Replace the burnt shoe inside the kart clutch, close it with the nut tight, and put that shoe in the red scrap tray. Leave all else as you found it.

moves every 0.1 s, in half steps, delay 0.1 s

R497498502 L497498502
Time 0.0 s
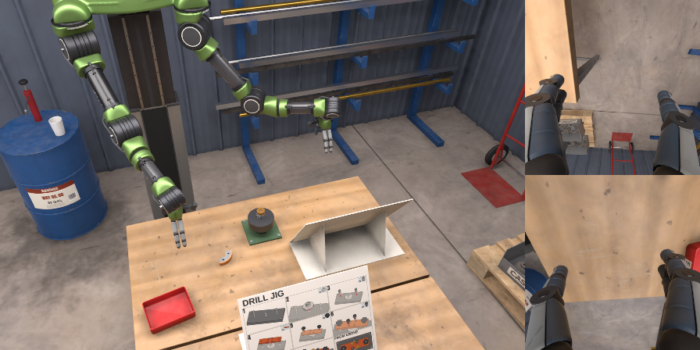C540 R418809534500600500528500404126t500425646i512574647m488574647e372727583 L570802667500600500471500596126t500575645i512426647m488426647e489744664

hold
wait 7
L501492497499500498500
L518470475495504491500
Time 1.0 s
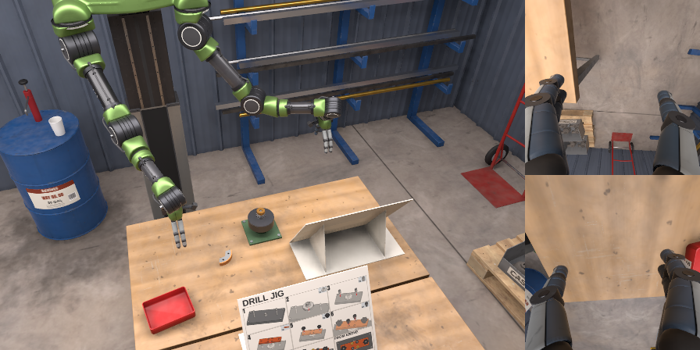C540 R418809534500600500528500404126t500425646i512574647m488574647e372726582 L570802667500600500471500596126t500575645i512426647m488426647e489744664

L539444448489508486500
L553420426485510479500
L559406413481512476500
L556398407480514475500
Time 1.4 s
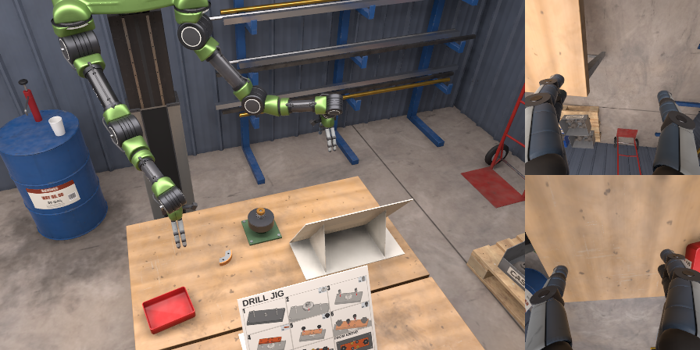C540 R418809534500600500528500404126t500425646i512574647m488574647e372726582 L575795660506600496475506597126t500575645i512426647m488426647e491742662

L555390401480514475500
L548384398480516475500
L544378396479516473500
L538376393477518474500
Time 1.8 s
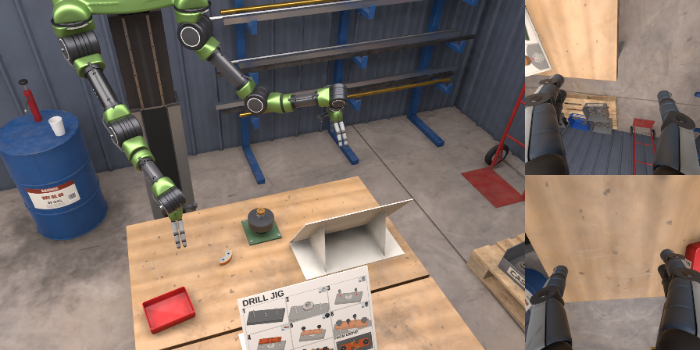C540 R418809534500600500528500404126t500425646i512574647m488574647e372726582 L584779645518597485483519597126t500575645i512426647m488426647e494738658

L534370390477520474500
L526366388475520475500
L518362388474520473500
L510360389474522473500
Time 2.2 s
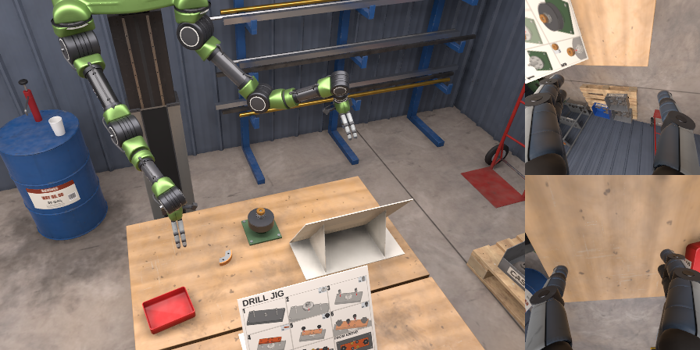C540 R418809534500600500529500404126t500425646i512574647m488574647e372726582 L590762629528592473495530595126t500575645i512426647m488426647e498734652

L502356389474522473500
L493352389474524473500
L485352390474524473500
L476350395474524473500
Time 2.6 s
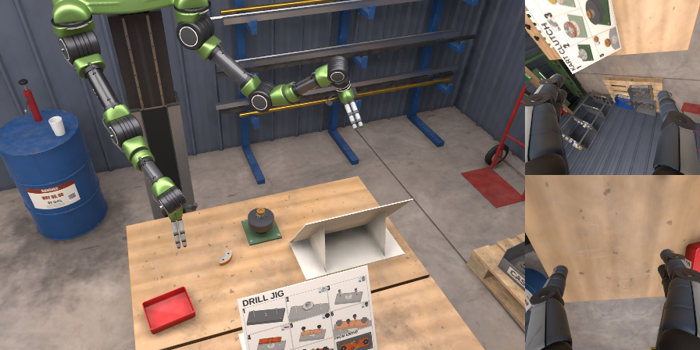C540 R418809534500600500528500404126t500425646i512574647m488574647e372726582 L593740611536583457511542590126t500575645i512426647m488426647e501728646

L470350397475524475500
L460350400475524475500
L452350403475526475500
L444352408475526475500
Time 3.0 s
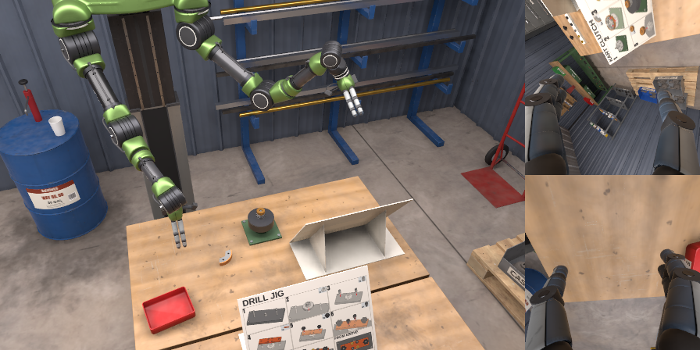C540 R418809534500600500528500404126t500425646i512574647m488574647e372726582 L589713591541569440531552580126t500575645i512426647m488426647e502723639

L439352411475526475500
L431354418475526475500
L425356424477526477500
L420360430477528477500
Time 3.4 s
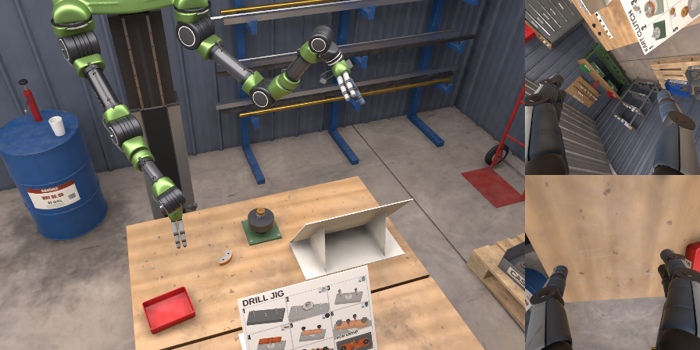C540 R418809534500600500528500404126t500425646i512574647m488574647e372726582 L580690576540555427548556568126t500575645i512426647m488426647e503717633

L417364436477528477500
L413368441478526479500
L409372447478526479500
L404376453479526477500
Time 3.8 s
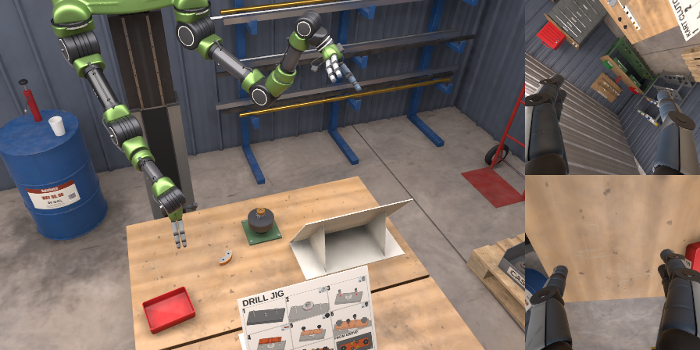C540 R418809534500600500528500404126t500425646i512574647m488574647e372726582 L568669565534540415564556553126t500575645i512426647m488426647e503711627

L403382460480526479500
L401388464480524479500
L406398473481522481500
L430426482487516487500
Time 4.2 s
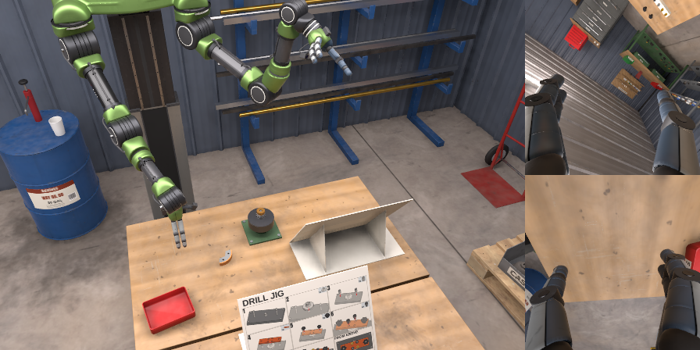C540 R418809534500600500528500404126t500425646i512574647m488574647e372726582 L555652558527529408575554539126t500575645i512426647m488426647e502706621

hold
hold
hold
L497496502499502498500
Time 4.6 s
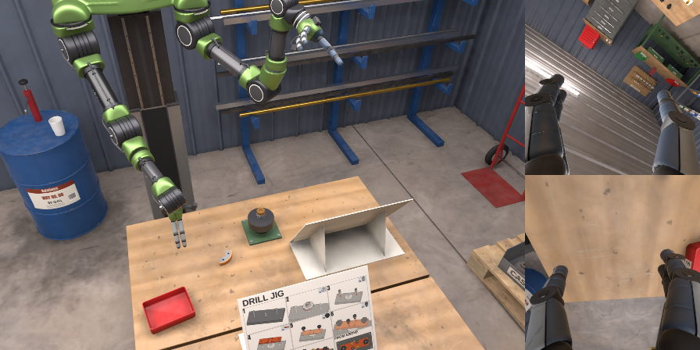C540 R418809534500600500528500404126t500425646i512574647m488574647e372726583 L545640555521521405581550529126t500575645i512426647m488426647e501703618

hold
L494498501
hold
hold
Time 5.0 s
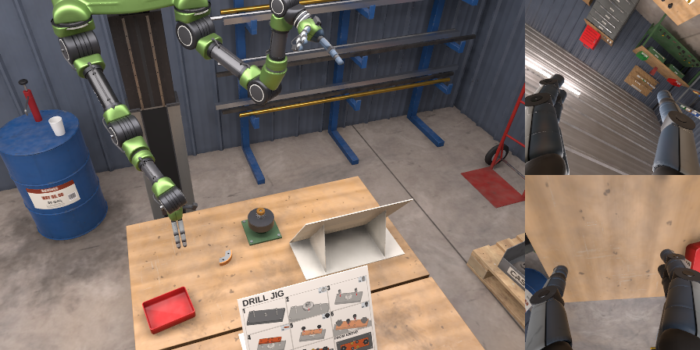C540 R418809534500600500529500404126t500425646i512574647m488574647e372726583 L545640555521521404582550528126t500575645i512426647m488426647e501703618

L492496502
L490496503
hold
hold
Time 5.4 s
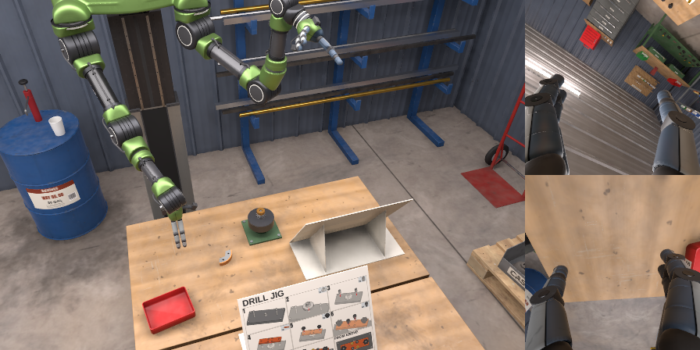C540 R418809534500600500528500404126t500425646i512574647m488574647e372726582 L544640555520520404582550528126t500575645i512426647m488426647e501703618

hold
hold
B500505500
B500514500
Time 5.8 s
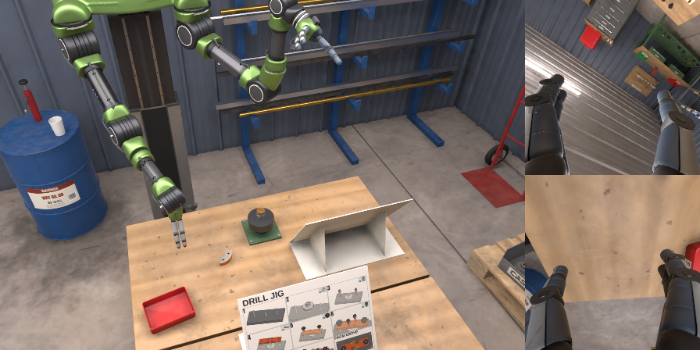C540 R418809534500600500529500404126t500425646i512574647m488574647e372726582 L544640555520521404582550528126t500575645i512426647m488426647e501703618

B500525500
R504496507 B500535500
B500544500
B500550500
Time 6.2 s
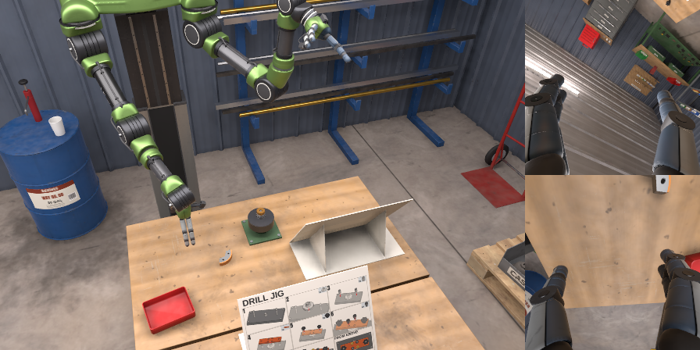C540 R428809537500600500528500404126t500425646i512574647m488574647e381726585 L553640558521521404582550528126t500575645i512426647m488426647e510703620

B500553500
B500554500
B500552500
B500547500
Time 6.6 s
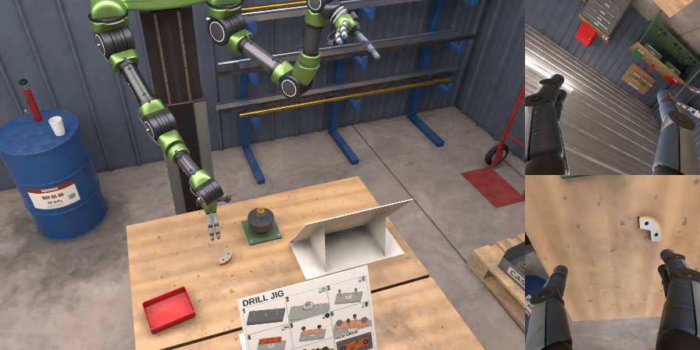C540 R451809544499600500529500404126t500425646i512574647m488574647e403727592 L578640565520521404582550528126t500575645i512426647m488426647e531703627

B500541500
B500533500
B500523500
B500512500
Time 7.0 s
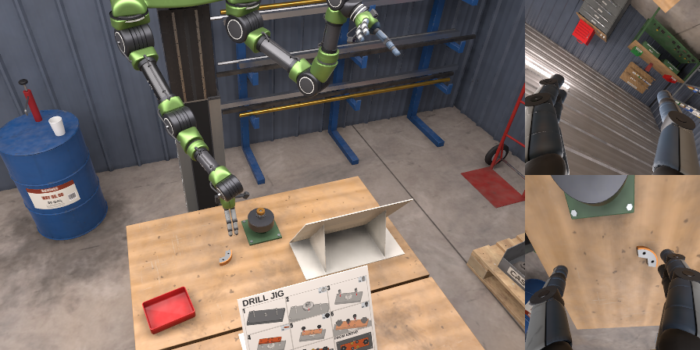C540 R467809548499600500528500404126t500425646i512574647m488574647e419727597 L593640570520521404582550528126t500575645i512426647m488426647e548703631

B502503500
B508500500
B517499500
B525500500
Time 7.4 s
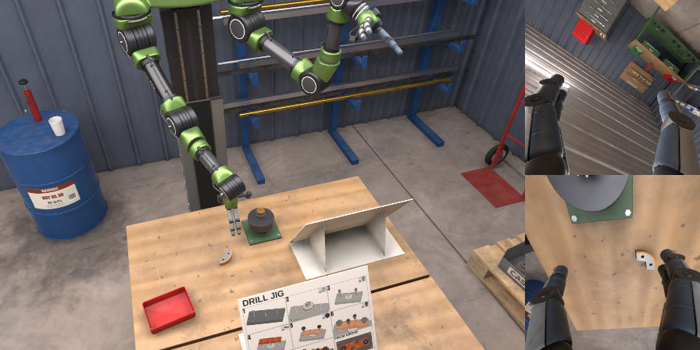C540 R468809547500600500528500404126t500425646i512574647m488574647e423727596 L593639569520520404582550528126t500575645i512426647m488426647e551703631

B532500500
B539501500
B544500500
B547500500
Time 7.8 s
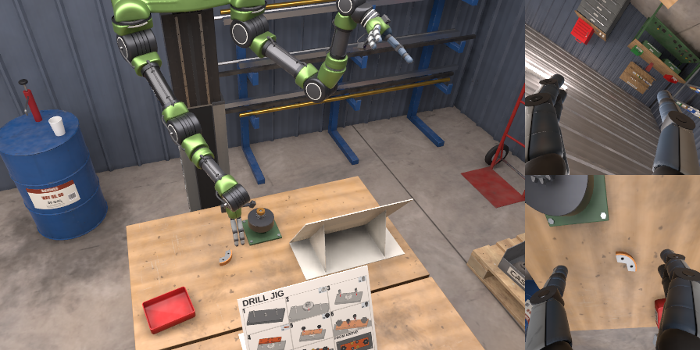C540 R473809533500600500528500404126t500425646i512574647m488574647e427726583 L600641554520521404582550528126t500575645i512426647m488426647e555703619

B548500500
L487492506 B548500499
B546500499
B543500500
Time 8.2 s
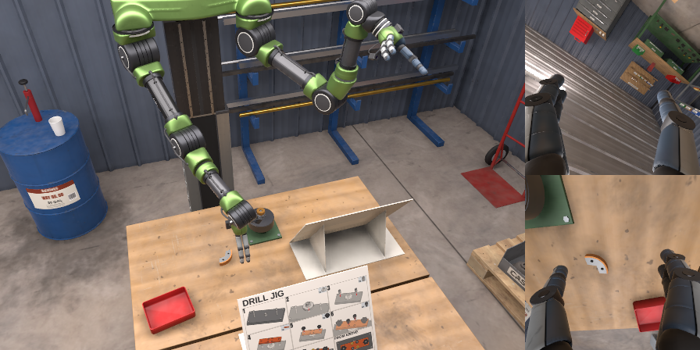C540 R478809515500600500528500404126t500425646i512574647m488574647e432727565 L604640536520521404582550528126t500575645i512426647m488426647e561703599

B539500500
B534500500
B527500500
B518500500
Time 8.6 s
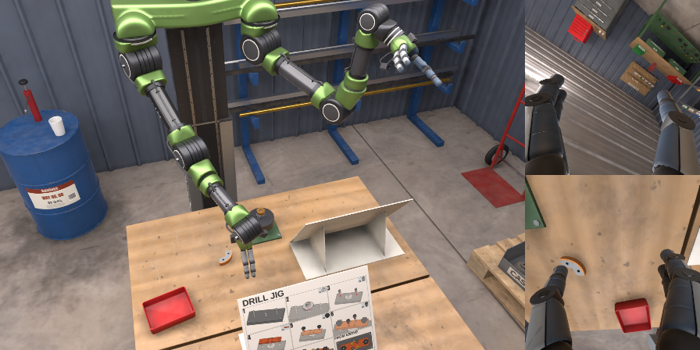C540 R483809499500600500528500404126t500425646i512574647m488574647e437727549 L609640520520521404582550528126t500575645i512426647m488426647e566703583

B510500500
hold
hold
hold
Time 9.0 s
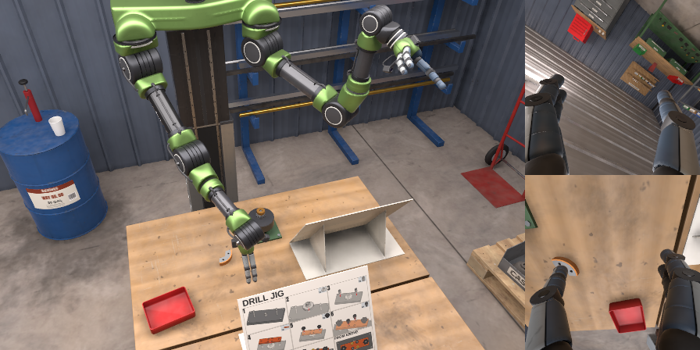C540 R484809494500600500528500404126t500425646i512574647m488574647e438728544 L610640516520521404582550528126t500575645i512426647m488426647e568703578

hold
hold
hold
hold
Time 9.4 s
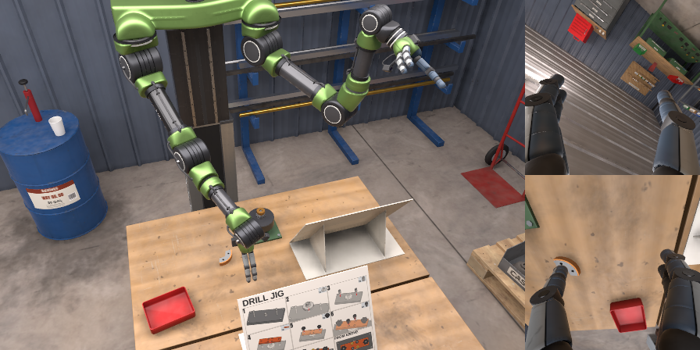C540 R484809495500600500528500404126t500425646i512574647m488574647e439726543 L610640516520520404582550528126t500575645i512426647m488426647e567703578

hold
hold
R490526515495484491500t500504500i500496500m500496500
R487556522488466484500t500512500i500488500m500488500
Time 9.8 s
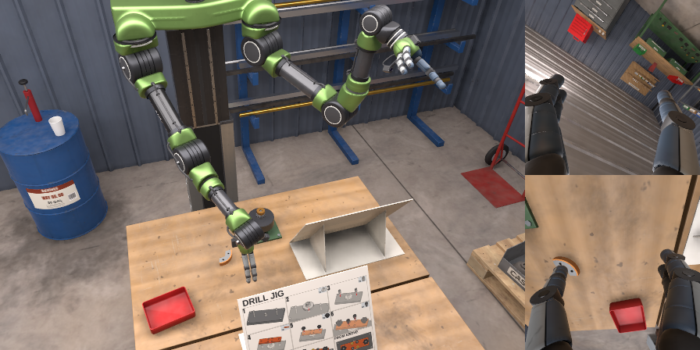C540 R484809494500600500529500404126t500425646i512573647m488573647e439727543 L610640516520521404582550528126t500575645i512426647m488426647e568703578

R487574529484448477500
R494566532481438476500t500511499i500490499m500490499 L495498499
R505542532480430475500t500511499i500490499m500490499
R515516533478424476500t500507501i500495501m500495501
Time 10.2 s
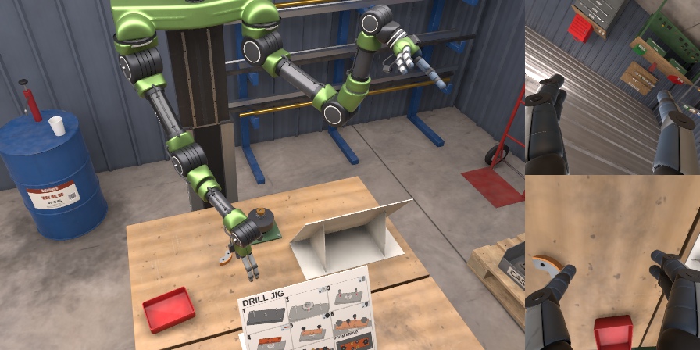C540 R483820498512599494552488416103t500439646i512559647m488559647e434736551 L610640515520521404582550528126t500575645i512426647m488426647e568703578

R525486534478420479500t500502500i500498500m500498500
R534464540477418481500t500507501i500494501m500494501
R541440545476418484500t500518500i500485500m500485500
R546424552476416487500t500502500i500499500m500499500
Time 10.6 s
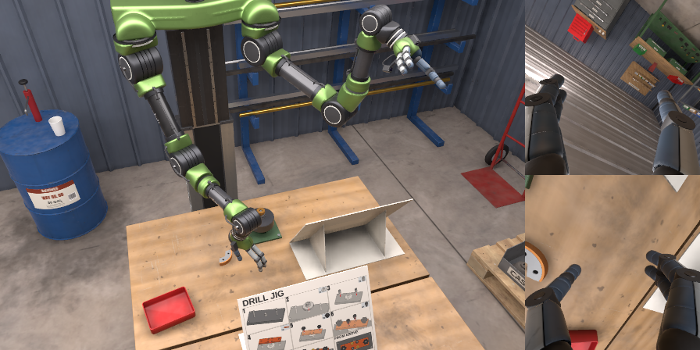C540 R488818503527596491580472447088t500448646i512553647m488553647e430746562 L610640516520520404582550528126t500575645i512426647m488426647e567703578

R546410561477416488500t500495499
R546404572476414491500t500491499
R543404586478414495500
R540408597478414499500
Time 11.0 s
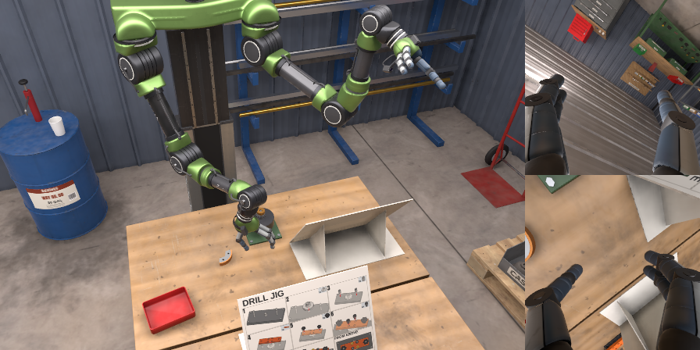C540 R496804513537593493592462493088t500447645i512553647m488553647e427751572 L610640515520521404582550528126t500575645i512426647m488426647e567703578

R532420607479414504500
R525434614481412507500
R514456620481412511500
R506474621482412516500
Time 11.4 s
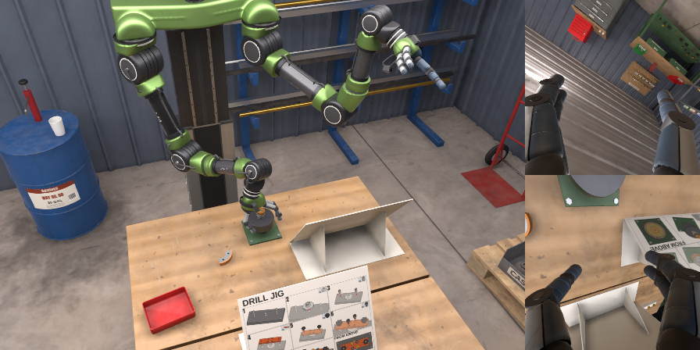C540 R502792529537593501585466540090t500446645i512553647m488553647e426755581 L610640516520520404582550528126t500575645i512426647m488426647e567703578

R495500618483414522500
R486518612485416525500
R478538602484420528500
R470552593485422530500
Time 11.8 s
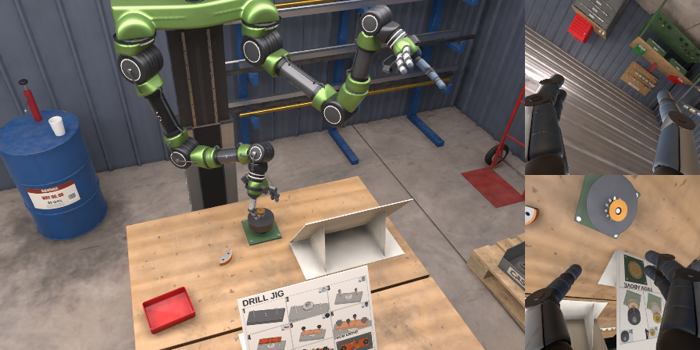C540 R502791545526596506564478574090t500446645i512553647m488553647e422757589 L610640516520520404582550528126t500575645i512426647m488426647e567703578

R464562583486426532500
R461564571488434531500
R468548548490454522500
R481528526496474512500
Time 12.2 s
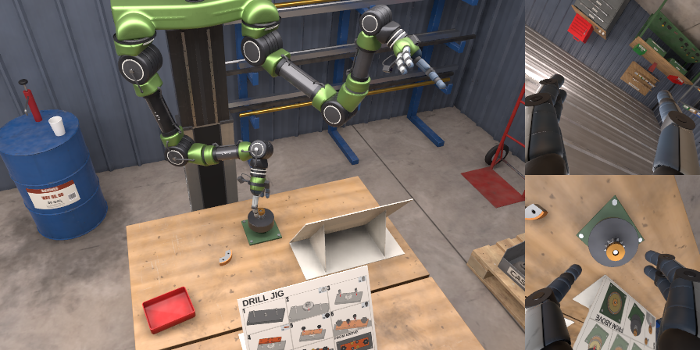C540 R496801560505600505528494596090t500446645i512553647m488553647e417760596 L610640515520521404582550528126t500575645i512426647m488426647e567703578

hold
hold
R497500502
hold
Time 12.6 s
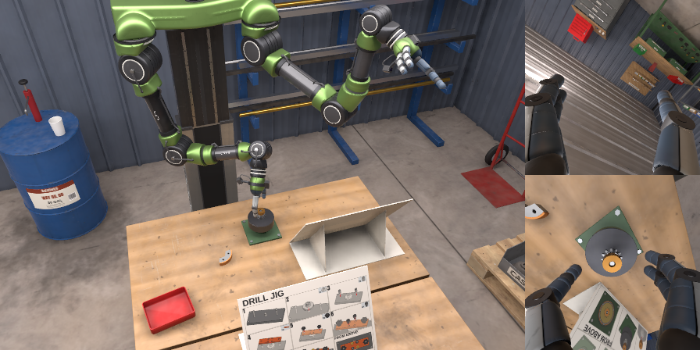C540 R495804562501600504520496598090t500446645i512553647m488553647e415760597 L610640515520521404582550528126t500575645i512426647m488426647e567703578

hold
hold
R495498503
R495498503
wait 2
R497512514
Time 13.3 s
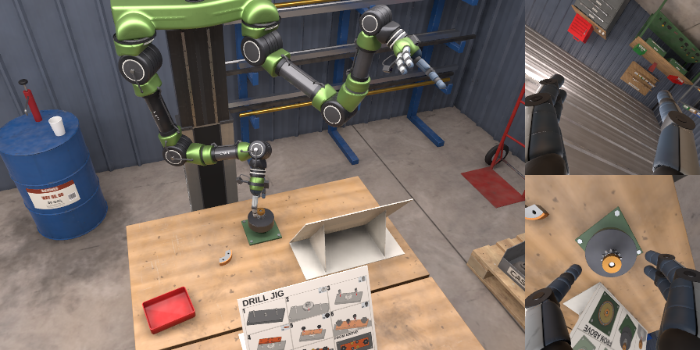C540 R494804562501600504521496598090t500446645i512553647m488553647e414760597 L610640515520521404582550528126t500575645i512426647m488426647e567703578

R499524526498500501500
R499532533
R500532535
R498530532500502500500
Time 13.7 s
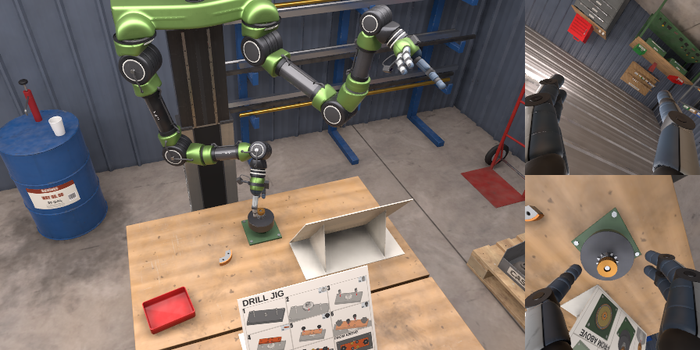C540 R494806564500600504521496598090t500446645i512553647m488553647e414761598 L610640515520521404582550528126t500575645i512426647m488426647e567703578

R499526529
R501516532
R505508535
R513502525
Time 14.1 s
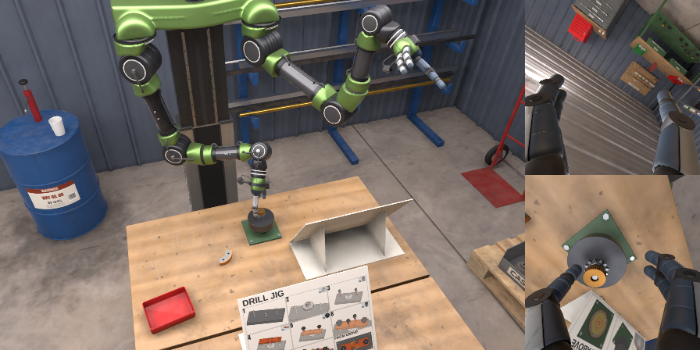C540 R495811570500600503521497598090t500446645i512553647m488553647e413761599 L610640516520521404582550528126t500575645i512426647m488426647e567703578

R521498508
R529498498
R536498497t500506501
R540498504t500508502
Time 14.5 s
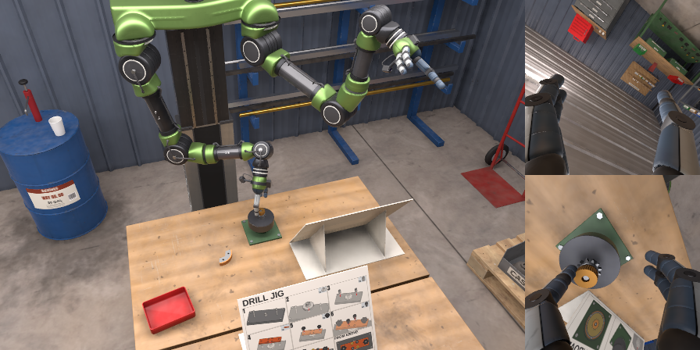C540 R497812572500600503522497597096t500440644i512553647m488553647e415760599 L610640515520521404582550528126t500575645i512426647m488426647e567703578

R538498512t500510502
R530498522t500513502
R519498528t500515502
R506498534t500517502
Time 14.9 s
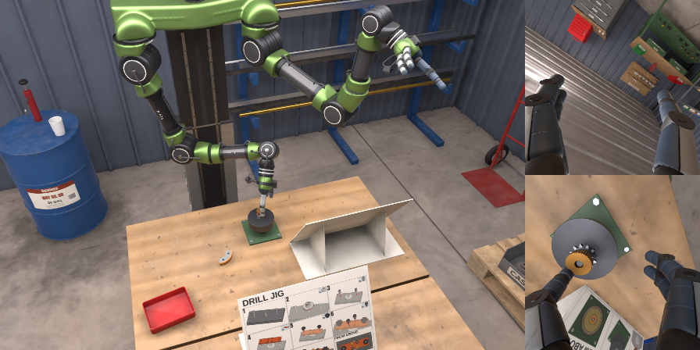C540 R503811572500600503522497598099t500438644i512553647m488553647e421759599 L611640515520521404582550528126t500575645i512426647m488426647e567703578

R494498536t500516502
R479498534500502500500t500514501
R471498529t500506500
R465500519t500501500
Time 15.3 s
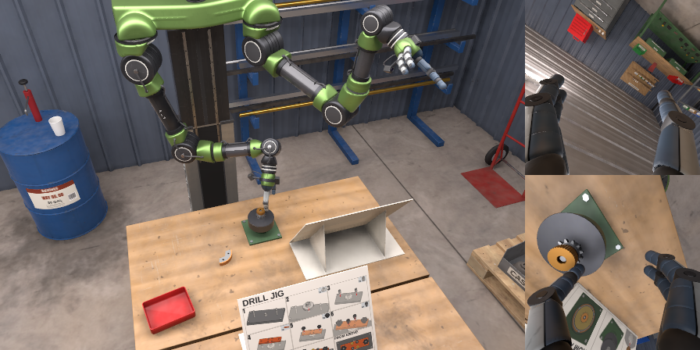C540 R505811577501600503520497598083t500453646i512553647m488553647e421759600 L611640516520520404582550528126t500575645i512426647m488426647e567703578

R465500512t500495500
R465500505t500493500
R466500497t500491499
R468500486t500490499
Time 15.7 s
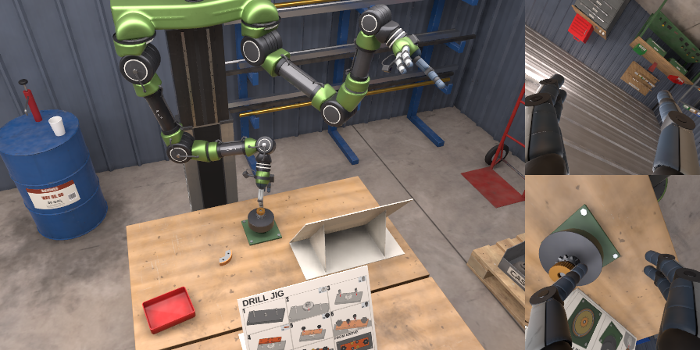C540 R499811580501600503521497598081t500455646i512553647m488553647e416760601 L610640516520520404582550528126t500575645i512426647m488426647e567703578

R473498479t500489499
R481498472t500488498
R492498467t500487498
R507498465t500487498
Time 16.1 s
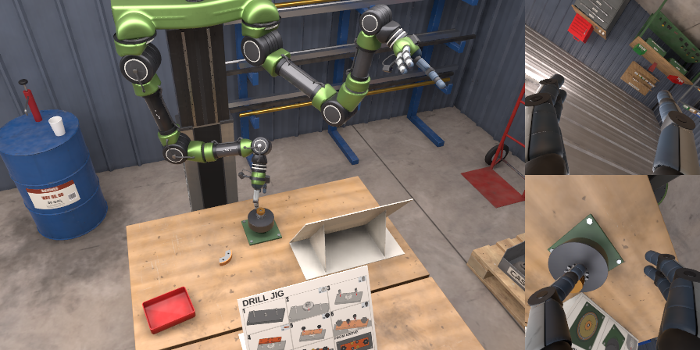C540 R495811578500600503521497598084t500452646i512553647m488553647e412761601 L610640516520520404582550528126t500575645i512426647m488426647e567703578

R519498470
R530498477t500493499
R536496485t500498500
R536496494t500502501
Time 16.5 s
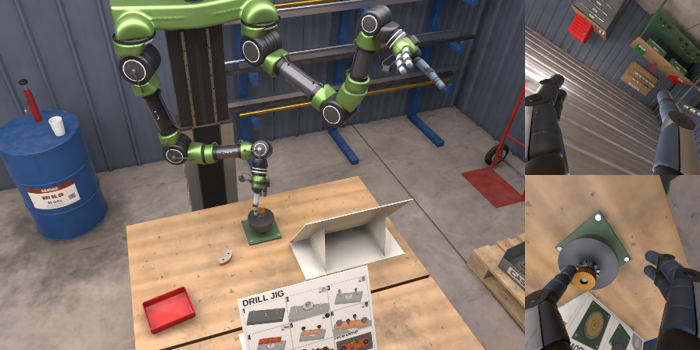C540 R496811573500600503522497597097t500439644i512553647m488553647e414760600 L610640515520521404582550528126t500575645i512426647m488426647e567703578

R534496503t500505501
R529496513t500508501
R524498520t500510502
R517498527t500512502
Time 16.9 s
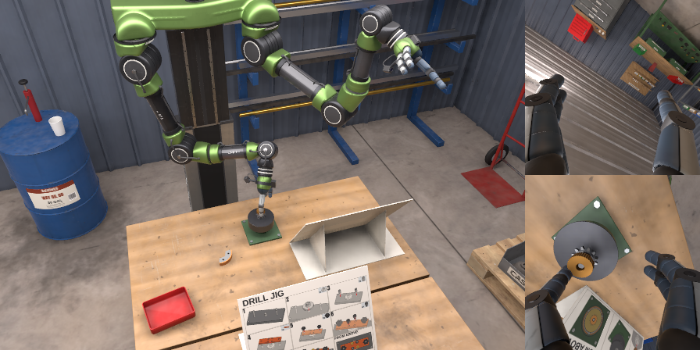C540 R501811572500600503522497598101t500436644i512553647m488553647e419759599 L610640515520521404582550528126t500575645i512426647m488426647e567703578

R508498533t500514502
R494498536t500517502
R482498536t500518502
R467500534t500516502
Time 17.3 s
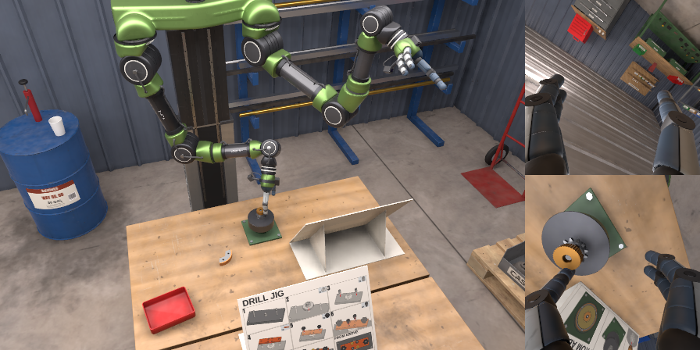C540 R505811574501600503520497598099t500437644i512553647m488553647e421759600 L611640515520521404582550528126t500575645i512426647m488426647e567703578

R456500524
R458500512t500502500
R463498501t500496500
R469500491t500492500
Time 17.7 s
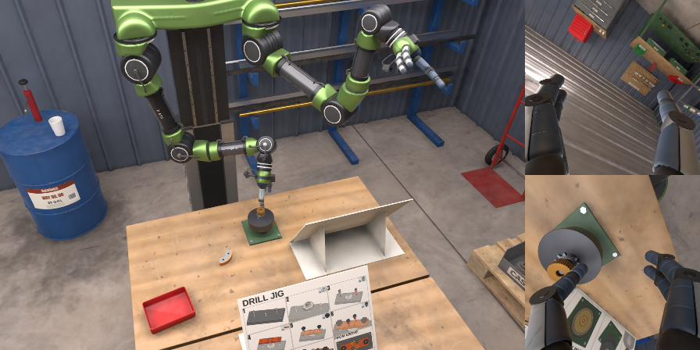C540 R500811580501600503521497598081t500455646i512553647m488553647e417760601 L610640516520520404582550528126t500575645i512426647m488426647e567703578

R475498485t500492500
R480500479t500490499
R486500473t500489499
R496498467t500487498
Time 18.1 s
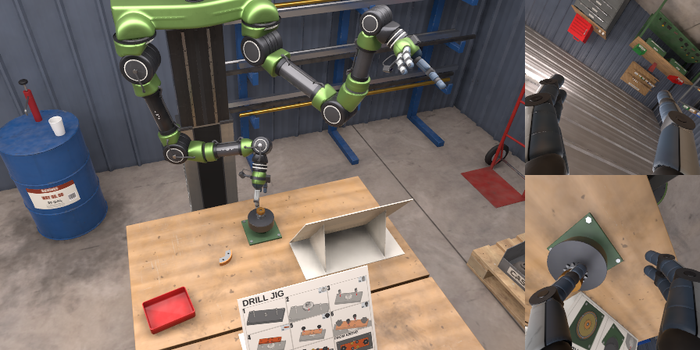C540 R496811578500600503521497598082t500454646i512553647m488553647e413761601 L611640516520521404582550528126t500575645i512426647m488426647e567703578

R509498464t500486498
R522498468t500487498
R532496476
R528496488
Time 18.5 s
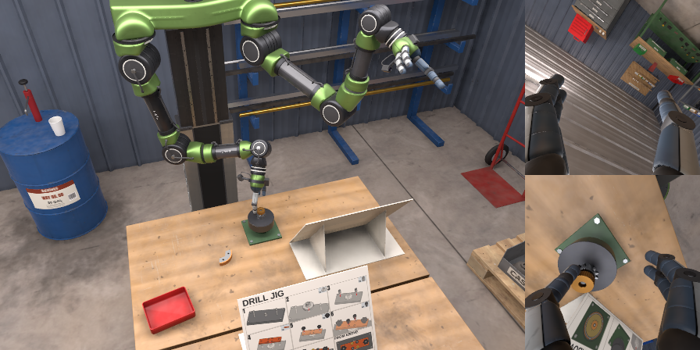C540 R495811573500600503523497597094t500442645i512553647m488553647e414761600 L609640515520521404582550528126t500575645i512426647m488426647e567703578

Rt500501500
Rt500504501
Rt500506501
R497498502t500509502
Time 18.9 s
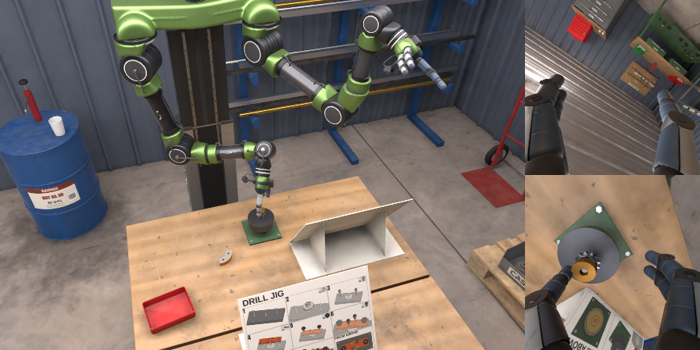C540 R499811572500600503522497598100t500436644i512553647m488553647e417760599 L611640515520521404582550528126t500575645i512426647m488426647e567703578

Rt500510502
Rt500512502
Rt500512501
R501498506t500513501
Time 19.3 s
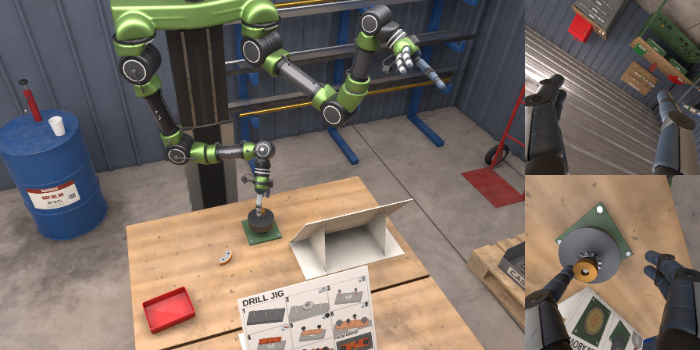C540 R499811571501600503521497598098t500438644i512553647m488553647e416760599 L610640515520521404582550528126t500575645i512426647m488426647e567703578

R510498508t500514501
R520498509t500515501
R528498516
R531498521t500517502
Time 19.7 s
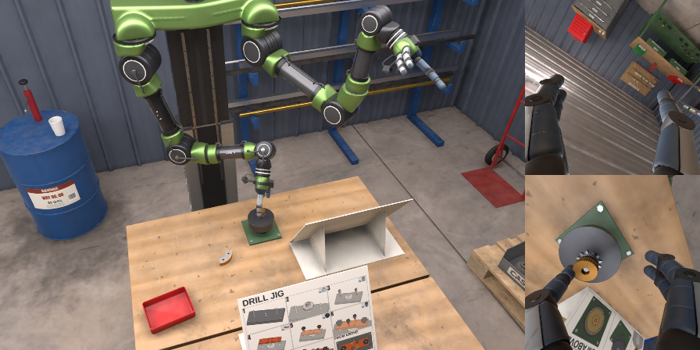C540 R499811571500600503522497598096t500440644i512553647m488553647e417760599 L610640515520521404582550528126t500575645i512426647m488426647e567703578

R527498528t500518502
R515498536t500520502
R500500538t500518501
R484500535t500513500
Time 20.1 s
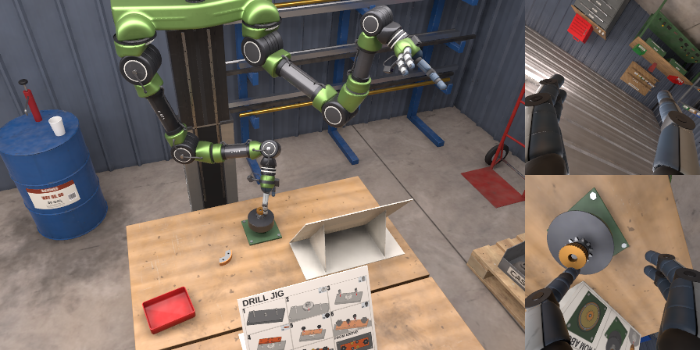C540 R505810573501600503520497598089t500447646i512553647m488553647e422759599 L611641515520521404582550528126t500575645i512426647m488426647e568703578

R477500528t500505500
R474498523t500491500
R470500516t500487500
R469500510
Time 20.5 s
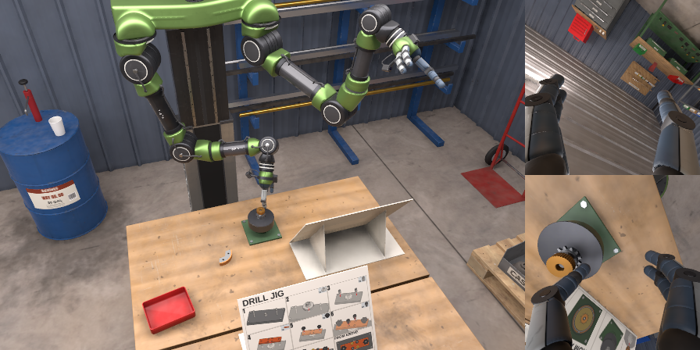C540 R502810579501600503521497598079t500458646i512553647m488553647e419759601 L610640516520520404582550528126t500575645i512426647m488426647e567703578

R466500502t500490499
R464500494t500489499
R465500484t500488499
R471500475t500487498
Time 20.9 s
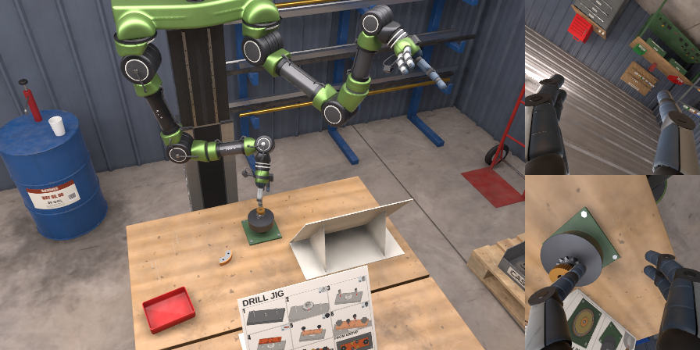C540 R498810580501600503521497598083t500453646i512553647m488553647e415760601 L611640516520520404582550528126t500575645i512426647m488426647e567703578

R483500468t500486498
R498498466t500487498
R511498468t500489498
R521498473t500493498
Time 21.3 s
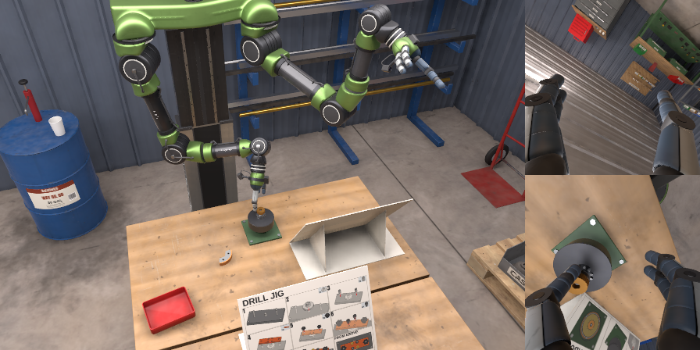C540 R494811576500600503522497597092t500444645i512553647m488553647e412761600 L609640515520520404582550528126t500575645i512426647m488426647e567703578

R530496480t500498499
R532496487t500502500
R533496496t500505501
R530498503499500498500t500504502i500497500m500497500
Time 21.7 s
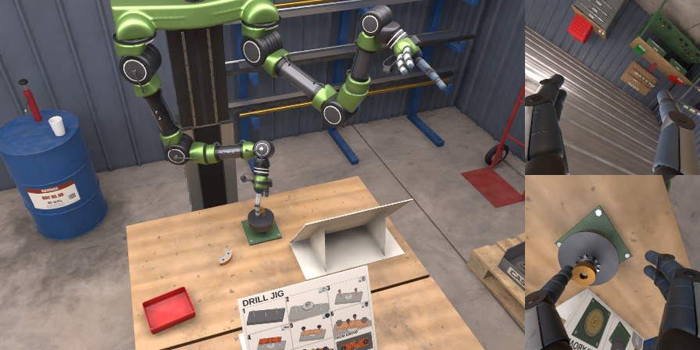C540 R498811572500600503522497597101t500436643i512553647m488553647e416760599 L610640515520521404582550528126t500575645i512426647m488426647e567703578

R517498497499508498500t500506502i500489497m500489497
R504500488500516500500t500506502
R492500479500526500500t500505502i500488491m500488491
R485502476500532500500t500503501i500487486m500487486
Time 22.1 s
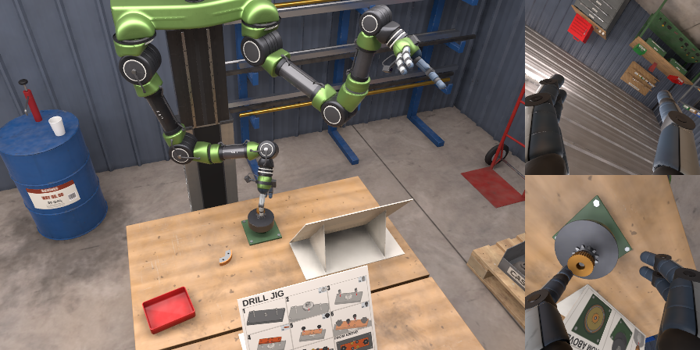C540 R502810571501600503525497597090t500437644i512544645m488544645e420759599 L610640515520521404582550528126t500575645i512426647m488426647e567703578

R482502474500538500500i500488488m500488488
R481502472500540500500t500507500i500501502m500501502
R481504472500542500500t500515501i500500504m500500504
R481506472500540500500t500506500i500498497m500498497
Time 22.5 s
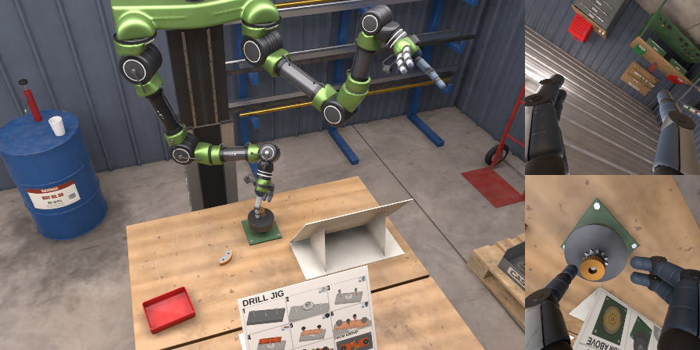C540 R500811567501600503543497590073t500441645i512532634m488532634e421759597 L610640516520520404582550528126t500575645i512426647m488426647e567703578

R484512477500536500500t500510498i500498493m500498493
R486516481500532500500t500505498i500499495m500499495
Rt500505498i500498498m500498498
Rt500506494i500495500m500495500
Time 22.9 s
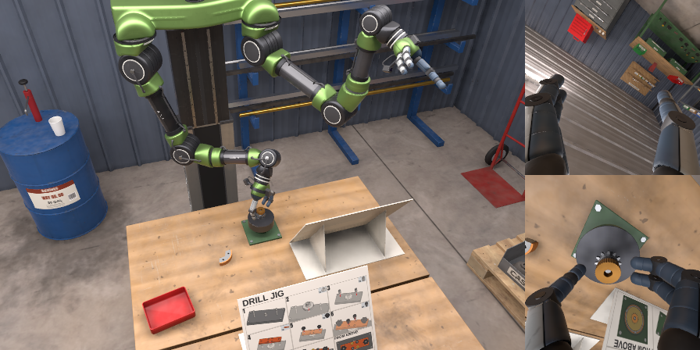C540 R498812563502600503559496581061t500453645i512531631m488531631e422758596 L610640515520521404582550528126t500575645i512426647m488426647e567703578

Rt500506493i500495500m500495500
R496500500500502500500t500505493i500495500m500495500
Rt500504493i500495500m500495500
Rt500505493i500495500m500495500
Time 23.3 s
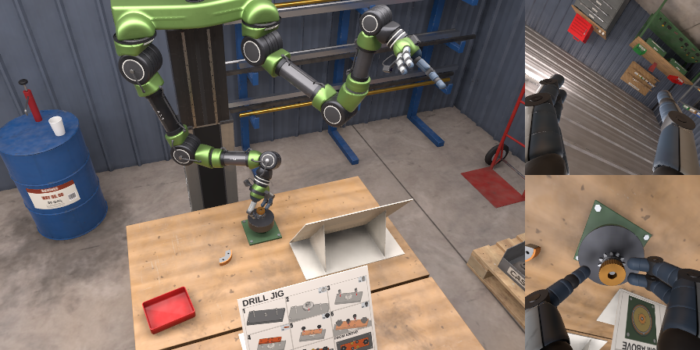C540 R497814562502600503564497576047t500461638i512526631m488526631e423758595 L610640515520521404582550528126t500575645i512426647m488426647e567703578

Rt500505494i500495500m500495500
Rt500505496i500495500m500495500
Rt500505498i500495500m500499500
Ri500499500
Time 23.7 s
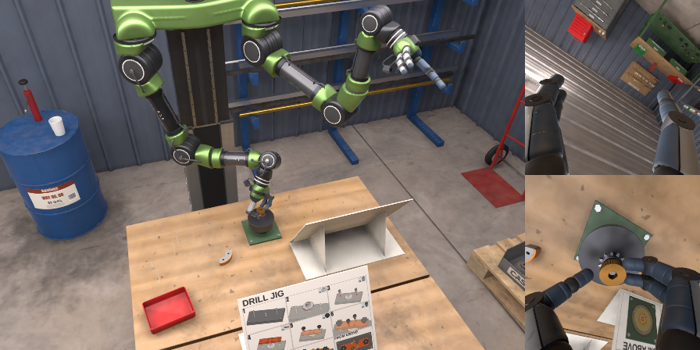C540 R497814562502600503565497576037t500467631i512521631m488521631e423758595 L610640515520521404582550528126t500575645i512426647m488426647e567703578

Rt500505500i500501500m500501500
Rt500505500
Rt500505500
Rt500505500
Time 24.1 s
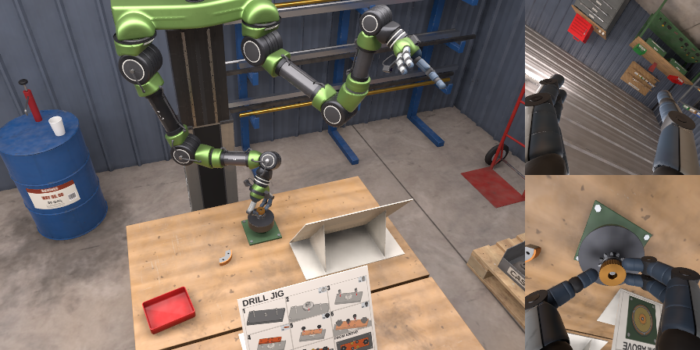C540 R497814562502600503565497576031t500473629i512520631m488521631e423758595 L610640516520521404582550528126t500575645i512426647m488426647e567703578

Rt500505500
Rt500501500i500499499m500499499
Rt500504498i500495498m500495498
Rt500508496i500492497m500492497
Rt500510494i500491496m500491496
R498498501500494500500
R498498501500462500500t500510495
R498498501500424500500
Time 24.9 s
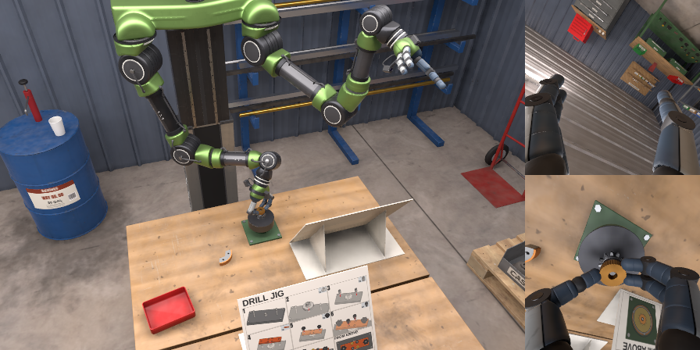C540 R497814562502600503564497577025t500478629i512519630m488520630e423758595 L610640515520521404582550528126t500575645i512426647m488426647e567703578

R498496501499394498500m500492497
R498496501497380499500
R499496503497376499500
R499494503497374499500
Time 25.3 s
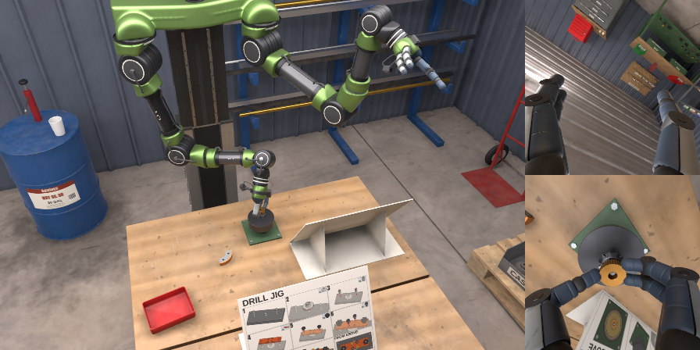C540 R497814562500600504523496597025t500478629i512519630m488520630e416760597 L610640515520521404582550528126t500575645i512426647m488426647e567703578

R499494503499374498500
R499494503499372498500
R498494504498372497500
R499494503498380497500
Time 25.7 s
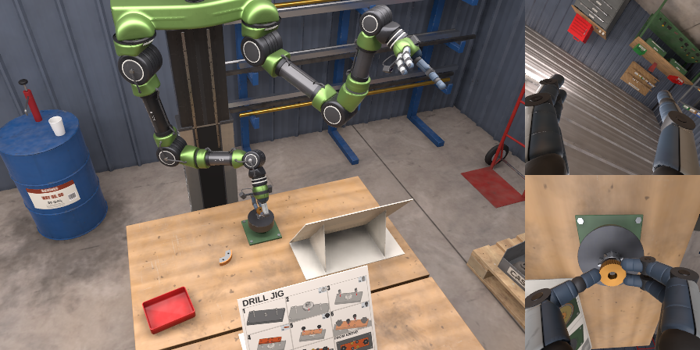C540 R497814562497600504456495590025t500477629i512519630m488520631e407762599 L610640515520521404582550528126t500575645i512426647m488426647e567703578

R499494503500412496500
R499494503500450496500
hold
hold
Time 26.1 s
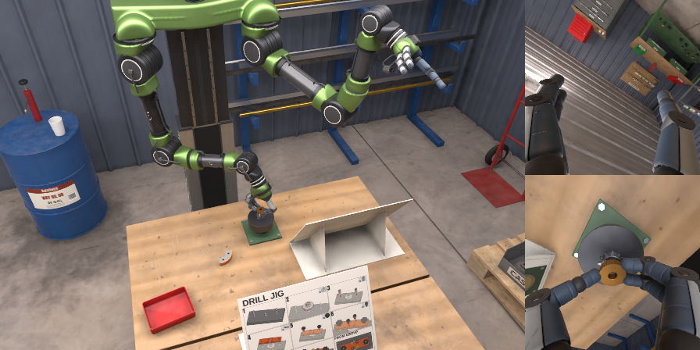C540 R497813562497600502416496555025t500478628i512519630m488520631e402762599 L610640515520521404582550528126t500575645i512426647m488426647e567703578

R499498503
hold
R498492504
R488470503
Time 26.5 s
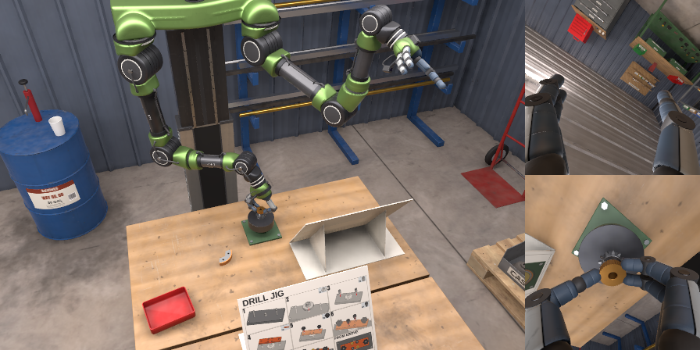C540 R497813562497600502415497552025t500478628i512519630m488520631e402762599 L610640515520521404582550528126t500575645i512426647m488426647e567703578

R473452502500502500500
R440464497500506500500
R407496493500512500500
R382534490500516500500
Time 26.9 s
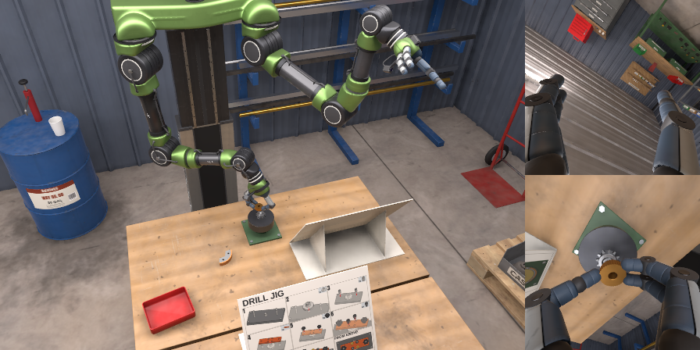C540 R494808562498600502415497553025t500478628i512519630m488520631e399763600 L610640516520521404582550528126t500575645i512426647m488426647e567703578

R374556490500520500500
R376570489500520500500
R384580491498522501500
R397592492498520501500
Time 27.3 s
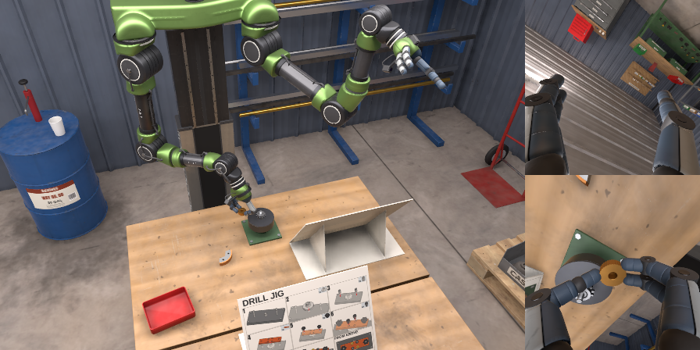C540 R475815560498600502421497561025t500478628i512519630m488520631e384762607 L610640515520520404582550528126t500575645i512426647m488426647e567703578

R413602495498520501500
R437598496500516500500
R458588497500512500500
R477566500
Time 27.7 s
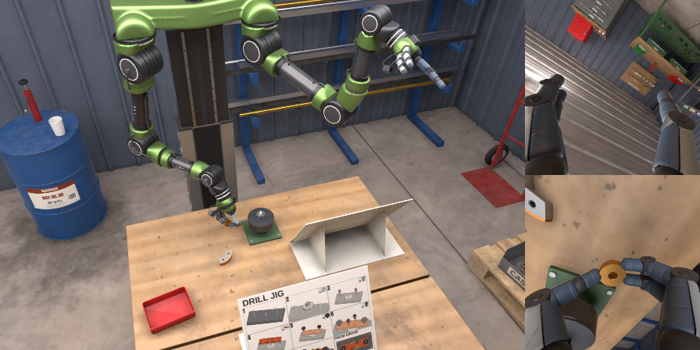C540 R461830559498600502428497569025t500478628i512519630m488520631e376761613 L610640516520521404582550528126t500575645i512426647m488426647e567703578

R488546500t500507497i500494498m500494497
R494526501t500502499i500498499m500498499
Rt500499500i500501500m500501500
Rt500498500i500502500m500502500
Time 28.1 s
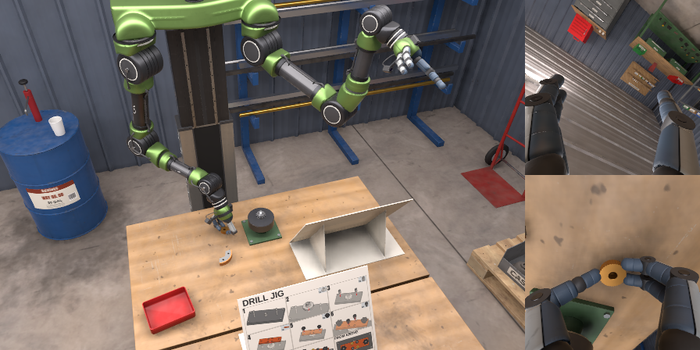C540 R459839558498600502430497571025t500477628i512519631m488520631e376761613 L610640515520521404582550528126t500575645i512426647m488426647e567703578

Rt500497500i500503500m500503500
Rt500496500i500504500m500504500
Rt500493500i500508500m500507500
Rt500496501
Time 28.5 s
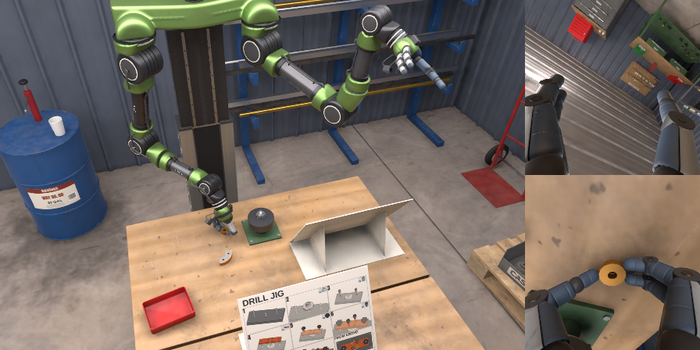C540 R458840558498600502430497571032t500474629i512522631m488523631e376760613 L610640516520521404582550528126t500575645i512426647m488426647e567703578

hold
hold
hold
hold
R498470501t500492506i500508506m500508506
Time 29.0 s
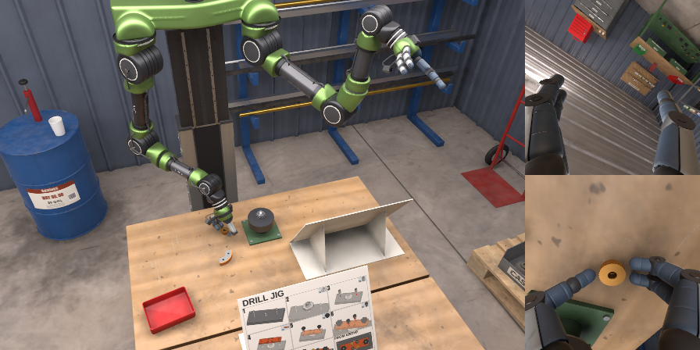C540 R458840558498600502430497571042t500470630i512529631m488529631e376761613 L610640515520521404582550528126t500575645i512426647m488426647e567703578

R501438502t500487515i500515515m500515515
R508402502t500480514i500522514m500522514
R518382503500498500500t500476509i500521508m500521508
R541376506500494500500t500472503i500524503m500524503
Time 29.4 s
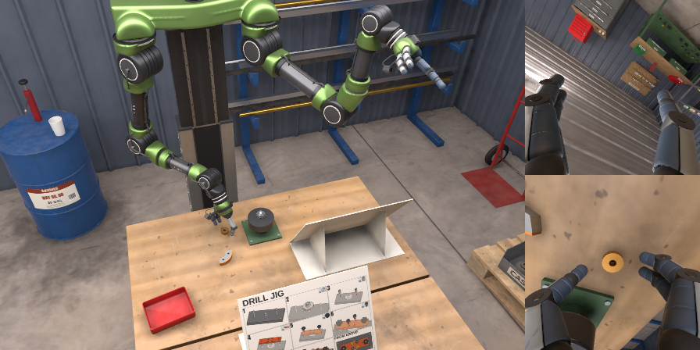C540 R459830558498600502430497571079t500452644i512548645m488548646e375760614 L610640515520520404582550528126t500575645i512426647m488426647e567703578

R564382508500490500500i500516501m500516501
R595406510499488498500i500512500m500512500
R616432514499486498500m500505499
R633458515499486498500
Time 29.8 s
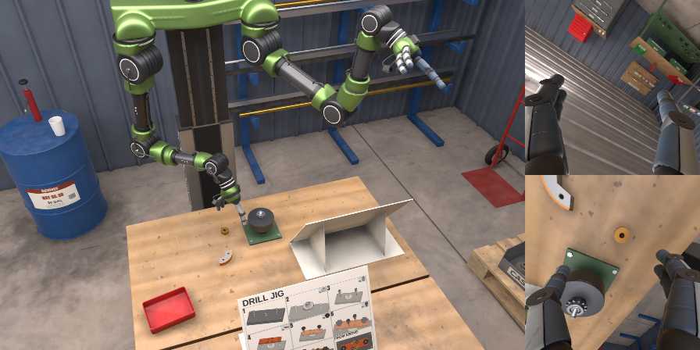C540 R470813559498600501426498567124t500428646i512569647m488569647e379761610 L610640516520520404582550528126t500575645i512426647m488426647e567703578

R636478516499486498500
R623510514500488500500
R599538512
R564560508
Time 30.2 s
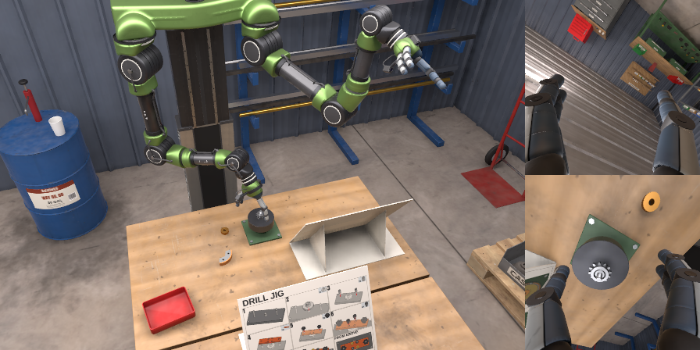C540 R489810561498600501422498562126t500428645i512570647m488571646e395763602 L610640515520521404582550528126t500575645i512426647m488426647e567703578

R531570505499498498500
R509562504
R499548503
R497528502
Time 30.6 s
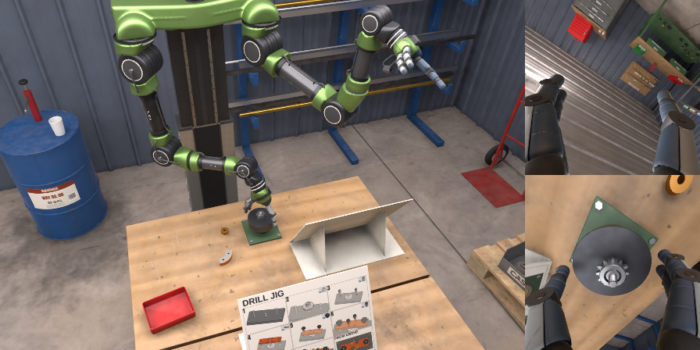C540 R497821562498600501421498561126t500428646i512570647m488571646e402762600 L610640515520521404582550528126t500575645i512426647m488426647e567703578

R497514502
hold
Rt500504500i500496500m500495500
R498500501t500505500
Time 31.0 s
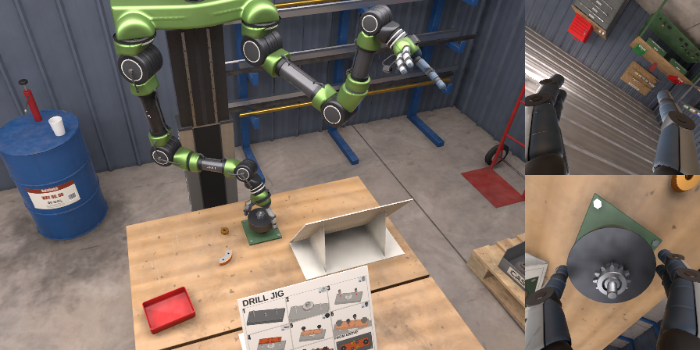C540 R497824562498600501421498561125t500428646i512570647m488570646e402762600 L610640515520521404582550528126t500575645i512426647m488426647e567703578

Rt500505500i500496500m500495500
Rt500505500i500496500m500495500
Rt500505500i500496500m500495500
Rt500504500i500496500m500495500
Rt500499500i500496500m500495500
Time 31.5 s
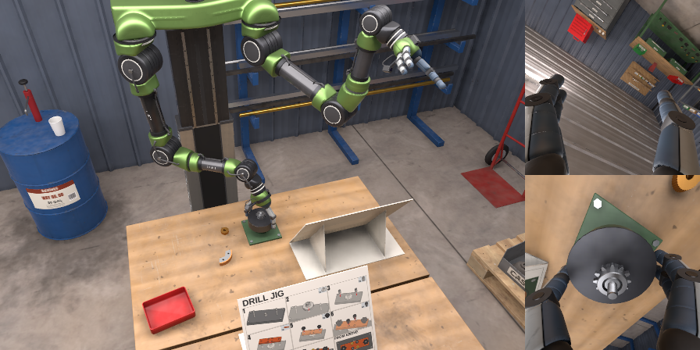C540 R497824562498600501421498561110t500436646i512563647m488562647e402762600 L610640515520521404582550528126t500575645i512426647m488426647e567703578

Ri500496499m500495500
Rm500499500
Rt500501500i500501500m500499500
Rt500510502i500496501m500494501
Rt500518502i500488502m500487501
Rt500523502i500483502m500482501
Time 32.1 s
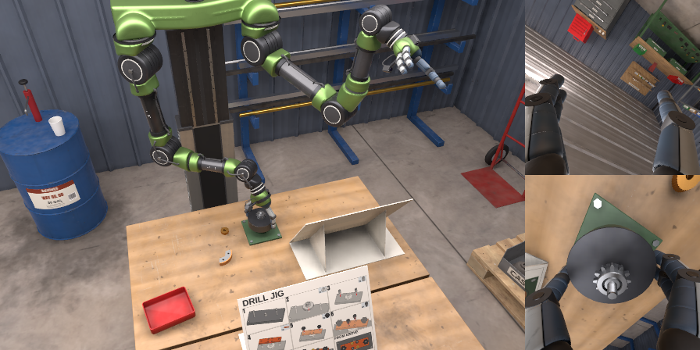C540 R497824562499600500421499561106t500436646i512560647m488559646e401762600 L610640516520520404582550528126t500575645i512426647m488426647e567703578

Rm500481502
Rt500521501i500482501m500479501
Rt500520501
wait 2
R497472502
R498444501
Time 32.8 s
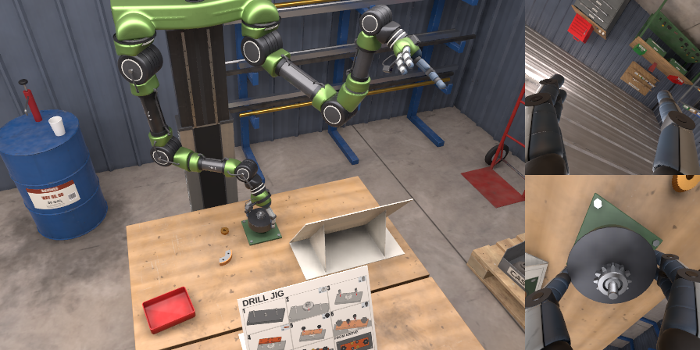C540 R497824562498600501421498561102t500439645i512558647m488558647e402762600 L610640515520521404582550528126t500575645i512426647m488426647e567703578

R498418501
R498408501
R499402503
R506404506
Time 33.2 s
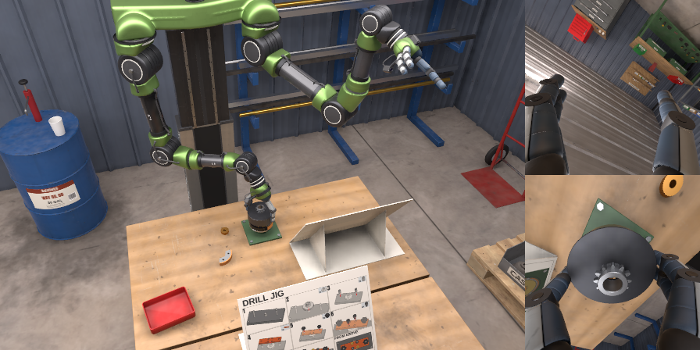C540 R497813562499600501421498561102t500439645i512558647m488558647e401763600 L610640515520521404582550528126t500575645i512426647m488426647e567703578

R533416520500496500500
R564438536500494500500
R594472551500490500500
R611500559500488500500
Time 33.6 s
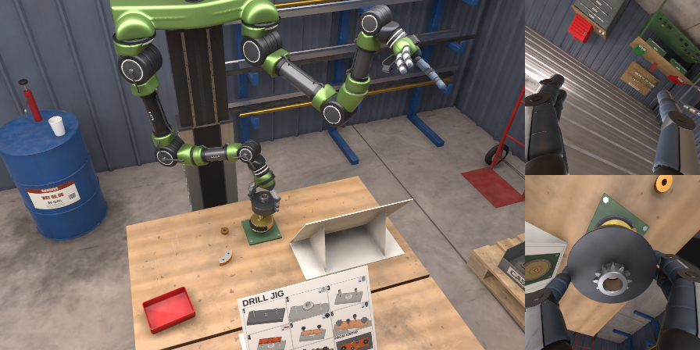C540 R501802564499600500420499560102t500439645i512558647m488558647e406762599 L610640515520521404582550528126t500575645i512426647m488426647e567703578

R616524563502486499500
R614540564502484499500
R604562559502484499500
R590582551499484498500
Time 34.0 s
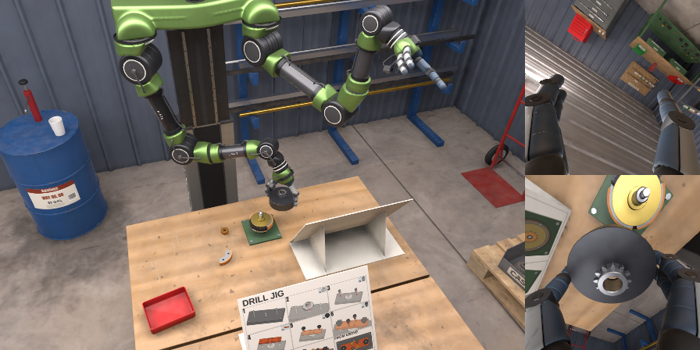C540 R519804573498600501416498554102t500439645i512558647m488558647e420759598 L611640515520521404582550528126t500575645i512426647m488426647e567703578

R568602538499484498500
R547614527501486497500
R528610518501488497500
R512596512501492497500
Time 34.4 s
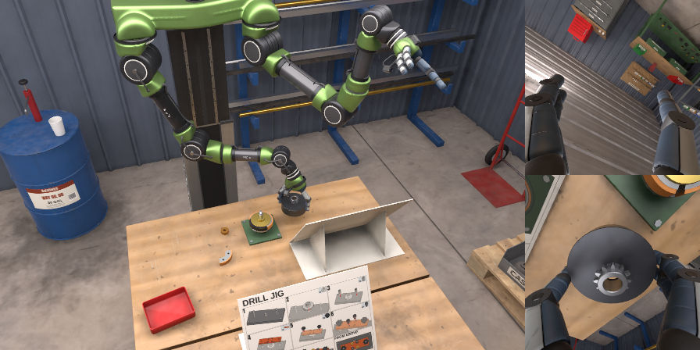C540 R532819580498600500411498546102t500439645i512558647m488558647e432755598 L610640515520521404582550528126t500575645i512426647m488426647e567703578

R503570505
R497550502t500516502i500487501m500485501
Rt500505501i500496501m500495501
R496512500t500499500i500501500m500501500
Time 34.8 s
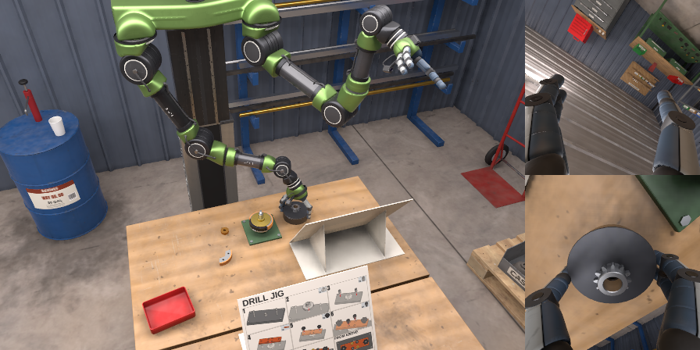C540 R534834581498600501410498543102t500439645i512558647m488558647e436753598 L610640515520521404582550528126t500575645i512426647m488426647e567703578

Rt500498500i500502500m500502500
Rt500497500i500503500m500503500
Rt500496500i500503500m500503500
R497500502t500491500i500509500m500510500
Rt500493500
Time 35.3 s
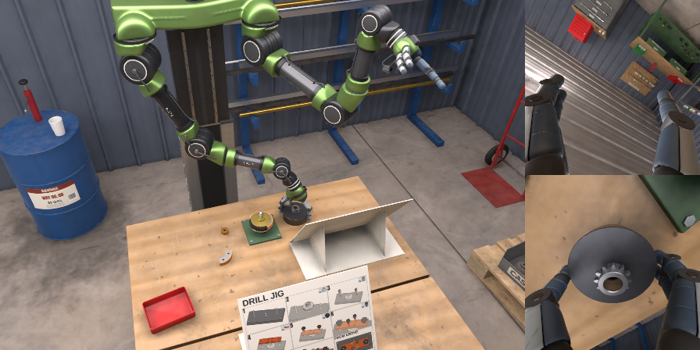C540 R534835581499600501410499543110t500435645i512563647m488562647e437752598 L610640516520520404582550528126t500575645i512426647m488426647e567703578

hold
Rm500501500
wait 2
R498470501
R496444500t500505500i500496500m500496500
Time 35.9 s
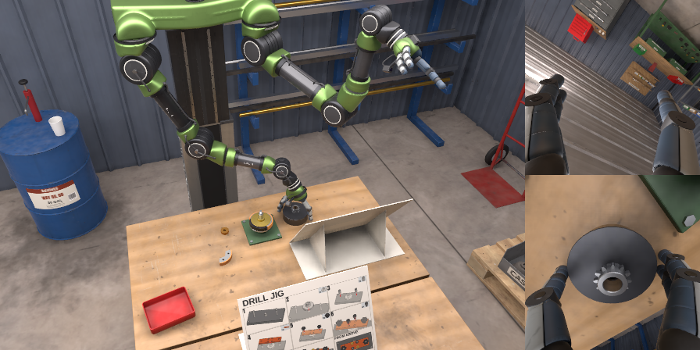C540 R534835581499600501410498543125t500428645i512571647m488571647e437752598 L610640515520521404582550528126t500575645i512426647m488426647e567703578

R489430497t500512500i500488500m500488500
R479432492500502500500t500512500m500488500
R467438485500504500500t500512500i500489500m500489500
R457444479500506500500t500512500i500489500m500489500
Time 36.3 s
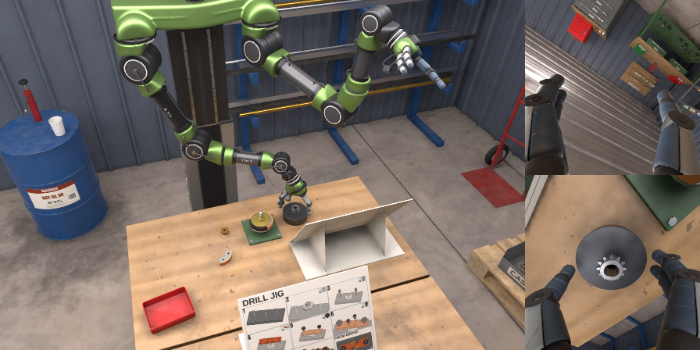C540 R533827581499600501410499543109t500436646i512562647m488562647e433754598 L610640515520520404582550528126t500575645i512426647m488426647e567703578

R446448472500508500500t500512500i500489500m500489500
R435454470500510500500t500512497i500489499m500489498
R427458465500512500500t500512492i500489494m500488493
R422462463500512500500t500513486i500488489m500487488
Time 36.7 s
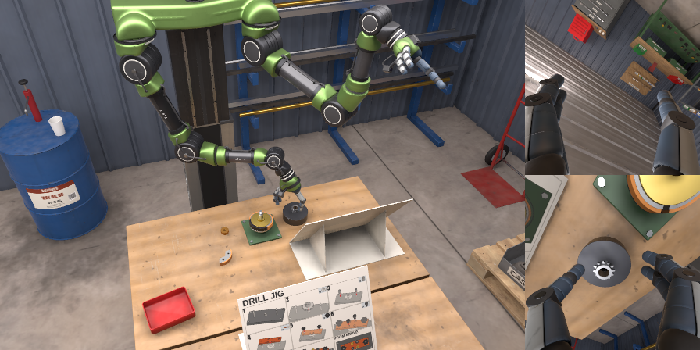C540 R526818576499600501412499547078t500453645i512548647m488547646e425757598 L610640515520520404582550528126t500575645i512426647m488426647e567703578

R421464462498514501500t500512487i500487485m500487486
R419468460498514501500t500506494i500493494m500495495
R418470461498514501500i500499499
R419474460500514500500t500501498i500499497m500499497
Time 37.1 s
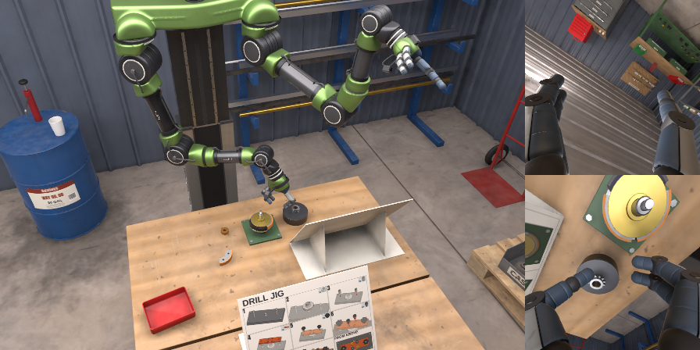C540 R515813571499600501415499552048t500467632i512533634m488532633e414760598 L610640515520520404582550528126t500575645i512426647m488426647e567703578

R427490465500512500500t500502498i500497496m500497496
R437510470
R449530477498506501500t500503499m500498499
R459544483498506501500t500501500i500499500m500499500
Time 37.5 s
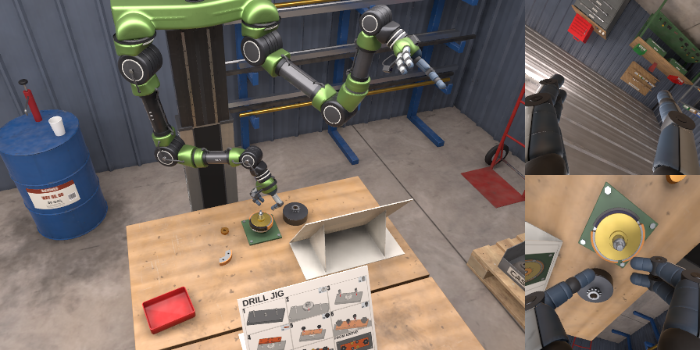C540 R502810564500600501419499559044t500469630i512530631m488530631e405762599 L610640515520520404582550528126t500575645i512426647m488426647e567703578

R472550489
R482552494500502500500
R492546498
R496540500
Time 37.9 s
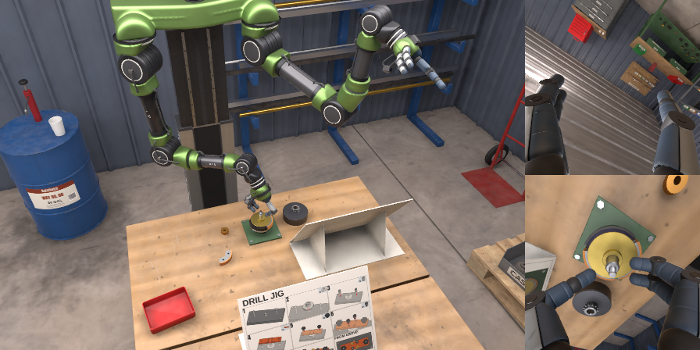C540 R497817562499600500421499561042t500470630i512529631m488529630e401763600 L610640515520521404582550528126t500575645i512426647m488426647e567703578

R498532501
R498524501
R498516501
hold
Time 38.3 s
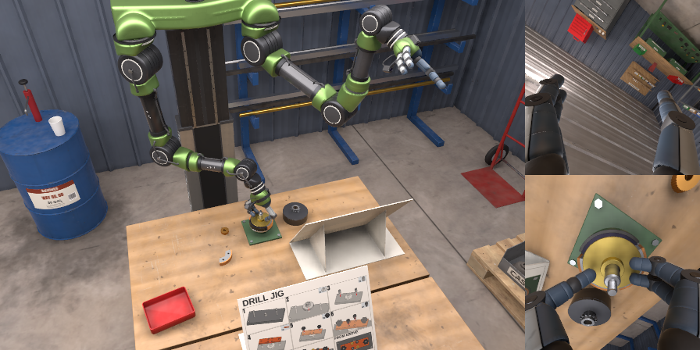C540 R497823562499600500421499561042t500470630i512529631m488529630e401763600 L610640515520521404582550528126t500575645i512426647m488426647e567703578

hold
Rt500504500i500496500m500496500
Rt500505500i500495500m500495500
Rt500505500i500495500m500495500
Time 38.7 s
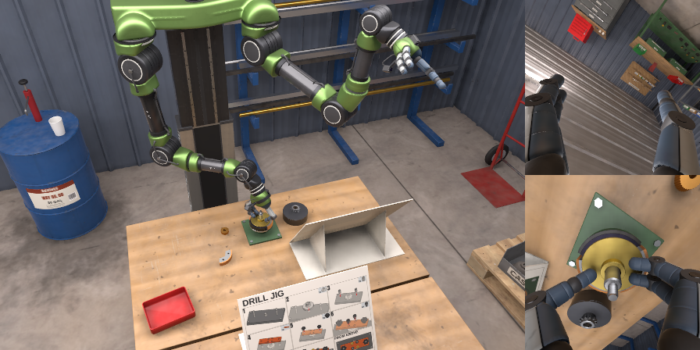C540 R497824562500600500421499561038t500472629i512527631m488527630e401762600 L610640515520520404582550528126t500575645i512426647m488426647e567703578

Rt500505500i500495500m500495500
Rt500505500i500495500m500495500
Rt500505500i500495500m500495500
Rt500499500i500495500m500495500
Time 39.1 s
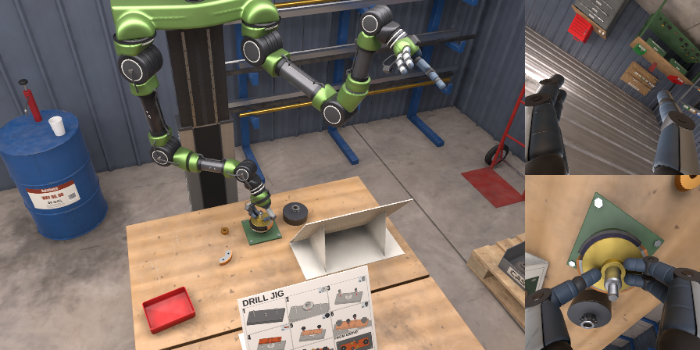C540 R497824562500600500421499561028t500477629i512522631m488522630e401762600 L610640515520521404582550528126t500575645i512426647m488426647e567703578

Rt500501499i500499499m500499499
Rt500505497i500497498m500498498
Rt500509496i500496498m500496498
Rt500510496i500495498m500495498
hold
R497498502
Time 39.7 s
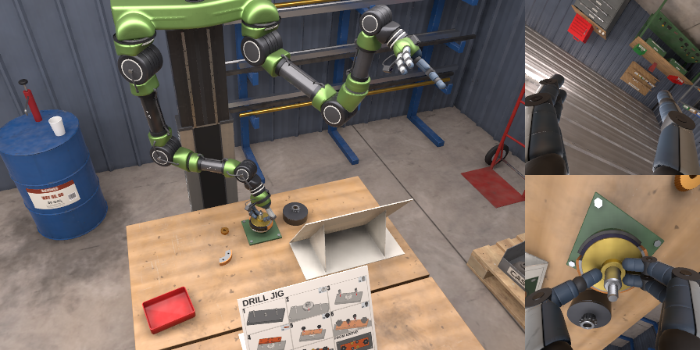C540 R497824562499600500421499561024t500479629i512520630m488520630e401762600 L610640515520521404582550528126t500575645i512426647m488426647e567703578

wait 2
R497472502
R497444502
R497422502
R497412499500502500500
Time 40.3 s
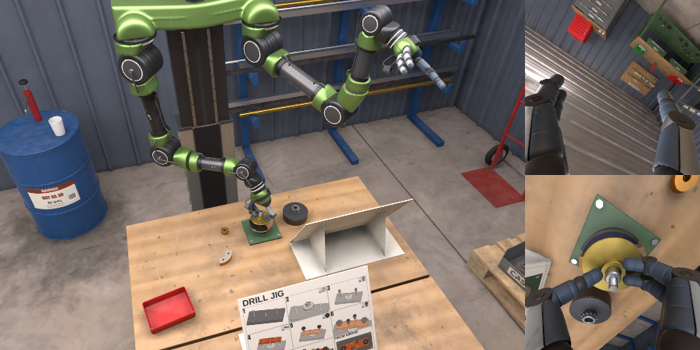C540 R497820562499600500421499561024t500479629i512520631m488520630e401763600 L610640515520521404582550528126t500575645i512426647m488426647e567703578

R498412485500514500500i500494497
R501416464500530500500
R505450439500552500500
R506488421500572500500
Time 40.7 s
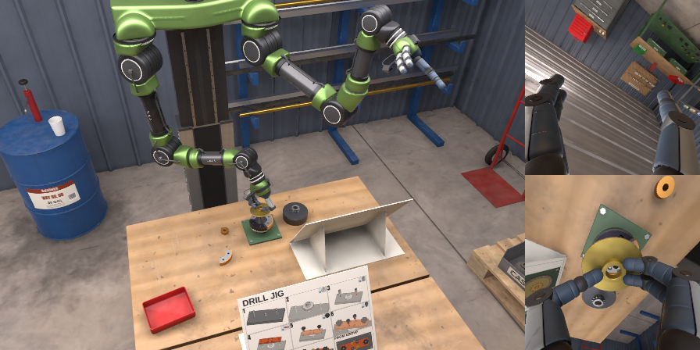C540 R497807559500600501426499568024t500480629i512521631m488520631e402762599 L610640516520520404582550528126t500575645i512426647m488426647e567703578

R506522417500584500500
R505540420498592501500
R505546427498594501500
R502546431498594501500
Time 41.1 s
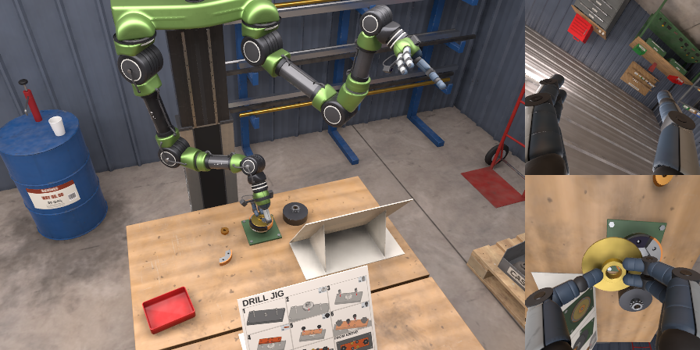C540 R498810546500600502463498593024t500480629i512521631m488520631e411761595 L610640515520521404582550528126t500575645i512426647m488426647e567703578

R503546432497594499500
R503548435497594499500t500506497i500493496m500493497
R504554437497594499500
R503558440498594501500
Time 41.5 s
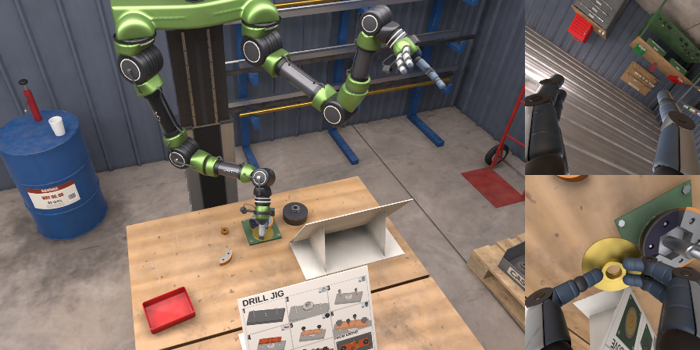C540 R499818535500600502514498599024t500480629i512521631m488520631e421758590 L610640516520521404582550528126t500575645i512426647m488426647e567703578

R503568444498592501500
R502576450498590501500
R499578463498580501500
R497574476498568501500
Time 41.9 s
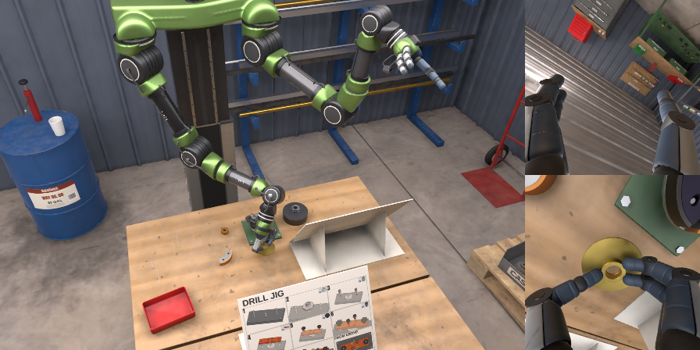C540 R500830526500600501560499580024t500479629i512520631m488520631e435750581 L610640515520521404582550528126t500575645i512426647m488426647e567703578

R495558489498546501500
R495542496t500506498i500494497m500495497
R494524501t500502499i500497499m500498499
Rt500499500i500501500m500501500
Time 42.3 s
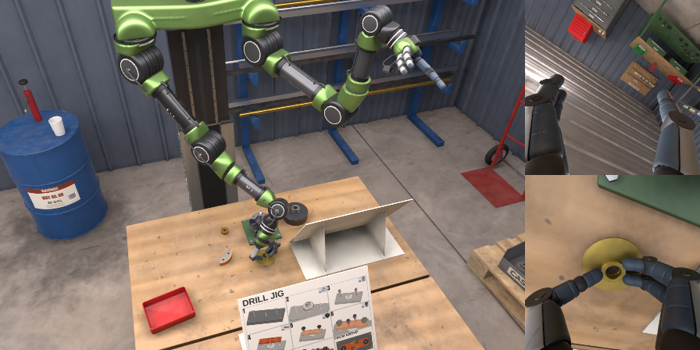C540 R501839524500600500577500564024t500479629i512520631m488520631e449738571 L610640515520521404582550528126t500575645i512426647m488426647e567703578

Rt500499499i500502500m500502500
Rt500497499i500504500m500504500
R493498504t500496500i500505500m500505500
Rt500492501i500507500m500507500
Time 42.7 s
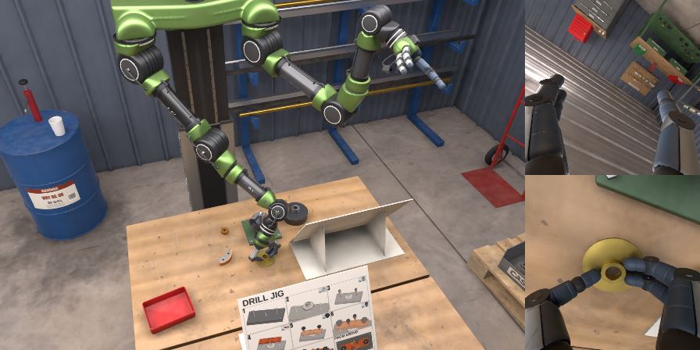C540 R501840524500600500578500563028t500477628i512522631m488522630e452734569 L610640516520520404582550528126t500575645i512426647m488426647e567703578

Rt500492501i500505500
Rt500492501
Rt500494501
hold
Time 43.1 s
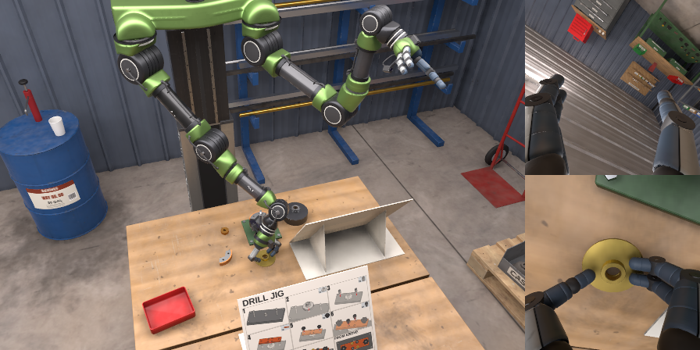C540 R500840524500600500578500563043t500469629i512529631m488529630e452735570 L610640516520521404582550528126t500575645i512426647m488426647e567703578

R496484500t500498501
R496466500
R497448502t500501501
R495434503t500503500
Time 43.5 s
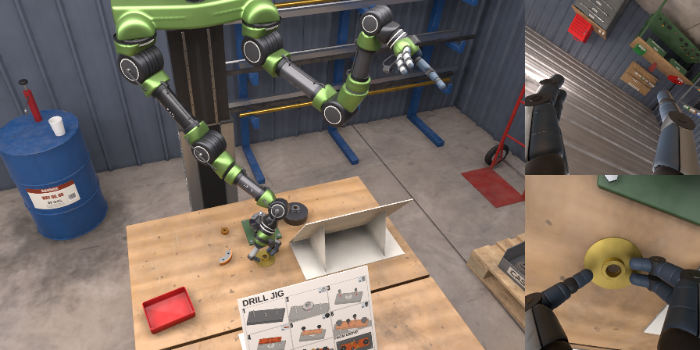C540 R500838523500600500578500563046t500466630i512529631m488529630e450738571 L610640515520521404582550528126t500575645i512426647m488426647e567703578

R496434505t500503500
R495442503
R497458502
hold
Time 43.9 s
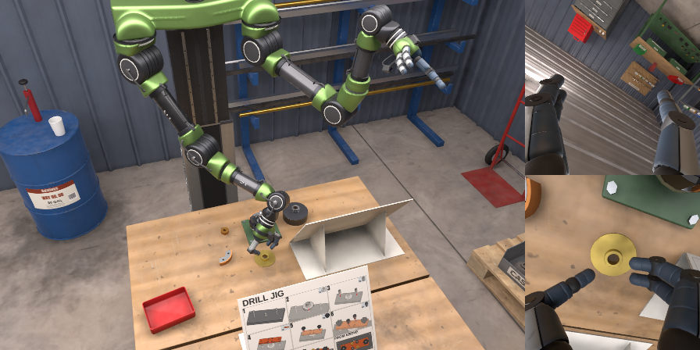C540 R500828524500600500578500563043t500469630i512529631m488529630e442744575 L610640516520520404582550528126t500575645i512426647m488426647e567703578

hold
hold
hold
hold
Rt500500501i500501501m500501501
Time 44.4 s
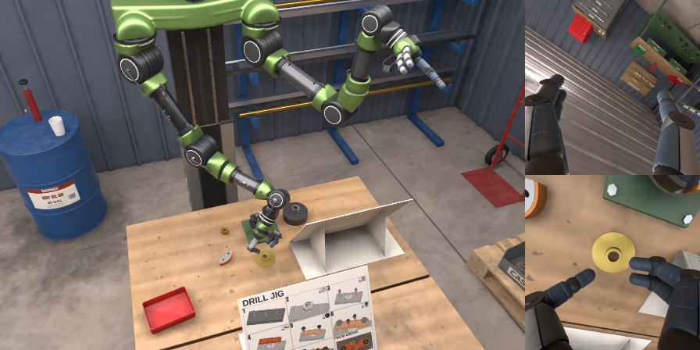C540 R500827524500600500578500563043t500469630i512529631m488529630e441745576 L610640515520521404582550528126t500575645i512426647m488426647e567703578

Rt500491508i500509508m500509508
Rt500476516i500524516m500524516
Rt500466514i500536514m500536514
Rt500467507i500530508m500530508
hold
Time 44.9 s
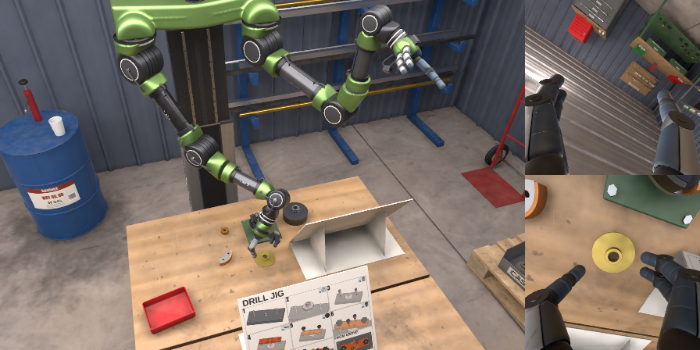C540 R500827524500600500578500563076t500453642i512546644m488546643e441745576 L610640515520521404582550528126t500575645i512426647m488426647e567703578

Rt500490499i500510499m500510499
Ri500505499
hold
R496490505498508497500t500507500i500494500m500493500
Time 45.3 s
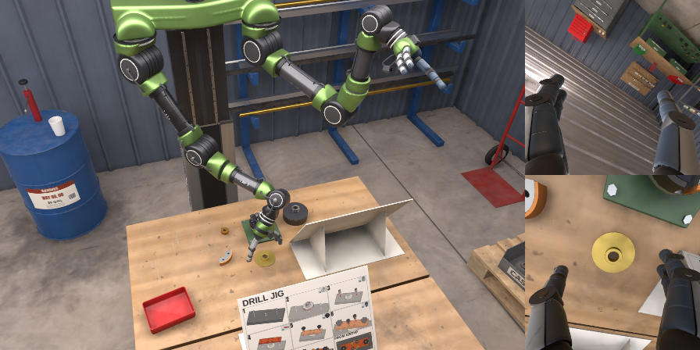C540 R500827524500600500578500563126t500426646i512573647m488573647e441745576 L610640515520521404582550528126t500575645i512426647m488426647e567703578

R491470508493524488500t500512500i500489500m500488500
R485454514489544478500t500511500i500489500m500488500
R479448520487566471500t500511499i500490499m500489499
R474452523490582464500t500510500i500490500m500491500
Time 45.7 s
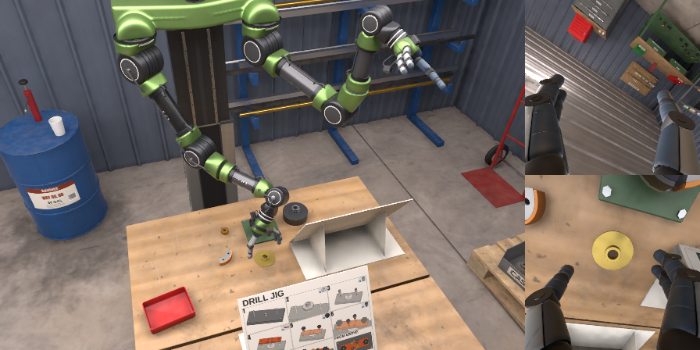C540 R500823524505600497584498555109t500436646i512563647m488562647e438748577 L610640515520521404582550528126t500575645i512426647m488426647e567703578

R473458526493592462500t500503500i500498500m500498500
R473464526498596459500t500501500i500499500m500498500
R473468526502594457500t500502500i500499500m500498500
R473472526508594455500t500509500i500494500m500493500
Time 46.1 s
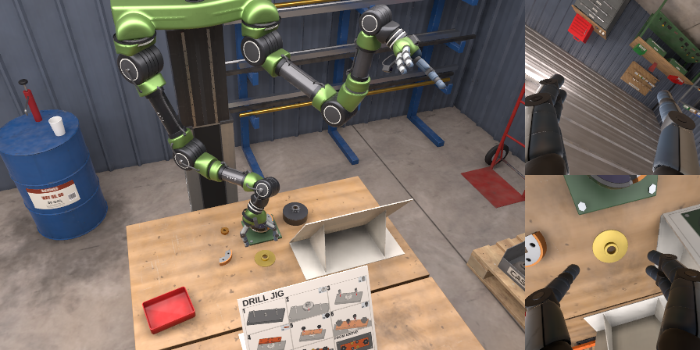C540 R497816528521597486597480512096t500443646i512557647m488556647e428754582 L610640516520520404582550528126t500575645i512426647m488426647e567703578

R472474527512592455500t500502500i500497500m500498500
R471476525519592458500
R473476526524590462500
R475478525530590468500
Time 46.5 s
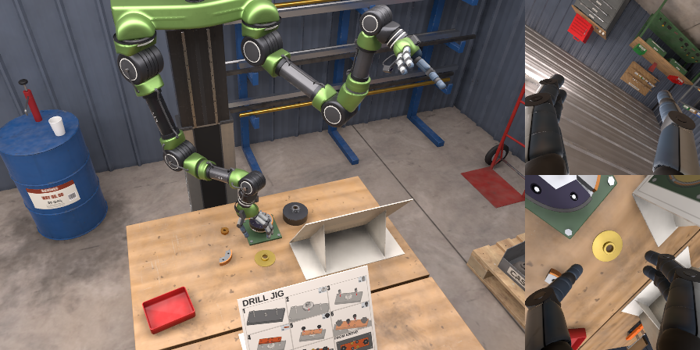C540 R493812531534591476583459463088t500447646i512553647m488552647e417759587 L610640515520521404582550528126t500575645i512426647m488426647e567703578

R477478523536590474500
R477480523540590481500
R477480521543590486500
R479480522543590490500
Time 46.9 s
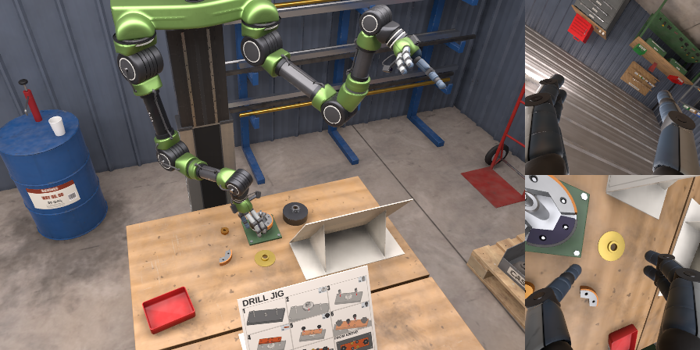C540 R490809535537589473552457427089t500446646i512553647m488552647e410760589 L610640516520520404582550528126t500575645i512426647m488426647e567703578

R479480522542590493500
R477480523541590494500
R477480523539592495500
R475482525536594497500
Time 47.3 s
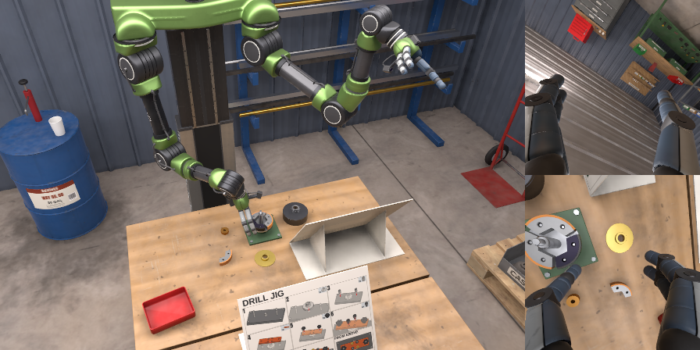C540 R487806538530593478507474404090t500446646i512553647m488552647e407761590 L610640515520521404582550528126t500575645i512426647m488426647e567703578

R477482523535594500500
R476486526533596501500
R476488526532596502500
R475494529528596504500
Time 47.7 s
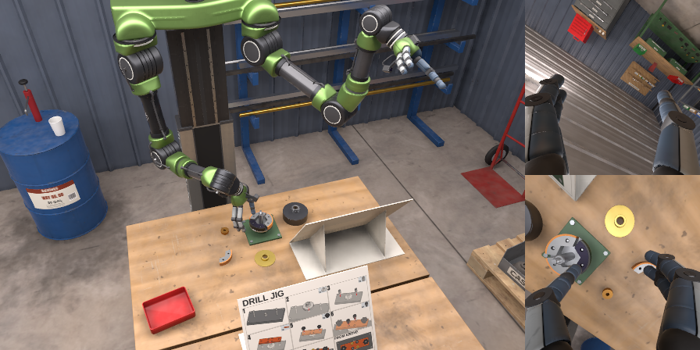C540 R483803542519597484452495412090t500446646i512553647m488552647e402762594 L610640515520520404582550528126t500575645i512426647m488426647e567703578

R473498528525598503500
R474506527522598505500
R476516526520598506500
R481526523519598507500
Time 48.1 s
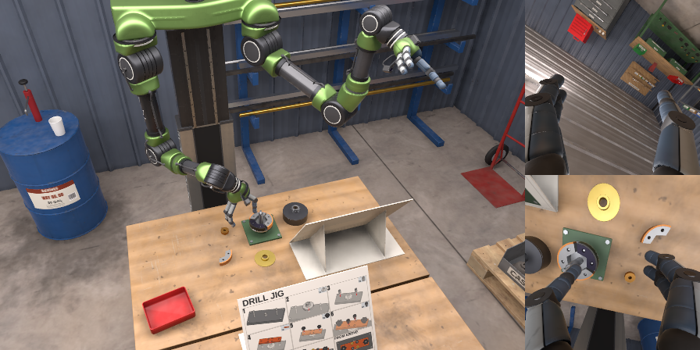C540 R480803545511599490418503443090t500446646i512553647m488552647e396763600 L610640515520521404582550528126t500575645i512426647m488426647e567703578

R485534518517598508500
R488542514512598509500
R492546510510594508500
R494544506506580506500
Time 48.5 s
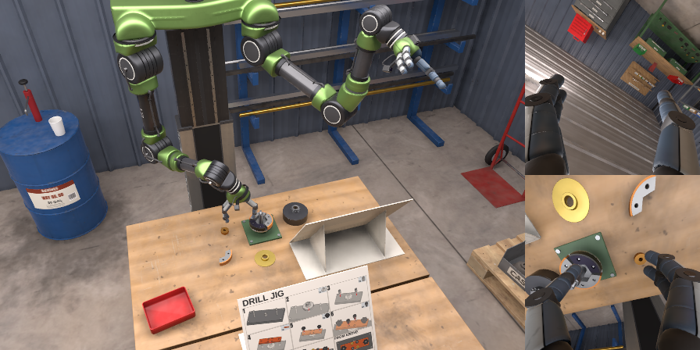C540 R477807549502600497400502494090t500446646i512553647m488552647e391763604 L610640516520520404582550528126t500575645i512426647m488426647e567703578

R498530504502554503500
R498514501501528502500
hold
R498500501
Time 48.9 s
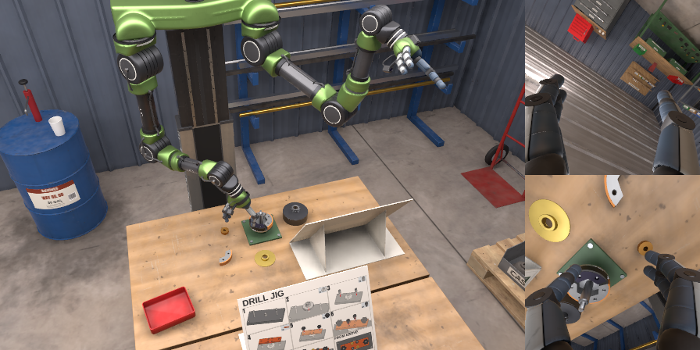C540 R476814550498600501406498535090t500446646i512553647m488552647e390763605 L610640515520521404582550528126t500575645i512426647m488426647e567703578

hold
hold
B500502500
B500512500
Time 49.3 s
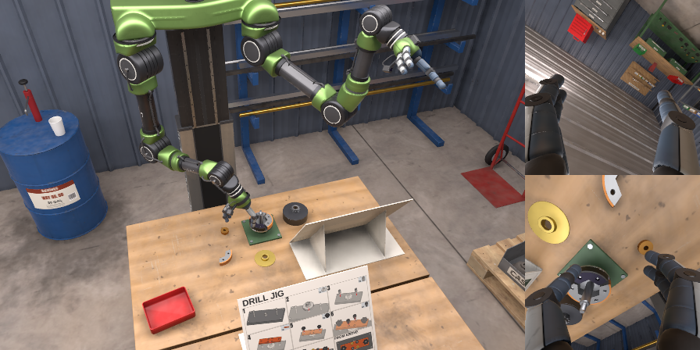C540 R476814550498600501407498536090t500446646i512553647m488552647e390763605 L610640515520521404582550528126t500575645i512426647m488426647e567703578

B500525500
B500535500
B500537500
B500532500
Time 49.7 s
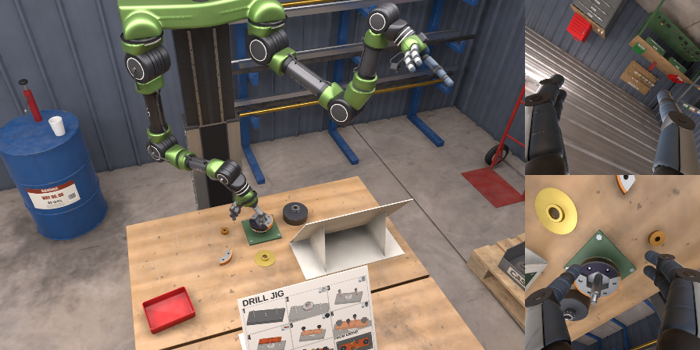C540 R486814552498600501407498536090t500446646i512553647m488552647e398763607 L619639518520521404582550528126t500575645i512426647m488426647e576703581

B500519500
hold
hold
hold
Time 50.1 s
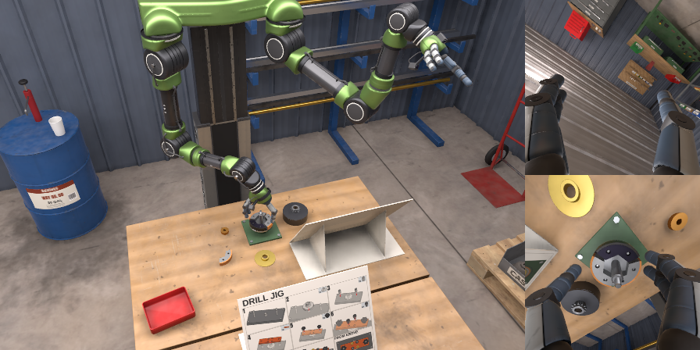C540 R495814555497600501407497536090t500446646i512553647m488552647e407763610 L630641521520520404582551528126t500575645i512426647m488426647e584703583

hold
hold
hold
hold
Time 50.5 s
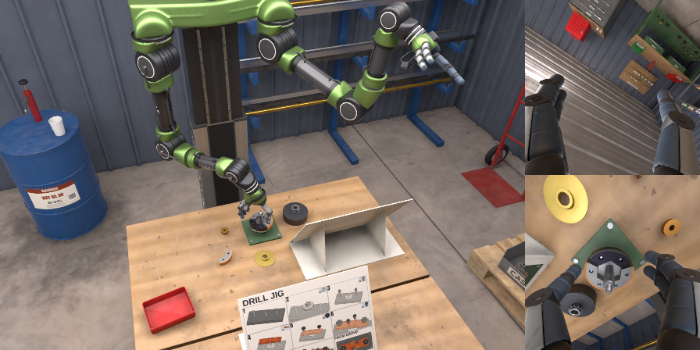C540 R492814554498600501407498536090t500446646i512553647m488552647e406763610 L625640520520521404582550528126t500575645i512426647m488426647e584703583

hold
hold
hold
hold
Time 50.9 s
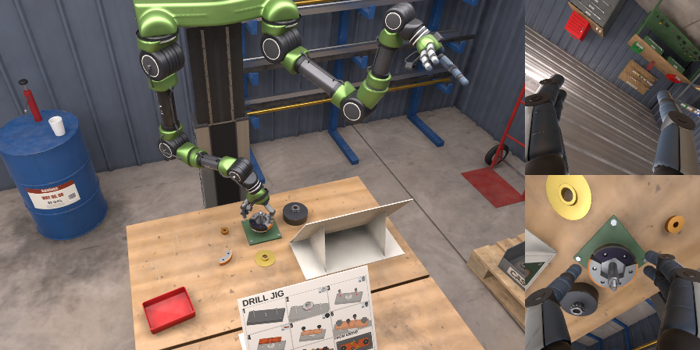C540 R494814555498600501407498536090t500446646i512553647m488552647e407763610 L627640520520520404582550528126t500575645i512426647m488426647e584703583

hold
hold
R502514503 L502500503
R502526503 L497498502
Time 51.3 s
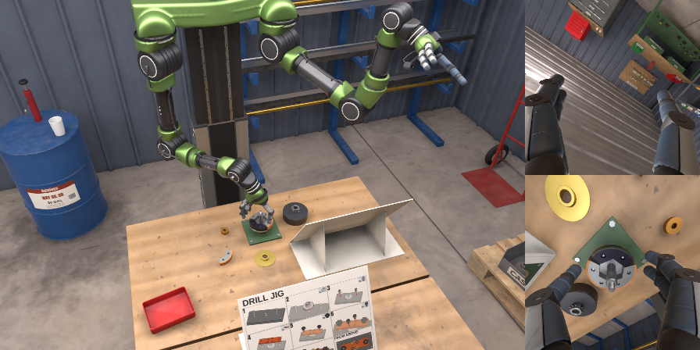C540 R493814555498600501407498536090t500446646i512553647m488552647e407763610 L627640520520521404582550528126t500575645i512426647m488426647e584703583

R499526503
hold
hold
hold
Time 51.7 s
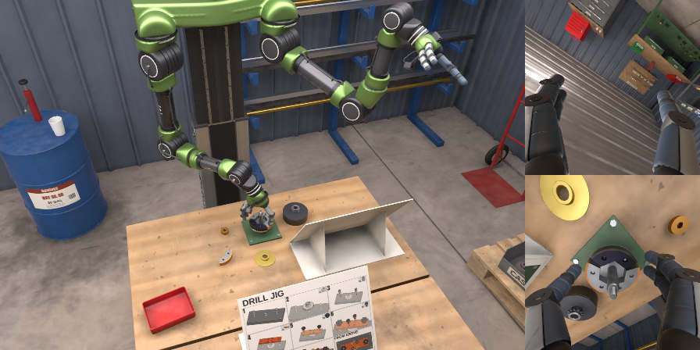C540 R494817555498600501407498536090t500446646i512553647m488552647e407763610 L627640520520521404582550528126t500575645i512426647m488426647e584703583

hold
hold
hold
hold
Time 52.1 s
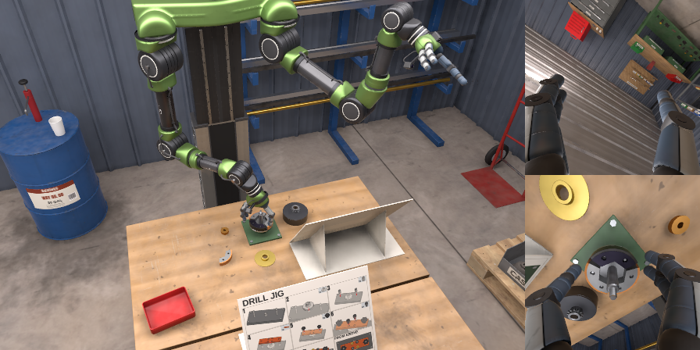C540 R494818555498600501407498536090t500446646i512553647m488552647e407763610 L627640520520520404582550528126t500575645i512426647m488426647e584703583

R494500501 B501501500
R489500502 B502503500
R483500503 B503506500
R479500504 B503508500
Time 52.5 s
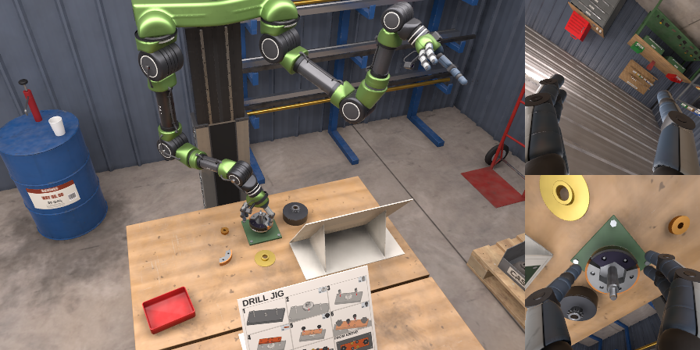C540 R494818555498600501407498536090t500446646i512553647m488552647e407763610 L627640520520520404582550528126t500575645i512426647m488426647e585703583

R473500505 B504510500
R466498506 B505512500
R462498507 B506513500
R459500506 B507514500
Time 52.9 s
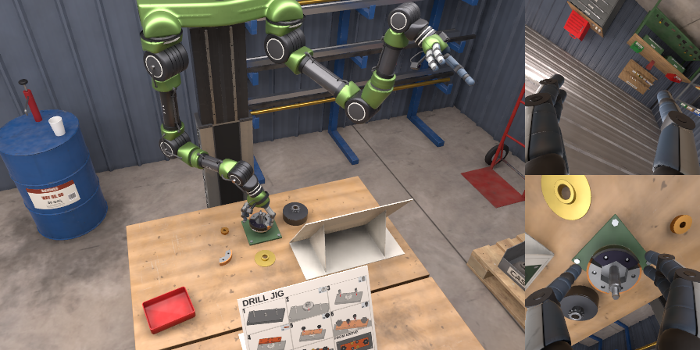C540 R495818555498600501407498536090t500446646i512553647m488552647e409762611 L633640520520521404582550528126t500575645i512426647m488426647e589703582

R458500507 B507514500
R458500507 B506514500
R458498507 B506513500
R460498508 B506512500
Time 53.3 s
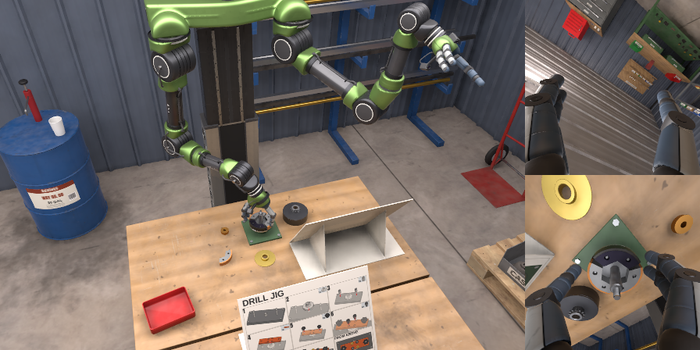C540 R495818555498600501407498536090t500446646i512553647m488552647e411762614 L639640518520521404582550528126t500575645i512426647m488426647e596703581

R465498507 B505510500
R470500504 B504508500
R474500504 B503506500
R480500503 B502504500
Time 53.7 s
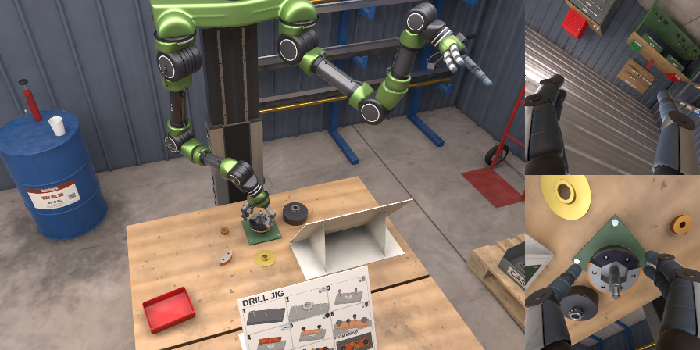C540 R494818555498600501407498536090t500446646i512553647m488552647e413761617 L644640518520521404582550528126t500575645i512426647m488426647e600703580

hold
hold
hold
hold
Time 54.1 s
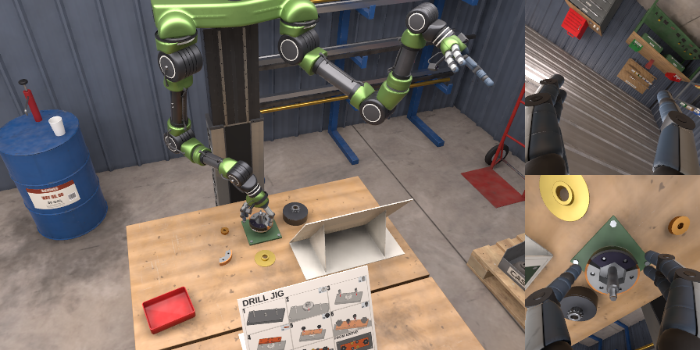C540 R493818555498600501407498536090t500446646i512553647m488552647e413761618 L644640518520520404582550528126t500575645i512426647m488426647e602703580

hold
hold
R495516503500508500500
R490532503500516500500
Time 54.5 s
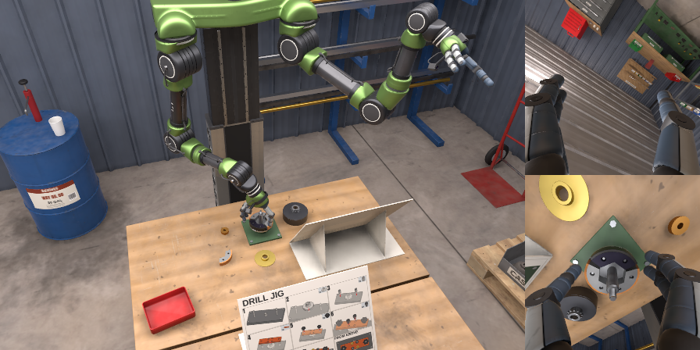C540 R494818555498600501407498536090t500446646i512553647m488552647e413761618 L644640518520521404582550528126t500575645i512426647m488426647e602703580

R490538503500518500500
R492534502500516500500
hold
R497512502
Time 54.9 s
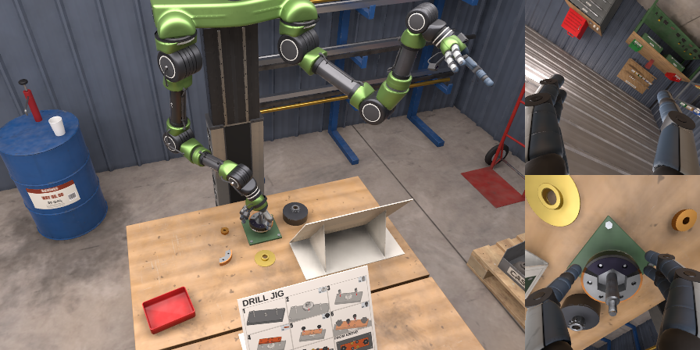C540 R493823555498600501410497544090t500446646i512553647m488552647e412761618 L644640518520521404582550528126t500575645i512426647m488426647e602703580

R498504501
Rt500504500i500497500m500496500
Ri500496500m500495500
Rt500505500m500495500
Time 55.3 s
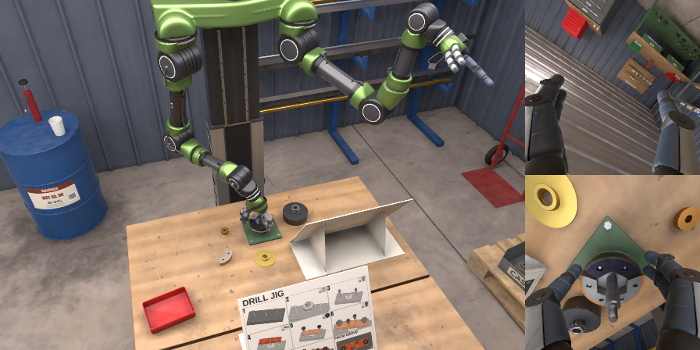C540 R493824555498600501411497546086t500448646i512551647m488551647e412761618 L644640518520521404582550528126t500575645i512426647m488426647e602703580

Rt500499500i500496500m500495500
Rt500499500i500496500m500501500
Ri500496500m500501500
Ri500496500
Ri500496500
Ri500495500
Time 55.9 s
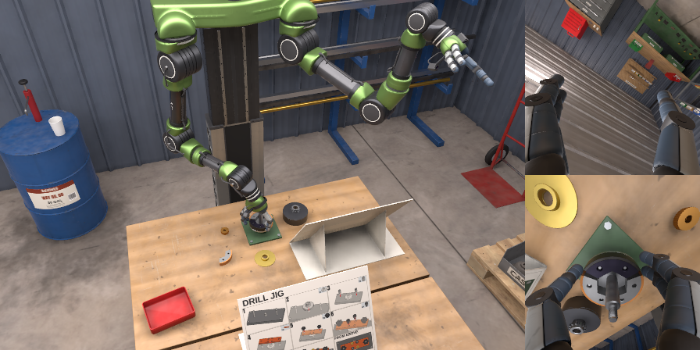C540 R493824555498600501411497546081t500448646i512544647m488549647e412761618 L644640518520521404582550528126t500575645i512426647m488426647e602703580

Ri500495500
Ri500495500
Ri500495500
Ri500495500
Ri500495500
Ri500495500
Ri500495500
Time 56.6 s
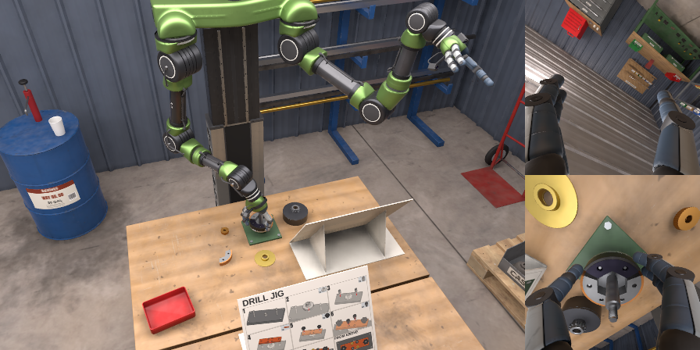C540 R493824555498600501411497545077t500448646i512536647m488549647e412761618 L644640518520521404582550528126t500575645i512426647m488426647e602703580

Ri500494500
Ri500499500m500499500
Rt500504500i500498499m500496500
Rt500509500i500495498m500493500
Rt500512500i500492498m500491500
hold
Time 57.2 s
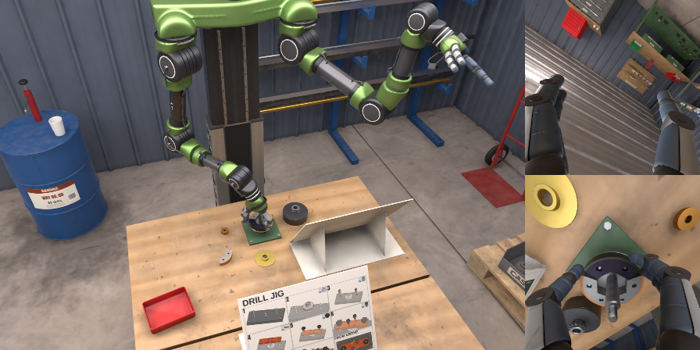C540 R492824555498600501411497545072t500451646i512531646m488548647e412761618 L644640518520521404582550528126t500575645i512426647m488426647e602703580

Rt500512500i500490499m500489500
hold
Rt500511499
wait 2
R499492503
R499486503
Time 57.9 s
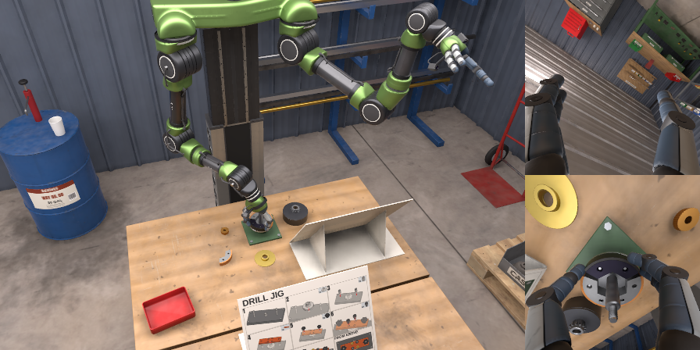C540 R492824555497600501411497545068t500452645i512529647m488546647e412761618 L644640518520521404582550528126t500575645i512426647m488426647e602703580

R499480503
R499476503
R499474503
R496470500
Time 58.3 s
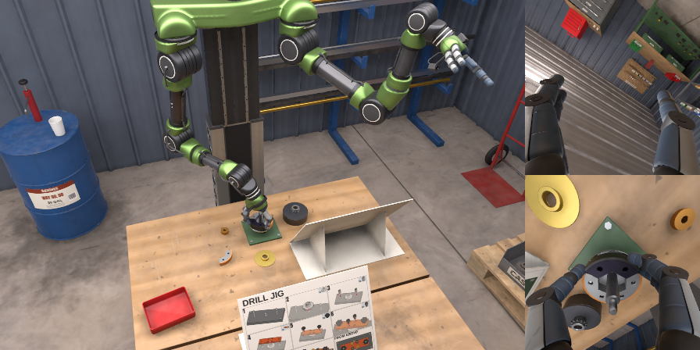C540 R492822555498600501411497545068t500453645i512529647m488546647e412761618 L644640518520521404582550528126t500575645i512426647m488426647e602703580

R484462486
R469458468
R445466437
R424480413500498500500
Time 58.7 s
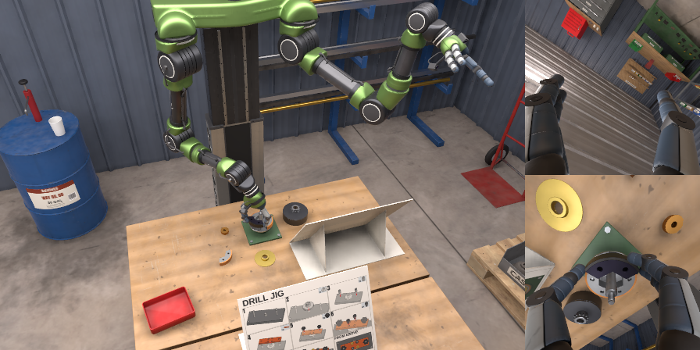C540 R490816552498600501411497545068t500453645i512529647m488546647e412760619 L644640518520520404582550528126t500575645i512426647m488426647e602703580

R410494395500496500500
R402502389500494500500
R400508385498494501500
R399510384498494501500
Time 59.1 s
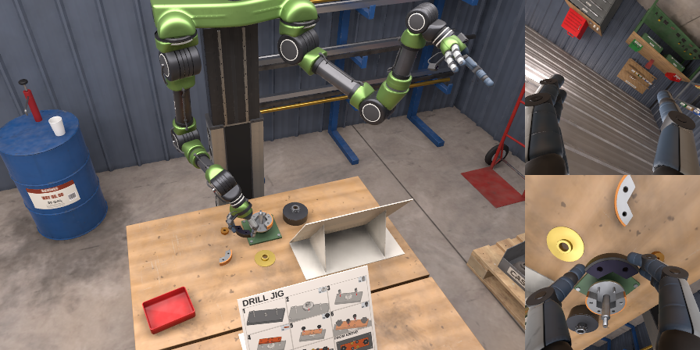C540 R477815536498600502410498544068t500453645i512529647m488546647e419761619 L644640518520521404582550528126t500575645i512426647m488426647e602703580

R399510384498494501500
R399510384498494501500
R397510385498494501500
R397510385498492501500
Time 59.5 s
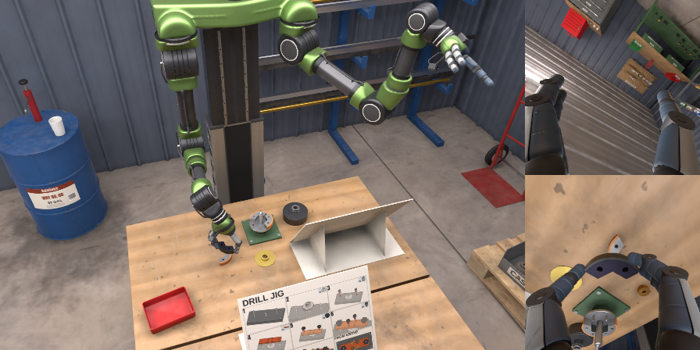C540 R461818518498600501409498541068t500453645i512529647m488546647e426763610 L644640518520521404582550528126t500575645i512426647m488426647e602703580

R397510385
R399510384500494500500
R400510385500494500500
R400510385500494500500
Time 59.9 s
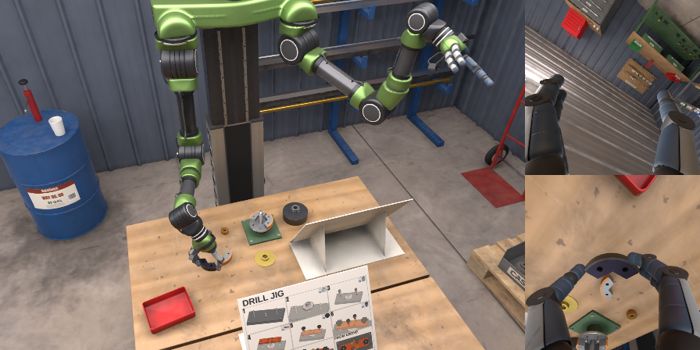C540 R445820499498600501407498537068t500453645i512529647m488546647e428762594 L644640518520521404582550528126t500575645i512426647m488426647e602703580

R398510386498494501500
R400508385498494501500
R401508387498494501500
R406506391
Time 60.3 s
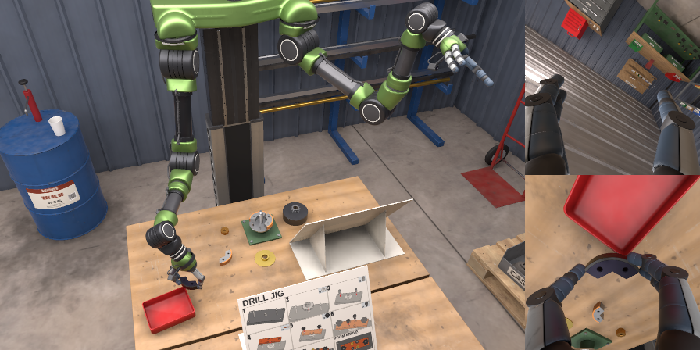C540 R430822481498600501406498534068t500453645i512529647m488546647e425758575 L644640517520521404582550528126t500575645i512426647m488426647e602703580

R418506407498496501500
R434504426
R457500456
R478498479
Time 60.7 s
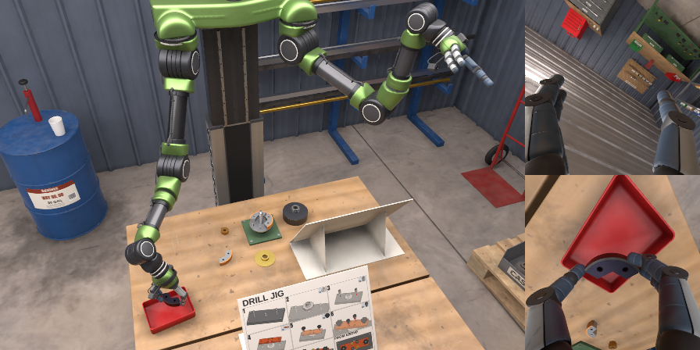C540 R418824467498600501405498532068t500453645i512529647m488546647e418749556 L644640517520521404582550528126t500575645i512426647m488426647e602703580

hold
hold
hold
hold
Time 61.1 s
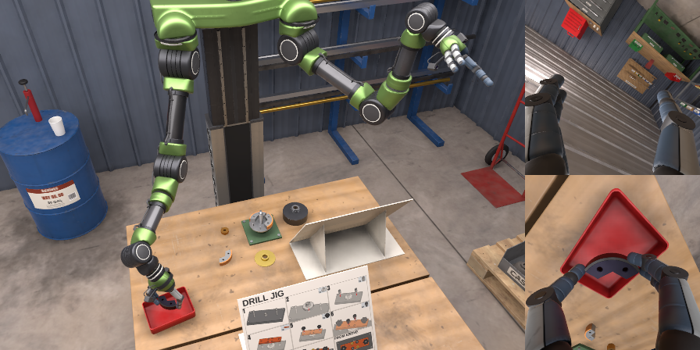C540 R415824464498600500405498532068t500453645i512529647m488546647e417746552 L644640518520520404582550528126t500575645i512426647m488426647e602703580

hold
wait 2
R502496503
hold
hold
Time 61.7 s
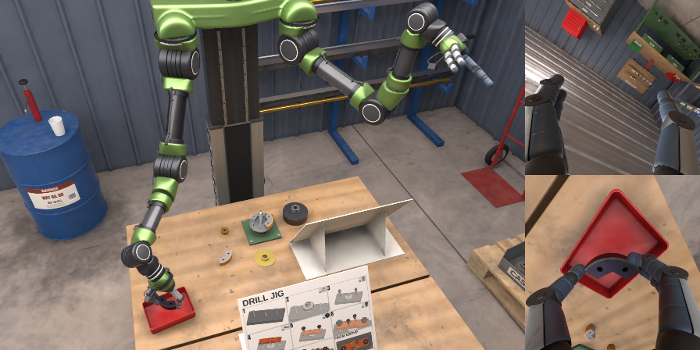C540 R415824464498600500405498532068t500453645i512529647m488546647e417746552 L644640517520521404582550528126t500575645i512426647m488426647e602703580

hold
hold
R499522503499500503500
R499544503496500505500
R500552504
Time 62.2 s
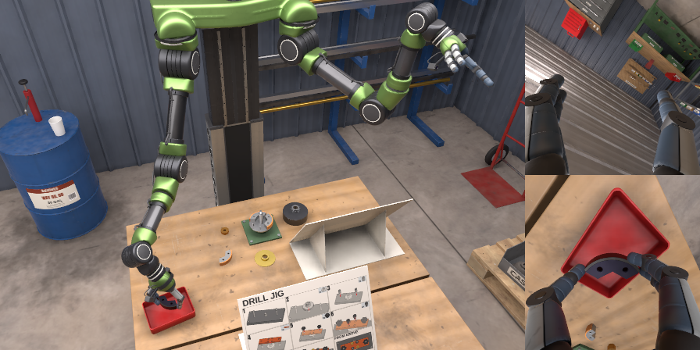C540 R416824464497600500405497532068t500453645i512529647m488546647e417746552 L644640517520521404582550528126t500575645i512426647m488426647e602703580

R499546503
R499534503
R499524503t500508500i500494499m500493500
R499514503t500503500i500498500m500498500
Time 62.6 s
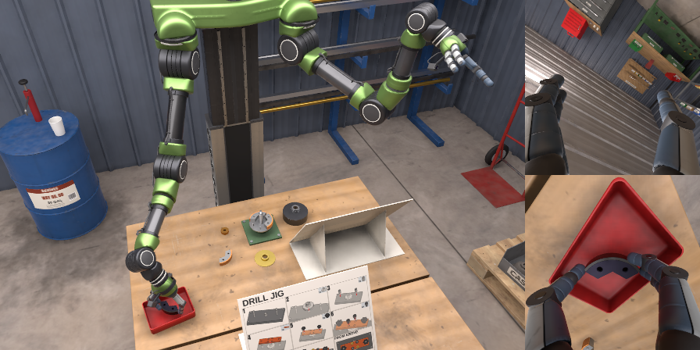C540 R416832464496600499405496532068t500453645i512529647m488546647e417745550 L644640517520521404582550528126t500575645i512426647m488426647e602703580

Rt500499500i500501500m500501500
Rt500498500i500502500m500502500
Rt500497500i500503500m500503500
Rt500496500i500504500m500504500
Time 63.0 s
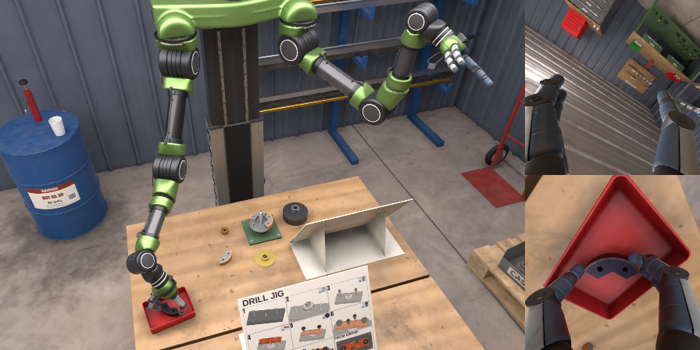C540 R416835464495600499405496532071t500451645i512530647m488547647e417744549 L644640517520521404582550528126t500575645i512426647m488426647e602703580

Rt500494500i500514500m500506500
Rt500498500i500518500m500502500
Rt500502500m500499499
Rm500498500
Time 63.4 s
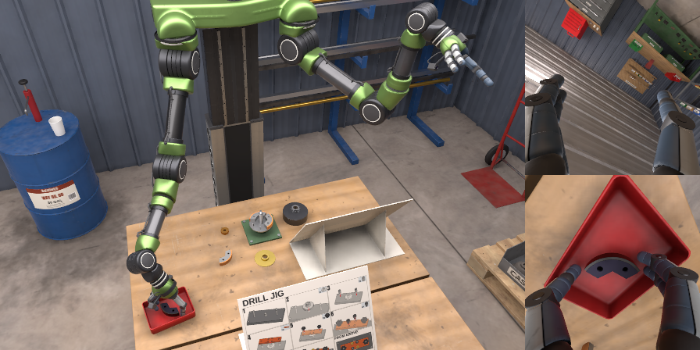C540 R416834464495600499405496532086t500446645i512545647m488552647e417744549 L644640518520521404582550528126t500575645i512426647m488426647e602703580

hold
hold
R499470503
R503444505500498500500t500497500i500503499m500502499
R528434518500488500500
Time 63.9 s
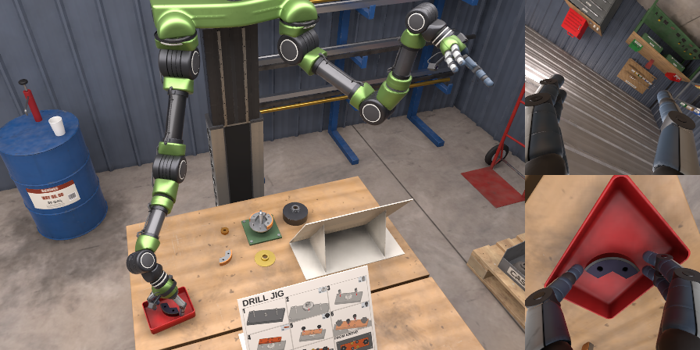C540 R416834464495600499405496532084t500449645i512550647m488550647e417744549 L644640517520521404582550528126t500575645i512426647m488426647e602703580

R559442532502474499500m500502500
R593460549502454499500i500501500
R614474557502436499500
R627484563502422499500
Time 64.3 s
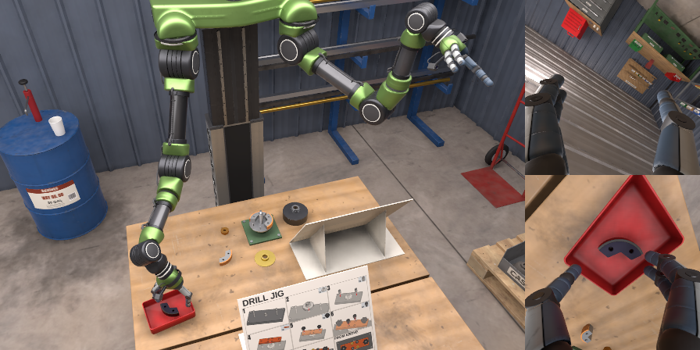C540 R423825468496600498402496521090t500446645i512553646m488553646e420749556 L644640518520520404582550528126t500575645i512426647m488426647e602703580

R631490565503414498500
R634492566504412500500
R634492566504412500500
R631494565504416500500
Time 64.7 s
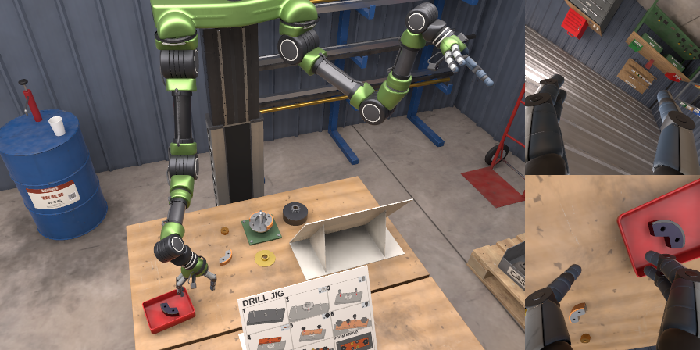C540 R443823477497600498403496478090t500446645i512553646m488553647e428752560 L644640518520521404582550528126t500575645i512426647m488426647e602703580

R626496564503424498500
R606504555503440498500
R580512543502456499500
R549512526502474499500
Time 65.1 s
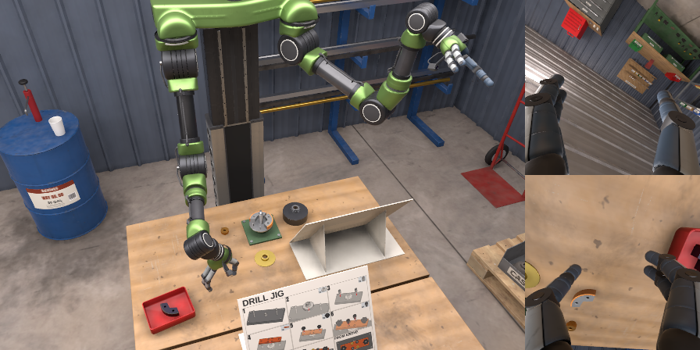C540 R464822487497600498421496439090t500446645i512553646m488553647e436752562 L644640518520521404582550528126t500575645i512426647m488426647e602703580

hold
hold
hold
hold
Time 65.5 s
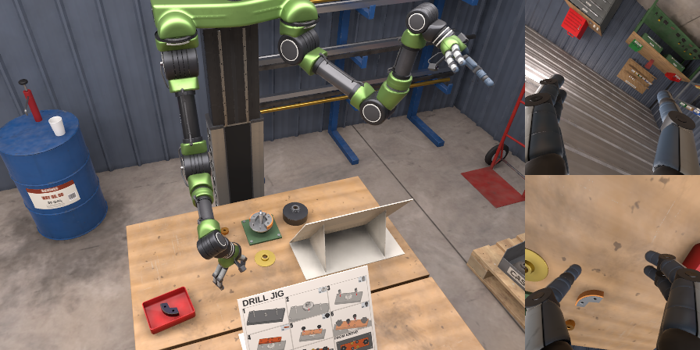C540 R470824490498600498428497431090t500446645i512553646m488553647e438752562 L644640518520521404582550528126t500575645i512426647m488426647e602703580

hold
B499500500
B492496500
B480489500
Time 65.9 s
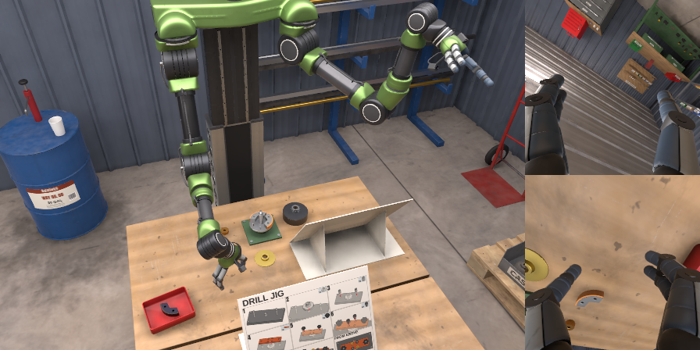C540 R470824490498600498428497431090t500446645i512553646m488553647e438752562 L644640518520521404582550528126t500575645i512426647m488426647e602703580

R494496506 B466481500
B456475500
B451472500
B452473500
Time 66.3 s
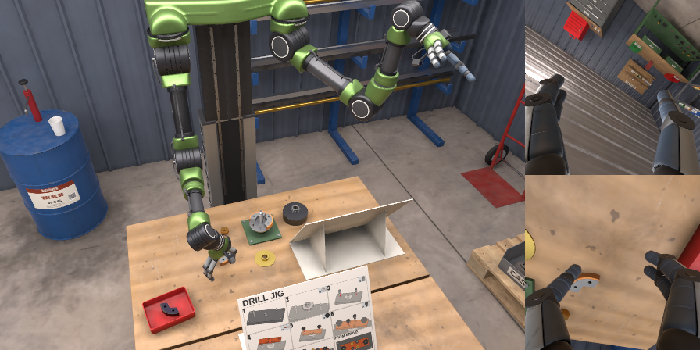C540 R458824502498600498428497431090t500446645i512553646m488553647e428752573 L632640530520521404582550528126t500575645i512426647m488426647e592703591

B459477500
B470484500
B484492500
hold
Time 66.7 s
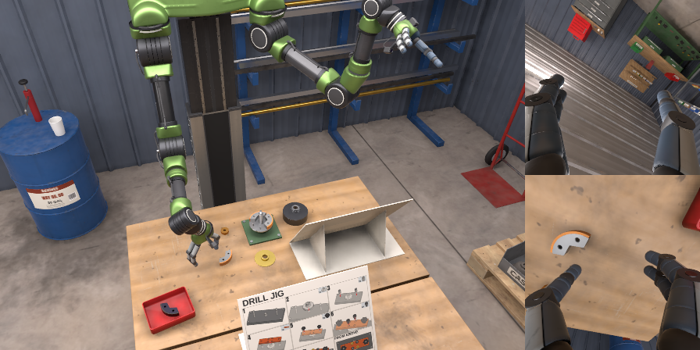C540 R443823516499600498428498431090t500446645i512553646m488553647e414752585 L616638544520520404582550528126t500575645i512426647m488426647e577703604

hold
hold
hold
hold
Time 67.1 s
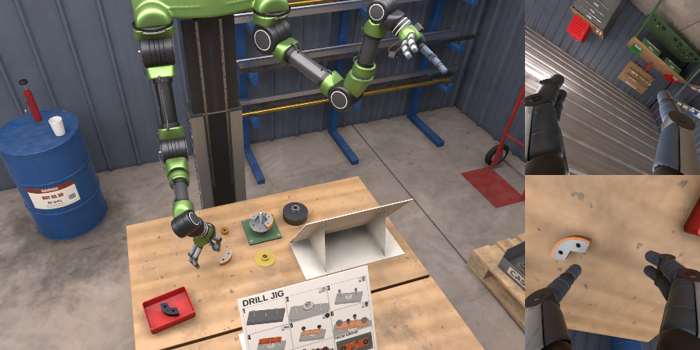C540 R445824514498600499428497431090t500446645i512553646m488553647e413752586 L620641541520521404582550528126t500575645i512426647m488426647e576703605

hold
hold
hold
hold
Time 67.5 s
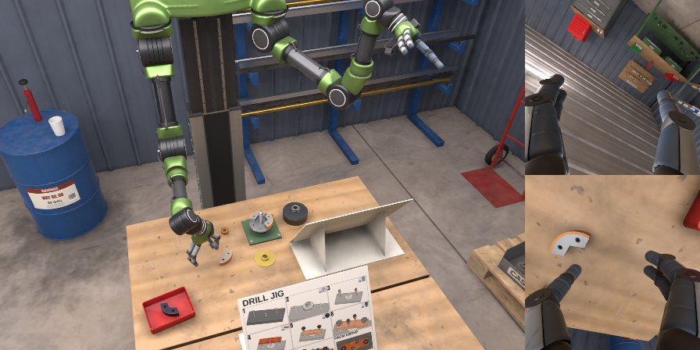C540 R444823516498600498428497431090t500446645i512553646m488553647e413752587 L618639544520520404582550528126t500575645i512426647m488426647e576703606

hold
hold
hold
hold
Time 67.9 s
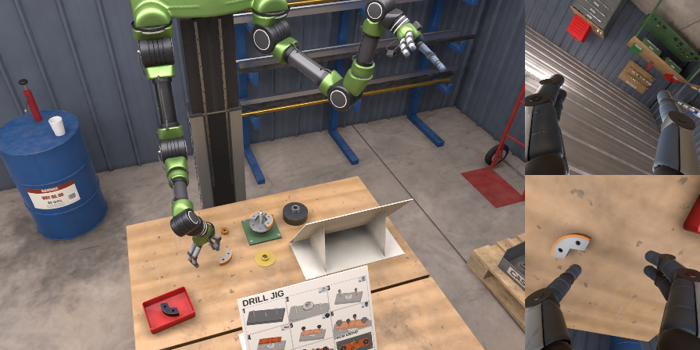C540 R445824515498600498428497431090t500446645i512553646m488553647e413752587 L619640542520521404582550528126t500575645i512426647m488426647e576703606

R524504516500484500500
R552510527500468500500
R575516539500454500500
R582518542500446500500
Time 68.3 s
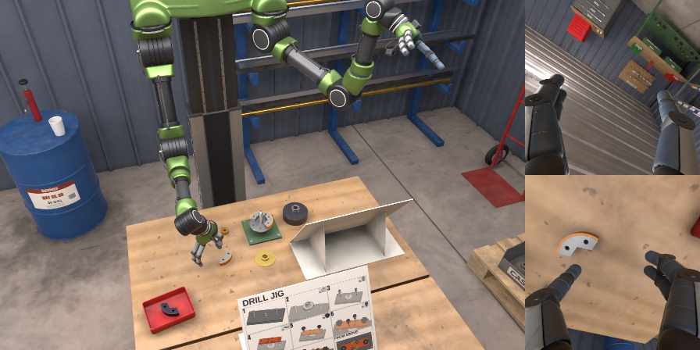C540 R449825517498600498435497424090t500446645i512553646m488553647e414752587 L618640543520520404582550528126t500575645i512426647m488426647e576703606

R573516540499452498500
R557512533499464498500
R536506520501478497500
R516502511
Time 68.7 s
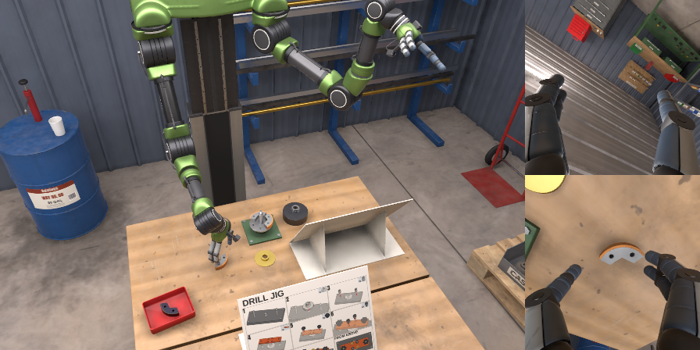C540 R461827523499600497455497411090t500446645i512553646m488553647e420750587 L619640543520521404582550528126t500575645i512426647m488426647e576703606

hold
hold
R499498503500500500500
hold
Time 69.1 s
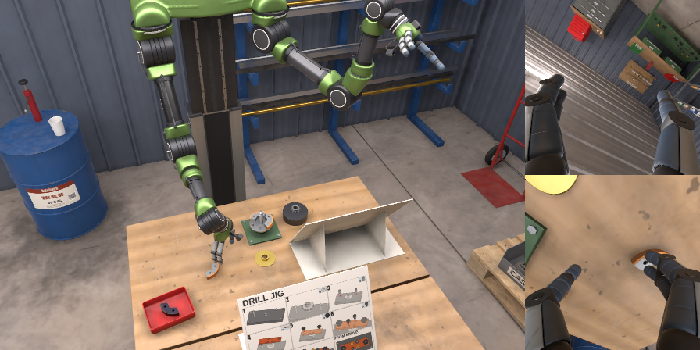C540 R462828523499600498458498409090t500446645i512553646m488553647e421750586 L619640543520521404582550528126t500575645i512426647m488426647e576703605

hold
R476488472
R455476441500498500500
R435464413
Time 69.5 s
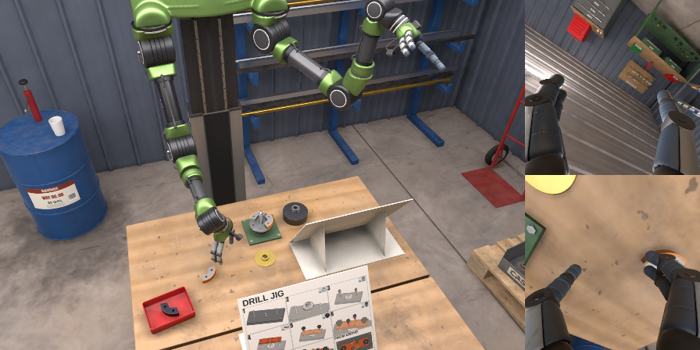C540 R461827522499600498458497409090t500446645i512553646m488553647e421750586 L619640543520520404582550528126t500575645i512426647m488426647e576703606

R427462404500498500500
R434464414
R447470432498498501500
R465478458
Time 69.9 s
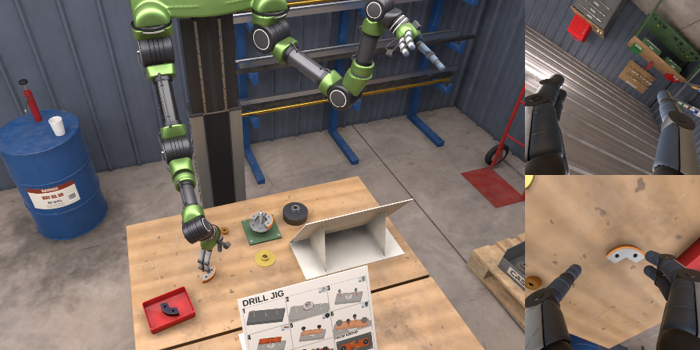C540 R451822507499600498459498409090t500446645i512553646m488553647e420742574 L619640542520521404582550528126t500575645i512426647m488426647e576703605

hold
hold
hold
hold
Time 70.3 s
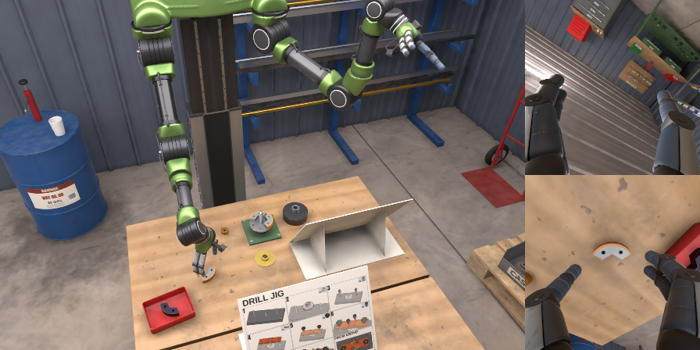C540 R448820503499600497460497409090t500446645i512553646m488553647e419739569 L619640543520521404582550528126t500575645i512426647m488426647e576703606

hold
L496498500
hold
hold
R495500503
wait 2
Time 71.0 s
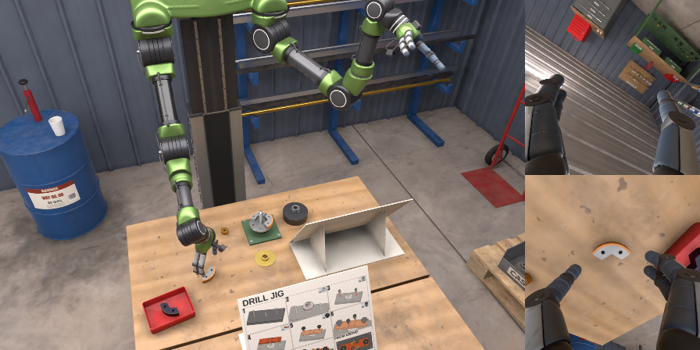C540 R448820503499600497460497409090t500446645i512553646m488553647e419739569 L619640543520521404582550528126t500575645i512426647m488426647e576703606

R497498502
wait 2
R498502504 L497502502
R498516504e502510492 L497516502e498518497
R498532504e504526491 L495532503e498534497
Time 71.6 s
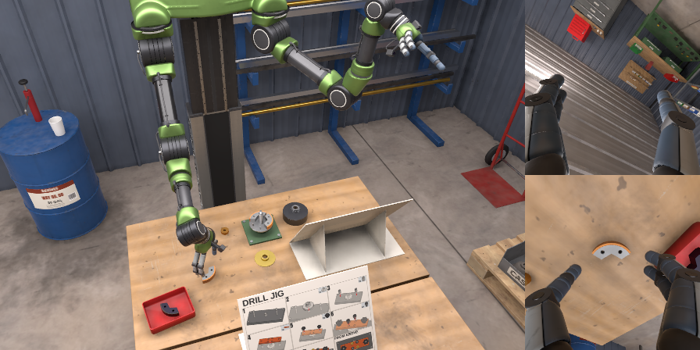C540 R447820503499600497459497409090t500446645i512553646m488553647e419739569 L619640543520521404582550528126t500575645i512426647m488426647e576703606

R498544501e502540492 L495544503e498546497
R498542501e502540492 L497540502e500544496
R498528501e502528492 L497528502e500530496
Re503512493 L497512502
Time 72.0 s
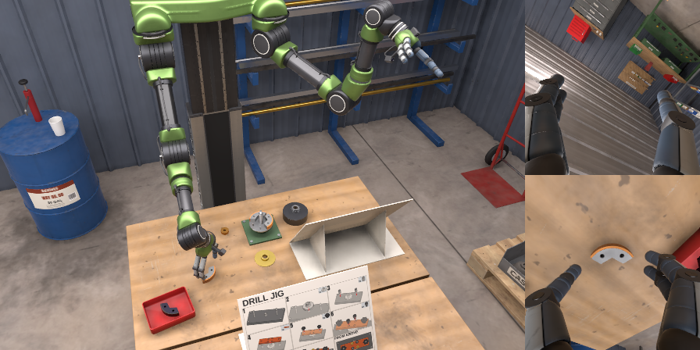C540 R447826503499600497460497409090t500446645i512553646m488553647e419744569 L619646543520521404582550528126t500575645i512426647m488426647e576709606

hold
hold
hold
hold
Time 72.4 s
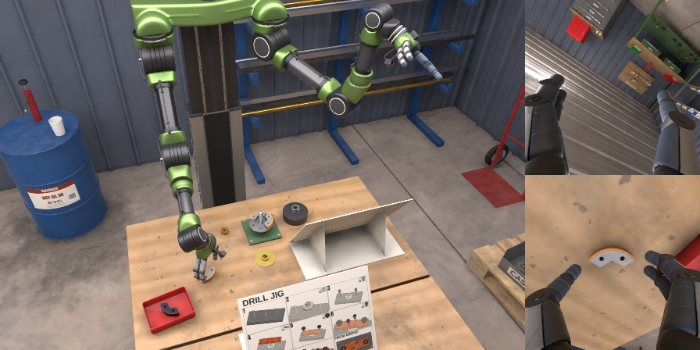C540 R447828503499600497460497409090t500446645i512553646m488553647e419747569 L619648543520520404582550528126t500575645i512426647m488426647e576711606

hold
R498514501
R498528501502500499500
R498536501
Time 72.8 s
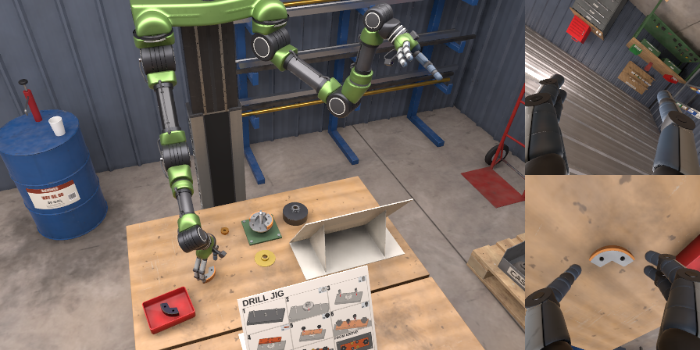C540 R447828503499600497460497409090t500446645i512553646m488553647e419746569 L619648543520521404582550528126t500575645i512426647m488426647e576711606

R498534501
R498528501
R498520501500498500500
R498512504
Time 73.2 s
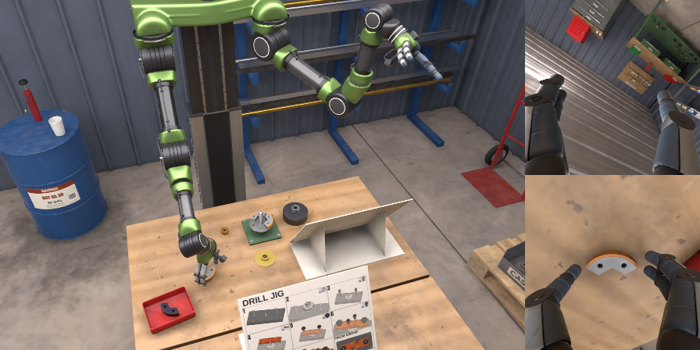C540 R448834503499600498460498409090t500446645i512553646m488553647e420742564 L619648543520521404582550528126t500575645i512426647m488426647e576711606

hold
hold
Rt500505500i500495500m500496500
Ri500494500m500495500
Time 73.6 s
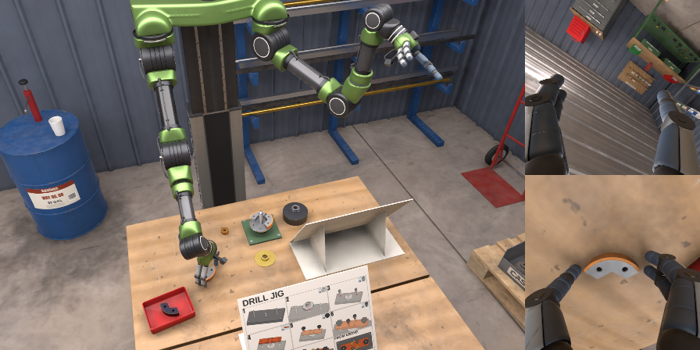C540 R448836503499600498460498408090t500446645i512553646m488553647e421739562 L619648543520521404582550528126t500575645i512426647m488426647e576711606

Rt500505500m500495500
Rt500505500i500494500m500495500
Rt500501500i500495500m500495500
Ri500495500m500495500
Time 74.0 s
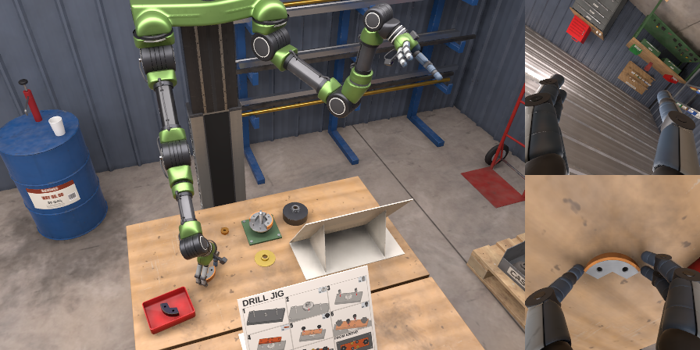C540 R448836503499600498460498408079t500451645i512547646m488548647e421739562 L619648543520521404582550528126t500575645i512426647m488426647e576711606

Ri500495500m500501500
Ri500495500m500501500
Ri500495500
Ri500495500
Ri500495500
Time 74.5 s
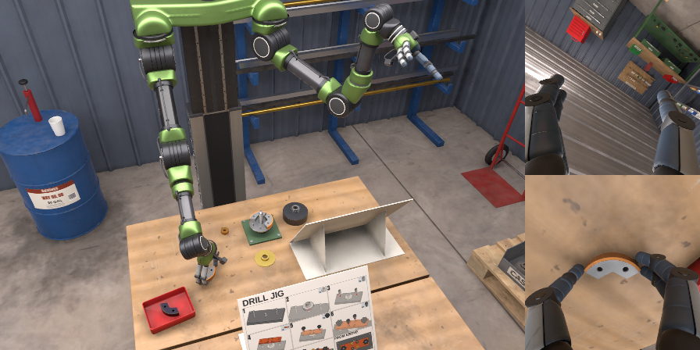C540 R448836503499600498460498408076t500451645i512540646m488547647e421739562 L619648543520521404582550528126t500575645i512426647m488426647e576711606

Ri500495500
Ri500495500
Ri500495500
Ri500495500
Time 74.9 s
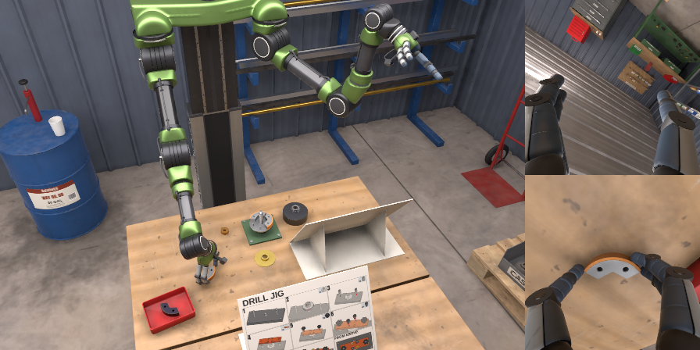C540 R448836503499600498460498408072t500451645i512532646m488548647e421739562 L619648543520521404582550528126t500575645i512426647m488426647e576711606

Rt500502500i500499500m500499500
Rt500507500i500498499m500496500
Rt500511500i500495499m500493500
Rt500511500i500493499m500492500
Rt500511500i500491499m500490500
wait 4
R496496505
hold
hold
hold
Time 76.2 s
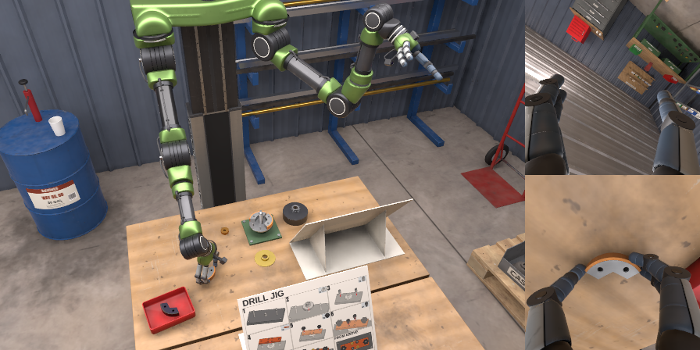C540 R448836503499600498460498408069t500453645i512531647m488546647e421739562 L619648543520521404582550528126t500575645i512426647m488426647e576711606

R496488505
R499480505500502500500
R507470515500506500500
R517462527500516500500
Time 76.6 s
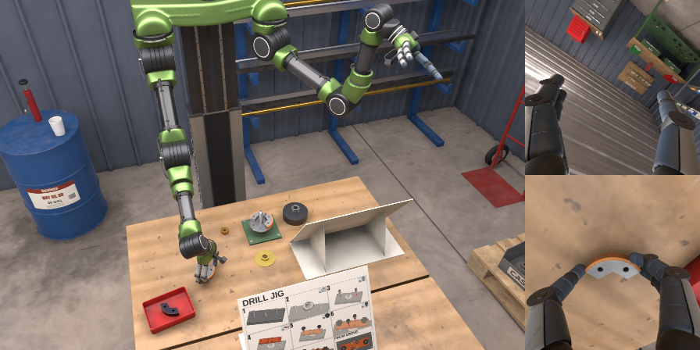C540 R448835503499600498460498408068t500453645i512531647m488546647e420741563 L619648543520521404582550528126t500575645i512426647m488426647e576711606

R538456552500534500500
R557454575497554499500
R573456594497572499500
R581458603499584498500
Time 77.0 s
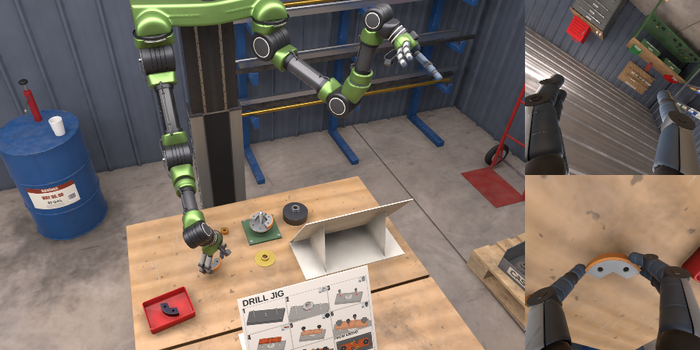C540 R454829510498600498443497418068t500453645i512531647m488546647e419752576 L619648543520521404582550528126t500575645i512426647m488426647e576711606

R581458603501592497500
R580460601501596497500
R578462598501598497500
R577464596501598497500
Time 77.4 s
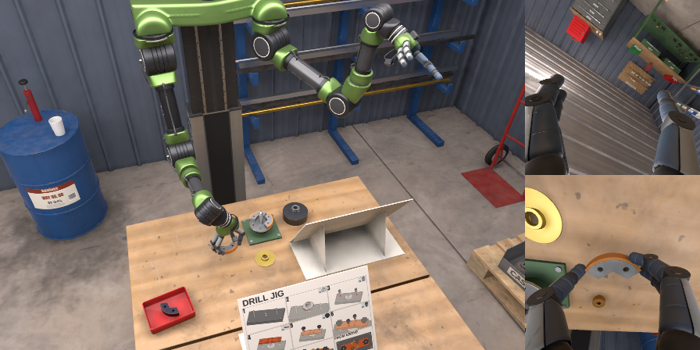C540 R467823526497600498411496455068t500453645i512531647m488546647e417763596 L619648543520520404582550528126t500575645i512426647m488426647e576711606

R578464598501598497500
R582464600500596496500
R584468603500592496500
R583474602498584497500
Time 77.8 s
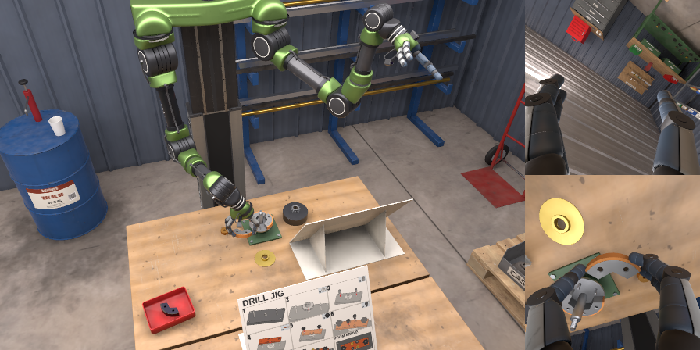C540 R480817541496600500400496506068t500453645i512531647m488546647e415768611 L619648543520521404582550528126t500575645i512426647m488426647e576711606

R571492586499568498500
R554506566499552498500
R531512540
R514508519501516497500
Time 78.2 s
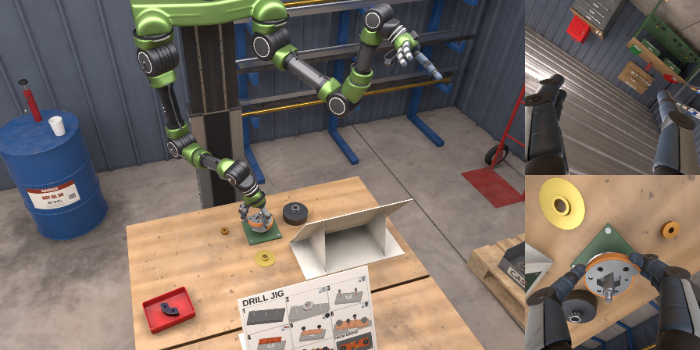C540 R490816553496600500408497539068t500453645i512531647m488546647e414769619 L619648543520520404582550528126t500575645i512426647m488426647e576711605

hold
hold
hold
hold
hold
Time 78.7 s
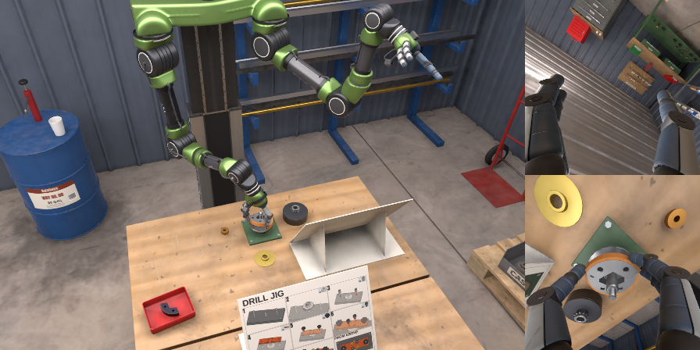C540 R493817555498600501411498546068t500453645i512531647m488546647e413769620 L619648543520521404582550528126t500575645i512426647m488426647e576711605

hold
hold
R497500499
hold
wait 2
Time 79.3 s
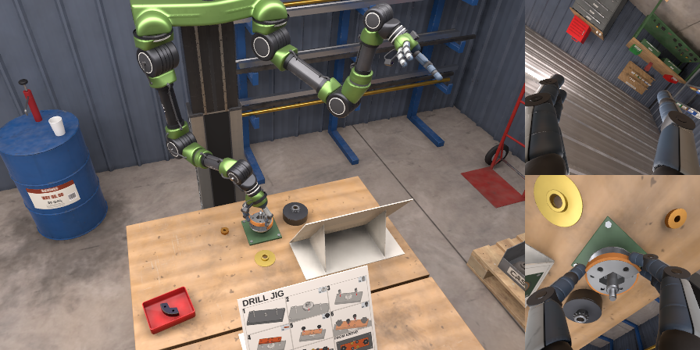C540 R493818555498600501411498546068t500453645i512531647m488546647e413769620 L619648543520521404582550528126t500575645i512426647m488426647e576711605

R497504499497500502500
R497510499495500503500
R497512499
R497512499
R497510499
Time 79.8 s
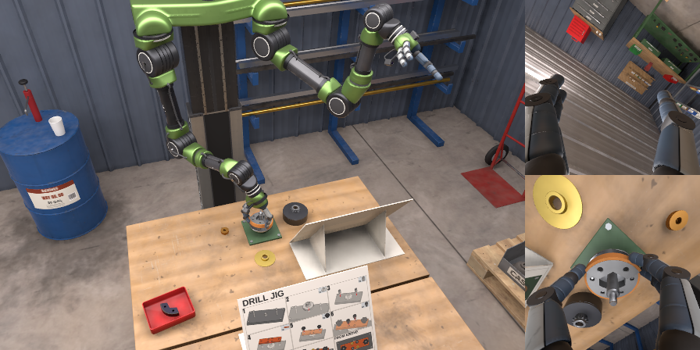C540 R492819554496600499411497546068t500453645i512531647m488546647e414769620 L619648543520521404582550528126t500575645i512426647m488426647e576711605

R498510501
R497510502
R497510502
R497510502
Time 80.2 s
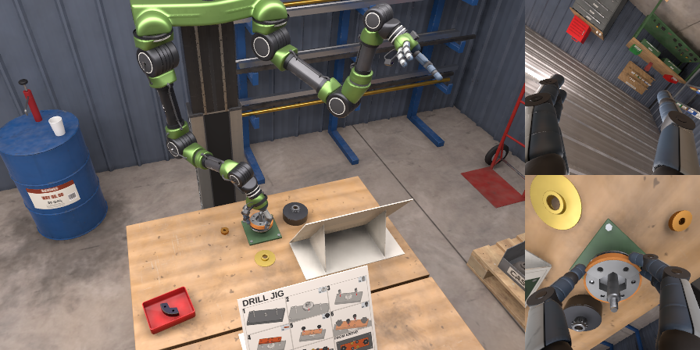C540 R493821554496600499411497546068t500453645i512531647m488546647e414769620 L619648543520521404582550528126t500575645i512426647m488426647e576711605

R498512501t500508500i500495499m500493500
R497508499t500503500i500498500m500498500
Rt500499500i500501500m500501500
Rt500498500i500502500m500502500
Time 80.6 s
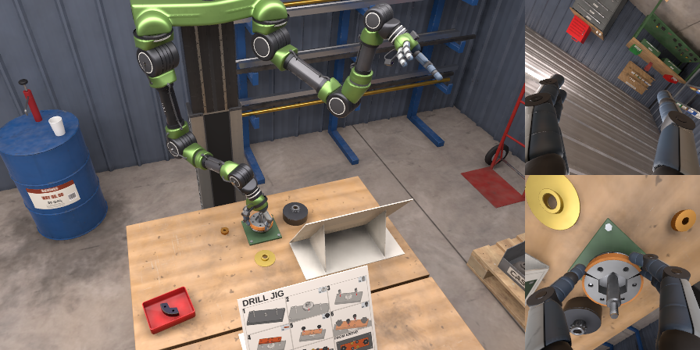C540 R493823554496600499411497546070t500453645i512531647m488547647e413769620 L619648543520521404582550528126t500575645i512426647m488426647e576711605

Rt500497500i500504500m500503500
Rt500496500i500505500m500504500
Rt500493500i500516500m500507500
Rt500497500i500518500m500504500
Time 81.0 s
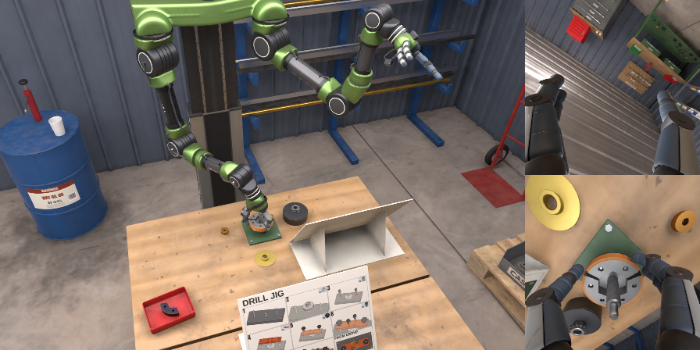C540 R492823554496600499411497546077t500449646i512535647m488551647e413769620 L619648543520521404582550528126t500575645i512426647m488426647e576711605

Rm500500499
Rm500498500
R497496502
R497486502
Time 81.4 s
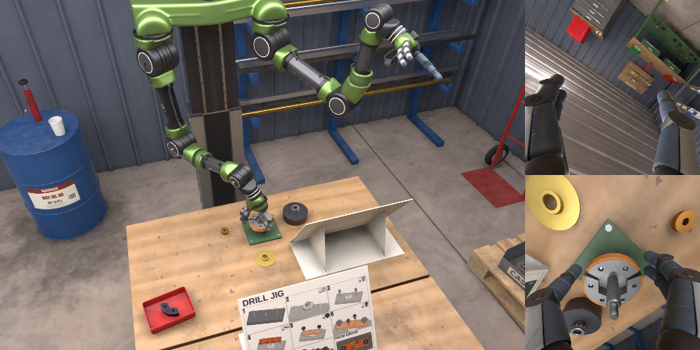C540 R492823554496600499411497546089t500446646i512551647m488553646e413769620 L619648543520521404582550528126t500575645i512426647m488426647e576711605

R497476502
R498468501
R498468501
R498476501
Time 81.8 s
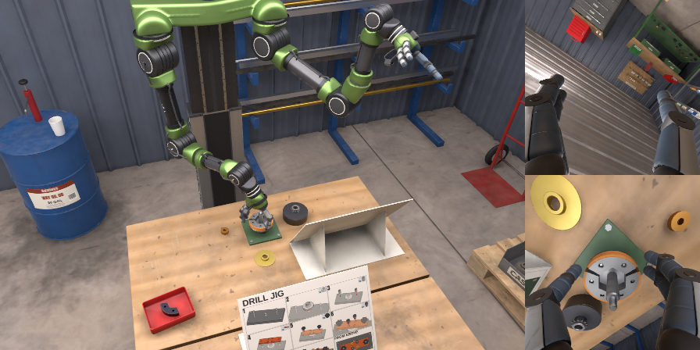C540 R492820554496600499411497546089t500447646i512552647m488552647e413769620 L619648543520521404582550528126t500575645i512426647m488426647e576711605

hold
hold
hold
hold
Rt500499500i500501500m500501500
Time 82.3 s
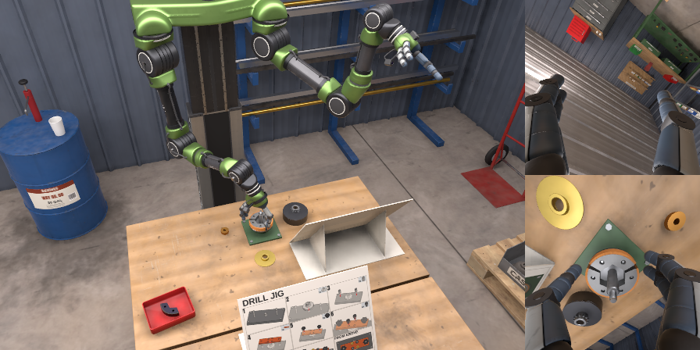C540 R492818554496600499411497546089t500447646i512552647m488552647e414769620 L619648543520521404582550528126t500575645i512426647m488426647e576711605

Rt500494501i500507501m500506501
Rt500486501i500514501m500514501
Rt500483501i500518500m500515501
Rt500487500i500514499m500515499
Rt500492499i500508499
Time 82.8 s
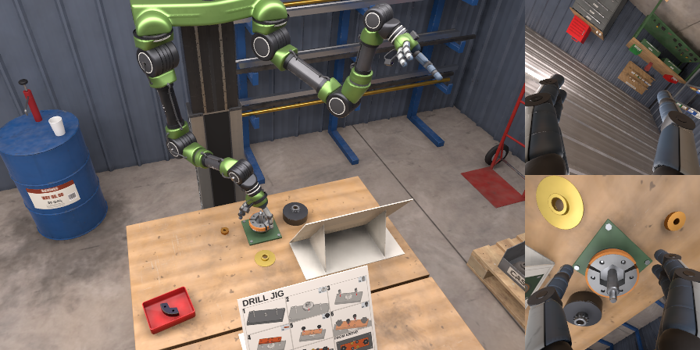C540 R492818554496600499411497546121t500431647i512569648m488567648e414769620 L619648543520521404582550528126t500575645i512426647m488426647e576711605

Rt500496499
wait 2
R503496486499502498500t500508500i500492500m500491500
R507494470t500512500i500488500m500488500
R511492456499504498500t500511499i500489499m500489499
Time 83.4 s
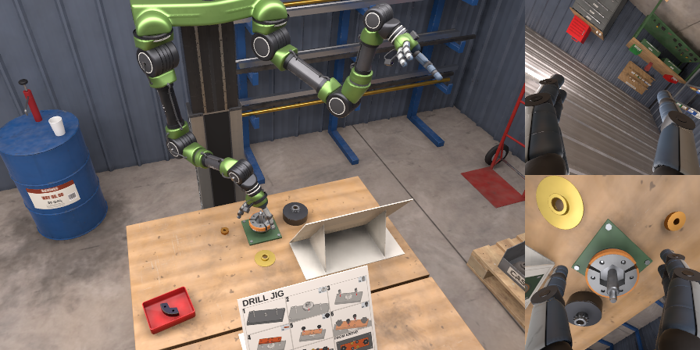C540 R492818554496600499411497546126t500427646i512572647m488572647e414769620 L619648543520521404582550528126t500575645i512426647m488426647e576711605

R510492452t500510499i500490499m500490499
R513498448502504499500t500511500i500489500m500489500
R513506445502504499500t500512500i500488500m500488500
R515514444502506499500t500512500i500488500m500487500
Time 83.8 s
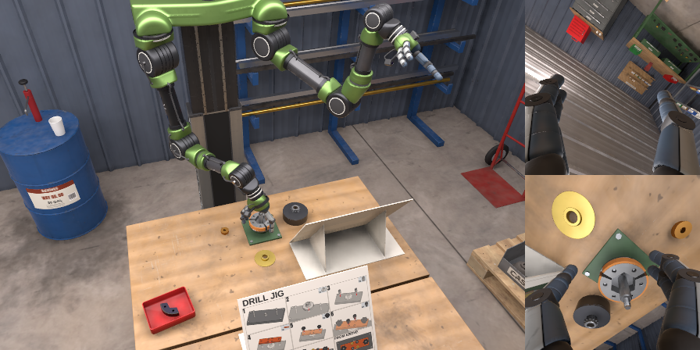C540 R494817547497600499412498548097t500442646i512557646m488556646e418768615 L619648543520521404582550528126t500575645i512426647m488426647e576711605

R514518442501506497500t500511497i500488496m500488496
R514522442501506497500t500512491i500488490m500488490
R512526443499506498500t500513485i500487485m500487485
R512530446499506498500t500512487i500489488m500489488
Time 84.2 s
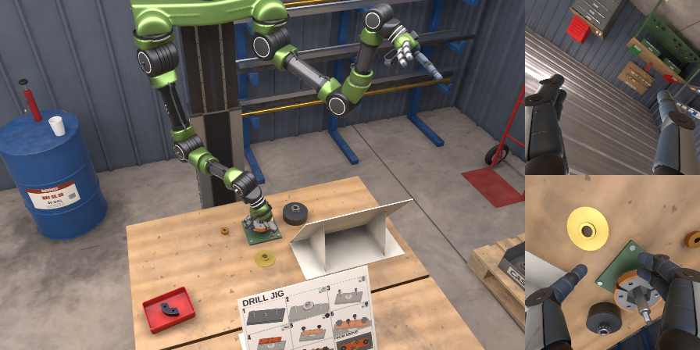C540 R497820537497600500413498550066t500457642i512540642m488540642e423766609 L619648543520521404582550528126t500575645i512426647m488426647e576711605

R511534449499506498500t500501500i500500499m500501500
R511536453501506497500t500503499i500498499m500499499
R510536459t500499500i500501500m500502500
R506534468499504498500t500503497i500498498m500498498
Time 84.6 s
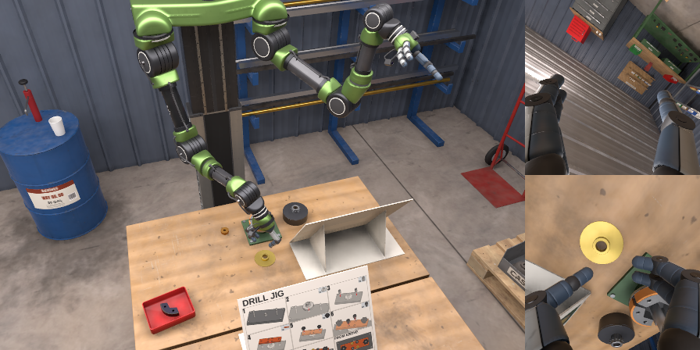C540 R500825529498600500415498553050t500466634i512533634m488533634e427763602 L619648543520521404582550528126t500575645i512426647m488426647e576711605

R502532480t500504497i500497498m500497498
R502530487499502498500t500506497i500496498m500495498
R500528493499502498500
R500520496t500499499i500500499m500500499
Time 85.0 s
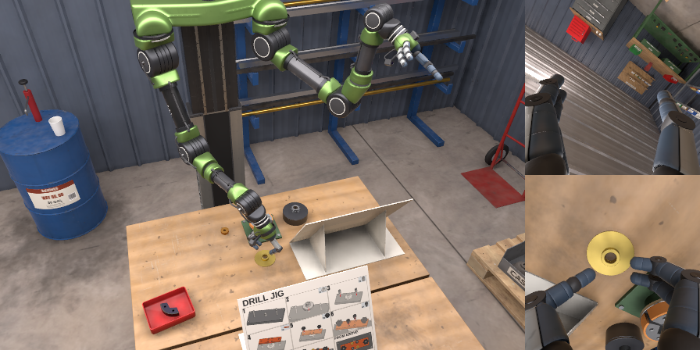C540 R501831524498600500416499554042t500471630i512529631m488529631e430761599 L619648543520521404582550528126t500575645i512426647m488426647e576711605

Rt500498500i500501500m500501500
Ri500501500
hold
hold
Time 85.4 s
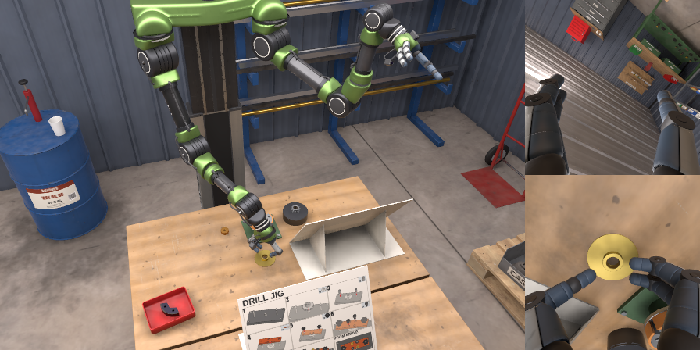C540 R501833524499600500416499555041t500470629i512529630m488529631e431760598 L619648543520521404582550528126t500575645i512426647m488426647e576711605

R497516499
R497534499
R497540499
R497536502
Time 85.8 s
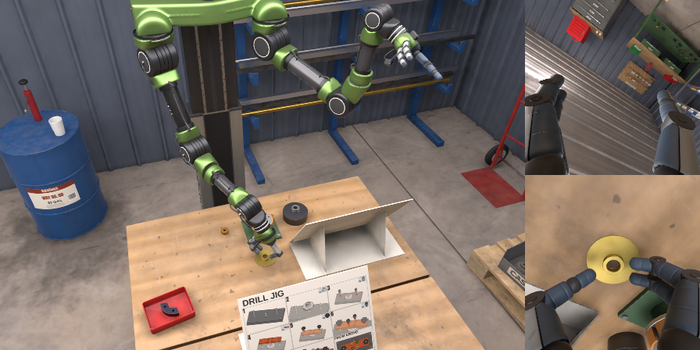C540 R501836523499600500416499555042t500470629i512529630m488529631e431760597 L619648543520520404582550528126t500575645i512426647m488426647e576711605

hold
hold
hold
R498500501502500499500t500504500i500496500m500496500
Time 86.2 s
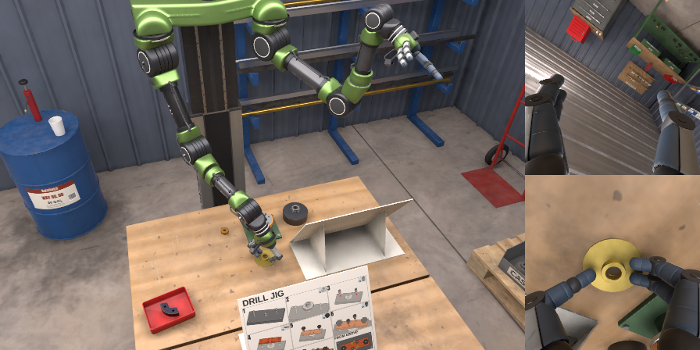C540 R501840523499600500416499555042t500470629i512529630m488529631e432759596 L619648543520521404582550528126t500575645i512426647m488426647e576711605

Rt500505500i500495500m500495500
Rt500505500i500495500m500495500
R497500502t500505500i500495500m500495500
Rt500505500i500495500m500495500
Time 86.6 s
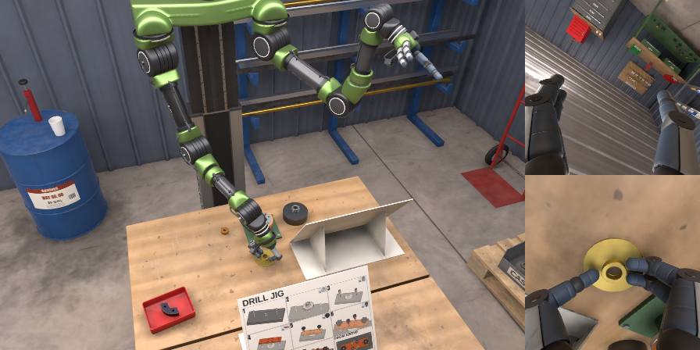C540 R501840523499600501416499555032t500475629i512524630m488524631e432759596 L619648543520520404582550528126t500575645i512426647m488426647e576711605

Rt500505500i500495500m500495500
Rt500502500i500495500m500500499
Rt500501499i500499499m500498499
Rt500505497i500498498m500496498
Rt500508496i500495498m500493498
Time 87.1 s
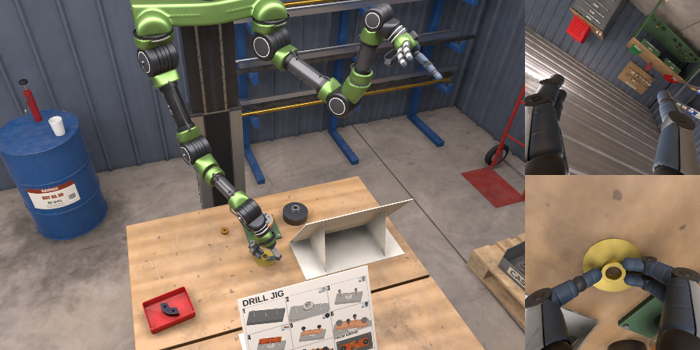C540 R501840523499600501416499555026t500478629i512520631m488522631e432759596 L619648543520520404582550528126t500575645i512426647m488426647e576711605

Rt500508496i500495498
Ri500494498
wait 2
R498462504
R496426509
R497392525499496498500
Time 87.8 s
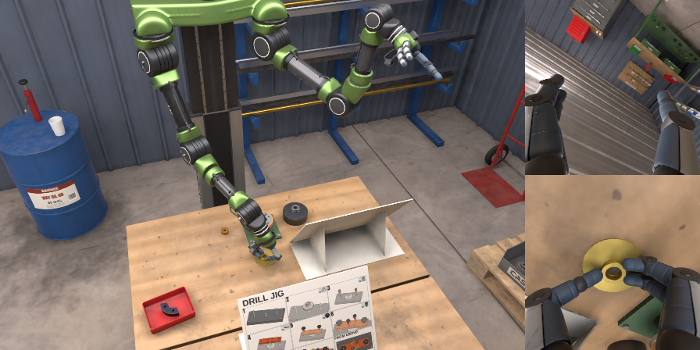C540 R501840524499600501416499555024t500479628i512520630m488521631e432759596 L619648543520521404582550528126t500575645i512426647m488426647e576711605

R493378546500490500500
R488380573500486500500
R487390594500482500500
R484406613501482502500
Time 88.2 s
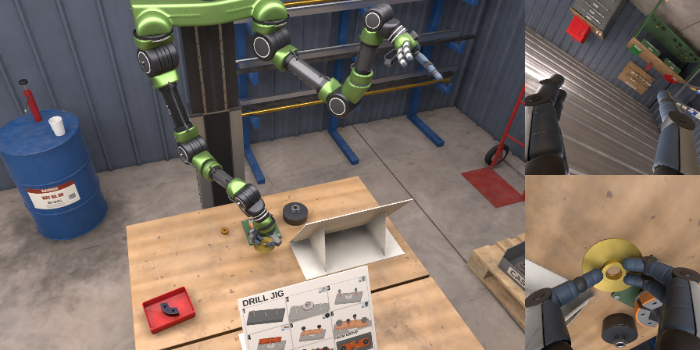C540 R500823529500600500414499552024t500480628i512520630m488521631e427763603 L619648543520520404582550528126t500575645i512426647m488426647e576711606

R484420624501480502500
R483436630501482502500
R484454627500482500500t500507498i500494497m500493497
R485486603503486501500
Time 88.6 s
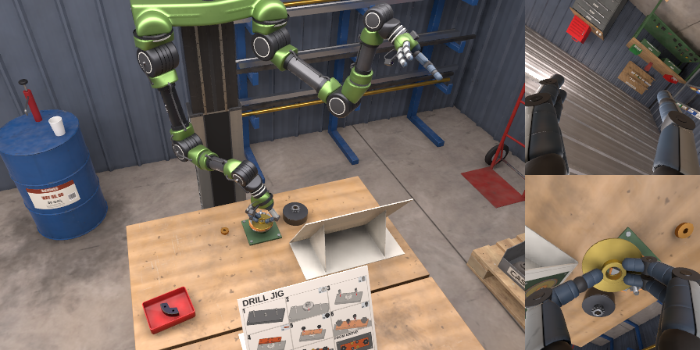C540 R498809547499600500410499543024t500480628i512520630m488521631e420767613 L619648543520520404582550528126t500575645i512426647m488426647e576711605

R488514573503490501500
R493522542
hold
hold
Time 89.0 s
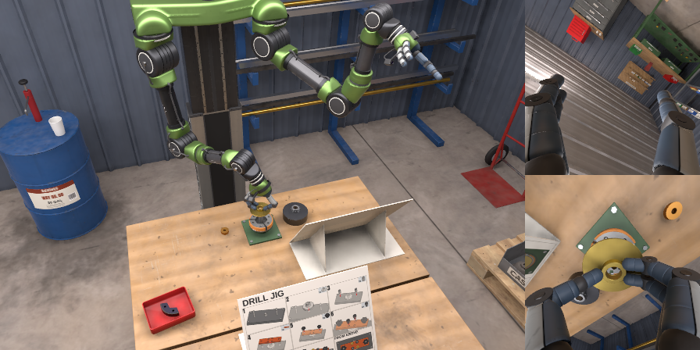C540 R497809561499600500407499537024t500479629i512520630m488521631e414769620 L619648543520520404582550528126t500575645i512426647m488426647e576711605

hold
hold
hold
R498516501
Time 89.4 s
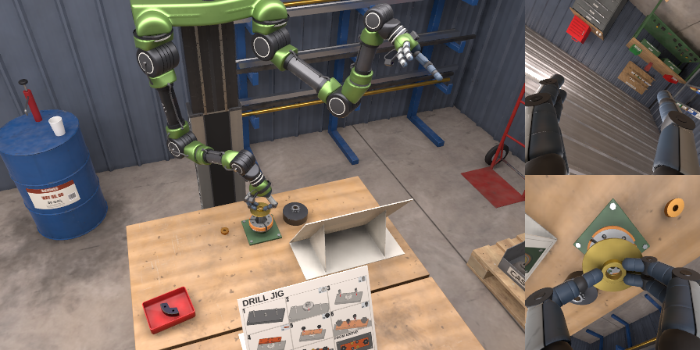C540 R497810561499600501407499537024t500479629i512520630m488521631e414769621 L619648543520521404582550528126t500575645i512426647m488426647e576711605

R500532500
R500548500
R500552500
R498550501
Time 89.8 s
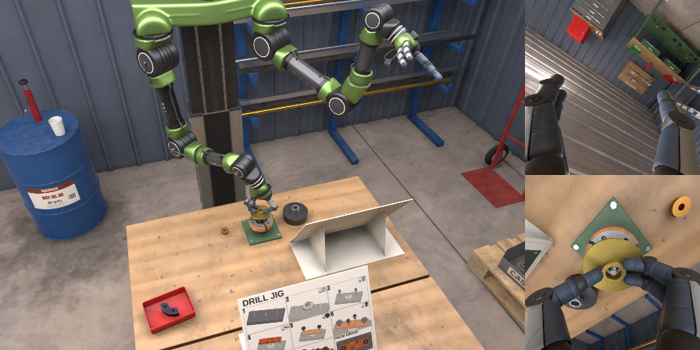C540 R497814561499600501407498537024t500479629i512520630m488521631e414769621 L619648543520521404582550528126t500575645i512426647m488426647e576711605

R497546502
R497538502
R497530502499500498500t500505498i500495498m500494497
R498520501t500502499i500498499m500498499
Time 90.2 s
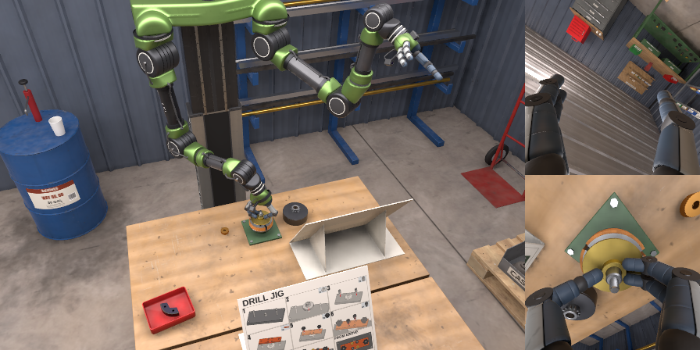C540 R497822561499600501407498537024t500479629i512520630m488521631e413770621 L619648543520521404582550528126t500575645i512426647m488426647e576711605

Rt500499500i500501500m500501500
Rt500498500i500502500m500502500
Rt500497500i500504500m500504500
Rt500496500i500505500m500505500
Rt500493500i500507500m500507500
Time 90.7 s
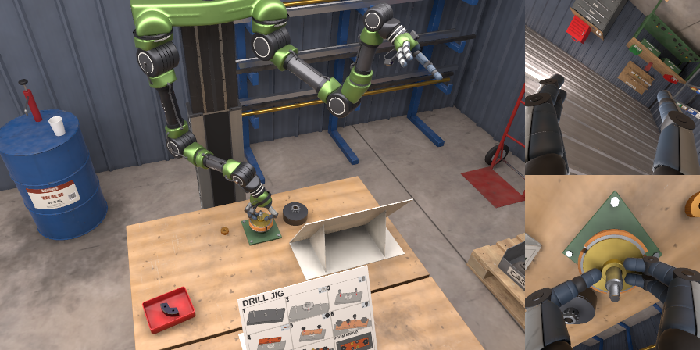C540 R497824561499600501407499537029t500477629i512522631m488523631e413770621 L619648543520520404582550528126t500575645i512426647m488426647e576711605

Rt500493500i500505500m500505499
R497498502t500493500m500502499
hold
hold
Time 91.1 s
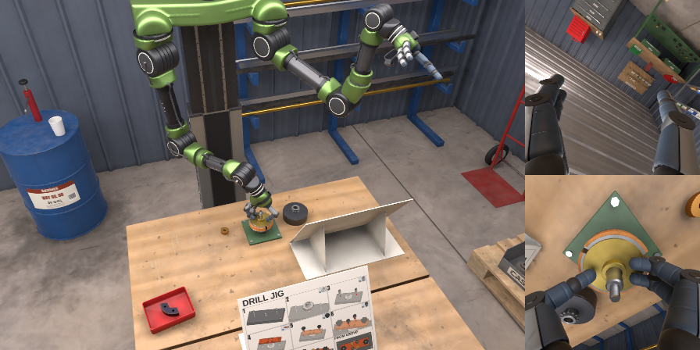C540 R497824561499600501407499537042t500470629i512529631m488529631e413770621 L619648543520521404582550528126t500575645i512426647m488426647e576711605

Rt500501500
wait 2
R498472501t500501500
R498444501t500496503i500505503m500505503
R498422501t500488514i500513514m500514514
R502416503500498500500t500481515i500516514m500516514
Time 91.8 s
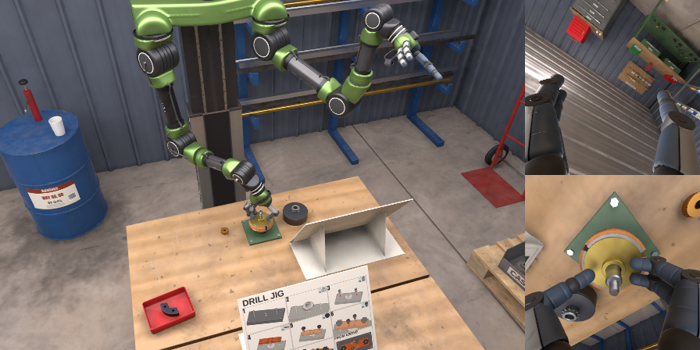C540 R497821561499600501407499537045t500468630i512530631m488530631e413770621 L619648543520521404582550528126t500575645i512426647m488426647e576711605

R529430517500492500500t500479511i500524510m500524510
R560450534500482500500t500478505i500522505m500522505
R590480551501472502500t500478502i500519502m500519502
R609502560501462502500i500514500m500514500
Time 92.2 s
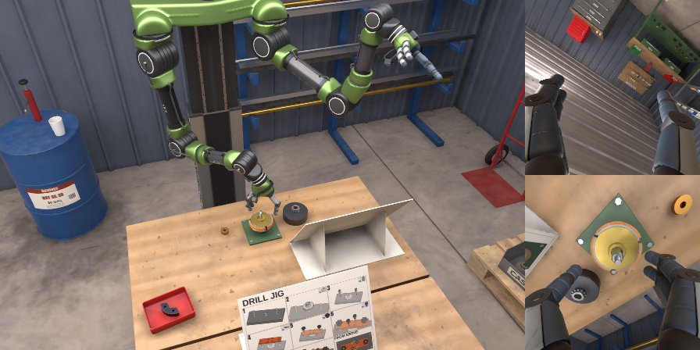C540 R501810563499600500406499533096t500443645i512556647m488556646e416769620 L619648543520520404582550528126t500575645i512426647m488426647e576711605

R618520566500456500500
R619532568500452500500
R612546565500454500500
R601556558500458500500
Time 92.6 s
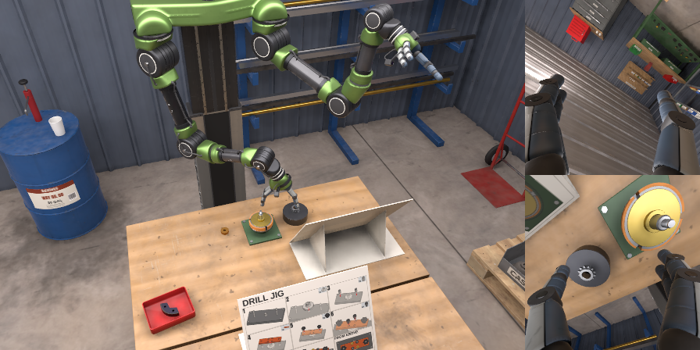C540 R517811571498600500401498515125t500428646i512570647m488570646e427766616 L619648543520521404582550528126t500575645i512426647m488426647e576711605

R575562543501466497500
R548560529501476497500
R522544517501486497500
R507526508
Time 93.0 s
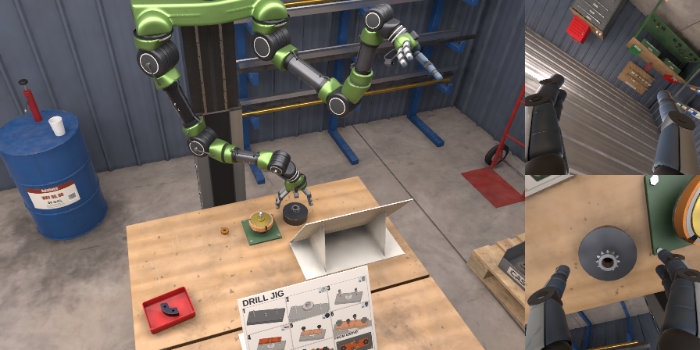C540 R533821580497600500400497492125t500428646i512570647m488570646e437762614 L619648543520521404582550528126t500575645i512426647m488426647e576711605

hold
hold
hold
hold
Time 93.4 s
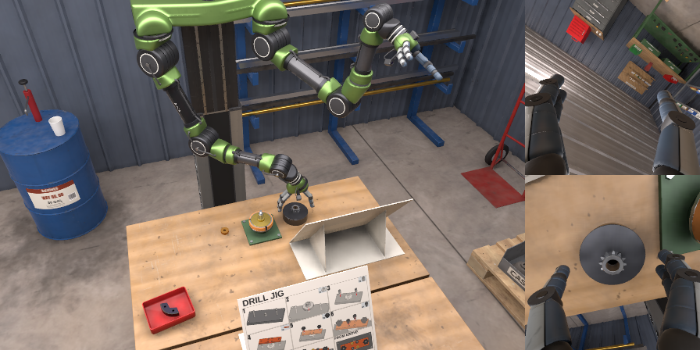C540 R534824581498600500401498489125t500428646i512570647m488570646e438762614 L619648543520520404582550528126t500575645i512426647m488426647e576711605

R498520501
R498540501
R497550502
R497546502
R497536502
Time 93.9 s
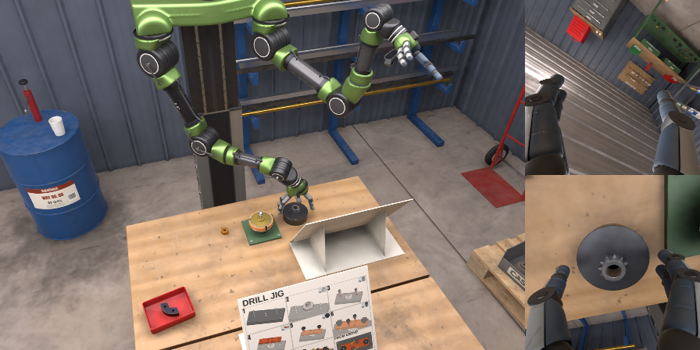C540 R534829581498600500401498489125t500428646i512570647m488570646e439762614 L619648543520521404582550528126t500575645i512426647m488426647e576711605

R497528502
hold
hold
R498502501
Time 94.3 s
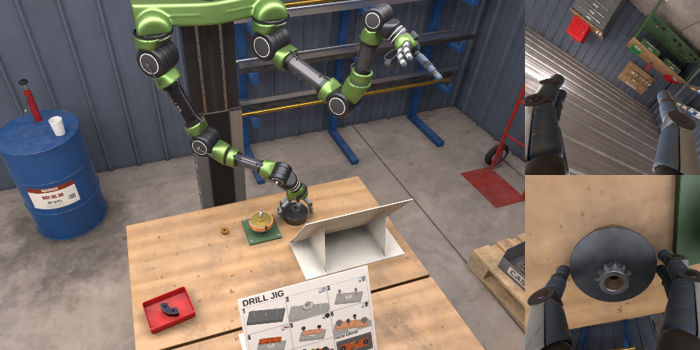C540 R534834581498600500401498489125t500428646i512570647m488570646e440761613 L619648543520521404582550528126t500575645i512426647m488426647e576711605

Rt500503500i500496500m500495500
Rt500504500i500495500
Ri500495500m500495500
Rt500504500i500496500m500495500
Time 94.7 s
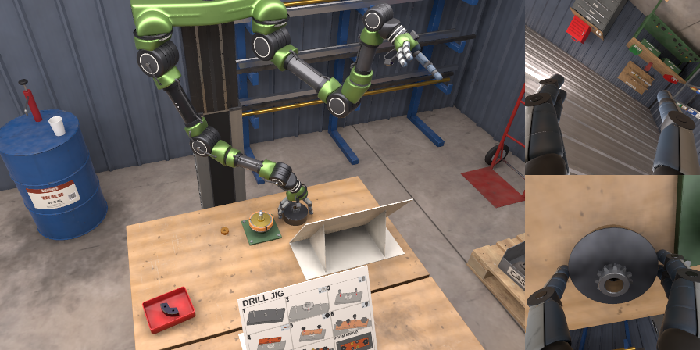C540 R534835581498600500401498489119t500431646i512567647m488566647e440761613 L619648543520521404582550528126t500575645i512426647m488426647e576711605

Ri500496500m500495500
Rt500504500i500496500m500495500
Rt500503499i500496500m500495500
Rt500503499i500496500m500501500
Rt500504500i500501500
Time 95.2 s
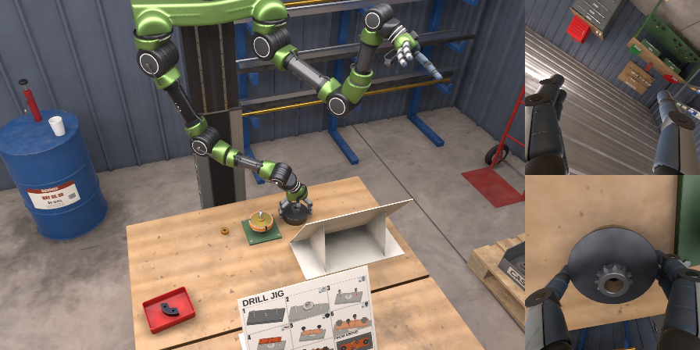C540 R534835581498600500401498489107t500437646i512561647m488560646e440761613 L619648543520521404582550528126t500575645i512426647m488426647e576711605

Rt500504501i500497501m500495501
Rt500511502i500490501m500488501
Rt500519502i500482501m500481501
Rt500520502i500481502m500481502
Rt500521501i500481501m500480501
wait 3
R496464500
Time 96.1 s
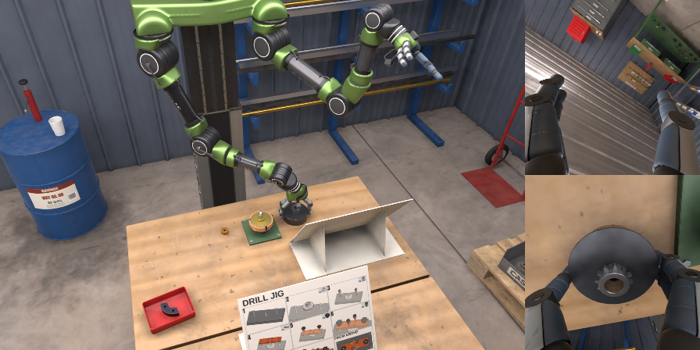C540 R534835581498600500401498489102t500441646i512559647m488559646e440761613 L619648543520521404582550528126t500575645i512426647m488426647e576711605

R495430499
R492392495499502498500
R484370493500506500500
R468364486500512500500
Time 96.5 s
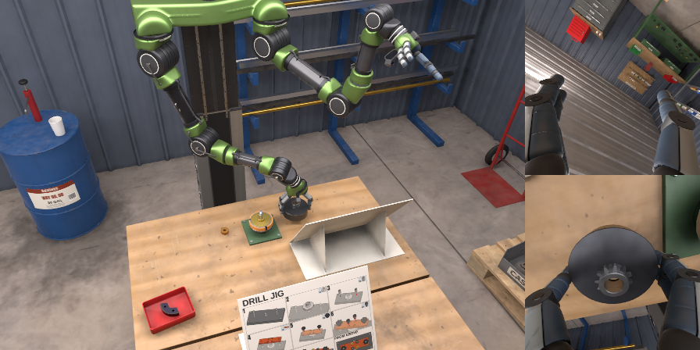C540 R534825580498600500401498489102t500441646i512559647m488559647e438762614 L619648543520521404582550528126t500575645i512426647m488426647e576711605

R453370480500516500500
R430392465500520500500
R410416456500522500500
R392446446501524502500
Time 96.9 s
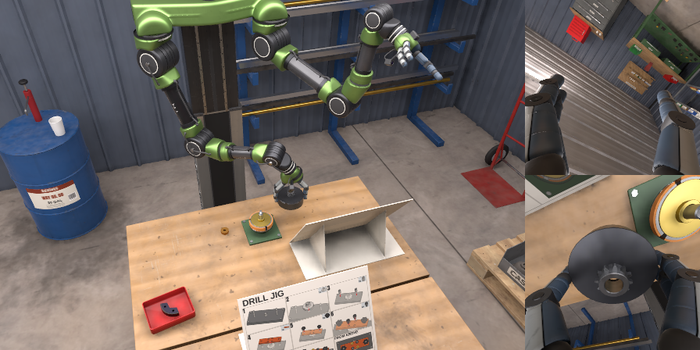C540 R526806577499600500400499498102t500441646i512559647m488559647e433764615 L619648543520520404582550528126t500575645i512426647m488426647e576711605

R383470442501524502500
R379486440501522502500
R384498444498520501500
R402506454498514501500
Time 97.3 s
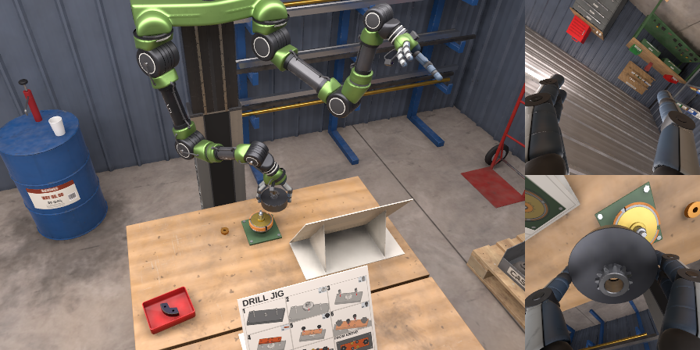C540 R509802568499600501401499510102t500441646i512559647m488559647e423767616 L619648543520521404582550528126t500575645i512426647m488426647e576711605

R425512466498510501500
R453510480
hold
R489500497500502500500
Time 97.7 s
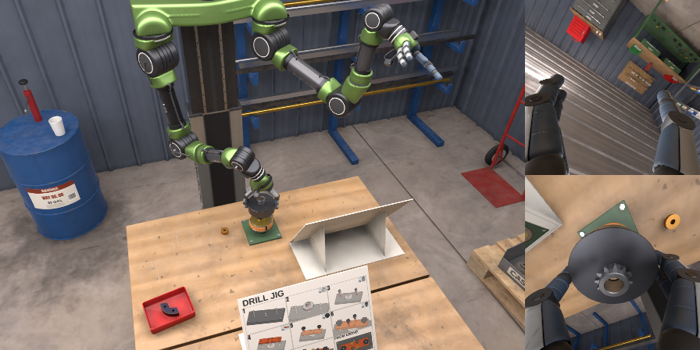C540 R497804562499600500401499516102t500441646i512559647m488559647e416769619 L619648543520521404582550528126t500575645i512426647m488426647e576711605

hold
hold
hold
R497512499
R499530498
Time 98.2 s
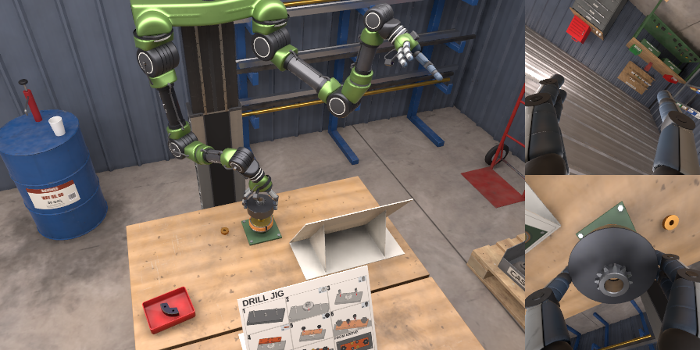C540 R497804562499600500401499516102t500441646i512559647m488559647e415769619 L619648543520521404582550528126t500575645i512426647m488426647e576711605

R500544500
R498550501
R498552501
R497554502500500500500
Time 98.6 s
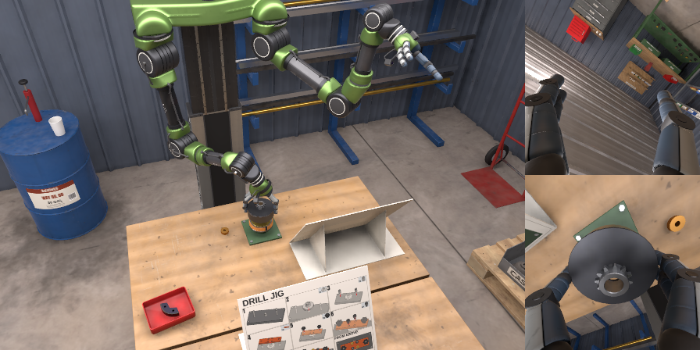C540 R497811561499600500401499516102t500441646i512559647m488559647e415769619 L619648543520521404582550528126t500575645i512426647m488426647e576711605

R497550502
R497546502
R497538502
R496534500t500515501i500486501m500485501
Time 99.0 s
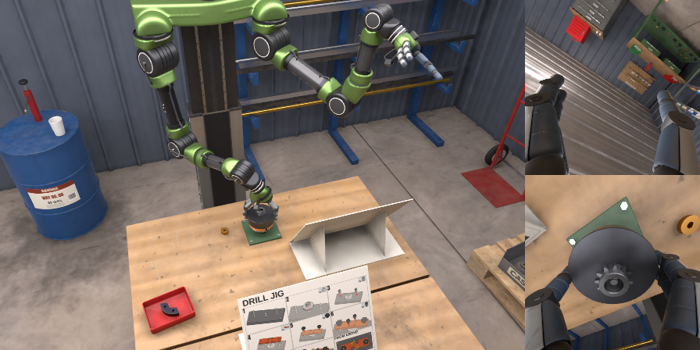C540 R497819561498600501401498516102t500441646i512559647m488560646e414769620 L619648543520521404582550528126t500575645i512426647m488426647e576711605

R498520501t500505501i500495501m500495501
Rt500499500i500501500m500501500
R498500501t500498500i500502500m500502500
Rt500497500i500503500m500503500
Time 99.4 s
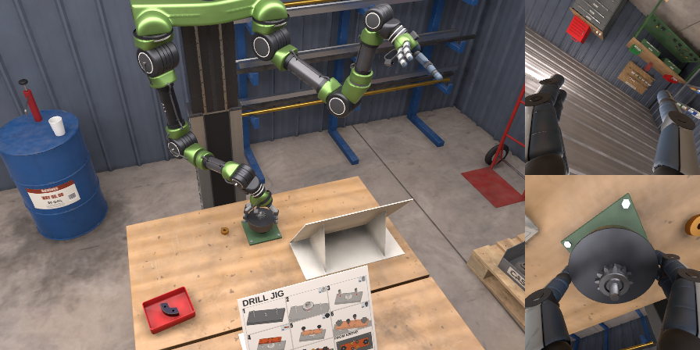C540 R497824561498600501401498516104t500439646i512561647m488561646e414769620 L619648543520521404582550528126t500575645i512426647m488426647e576711605

Rt500496500i500504500m500504500
Rt500491500i500509500m500509500
Rt500492500i500507500m500507500
hold
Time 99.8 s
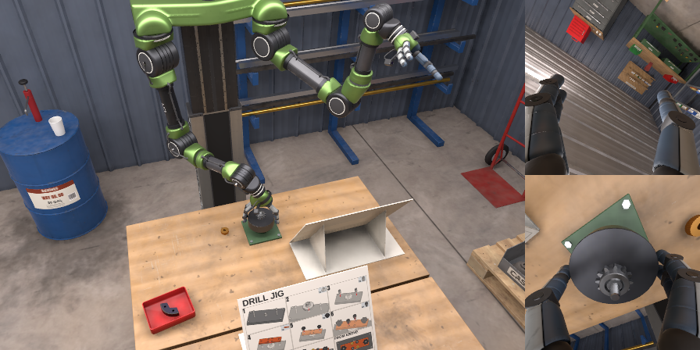C540 R497824561499600500401498516120t500432646i512569647m488569646e414769620 L619648543520521404582550528126t500575645i512426647m488426647e576711605

hold
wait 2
R497472502
R497446502t500504500i500496500m500495500
R498424501t500512500i500488500m500487500
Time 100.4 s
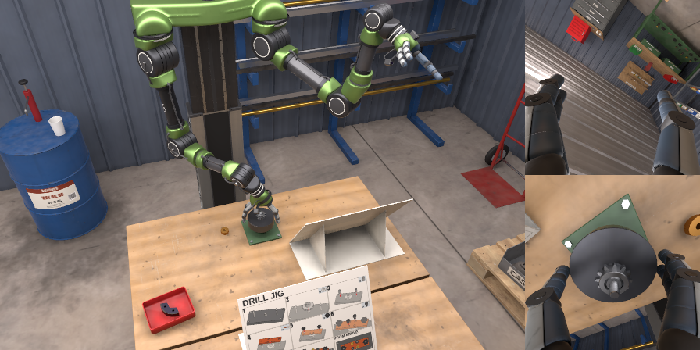C540 R497822561498600500401498516125t500429645i512571647m488571646e414769620 L619648543520521404582550528126t500575645i512426647m488426647e576711605

R493418500t500512500m500488500
R468420498500498500500t500511500i500489500m500488500
R437424496500496500500t500511500i500489500m500488500
R405432494501492502500t500511500i500489500m500488500
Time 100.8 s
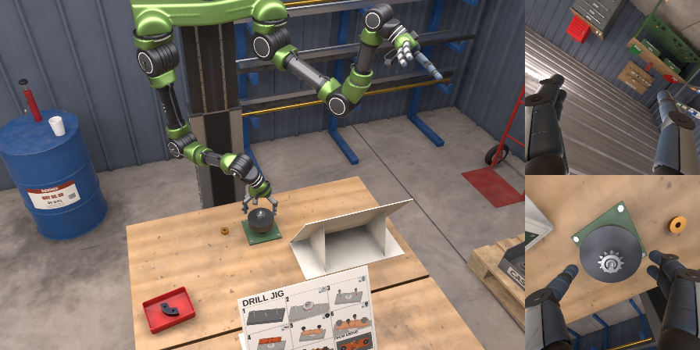C540 R495810561499600500401499516097t500443646i512557647m488555647e414769620 L619648543520520404582550528126t500575645i512426647m488426647e576711605

R385438492501490502500t500511499i500489499m500488496
R374448493501488502500t500511494i500489494m500488491
R371464492499486503500t500512489i500488489m500486485
R379504494499486503500t500513485i500487485m500488488
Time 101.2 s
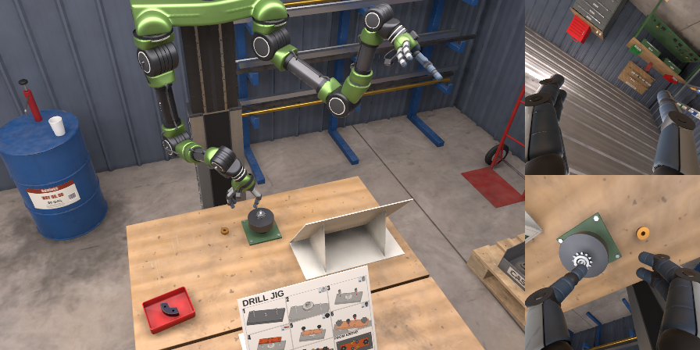C540 R478800560499600500401499511066t500457642i512541643m488538640e408770624 L619648543520520404582550528126t500575645i512426647m488426647e576711605

R395548493499486503500t500510489i500490489m500496493
R420590495501486502500t500504494i500497495m500497498
R444616497501486502500t500499500i500502500
R465626500499488503500t500501500i500499500
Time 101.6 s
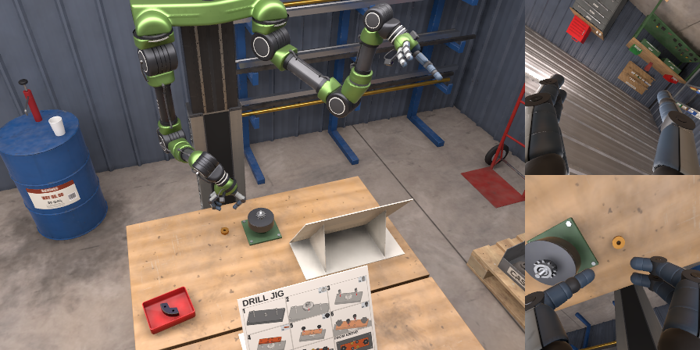C540 R462808559498600500400498503045t500468630i512531631m488530631e402771630 L619648543520520404582550528126t500575645i512426647m488426647e576711605

R478626502499488503500
R487610501
R491586501500494500500
R496554500
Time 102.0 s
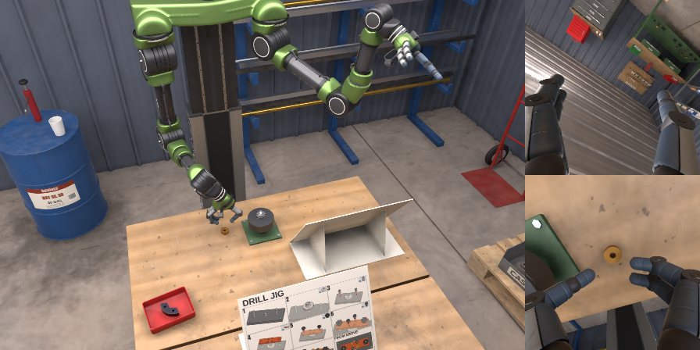C540 R459825559496600500400496497043t500469630i512530631m488529631e400771633 L619648543520521404582550528126t500575645i512426647m488426647e576711605

hold
hold
hold
hold
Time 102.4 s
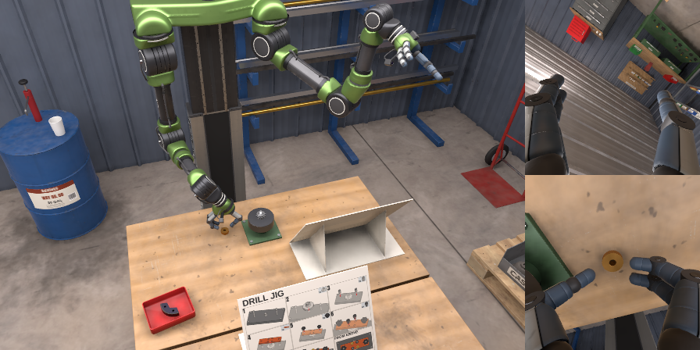C540 R459832558497600500400497496043t500469630i512529631m488529631e401771633 L619648543520521404582550528126t500575645i512426647m488426647e576711605

R497522502
R497540502
R498548501
R498540501
R498526501
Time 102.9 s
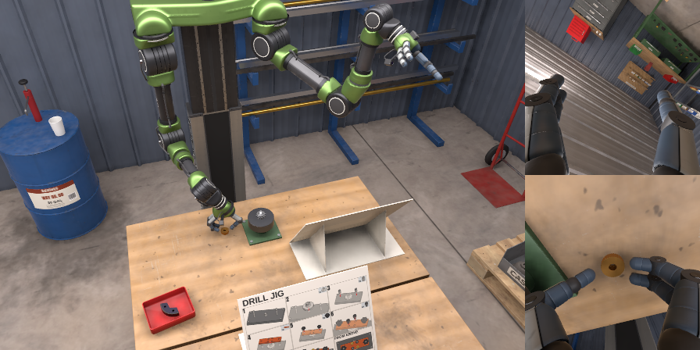C540 R459837559497600500400497496043t500469630i512529631m488529631e401771633 L619648543520521404582550528126t500575645i512426647m488426647e576711605

hold
hold
Rt500505500i500495500m500496500
Rm500495500
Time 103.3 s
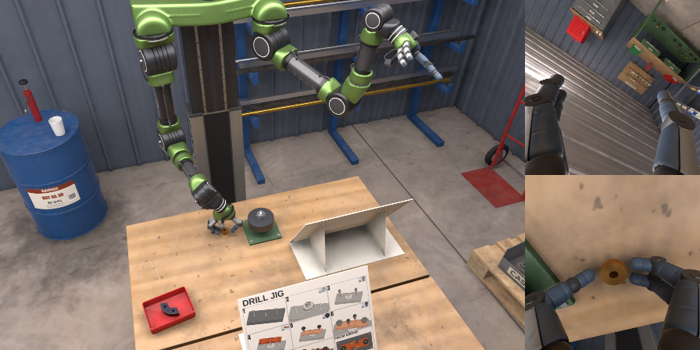C540 R459840558497600500400497496043t500469630i512529631m488529631e401771632 L619648543520521404582550528126t500575645i512426647m488426647e576711605

Rt500506500i500495500m500495500
Rt500505500i500495500m500495500
Rt500505500i500495500m500495500
Rt500505500i500495500m500495500
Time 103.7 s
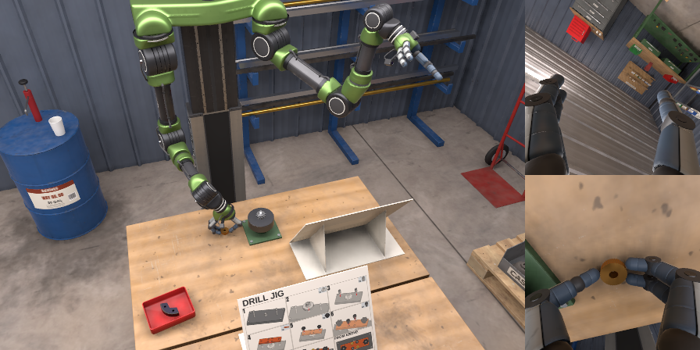C540 R459840559497600500400497496031t500476630i512524631m488523631e401771632 L619648543520521404582550528126t500575645i512426647m488426647e576711605

Rt500500499i500498500m500499500
Rt500504497i500497498m500497498
Rt500508495i500494497m500494497
Rt500512494i500492496m500492496
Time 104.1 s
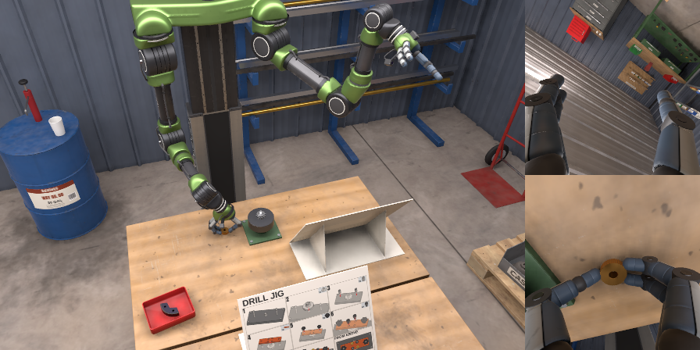C540 R459840559497600500400497496026t500478629i512521631m488521631e401771632 L619648543520521404582550528126t500575645i512426647m488426647e576711605

hold
hold
R500462500t500509496
R505422501498494501500
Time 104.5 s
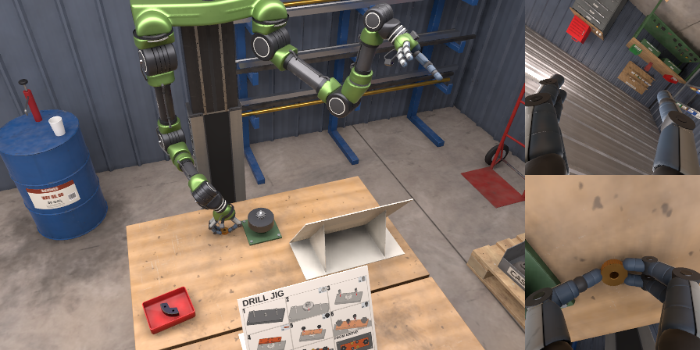C540 R459840559497600500400497496025t500479628i512521631m488521630e401771632 L619648543520521404582550528126t500575645i512426647m488426647e576711605

R517386501497472499500
R534370505500446500500
R555374506500424500500
R578390509500410500500
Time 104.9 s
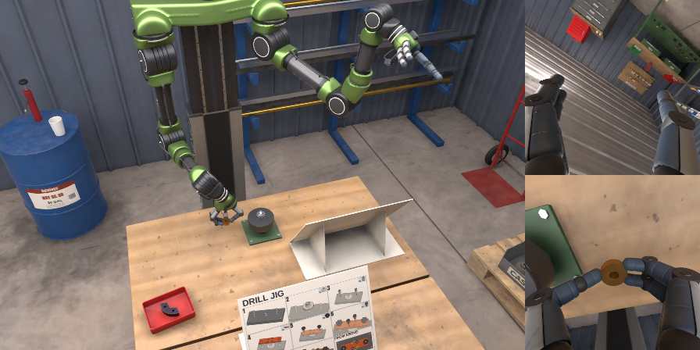C540 R462823559497600499402497480025t500479628i512521631m488521630e402771631 L619648543520520404582550528126t500575645i512426647m488426647e576711605

R597414509500402500500
R612436511503398501500
R625452513503400501500
R628466514503404501500
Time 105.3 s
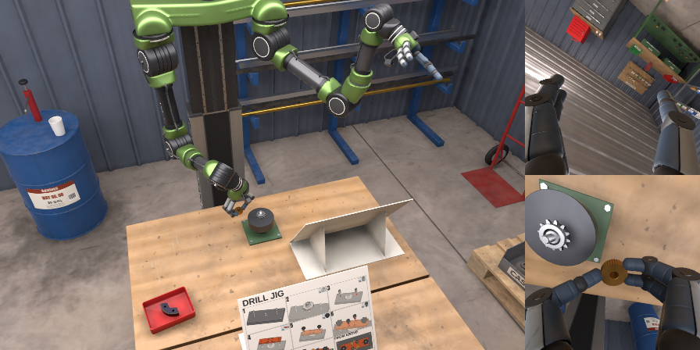C540 R475811560497600497421496439025t500479628i512521631m488521630e411770619 L619648543520521404582550528126t500575645i512426647m488426647e576711605

R612486514502422499500
R584504512502442499500
R550510509502466499500
hold
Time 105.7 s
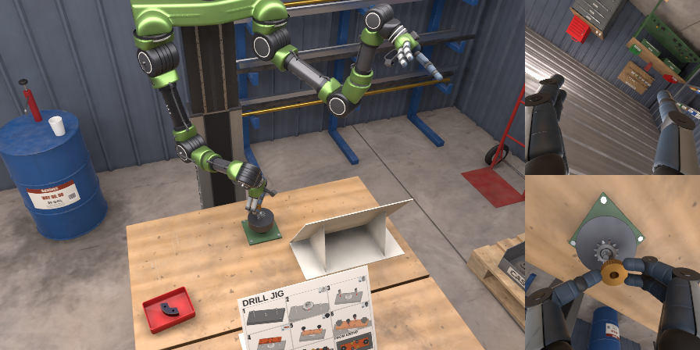C540 R493808561498600497456496410025t500479628i512521631m488521630e425765607 L619648543520521404582550528126t500575645i512426647m488426647e576711605

R507502503
hold
hold
hold
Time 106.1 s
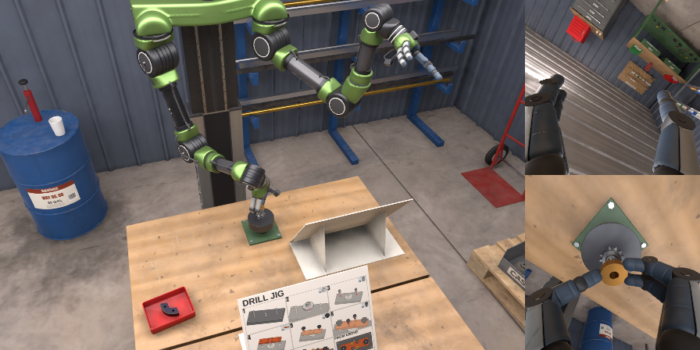C540 R497809562499600497463497407025t500479628i512521631m488521630e428764606 L618648543520520404582550528126t500575645i512426647m488426647e576711605

R501504502
R502510503
R500516504
R498518504499498498500
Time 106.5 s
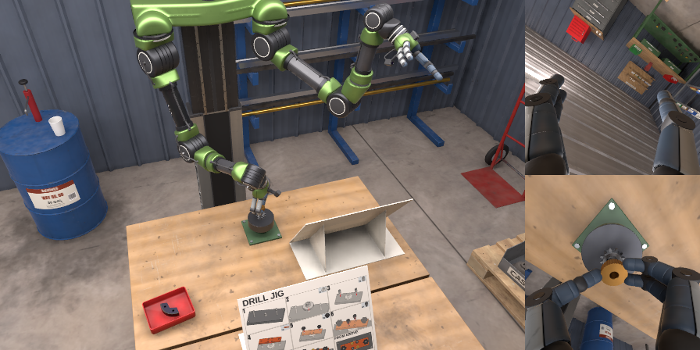C540 R497810562499600497463497407025t500479628i512521631m488521630e428764606 L619648543520521404582550528126t500575645i512426647m488426647e576711605

R497518502
R497516502499506498500
R498512501500544500500
R498506501500588500500t500508497i500491496m500491496
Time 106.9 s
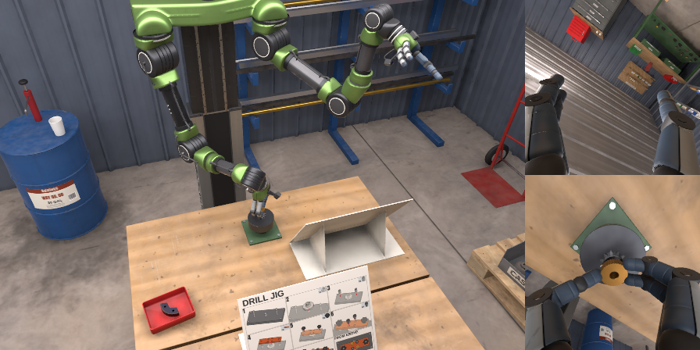C540 R497814562499600497461497408025t500479628i512521631m488521630e428764606 L619648543520521404582550528126t500575645i512426647m488426647e576711605

R498502501500622500500
R498500501500640500500
R498500501499646498500
R498500504501648497500
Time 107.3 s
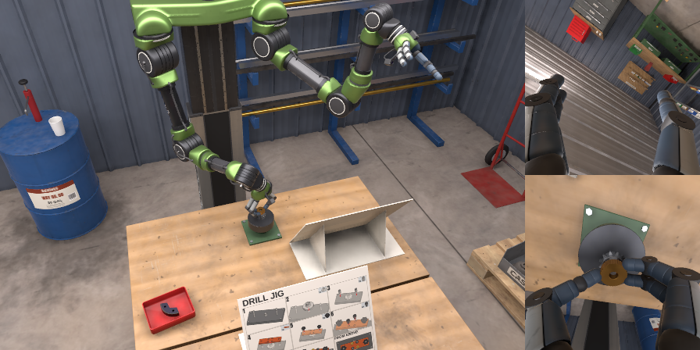C540 R497814562496600498415495448025t500479629i512520630m488521630e422767611 L619648543520520404582550528126t500575645i512426647m488426647e576711605

R498500504500648496500
R498500504500642496500
R499500503498604497500
R500500504498560497500
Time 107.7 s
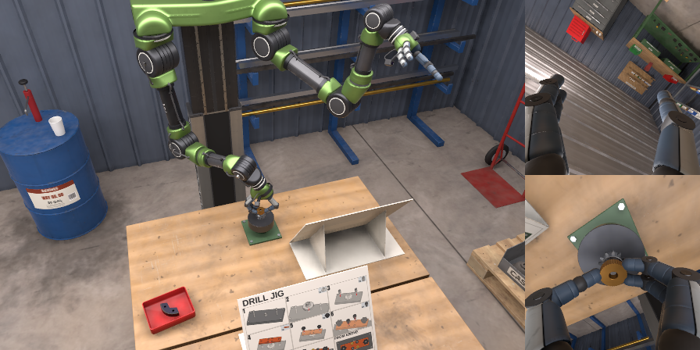C540 R497814562495600501403495523025t500479629i512520630m488520630e416769619 L619648543520521404582550528126t500575645i512426647m488426647e576711605

hold
hold
hold
hold
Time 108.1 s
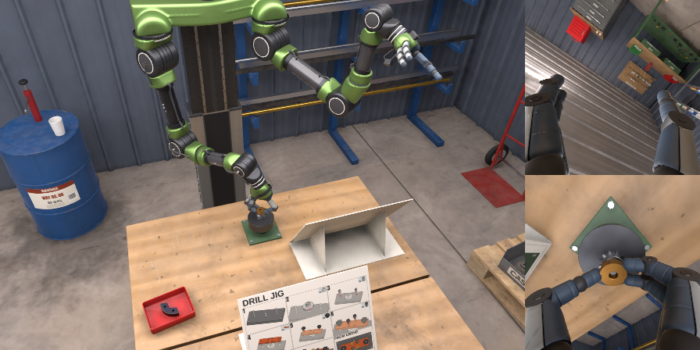C540 R497814562497600501408496540025t500479629i512520630m488521630e415769620 L618648543520520404582550528126t500575645i512426647m488426647e576711605

Rt500507497i500494497m500494497
Rt500502499i500498499m500498499
Rt500499500i500501500m500501500
Rt500498500i500502500m500502500
Rt500496500i500503500m500503500
Rt500496500i500504500m500504500
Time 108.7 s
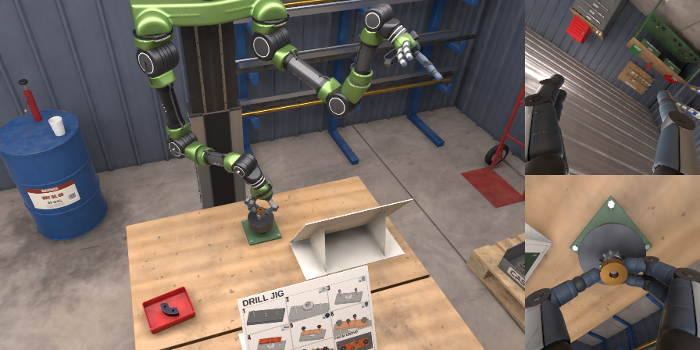C540 R497814562497600501408497540029t500477629i512523630m488522630e415769621 L619648543520521404582550528126t500575645i512426647m488426647e576711605

Rt500488503i500512503m500511503
Rt500482515i500520515m500519515
Rt500476516i500520515m500520515
Rt500482510i500514509m500515509
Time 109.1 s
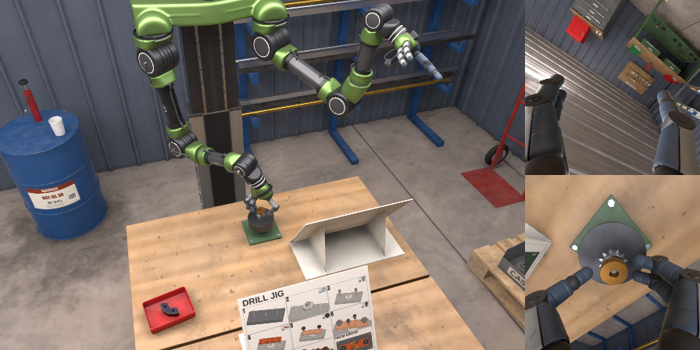C540 R498814562497600501408497540061t500461639i512539641m488538640e415769621 L619648543520521404582550528126t500575645i512426647m488426647e576711605

Rt500489503i500510503m500511503
Rm500507502
hold
hold
R495498503
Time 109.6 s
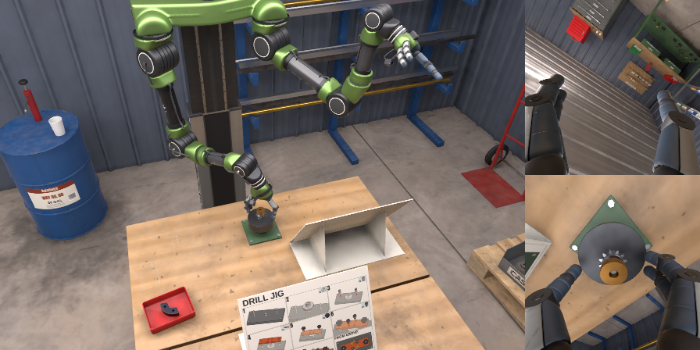C540 R497814562497600501408497540089t500446645i512552646m488552646e415769621 L619648543520521404582550528126t500575645i512426647m488426647e576711605

R484492512
R474484523500498500500
R466478532
R462476535500496500500
R459484532
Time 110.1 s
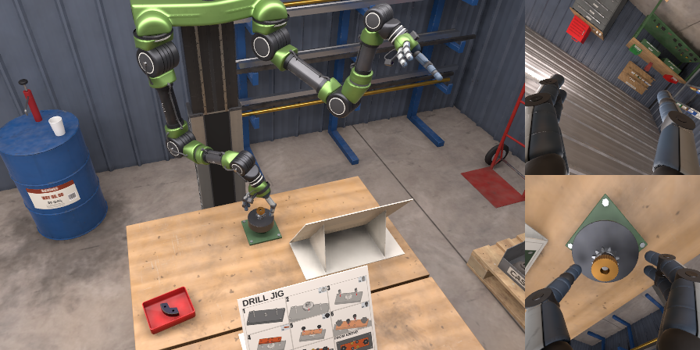C540 R495813564497600501408497539090t500446645i512552646m488553647e412770623 L619648543520521404582550528126t500575645i512426647m488426647e576711605

R458490523
R468496505
R480498486
R484500474
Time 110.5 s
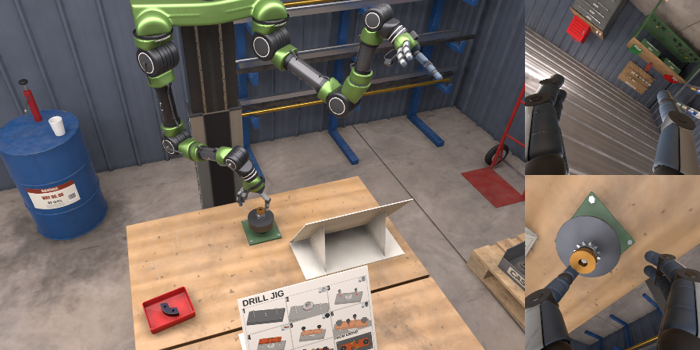C540 R490810568497600501408497538092t500444645i512552646m488553647e407770626 L619648543520520404582550528126t500575645i512426647m488426647e576711605

R480500468t500507501
R472500470t500508502
R467500476t500510502
R462500488t500512502
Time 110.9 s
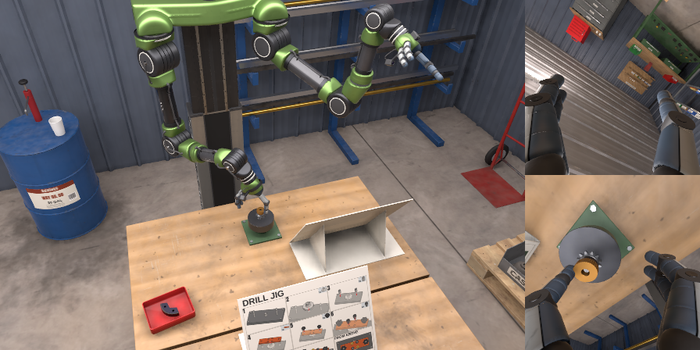C540 R488810564497600501407497537097t500439644i512552646m488553647e408770625 L619648543520521404582550528126t500575645i512426647m488426647e576711605

R462500500t500513502
R465500512t500514502
R471500522t500513501
R480502533t500511501
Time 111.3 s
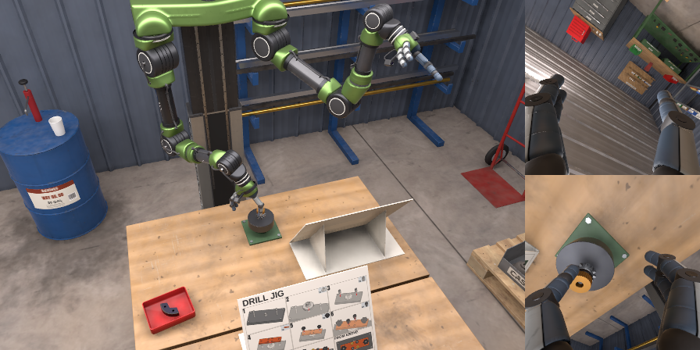C540 R482810562497600501408497539092t500444646i512552646m488553647e405771627 L618648542520521404582550528126t500575645i512426647m488426647e576711605

R488502538t500506500
R499502540t500502500
R507500535t500498499
R516500530t500495499
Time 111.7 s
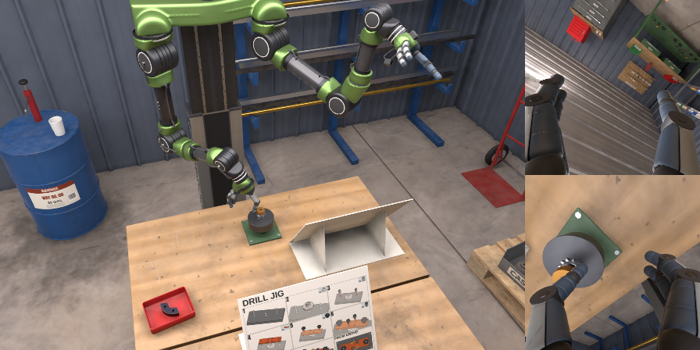C540 R480811567497600501408497539080t500456646i512552646m488553647e402771630 L618648543520520404582550528126t500575645i512426647m488426647e576711606

R522500524t500493499
R527500517t500491500
R530500510t500489500
R531498497t500488499
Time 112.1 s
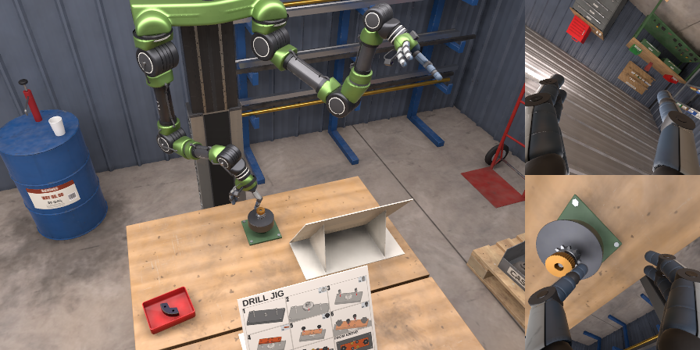C540 R483811571497600501408496538080t500455646i512552646m488553647e402771630 L618648543520521404582550528126t500575645i512426647m488426647e576711605

R528500485t500486499
R523500472t500486498
R515498463t500487498
R502498457
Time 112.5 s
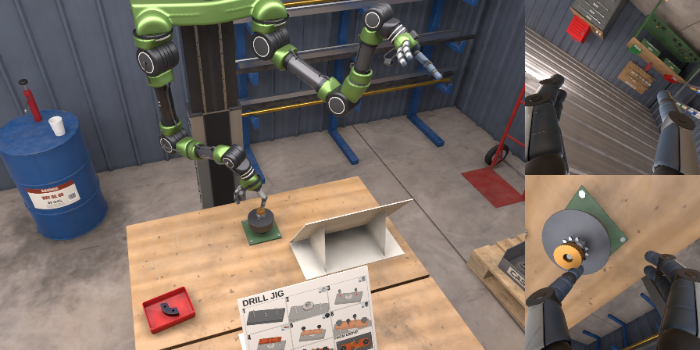C540 R487811572497600502407496537088t500447646i512552646m488553647e405771628 L619648543520520404582550528126t500575645i512426647m488426647e576711605

R491498459
R480498468t500501500
R474498473t500504501
R471498483t500506502
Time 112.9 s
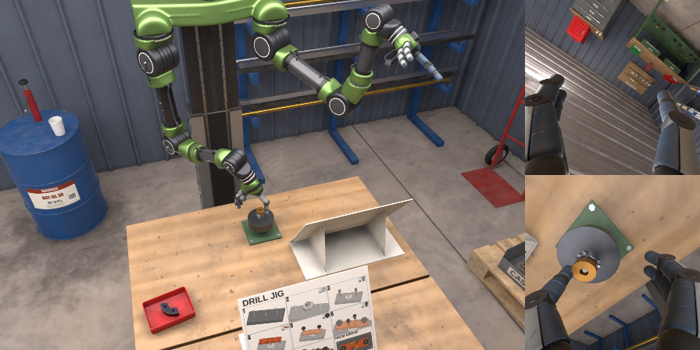C540 R488811565497600502407496538099t500437644i512552646m488553647e407770626 L619648542520521404582550528126t500575645i512426647m488426647e576711605

R469500491t500508502
R468502501t500510502
R467502511t500511502
R471500522t500513502
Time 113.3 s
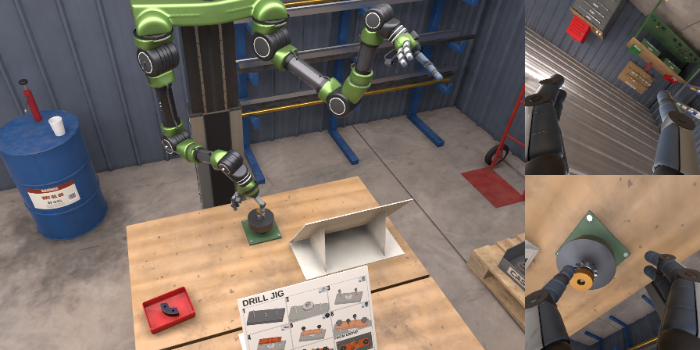C540 R484811562497600501408497538099t500437644i512552646m488553647e406770626 L619648543520520404582550528126t500575645i512426647m488426647e576711605

R478500532t500514502
R488502542t500513501
R500502547t500509500
R511502545t500503500
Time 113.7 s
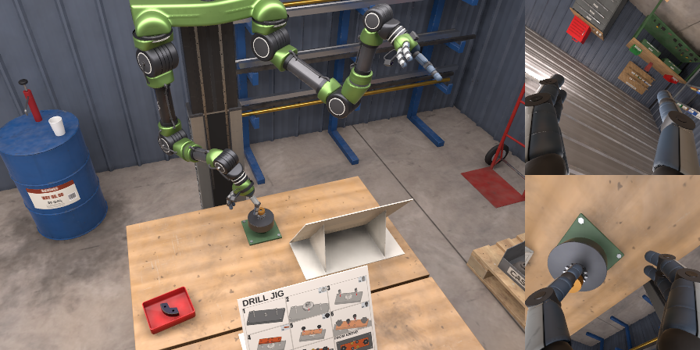C540 R480811564497600501408497540085t500450646i512552646m488553647e403771630 L618648542520521404582550528126t500575645i512426647m488426647e576711605

R521500534t500498500
R526500524t500496500
R527500514t500493500
R528500504t500491500
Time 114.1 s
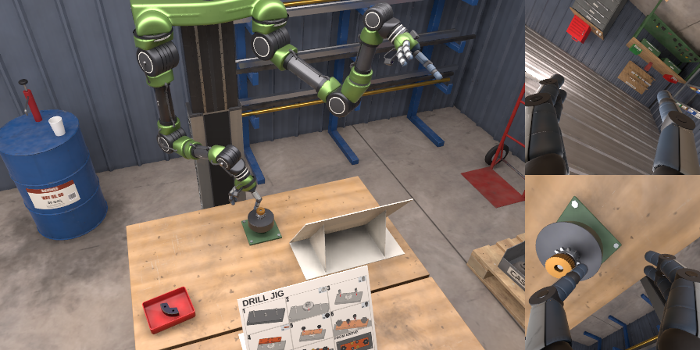C540 R482811571497600501408496539080t500455646i512552646m488553647e401771631 L619648544520520404582550528126t500575645i512426647m488426647e576711606

R528500492t500489499
R526500482t500487499
R522500470t500485499
R513500459t500485498
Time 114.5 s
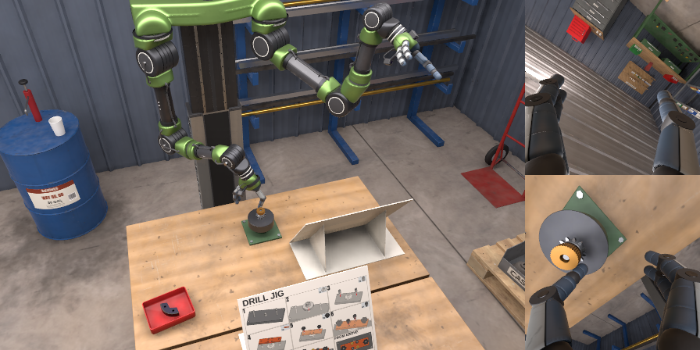C540 R486811572497600502407496537081t500454646i512552646m488553647e404771629 L618648543520520404582550528126t500575645i512426647m488426647e576711605

R501498455t500488498
R493498465
Rt500499500
Rt500502501
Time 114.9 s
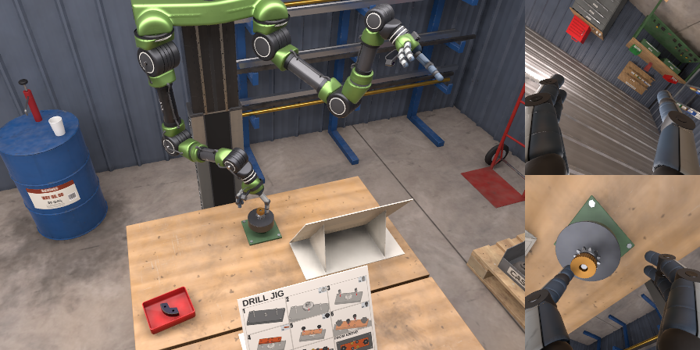C540 R489811567497600501407496537098t500438644i512552646m488553647e407770626 L620649543520521404582550528126t500575645i512426647m488426647e576711605

Rt500505501
Rt500507501
Rt500509501
R496500500t500510502
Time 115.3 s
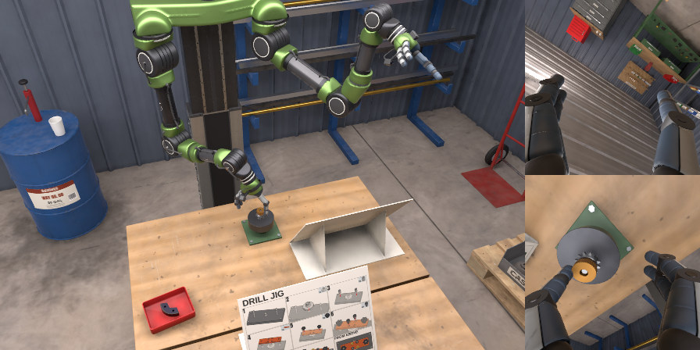C540 R488811565497600501408497538099t500437644i512552646m488553647e407770626 L618648543520520404582550528126t500575645i512426647m488426647e576711605

R490500495t500511502
R481498488t500511502
R473500486t500512501
R467500488t500513501
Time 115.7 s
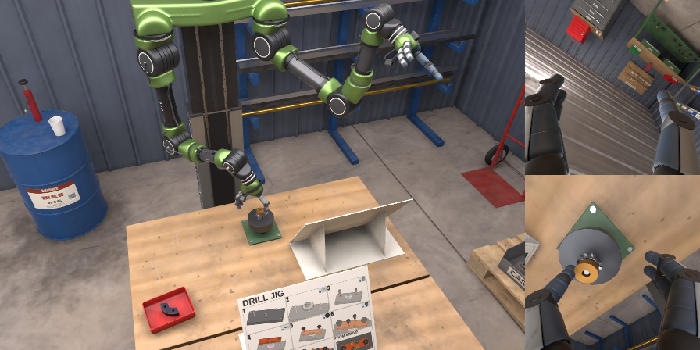C540 R488811565497600501408497538096t500440645i512552646m488553647e407770626 L619648543520521404582550528126t500575645i512426647m488426647e576711605

R462500495t500514501
R462500507t500515501
R466500518t500515501
R474500530t500513501
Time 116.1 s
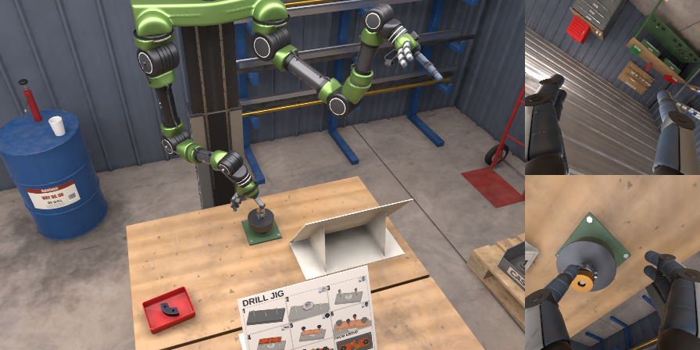C540 R483811562497600501408497539092t500444645i512552646m488553647e406771627 L619648542520521404582550528126t500575645i512426647m488426647e576711605

R484500535t500505501
R494500536t500500501
R503500536t500493500
R510500531t500491499
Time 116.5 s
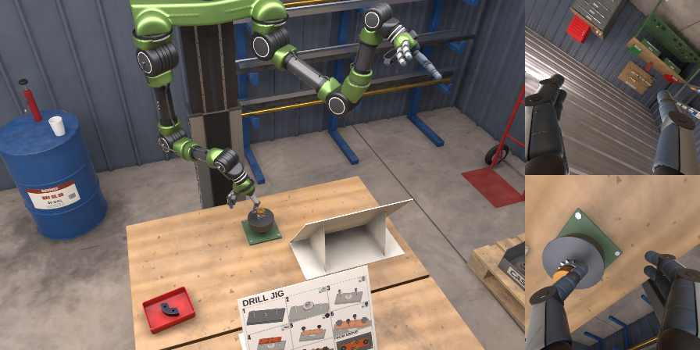C540 R480811566497600501408497539080t500456646i512552646m488553647e402771630 L618648543520520404582550528126t500575645i512426647m488426647e576711606

R519500528t500490499
R525500522t500489499
R532500514t500487499
R533500504t500486498
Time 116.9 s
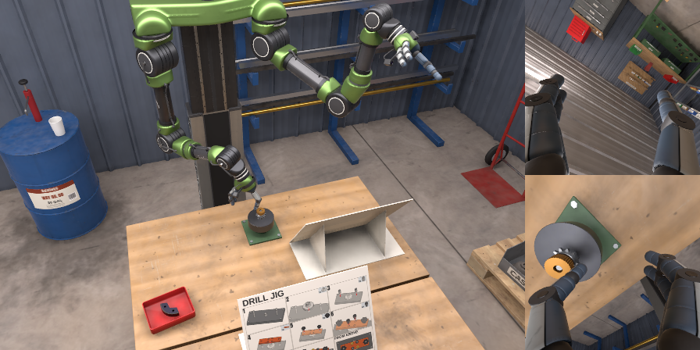C540 R482812571497600501408497538082t500454646i512552646m488553647e401771631 L618648543520521404582550528126t500575645i512426647m488426647e576711605

R531498490t500485498
R526498477t500485498
R518498468t500488498
R510498463499498498500t500501500i500495501m500497500
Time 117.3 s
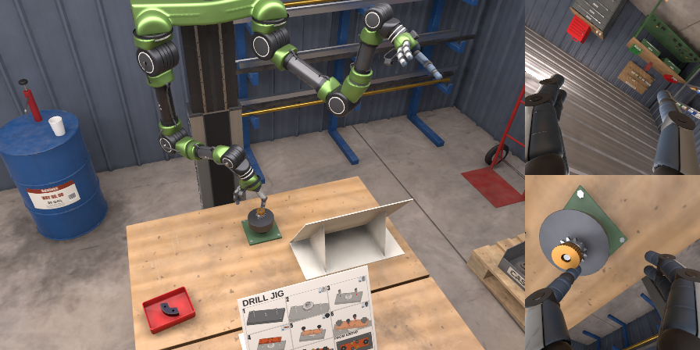C540 R487812572497600502407496537092t500444645i512552646m488553647e404771629 L619648543520520404582550528126t500575645i512426647m488426647e576711605

R508498467499472498500t500509501i500487495m500489497
R512500477500442500500t500503501i500487494m500489496
R515500482498418501500t500501501i500487487m500487490
R518500487500406500500i500488488m500487486
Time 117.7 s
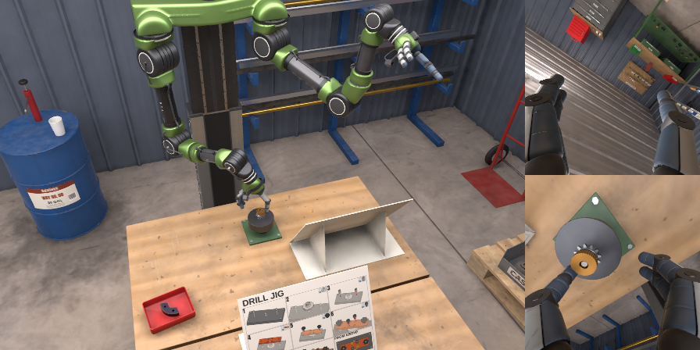C540 R489812567497600501403496526082t500443645i512541643m488544645e408770625 L619648542520521404582550528126t500575645i512426647m488426647e576711605

R519500489499402498500t500501500i500497495m500490490
R520500490501400497500t500511501i500500503m500499503
R518500491501398497500t500503500i500499498m500500499
R517500490502398499500t500509500m500498496
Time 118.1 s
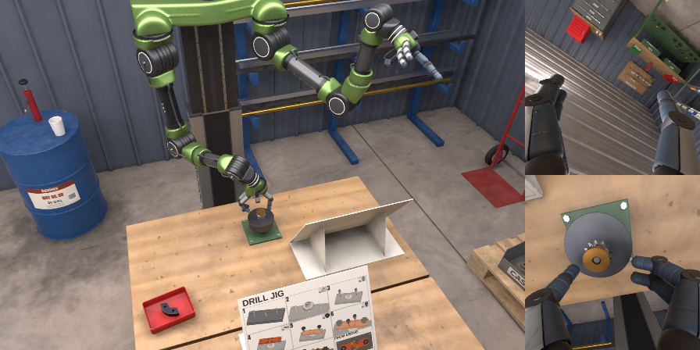C540 R492812565496600499403496474071t500445646i512533635m488532634e414769619 L619648543520521404582550528126t500575645i512426647m488426647e576711605

R515502491502398499500t500510495m500499495
R515504491502398499500t500511494i500498499m500498498
R514510492502400499500t500513486
R513514494500404500500t500512487i500495499m500494499
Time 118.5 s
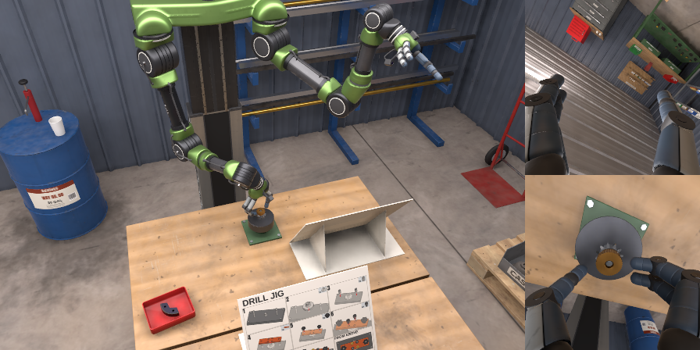C540 R495813563498600497432496427056t500457642i512530631m488531631e422767611 L619648543520521404582550528126t500575645i512426647m488426647e576711605

R510512497500430500500t500511491i500488500m500487500
R504506500t500510496i500488500m500488500
Rt500509499i500493500m500493500
Rt500512499i500500499m500500499
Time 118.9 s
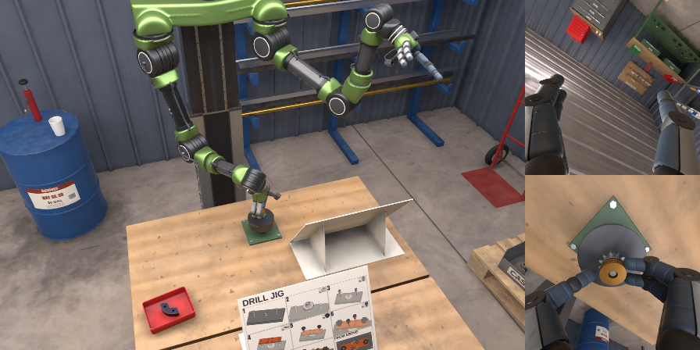C540 R497815562499600496466496406035t500470630i512522631m488522631e428764606 L619648543520521404582550528126t500575645i512426647m488426647e576711605

Rt500504498i500496498m500496498
R499500503500500500500t500509494i500490495m500490495
R498500501t500515489i500484492m500483492
Ri500484492m500484492
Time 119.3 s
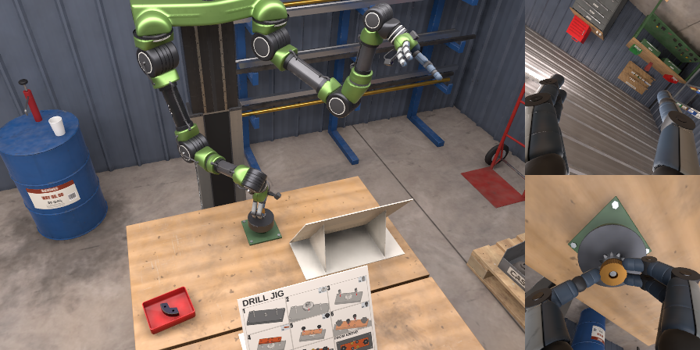C540 R497815562499600496470496405026t500477629i512520631m488520631e428764606 L619648543520520404582550528126t500575645i512426647m488426647e576711605

Rt500517490i500483492m500482492
hold
hold
R498498501502542499500i500483492m500484492
R498498501500584500500
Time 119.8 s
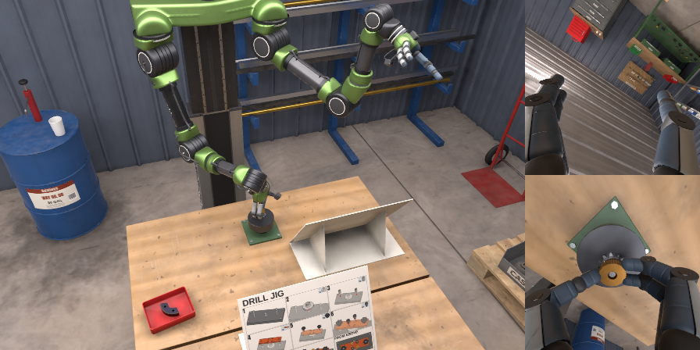C540 R497815562499600496470496405024t500478628i512519630m488518631e428764606 L619648543520521404582550528126t500575645i512426647m488426647e576711605

R498498501500620500500
R499498503501634497500
R499498503501638497500
R499498503501640497500
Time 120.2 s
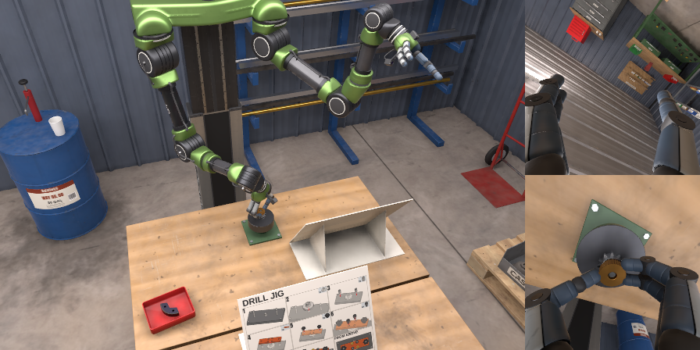C540 R497815561497600496433495426024t500478628i512519630m488518631e423766611 L619648543520520404582550528126t500575645i512426647m488426647e576711606

R499498503501640497500
R499498503501634497500
R498498508500600496500m500482490
Rt500516491i500488493m500481490
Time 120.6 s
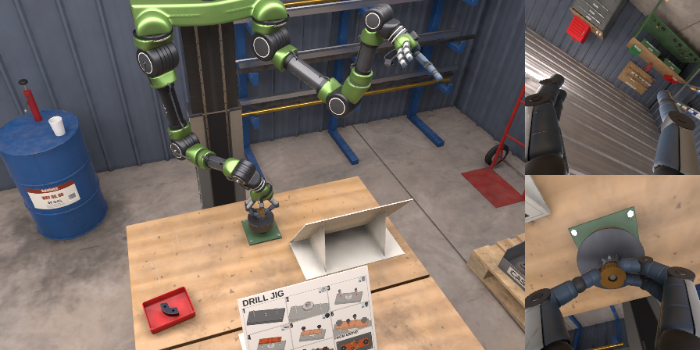C540 R497815561495600499401495491023t500478628i512516630m488520631e417769617 L619648542520521404582550528126t500575645i512426647m488426647e576711605

R501496513
Rt500516491i500490494m500478489
Rt500517490i500489493m500480491
hold
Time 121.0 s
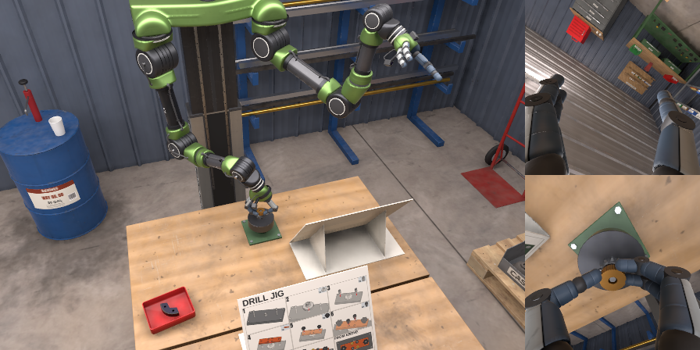C540 R496815560497600501403497524021t500479627i512512630m488520631e415769619 L618648542520521404582550528126t500575645i512426647m488426647e576711606

R502496515500502500500t500513493i500492495m500485494
Rt500504498i500497498m500494498
Rt500499500i500501500m500499500
Rt500498500i500502500m500501500
R502498515t500497500i500504500m500502500
Rt500496500i500505499m500503499
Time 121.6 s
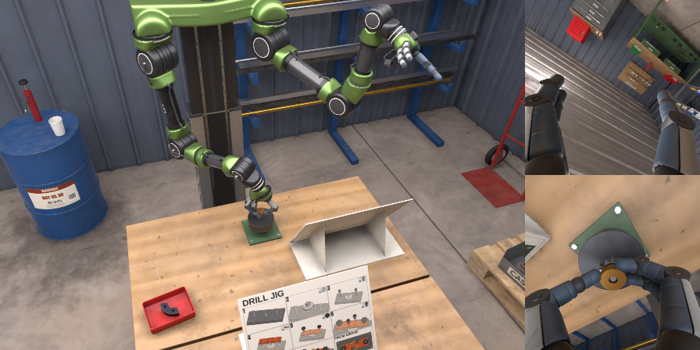C540 R496815560497600501403497525024t500477628i512513630m488523632e415769620 L618648542520521404582550528126t500575645i512426647m488426647e576711606

Rt500491501i500516499m500507498
Rt500494501i500518499m500507498
Rt500498501i500516499m500504499
Rt500500501i500505500m500501500
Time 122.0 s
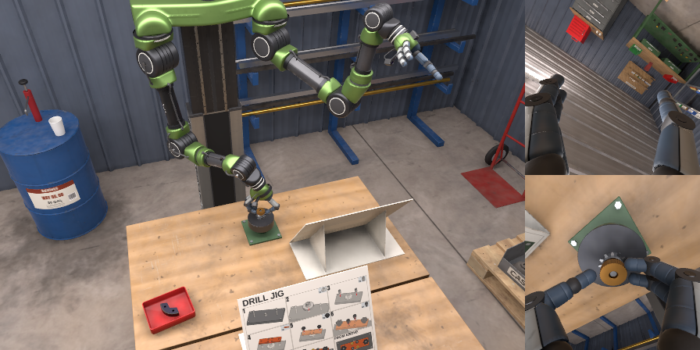C540 R497815562497600501403497525041t500470628i512526630m488529631e415769620 L619648543520520404582550528126t500575645i512426647m488426647e576711606

R496498498i500499501m500499501
R496486498i500496501m500499500
R496468500t500495503i500502504m500504503
R497450502t500487514i500512515m500513514
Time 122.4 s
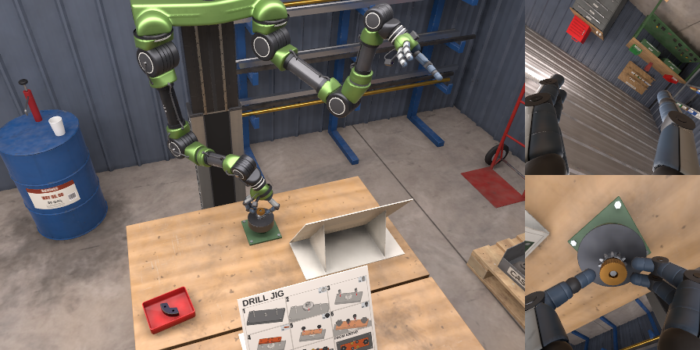C540 R497815562497600501403496525044t500470629i512531630m488530631e415769620 L619648543520521404582550528126t500575645i512426647m488426647e576711605

R496434505t500479515i500516514m500517514
R491416508t500477511i500524510m500525510
R481402514t500477504i500521504m500522504
R457404529t500478502i500522502m500522502
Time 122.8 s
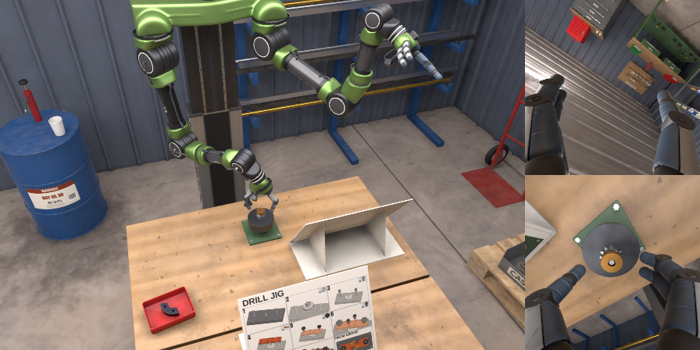C540 R497806562497600501403497525083t500449644i512549645m488549645e416769619 L619648543520520404582550528126t500575645i512426647m488426647e576711605

R432416546m500513501
R414434559t500491500i500510500m500510500
R407450566t500496499i500505499
R417464560
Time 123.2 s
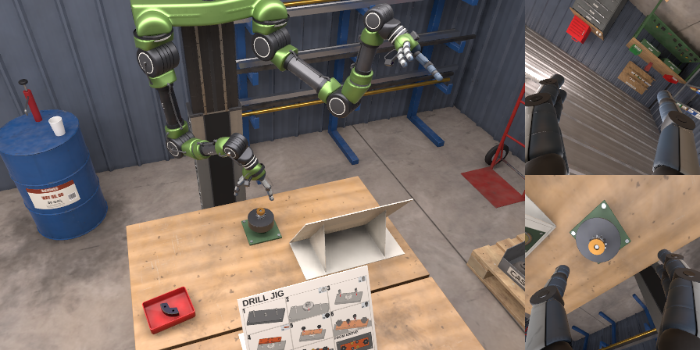C540 R489792567497600500403497525126t500427646i512571647m488572647e411770622 L619648542520521404582550528126t500575645i512426647m488426647e576711605

R433476548
R459486529
hold
R490496506
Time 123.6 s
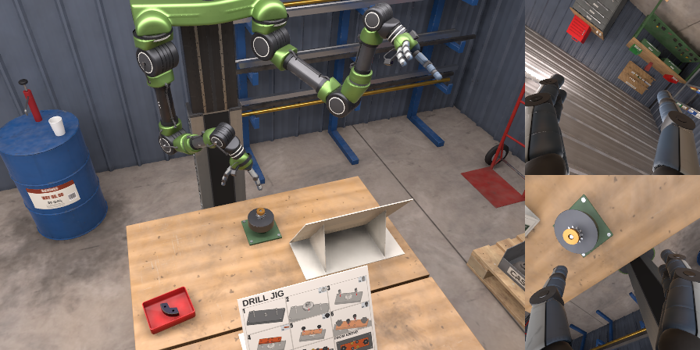C540 R478787576497600500403497525126t500425645i512574646m488574647e403771629 L618648543520520404582550528126t500575645i512426647m488426647e576711605

hold
hold
hold
hold
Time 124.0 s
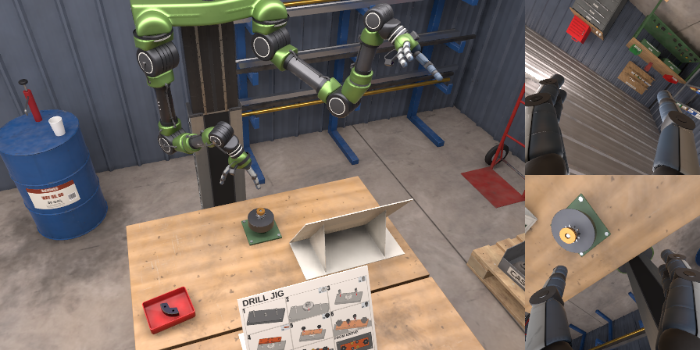C540 R477787576497600501403497525126t500425645i512574646m488574647e403771630 L619648543520521404582550528126t500575645i512426647m488426647e576711605

hold
R498500501
hold
hold
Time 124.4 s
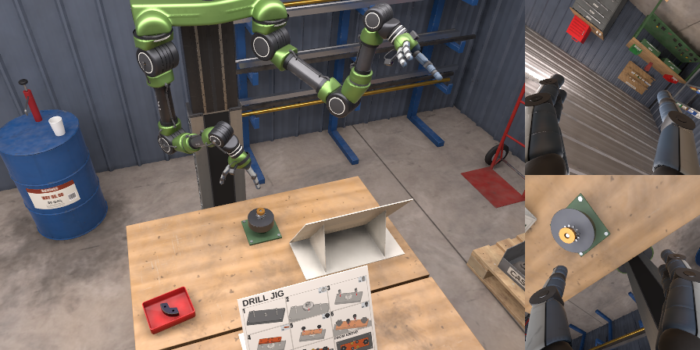C540 R477787576497600501403496525126t500425645i512574646m488574647e403771630 L619648543520520404582550528126t500575645i512426647m488426647e576711605

hold
hold
hold
hold
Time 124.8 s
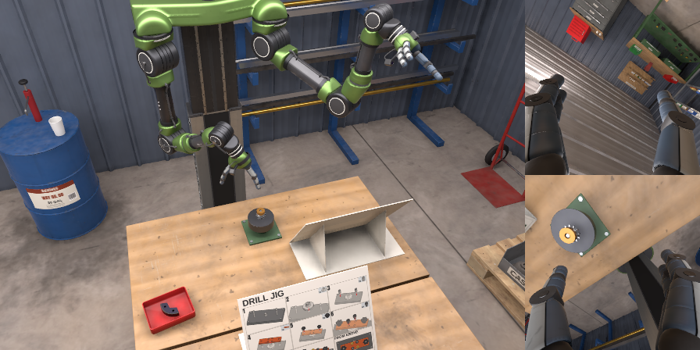C540 R477787576496600501403496525126t500425645i512574646m488574647e403771630 L619648543520521404582550528126t500575645i512426647m488426647e576711605

hold
hold
hold
hold
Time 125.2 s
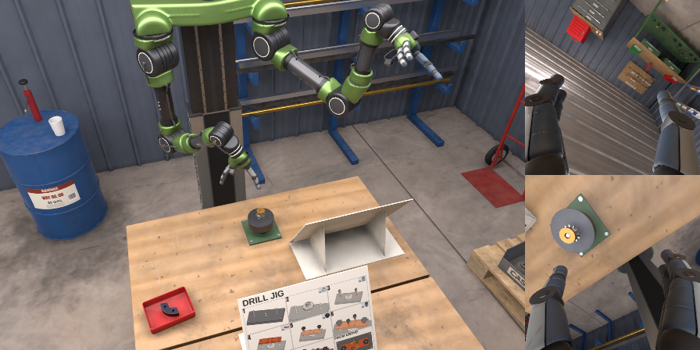C540 R477787576497600501403496525126t500425645i512574646m488574647e403771630 L619648543520521404582550528126t500575645i512426647m488426647e576711605

done
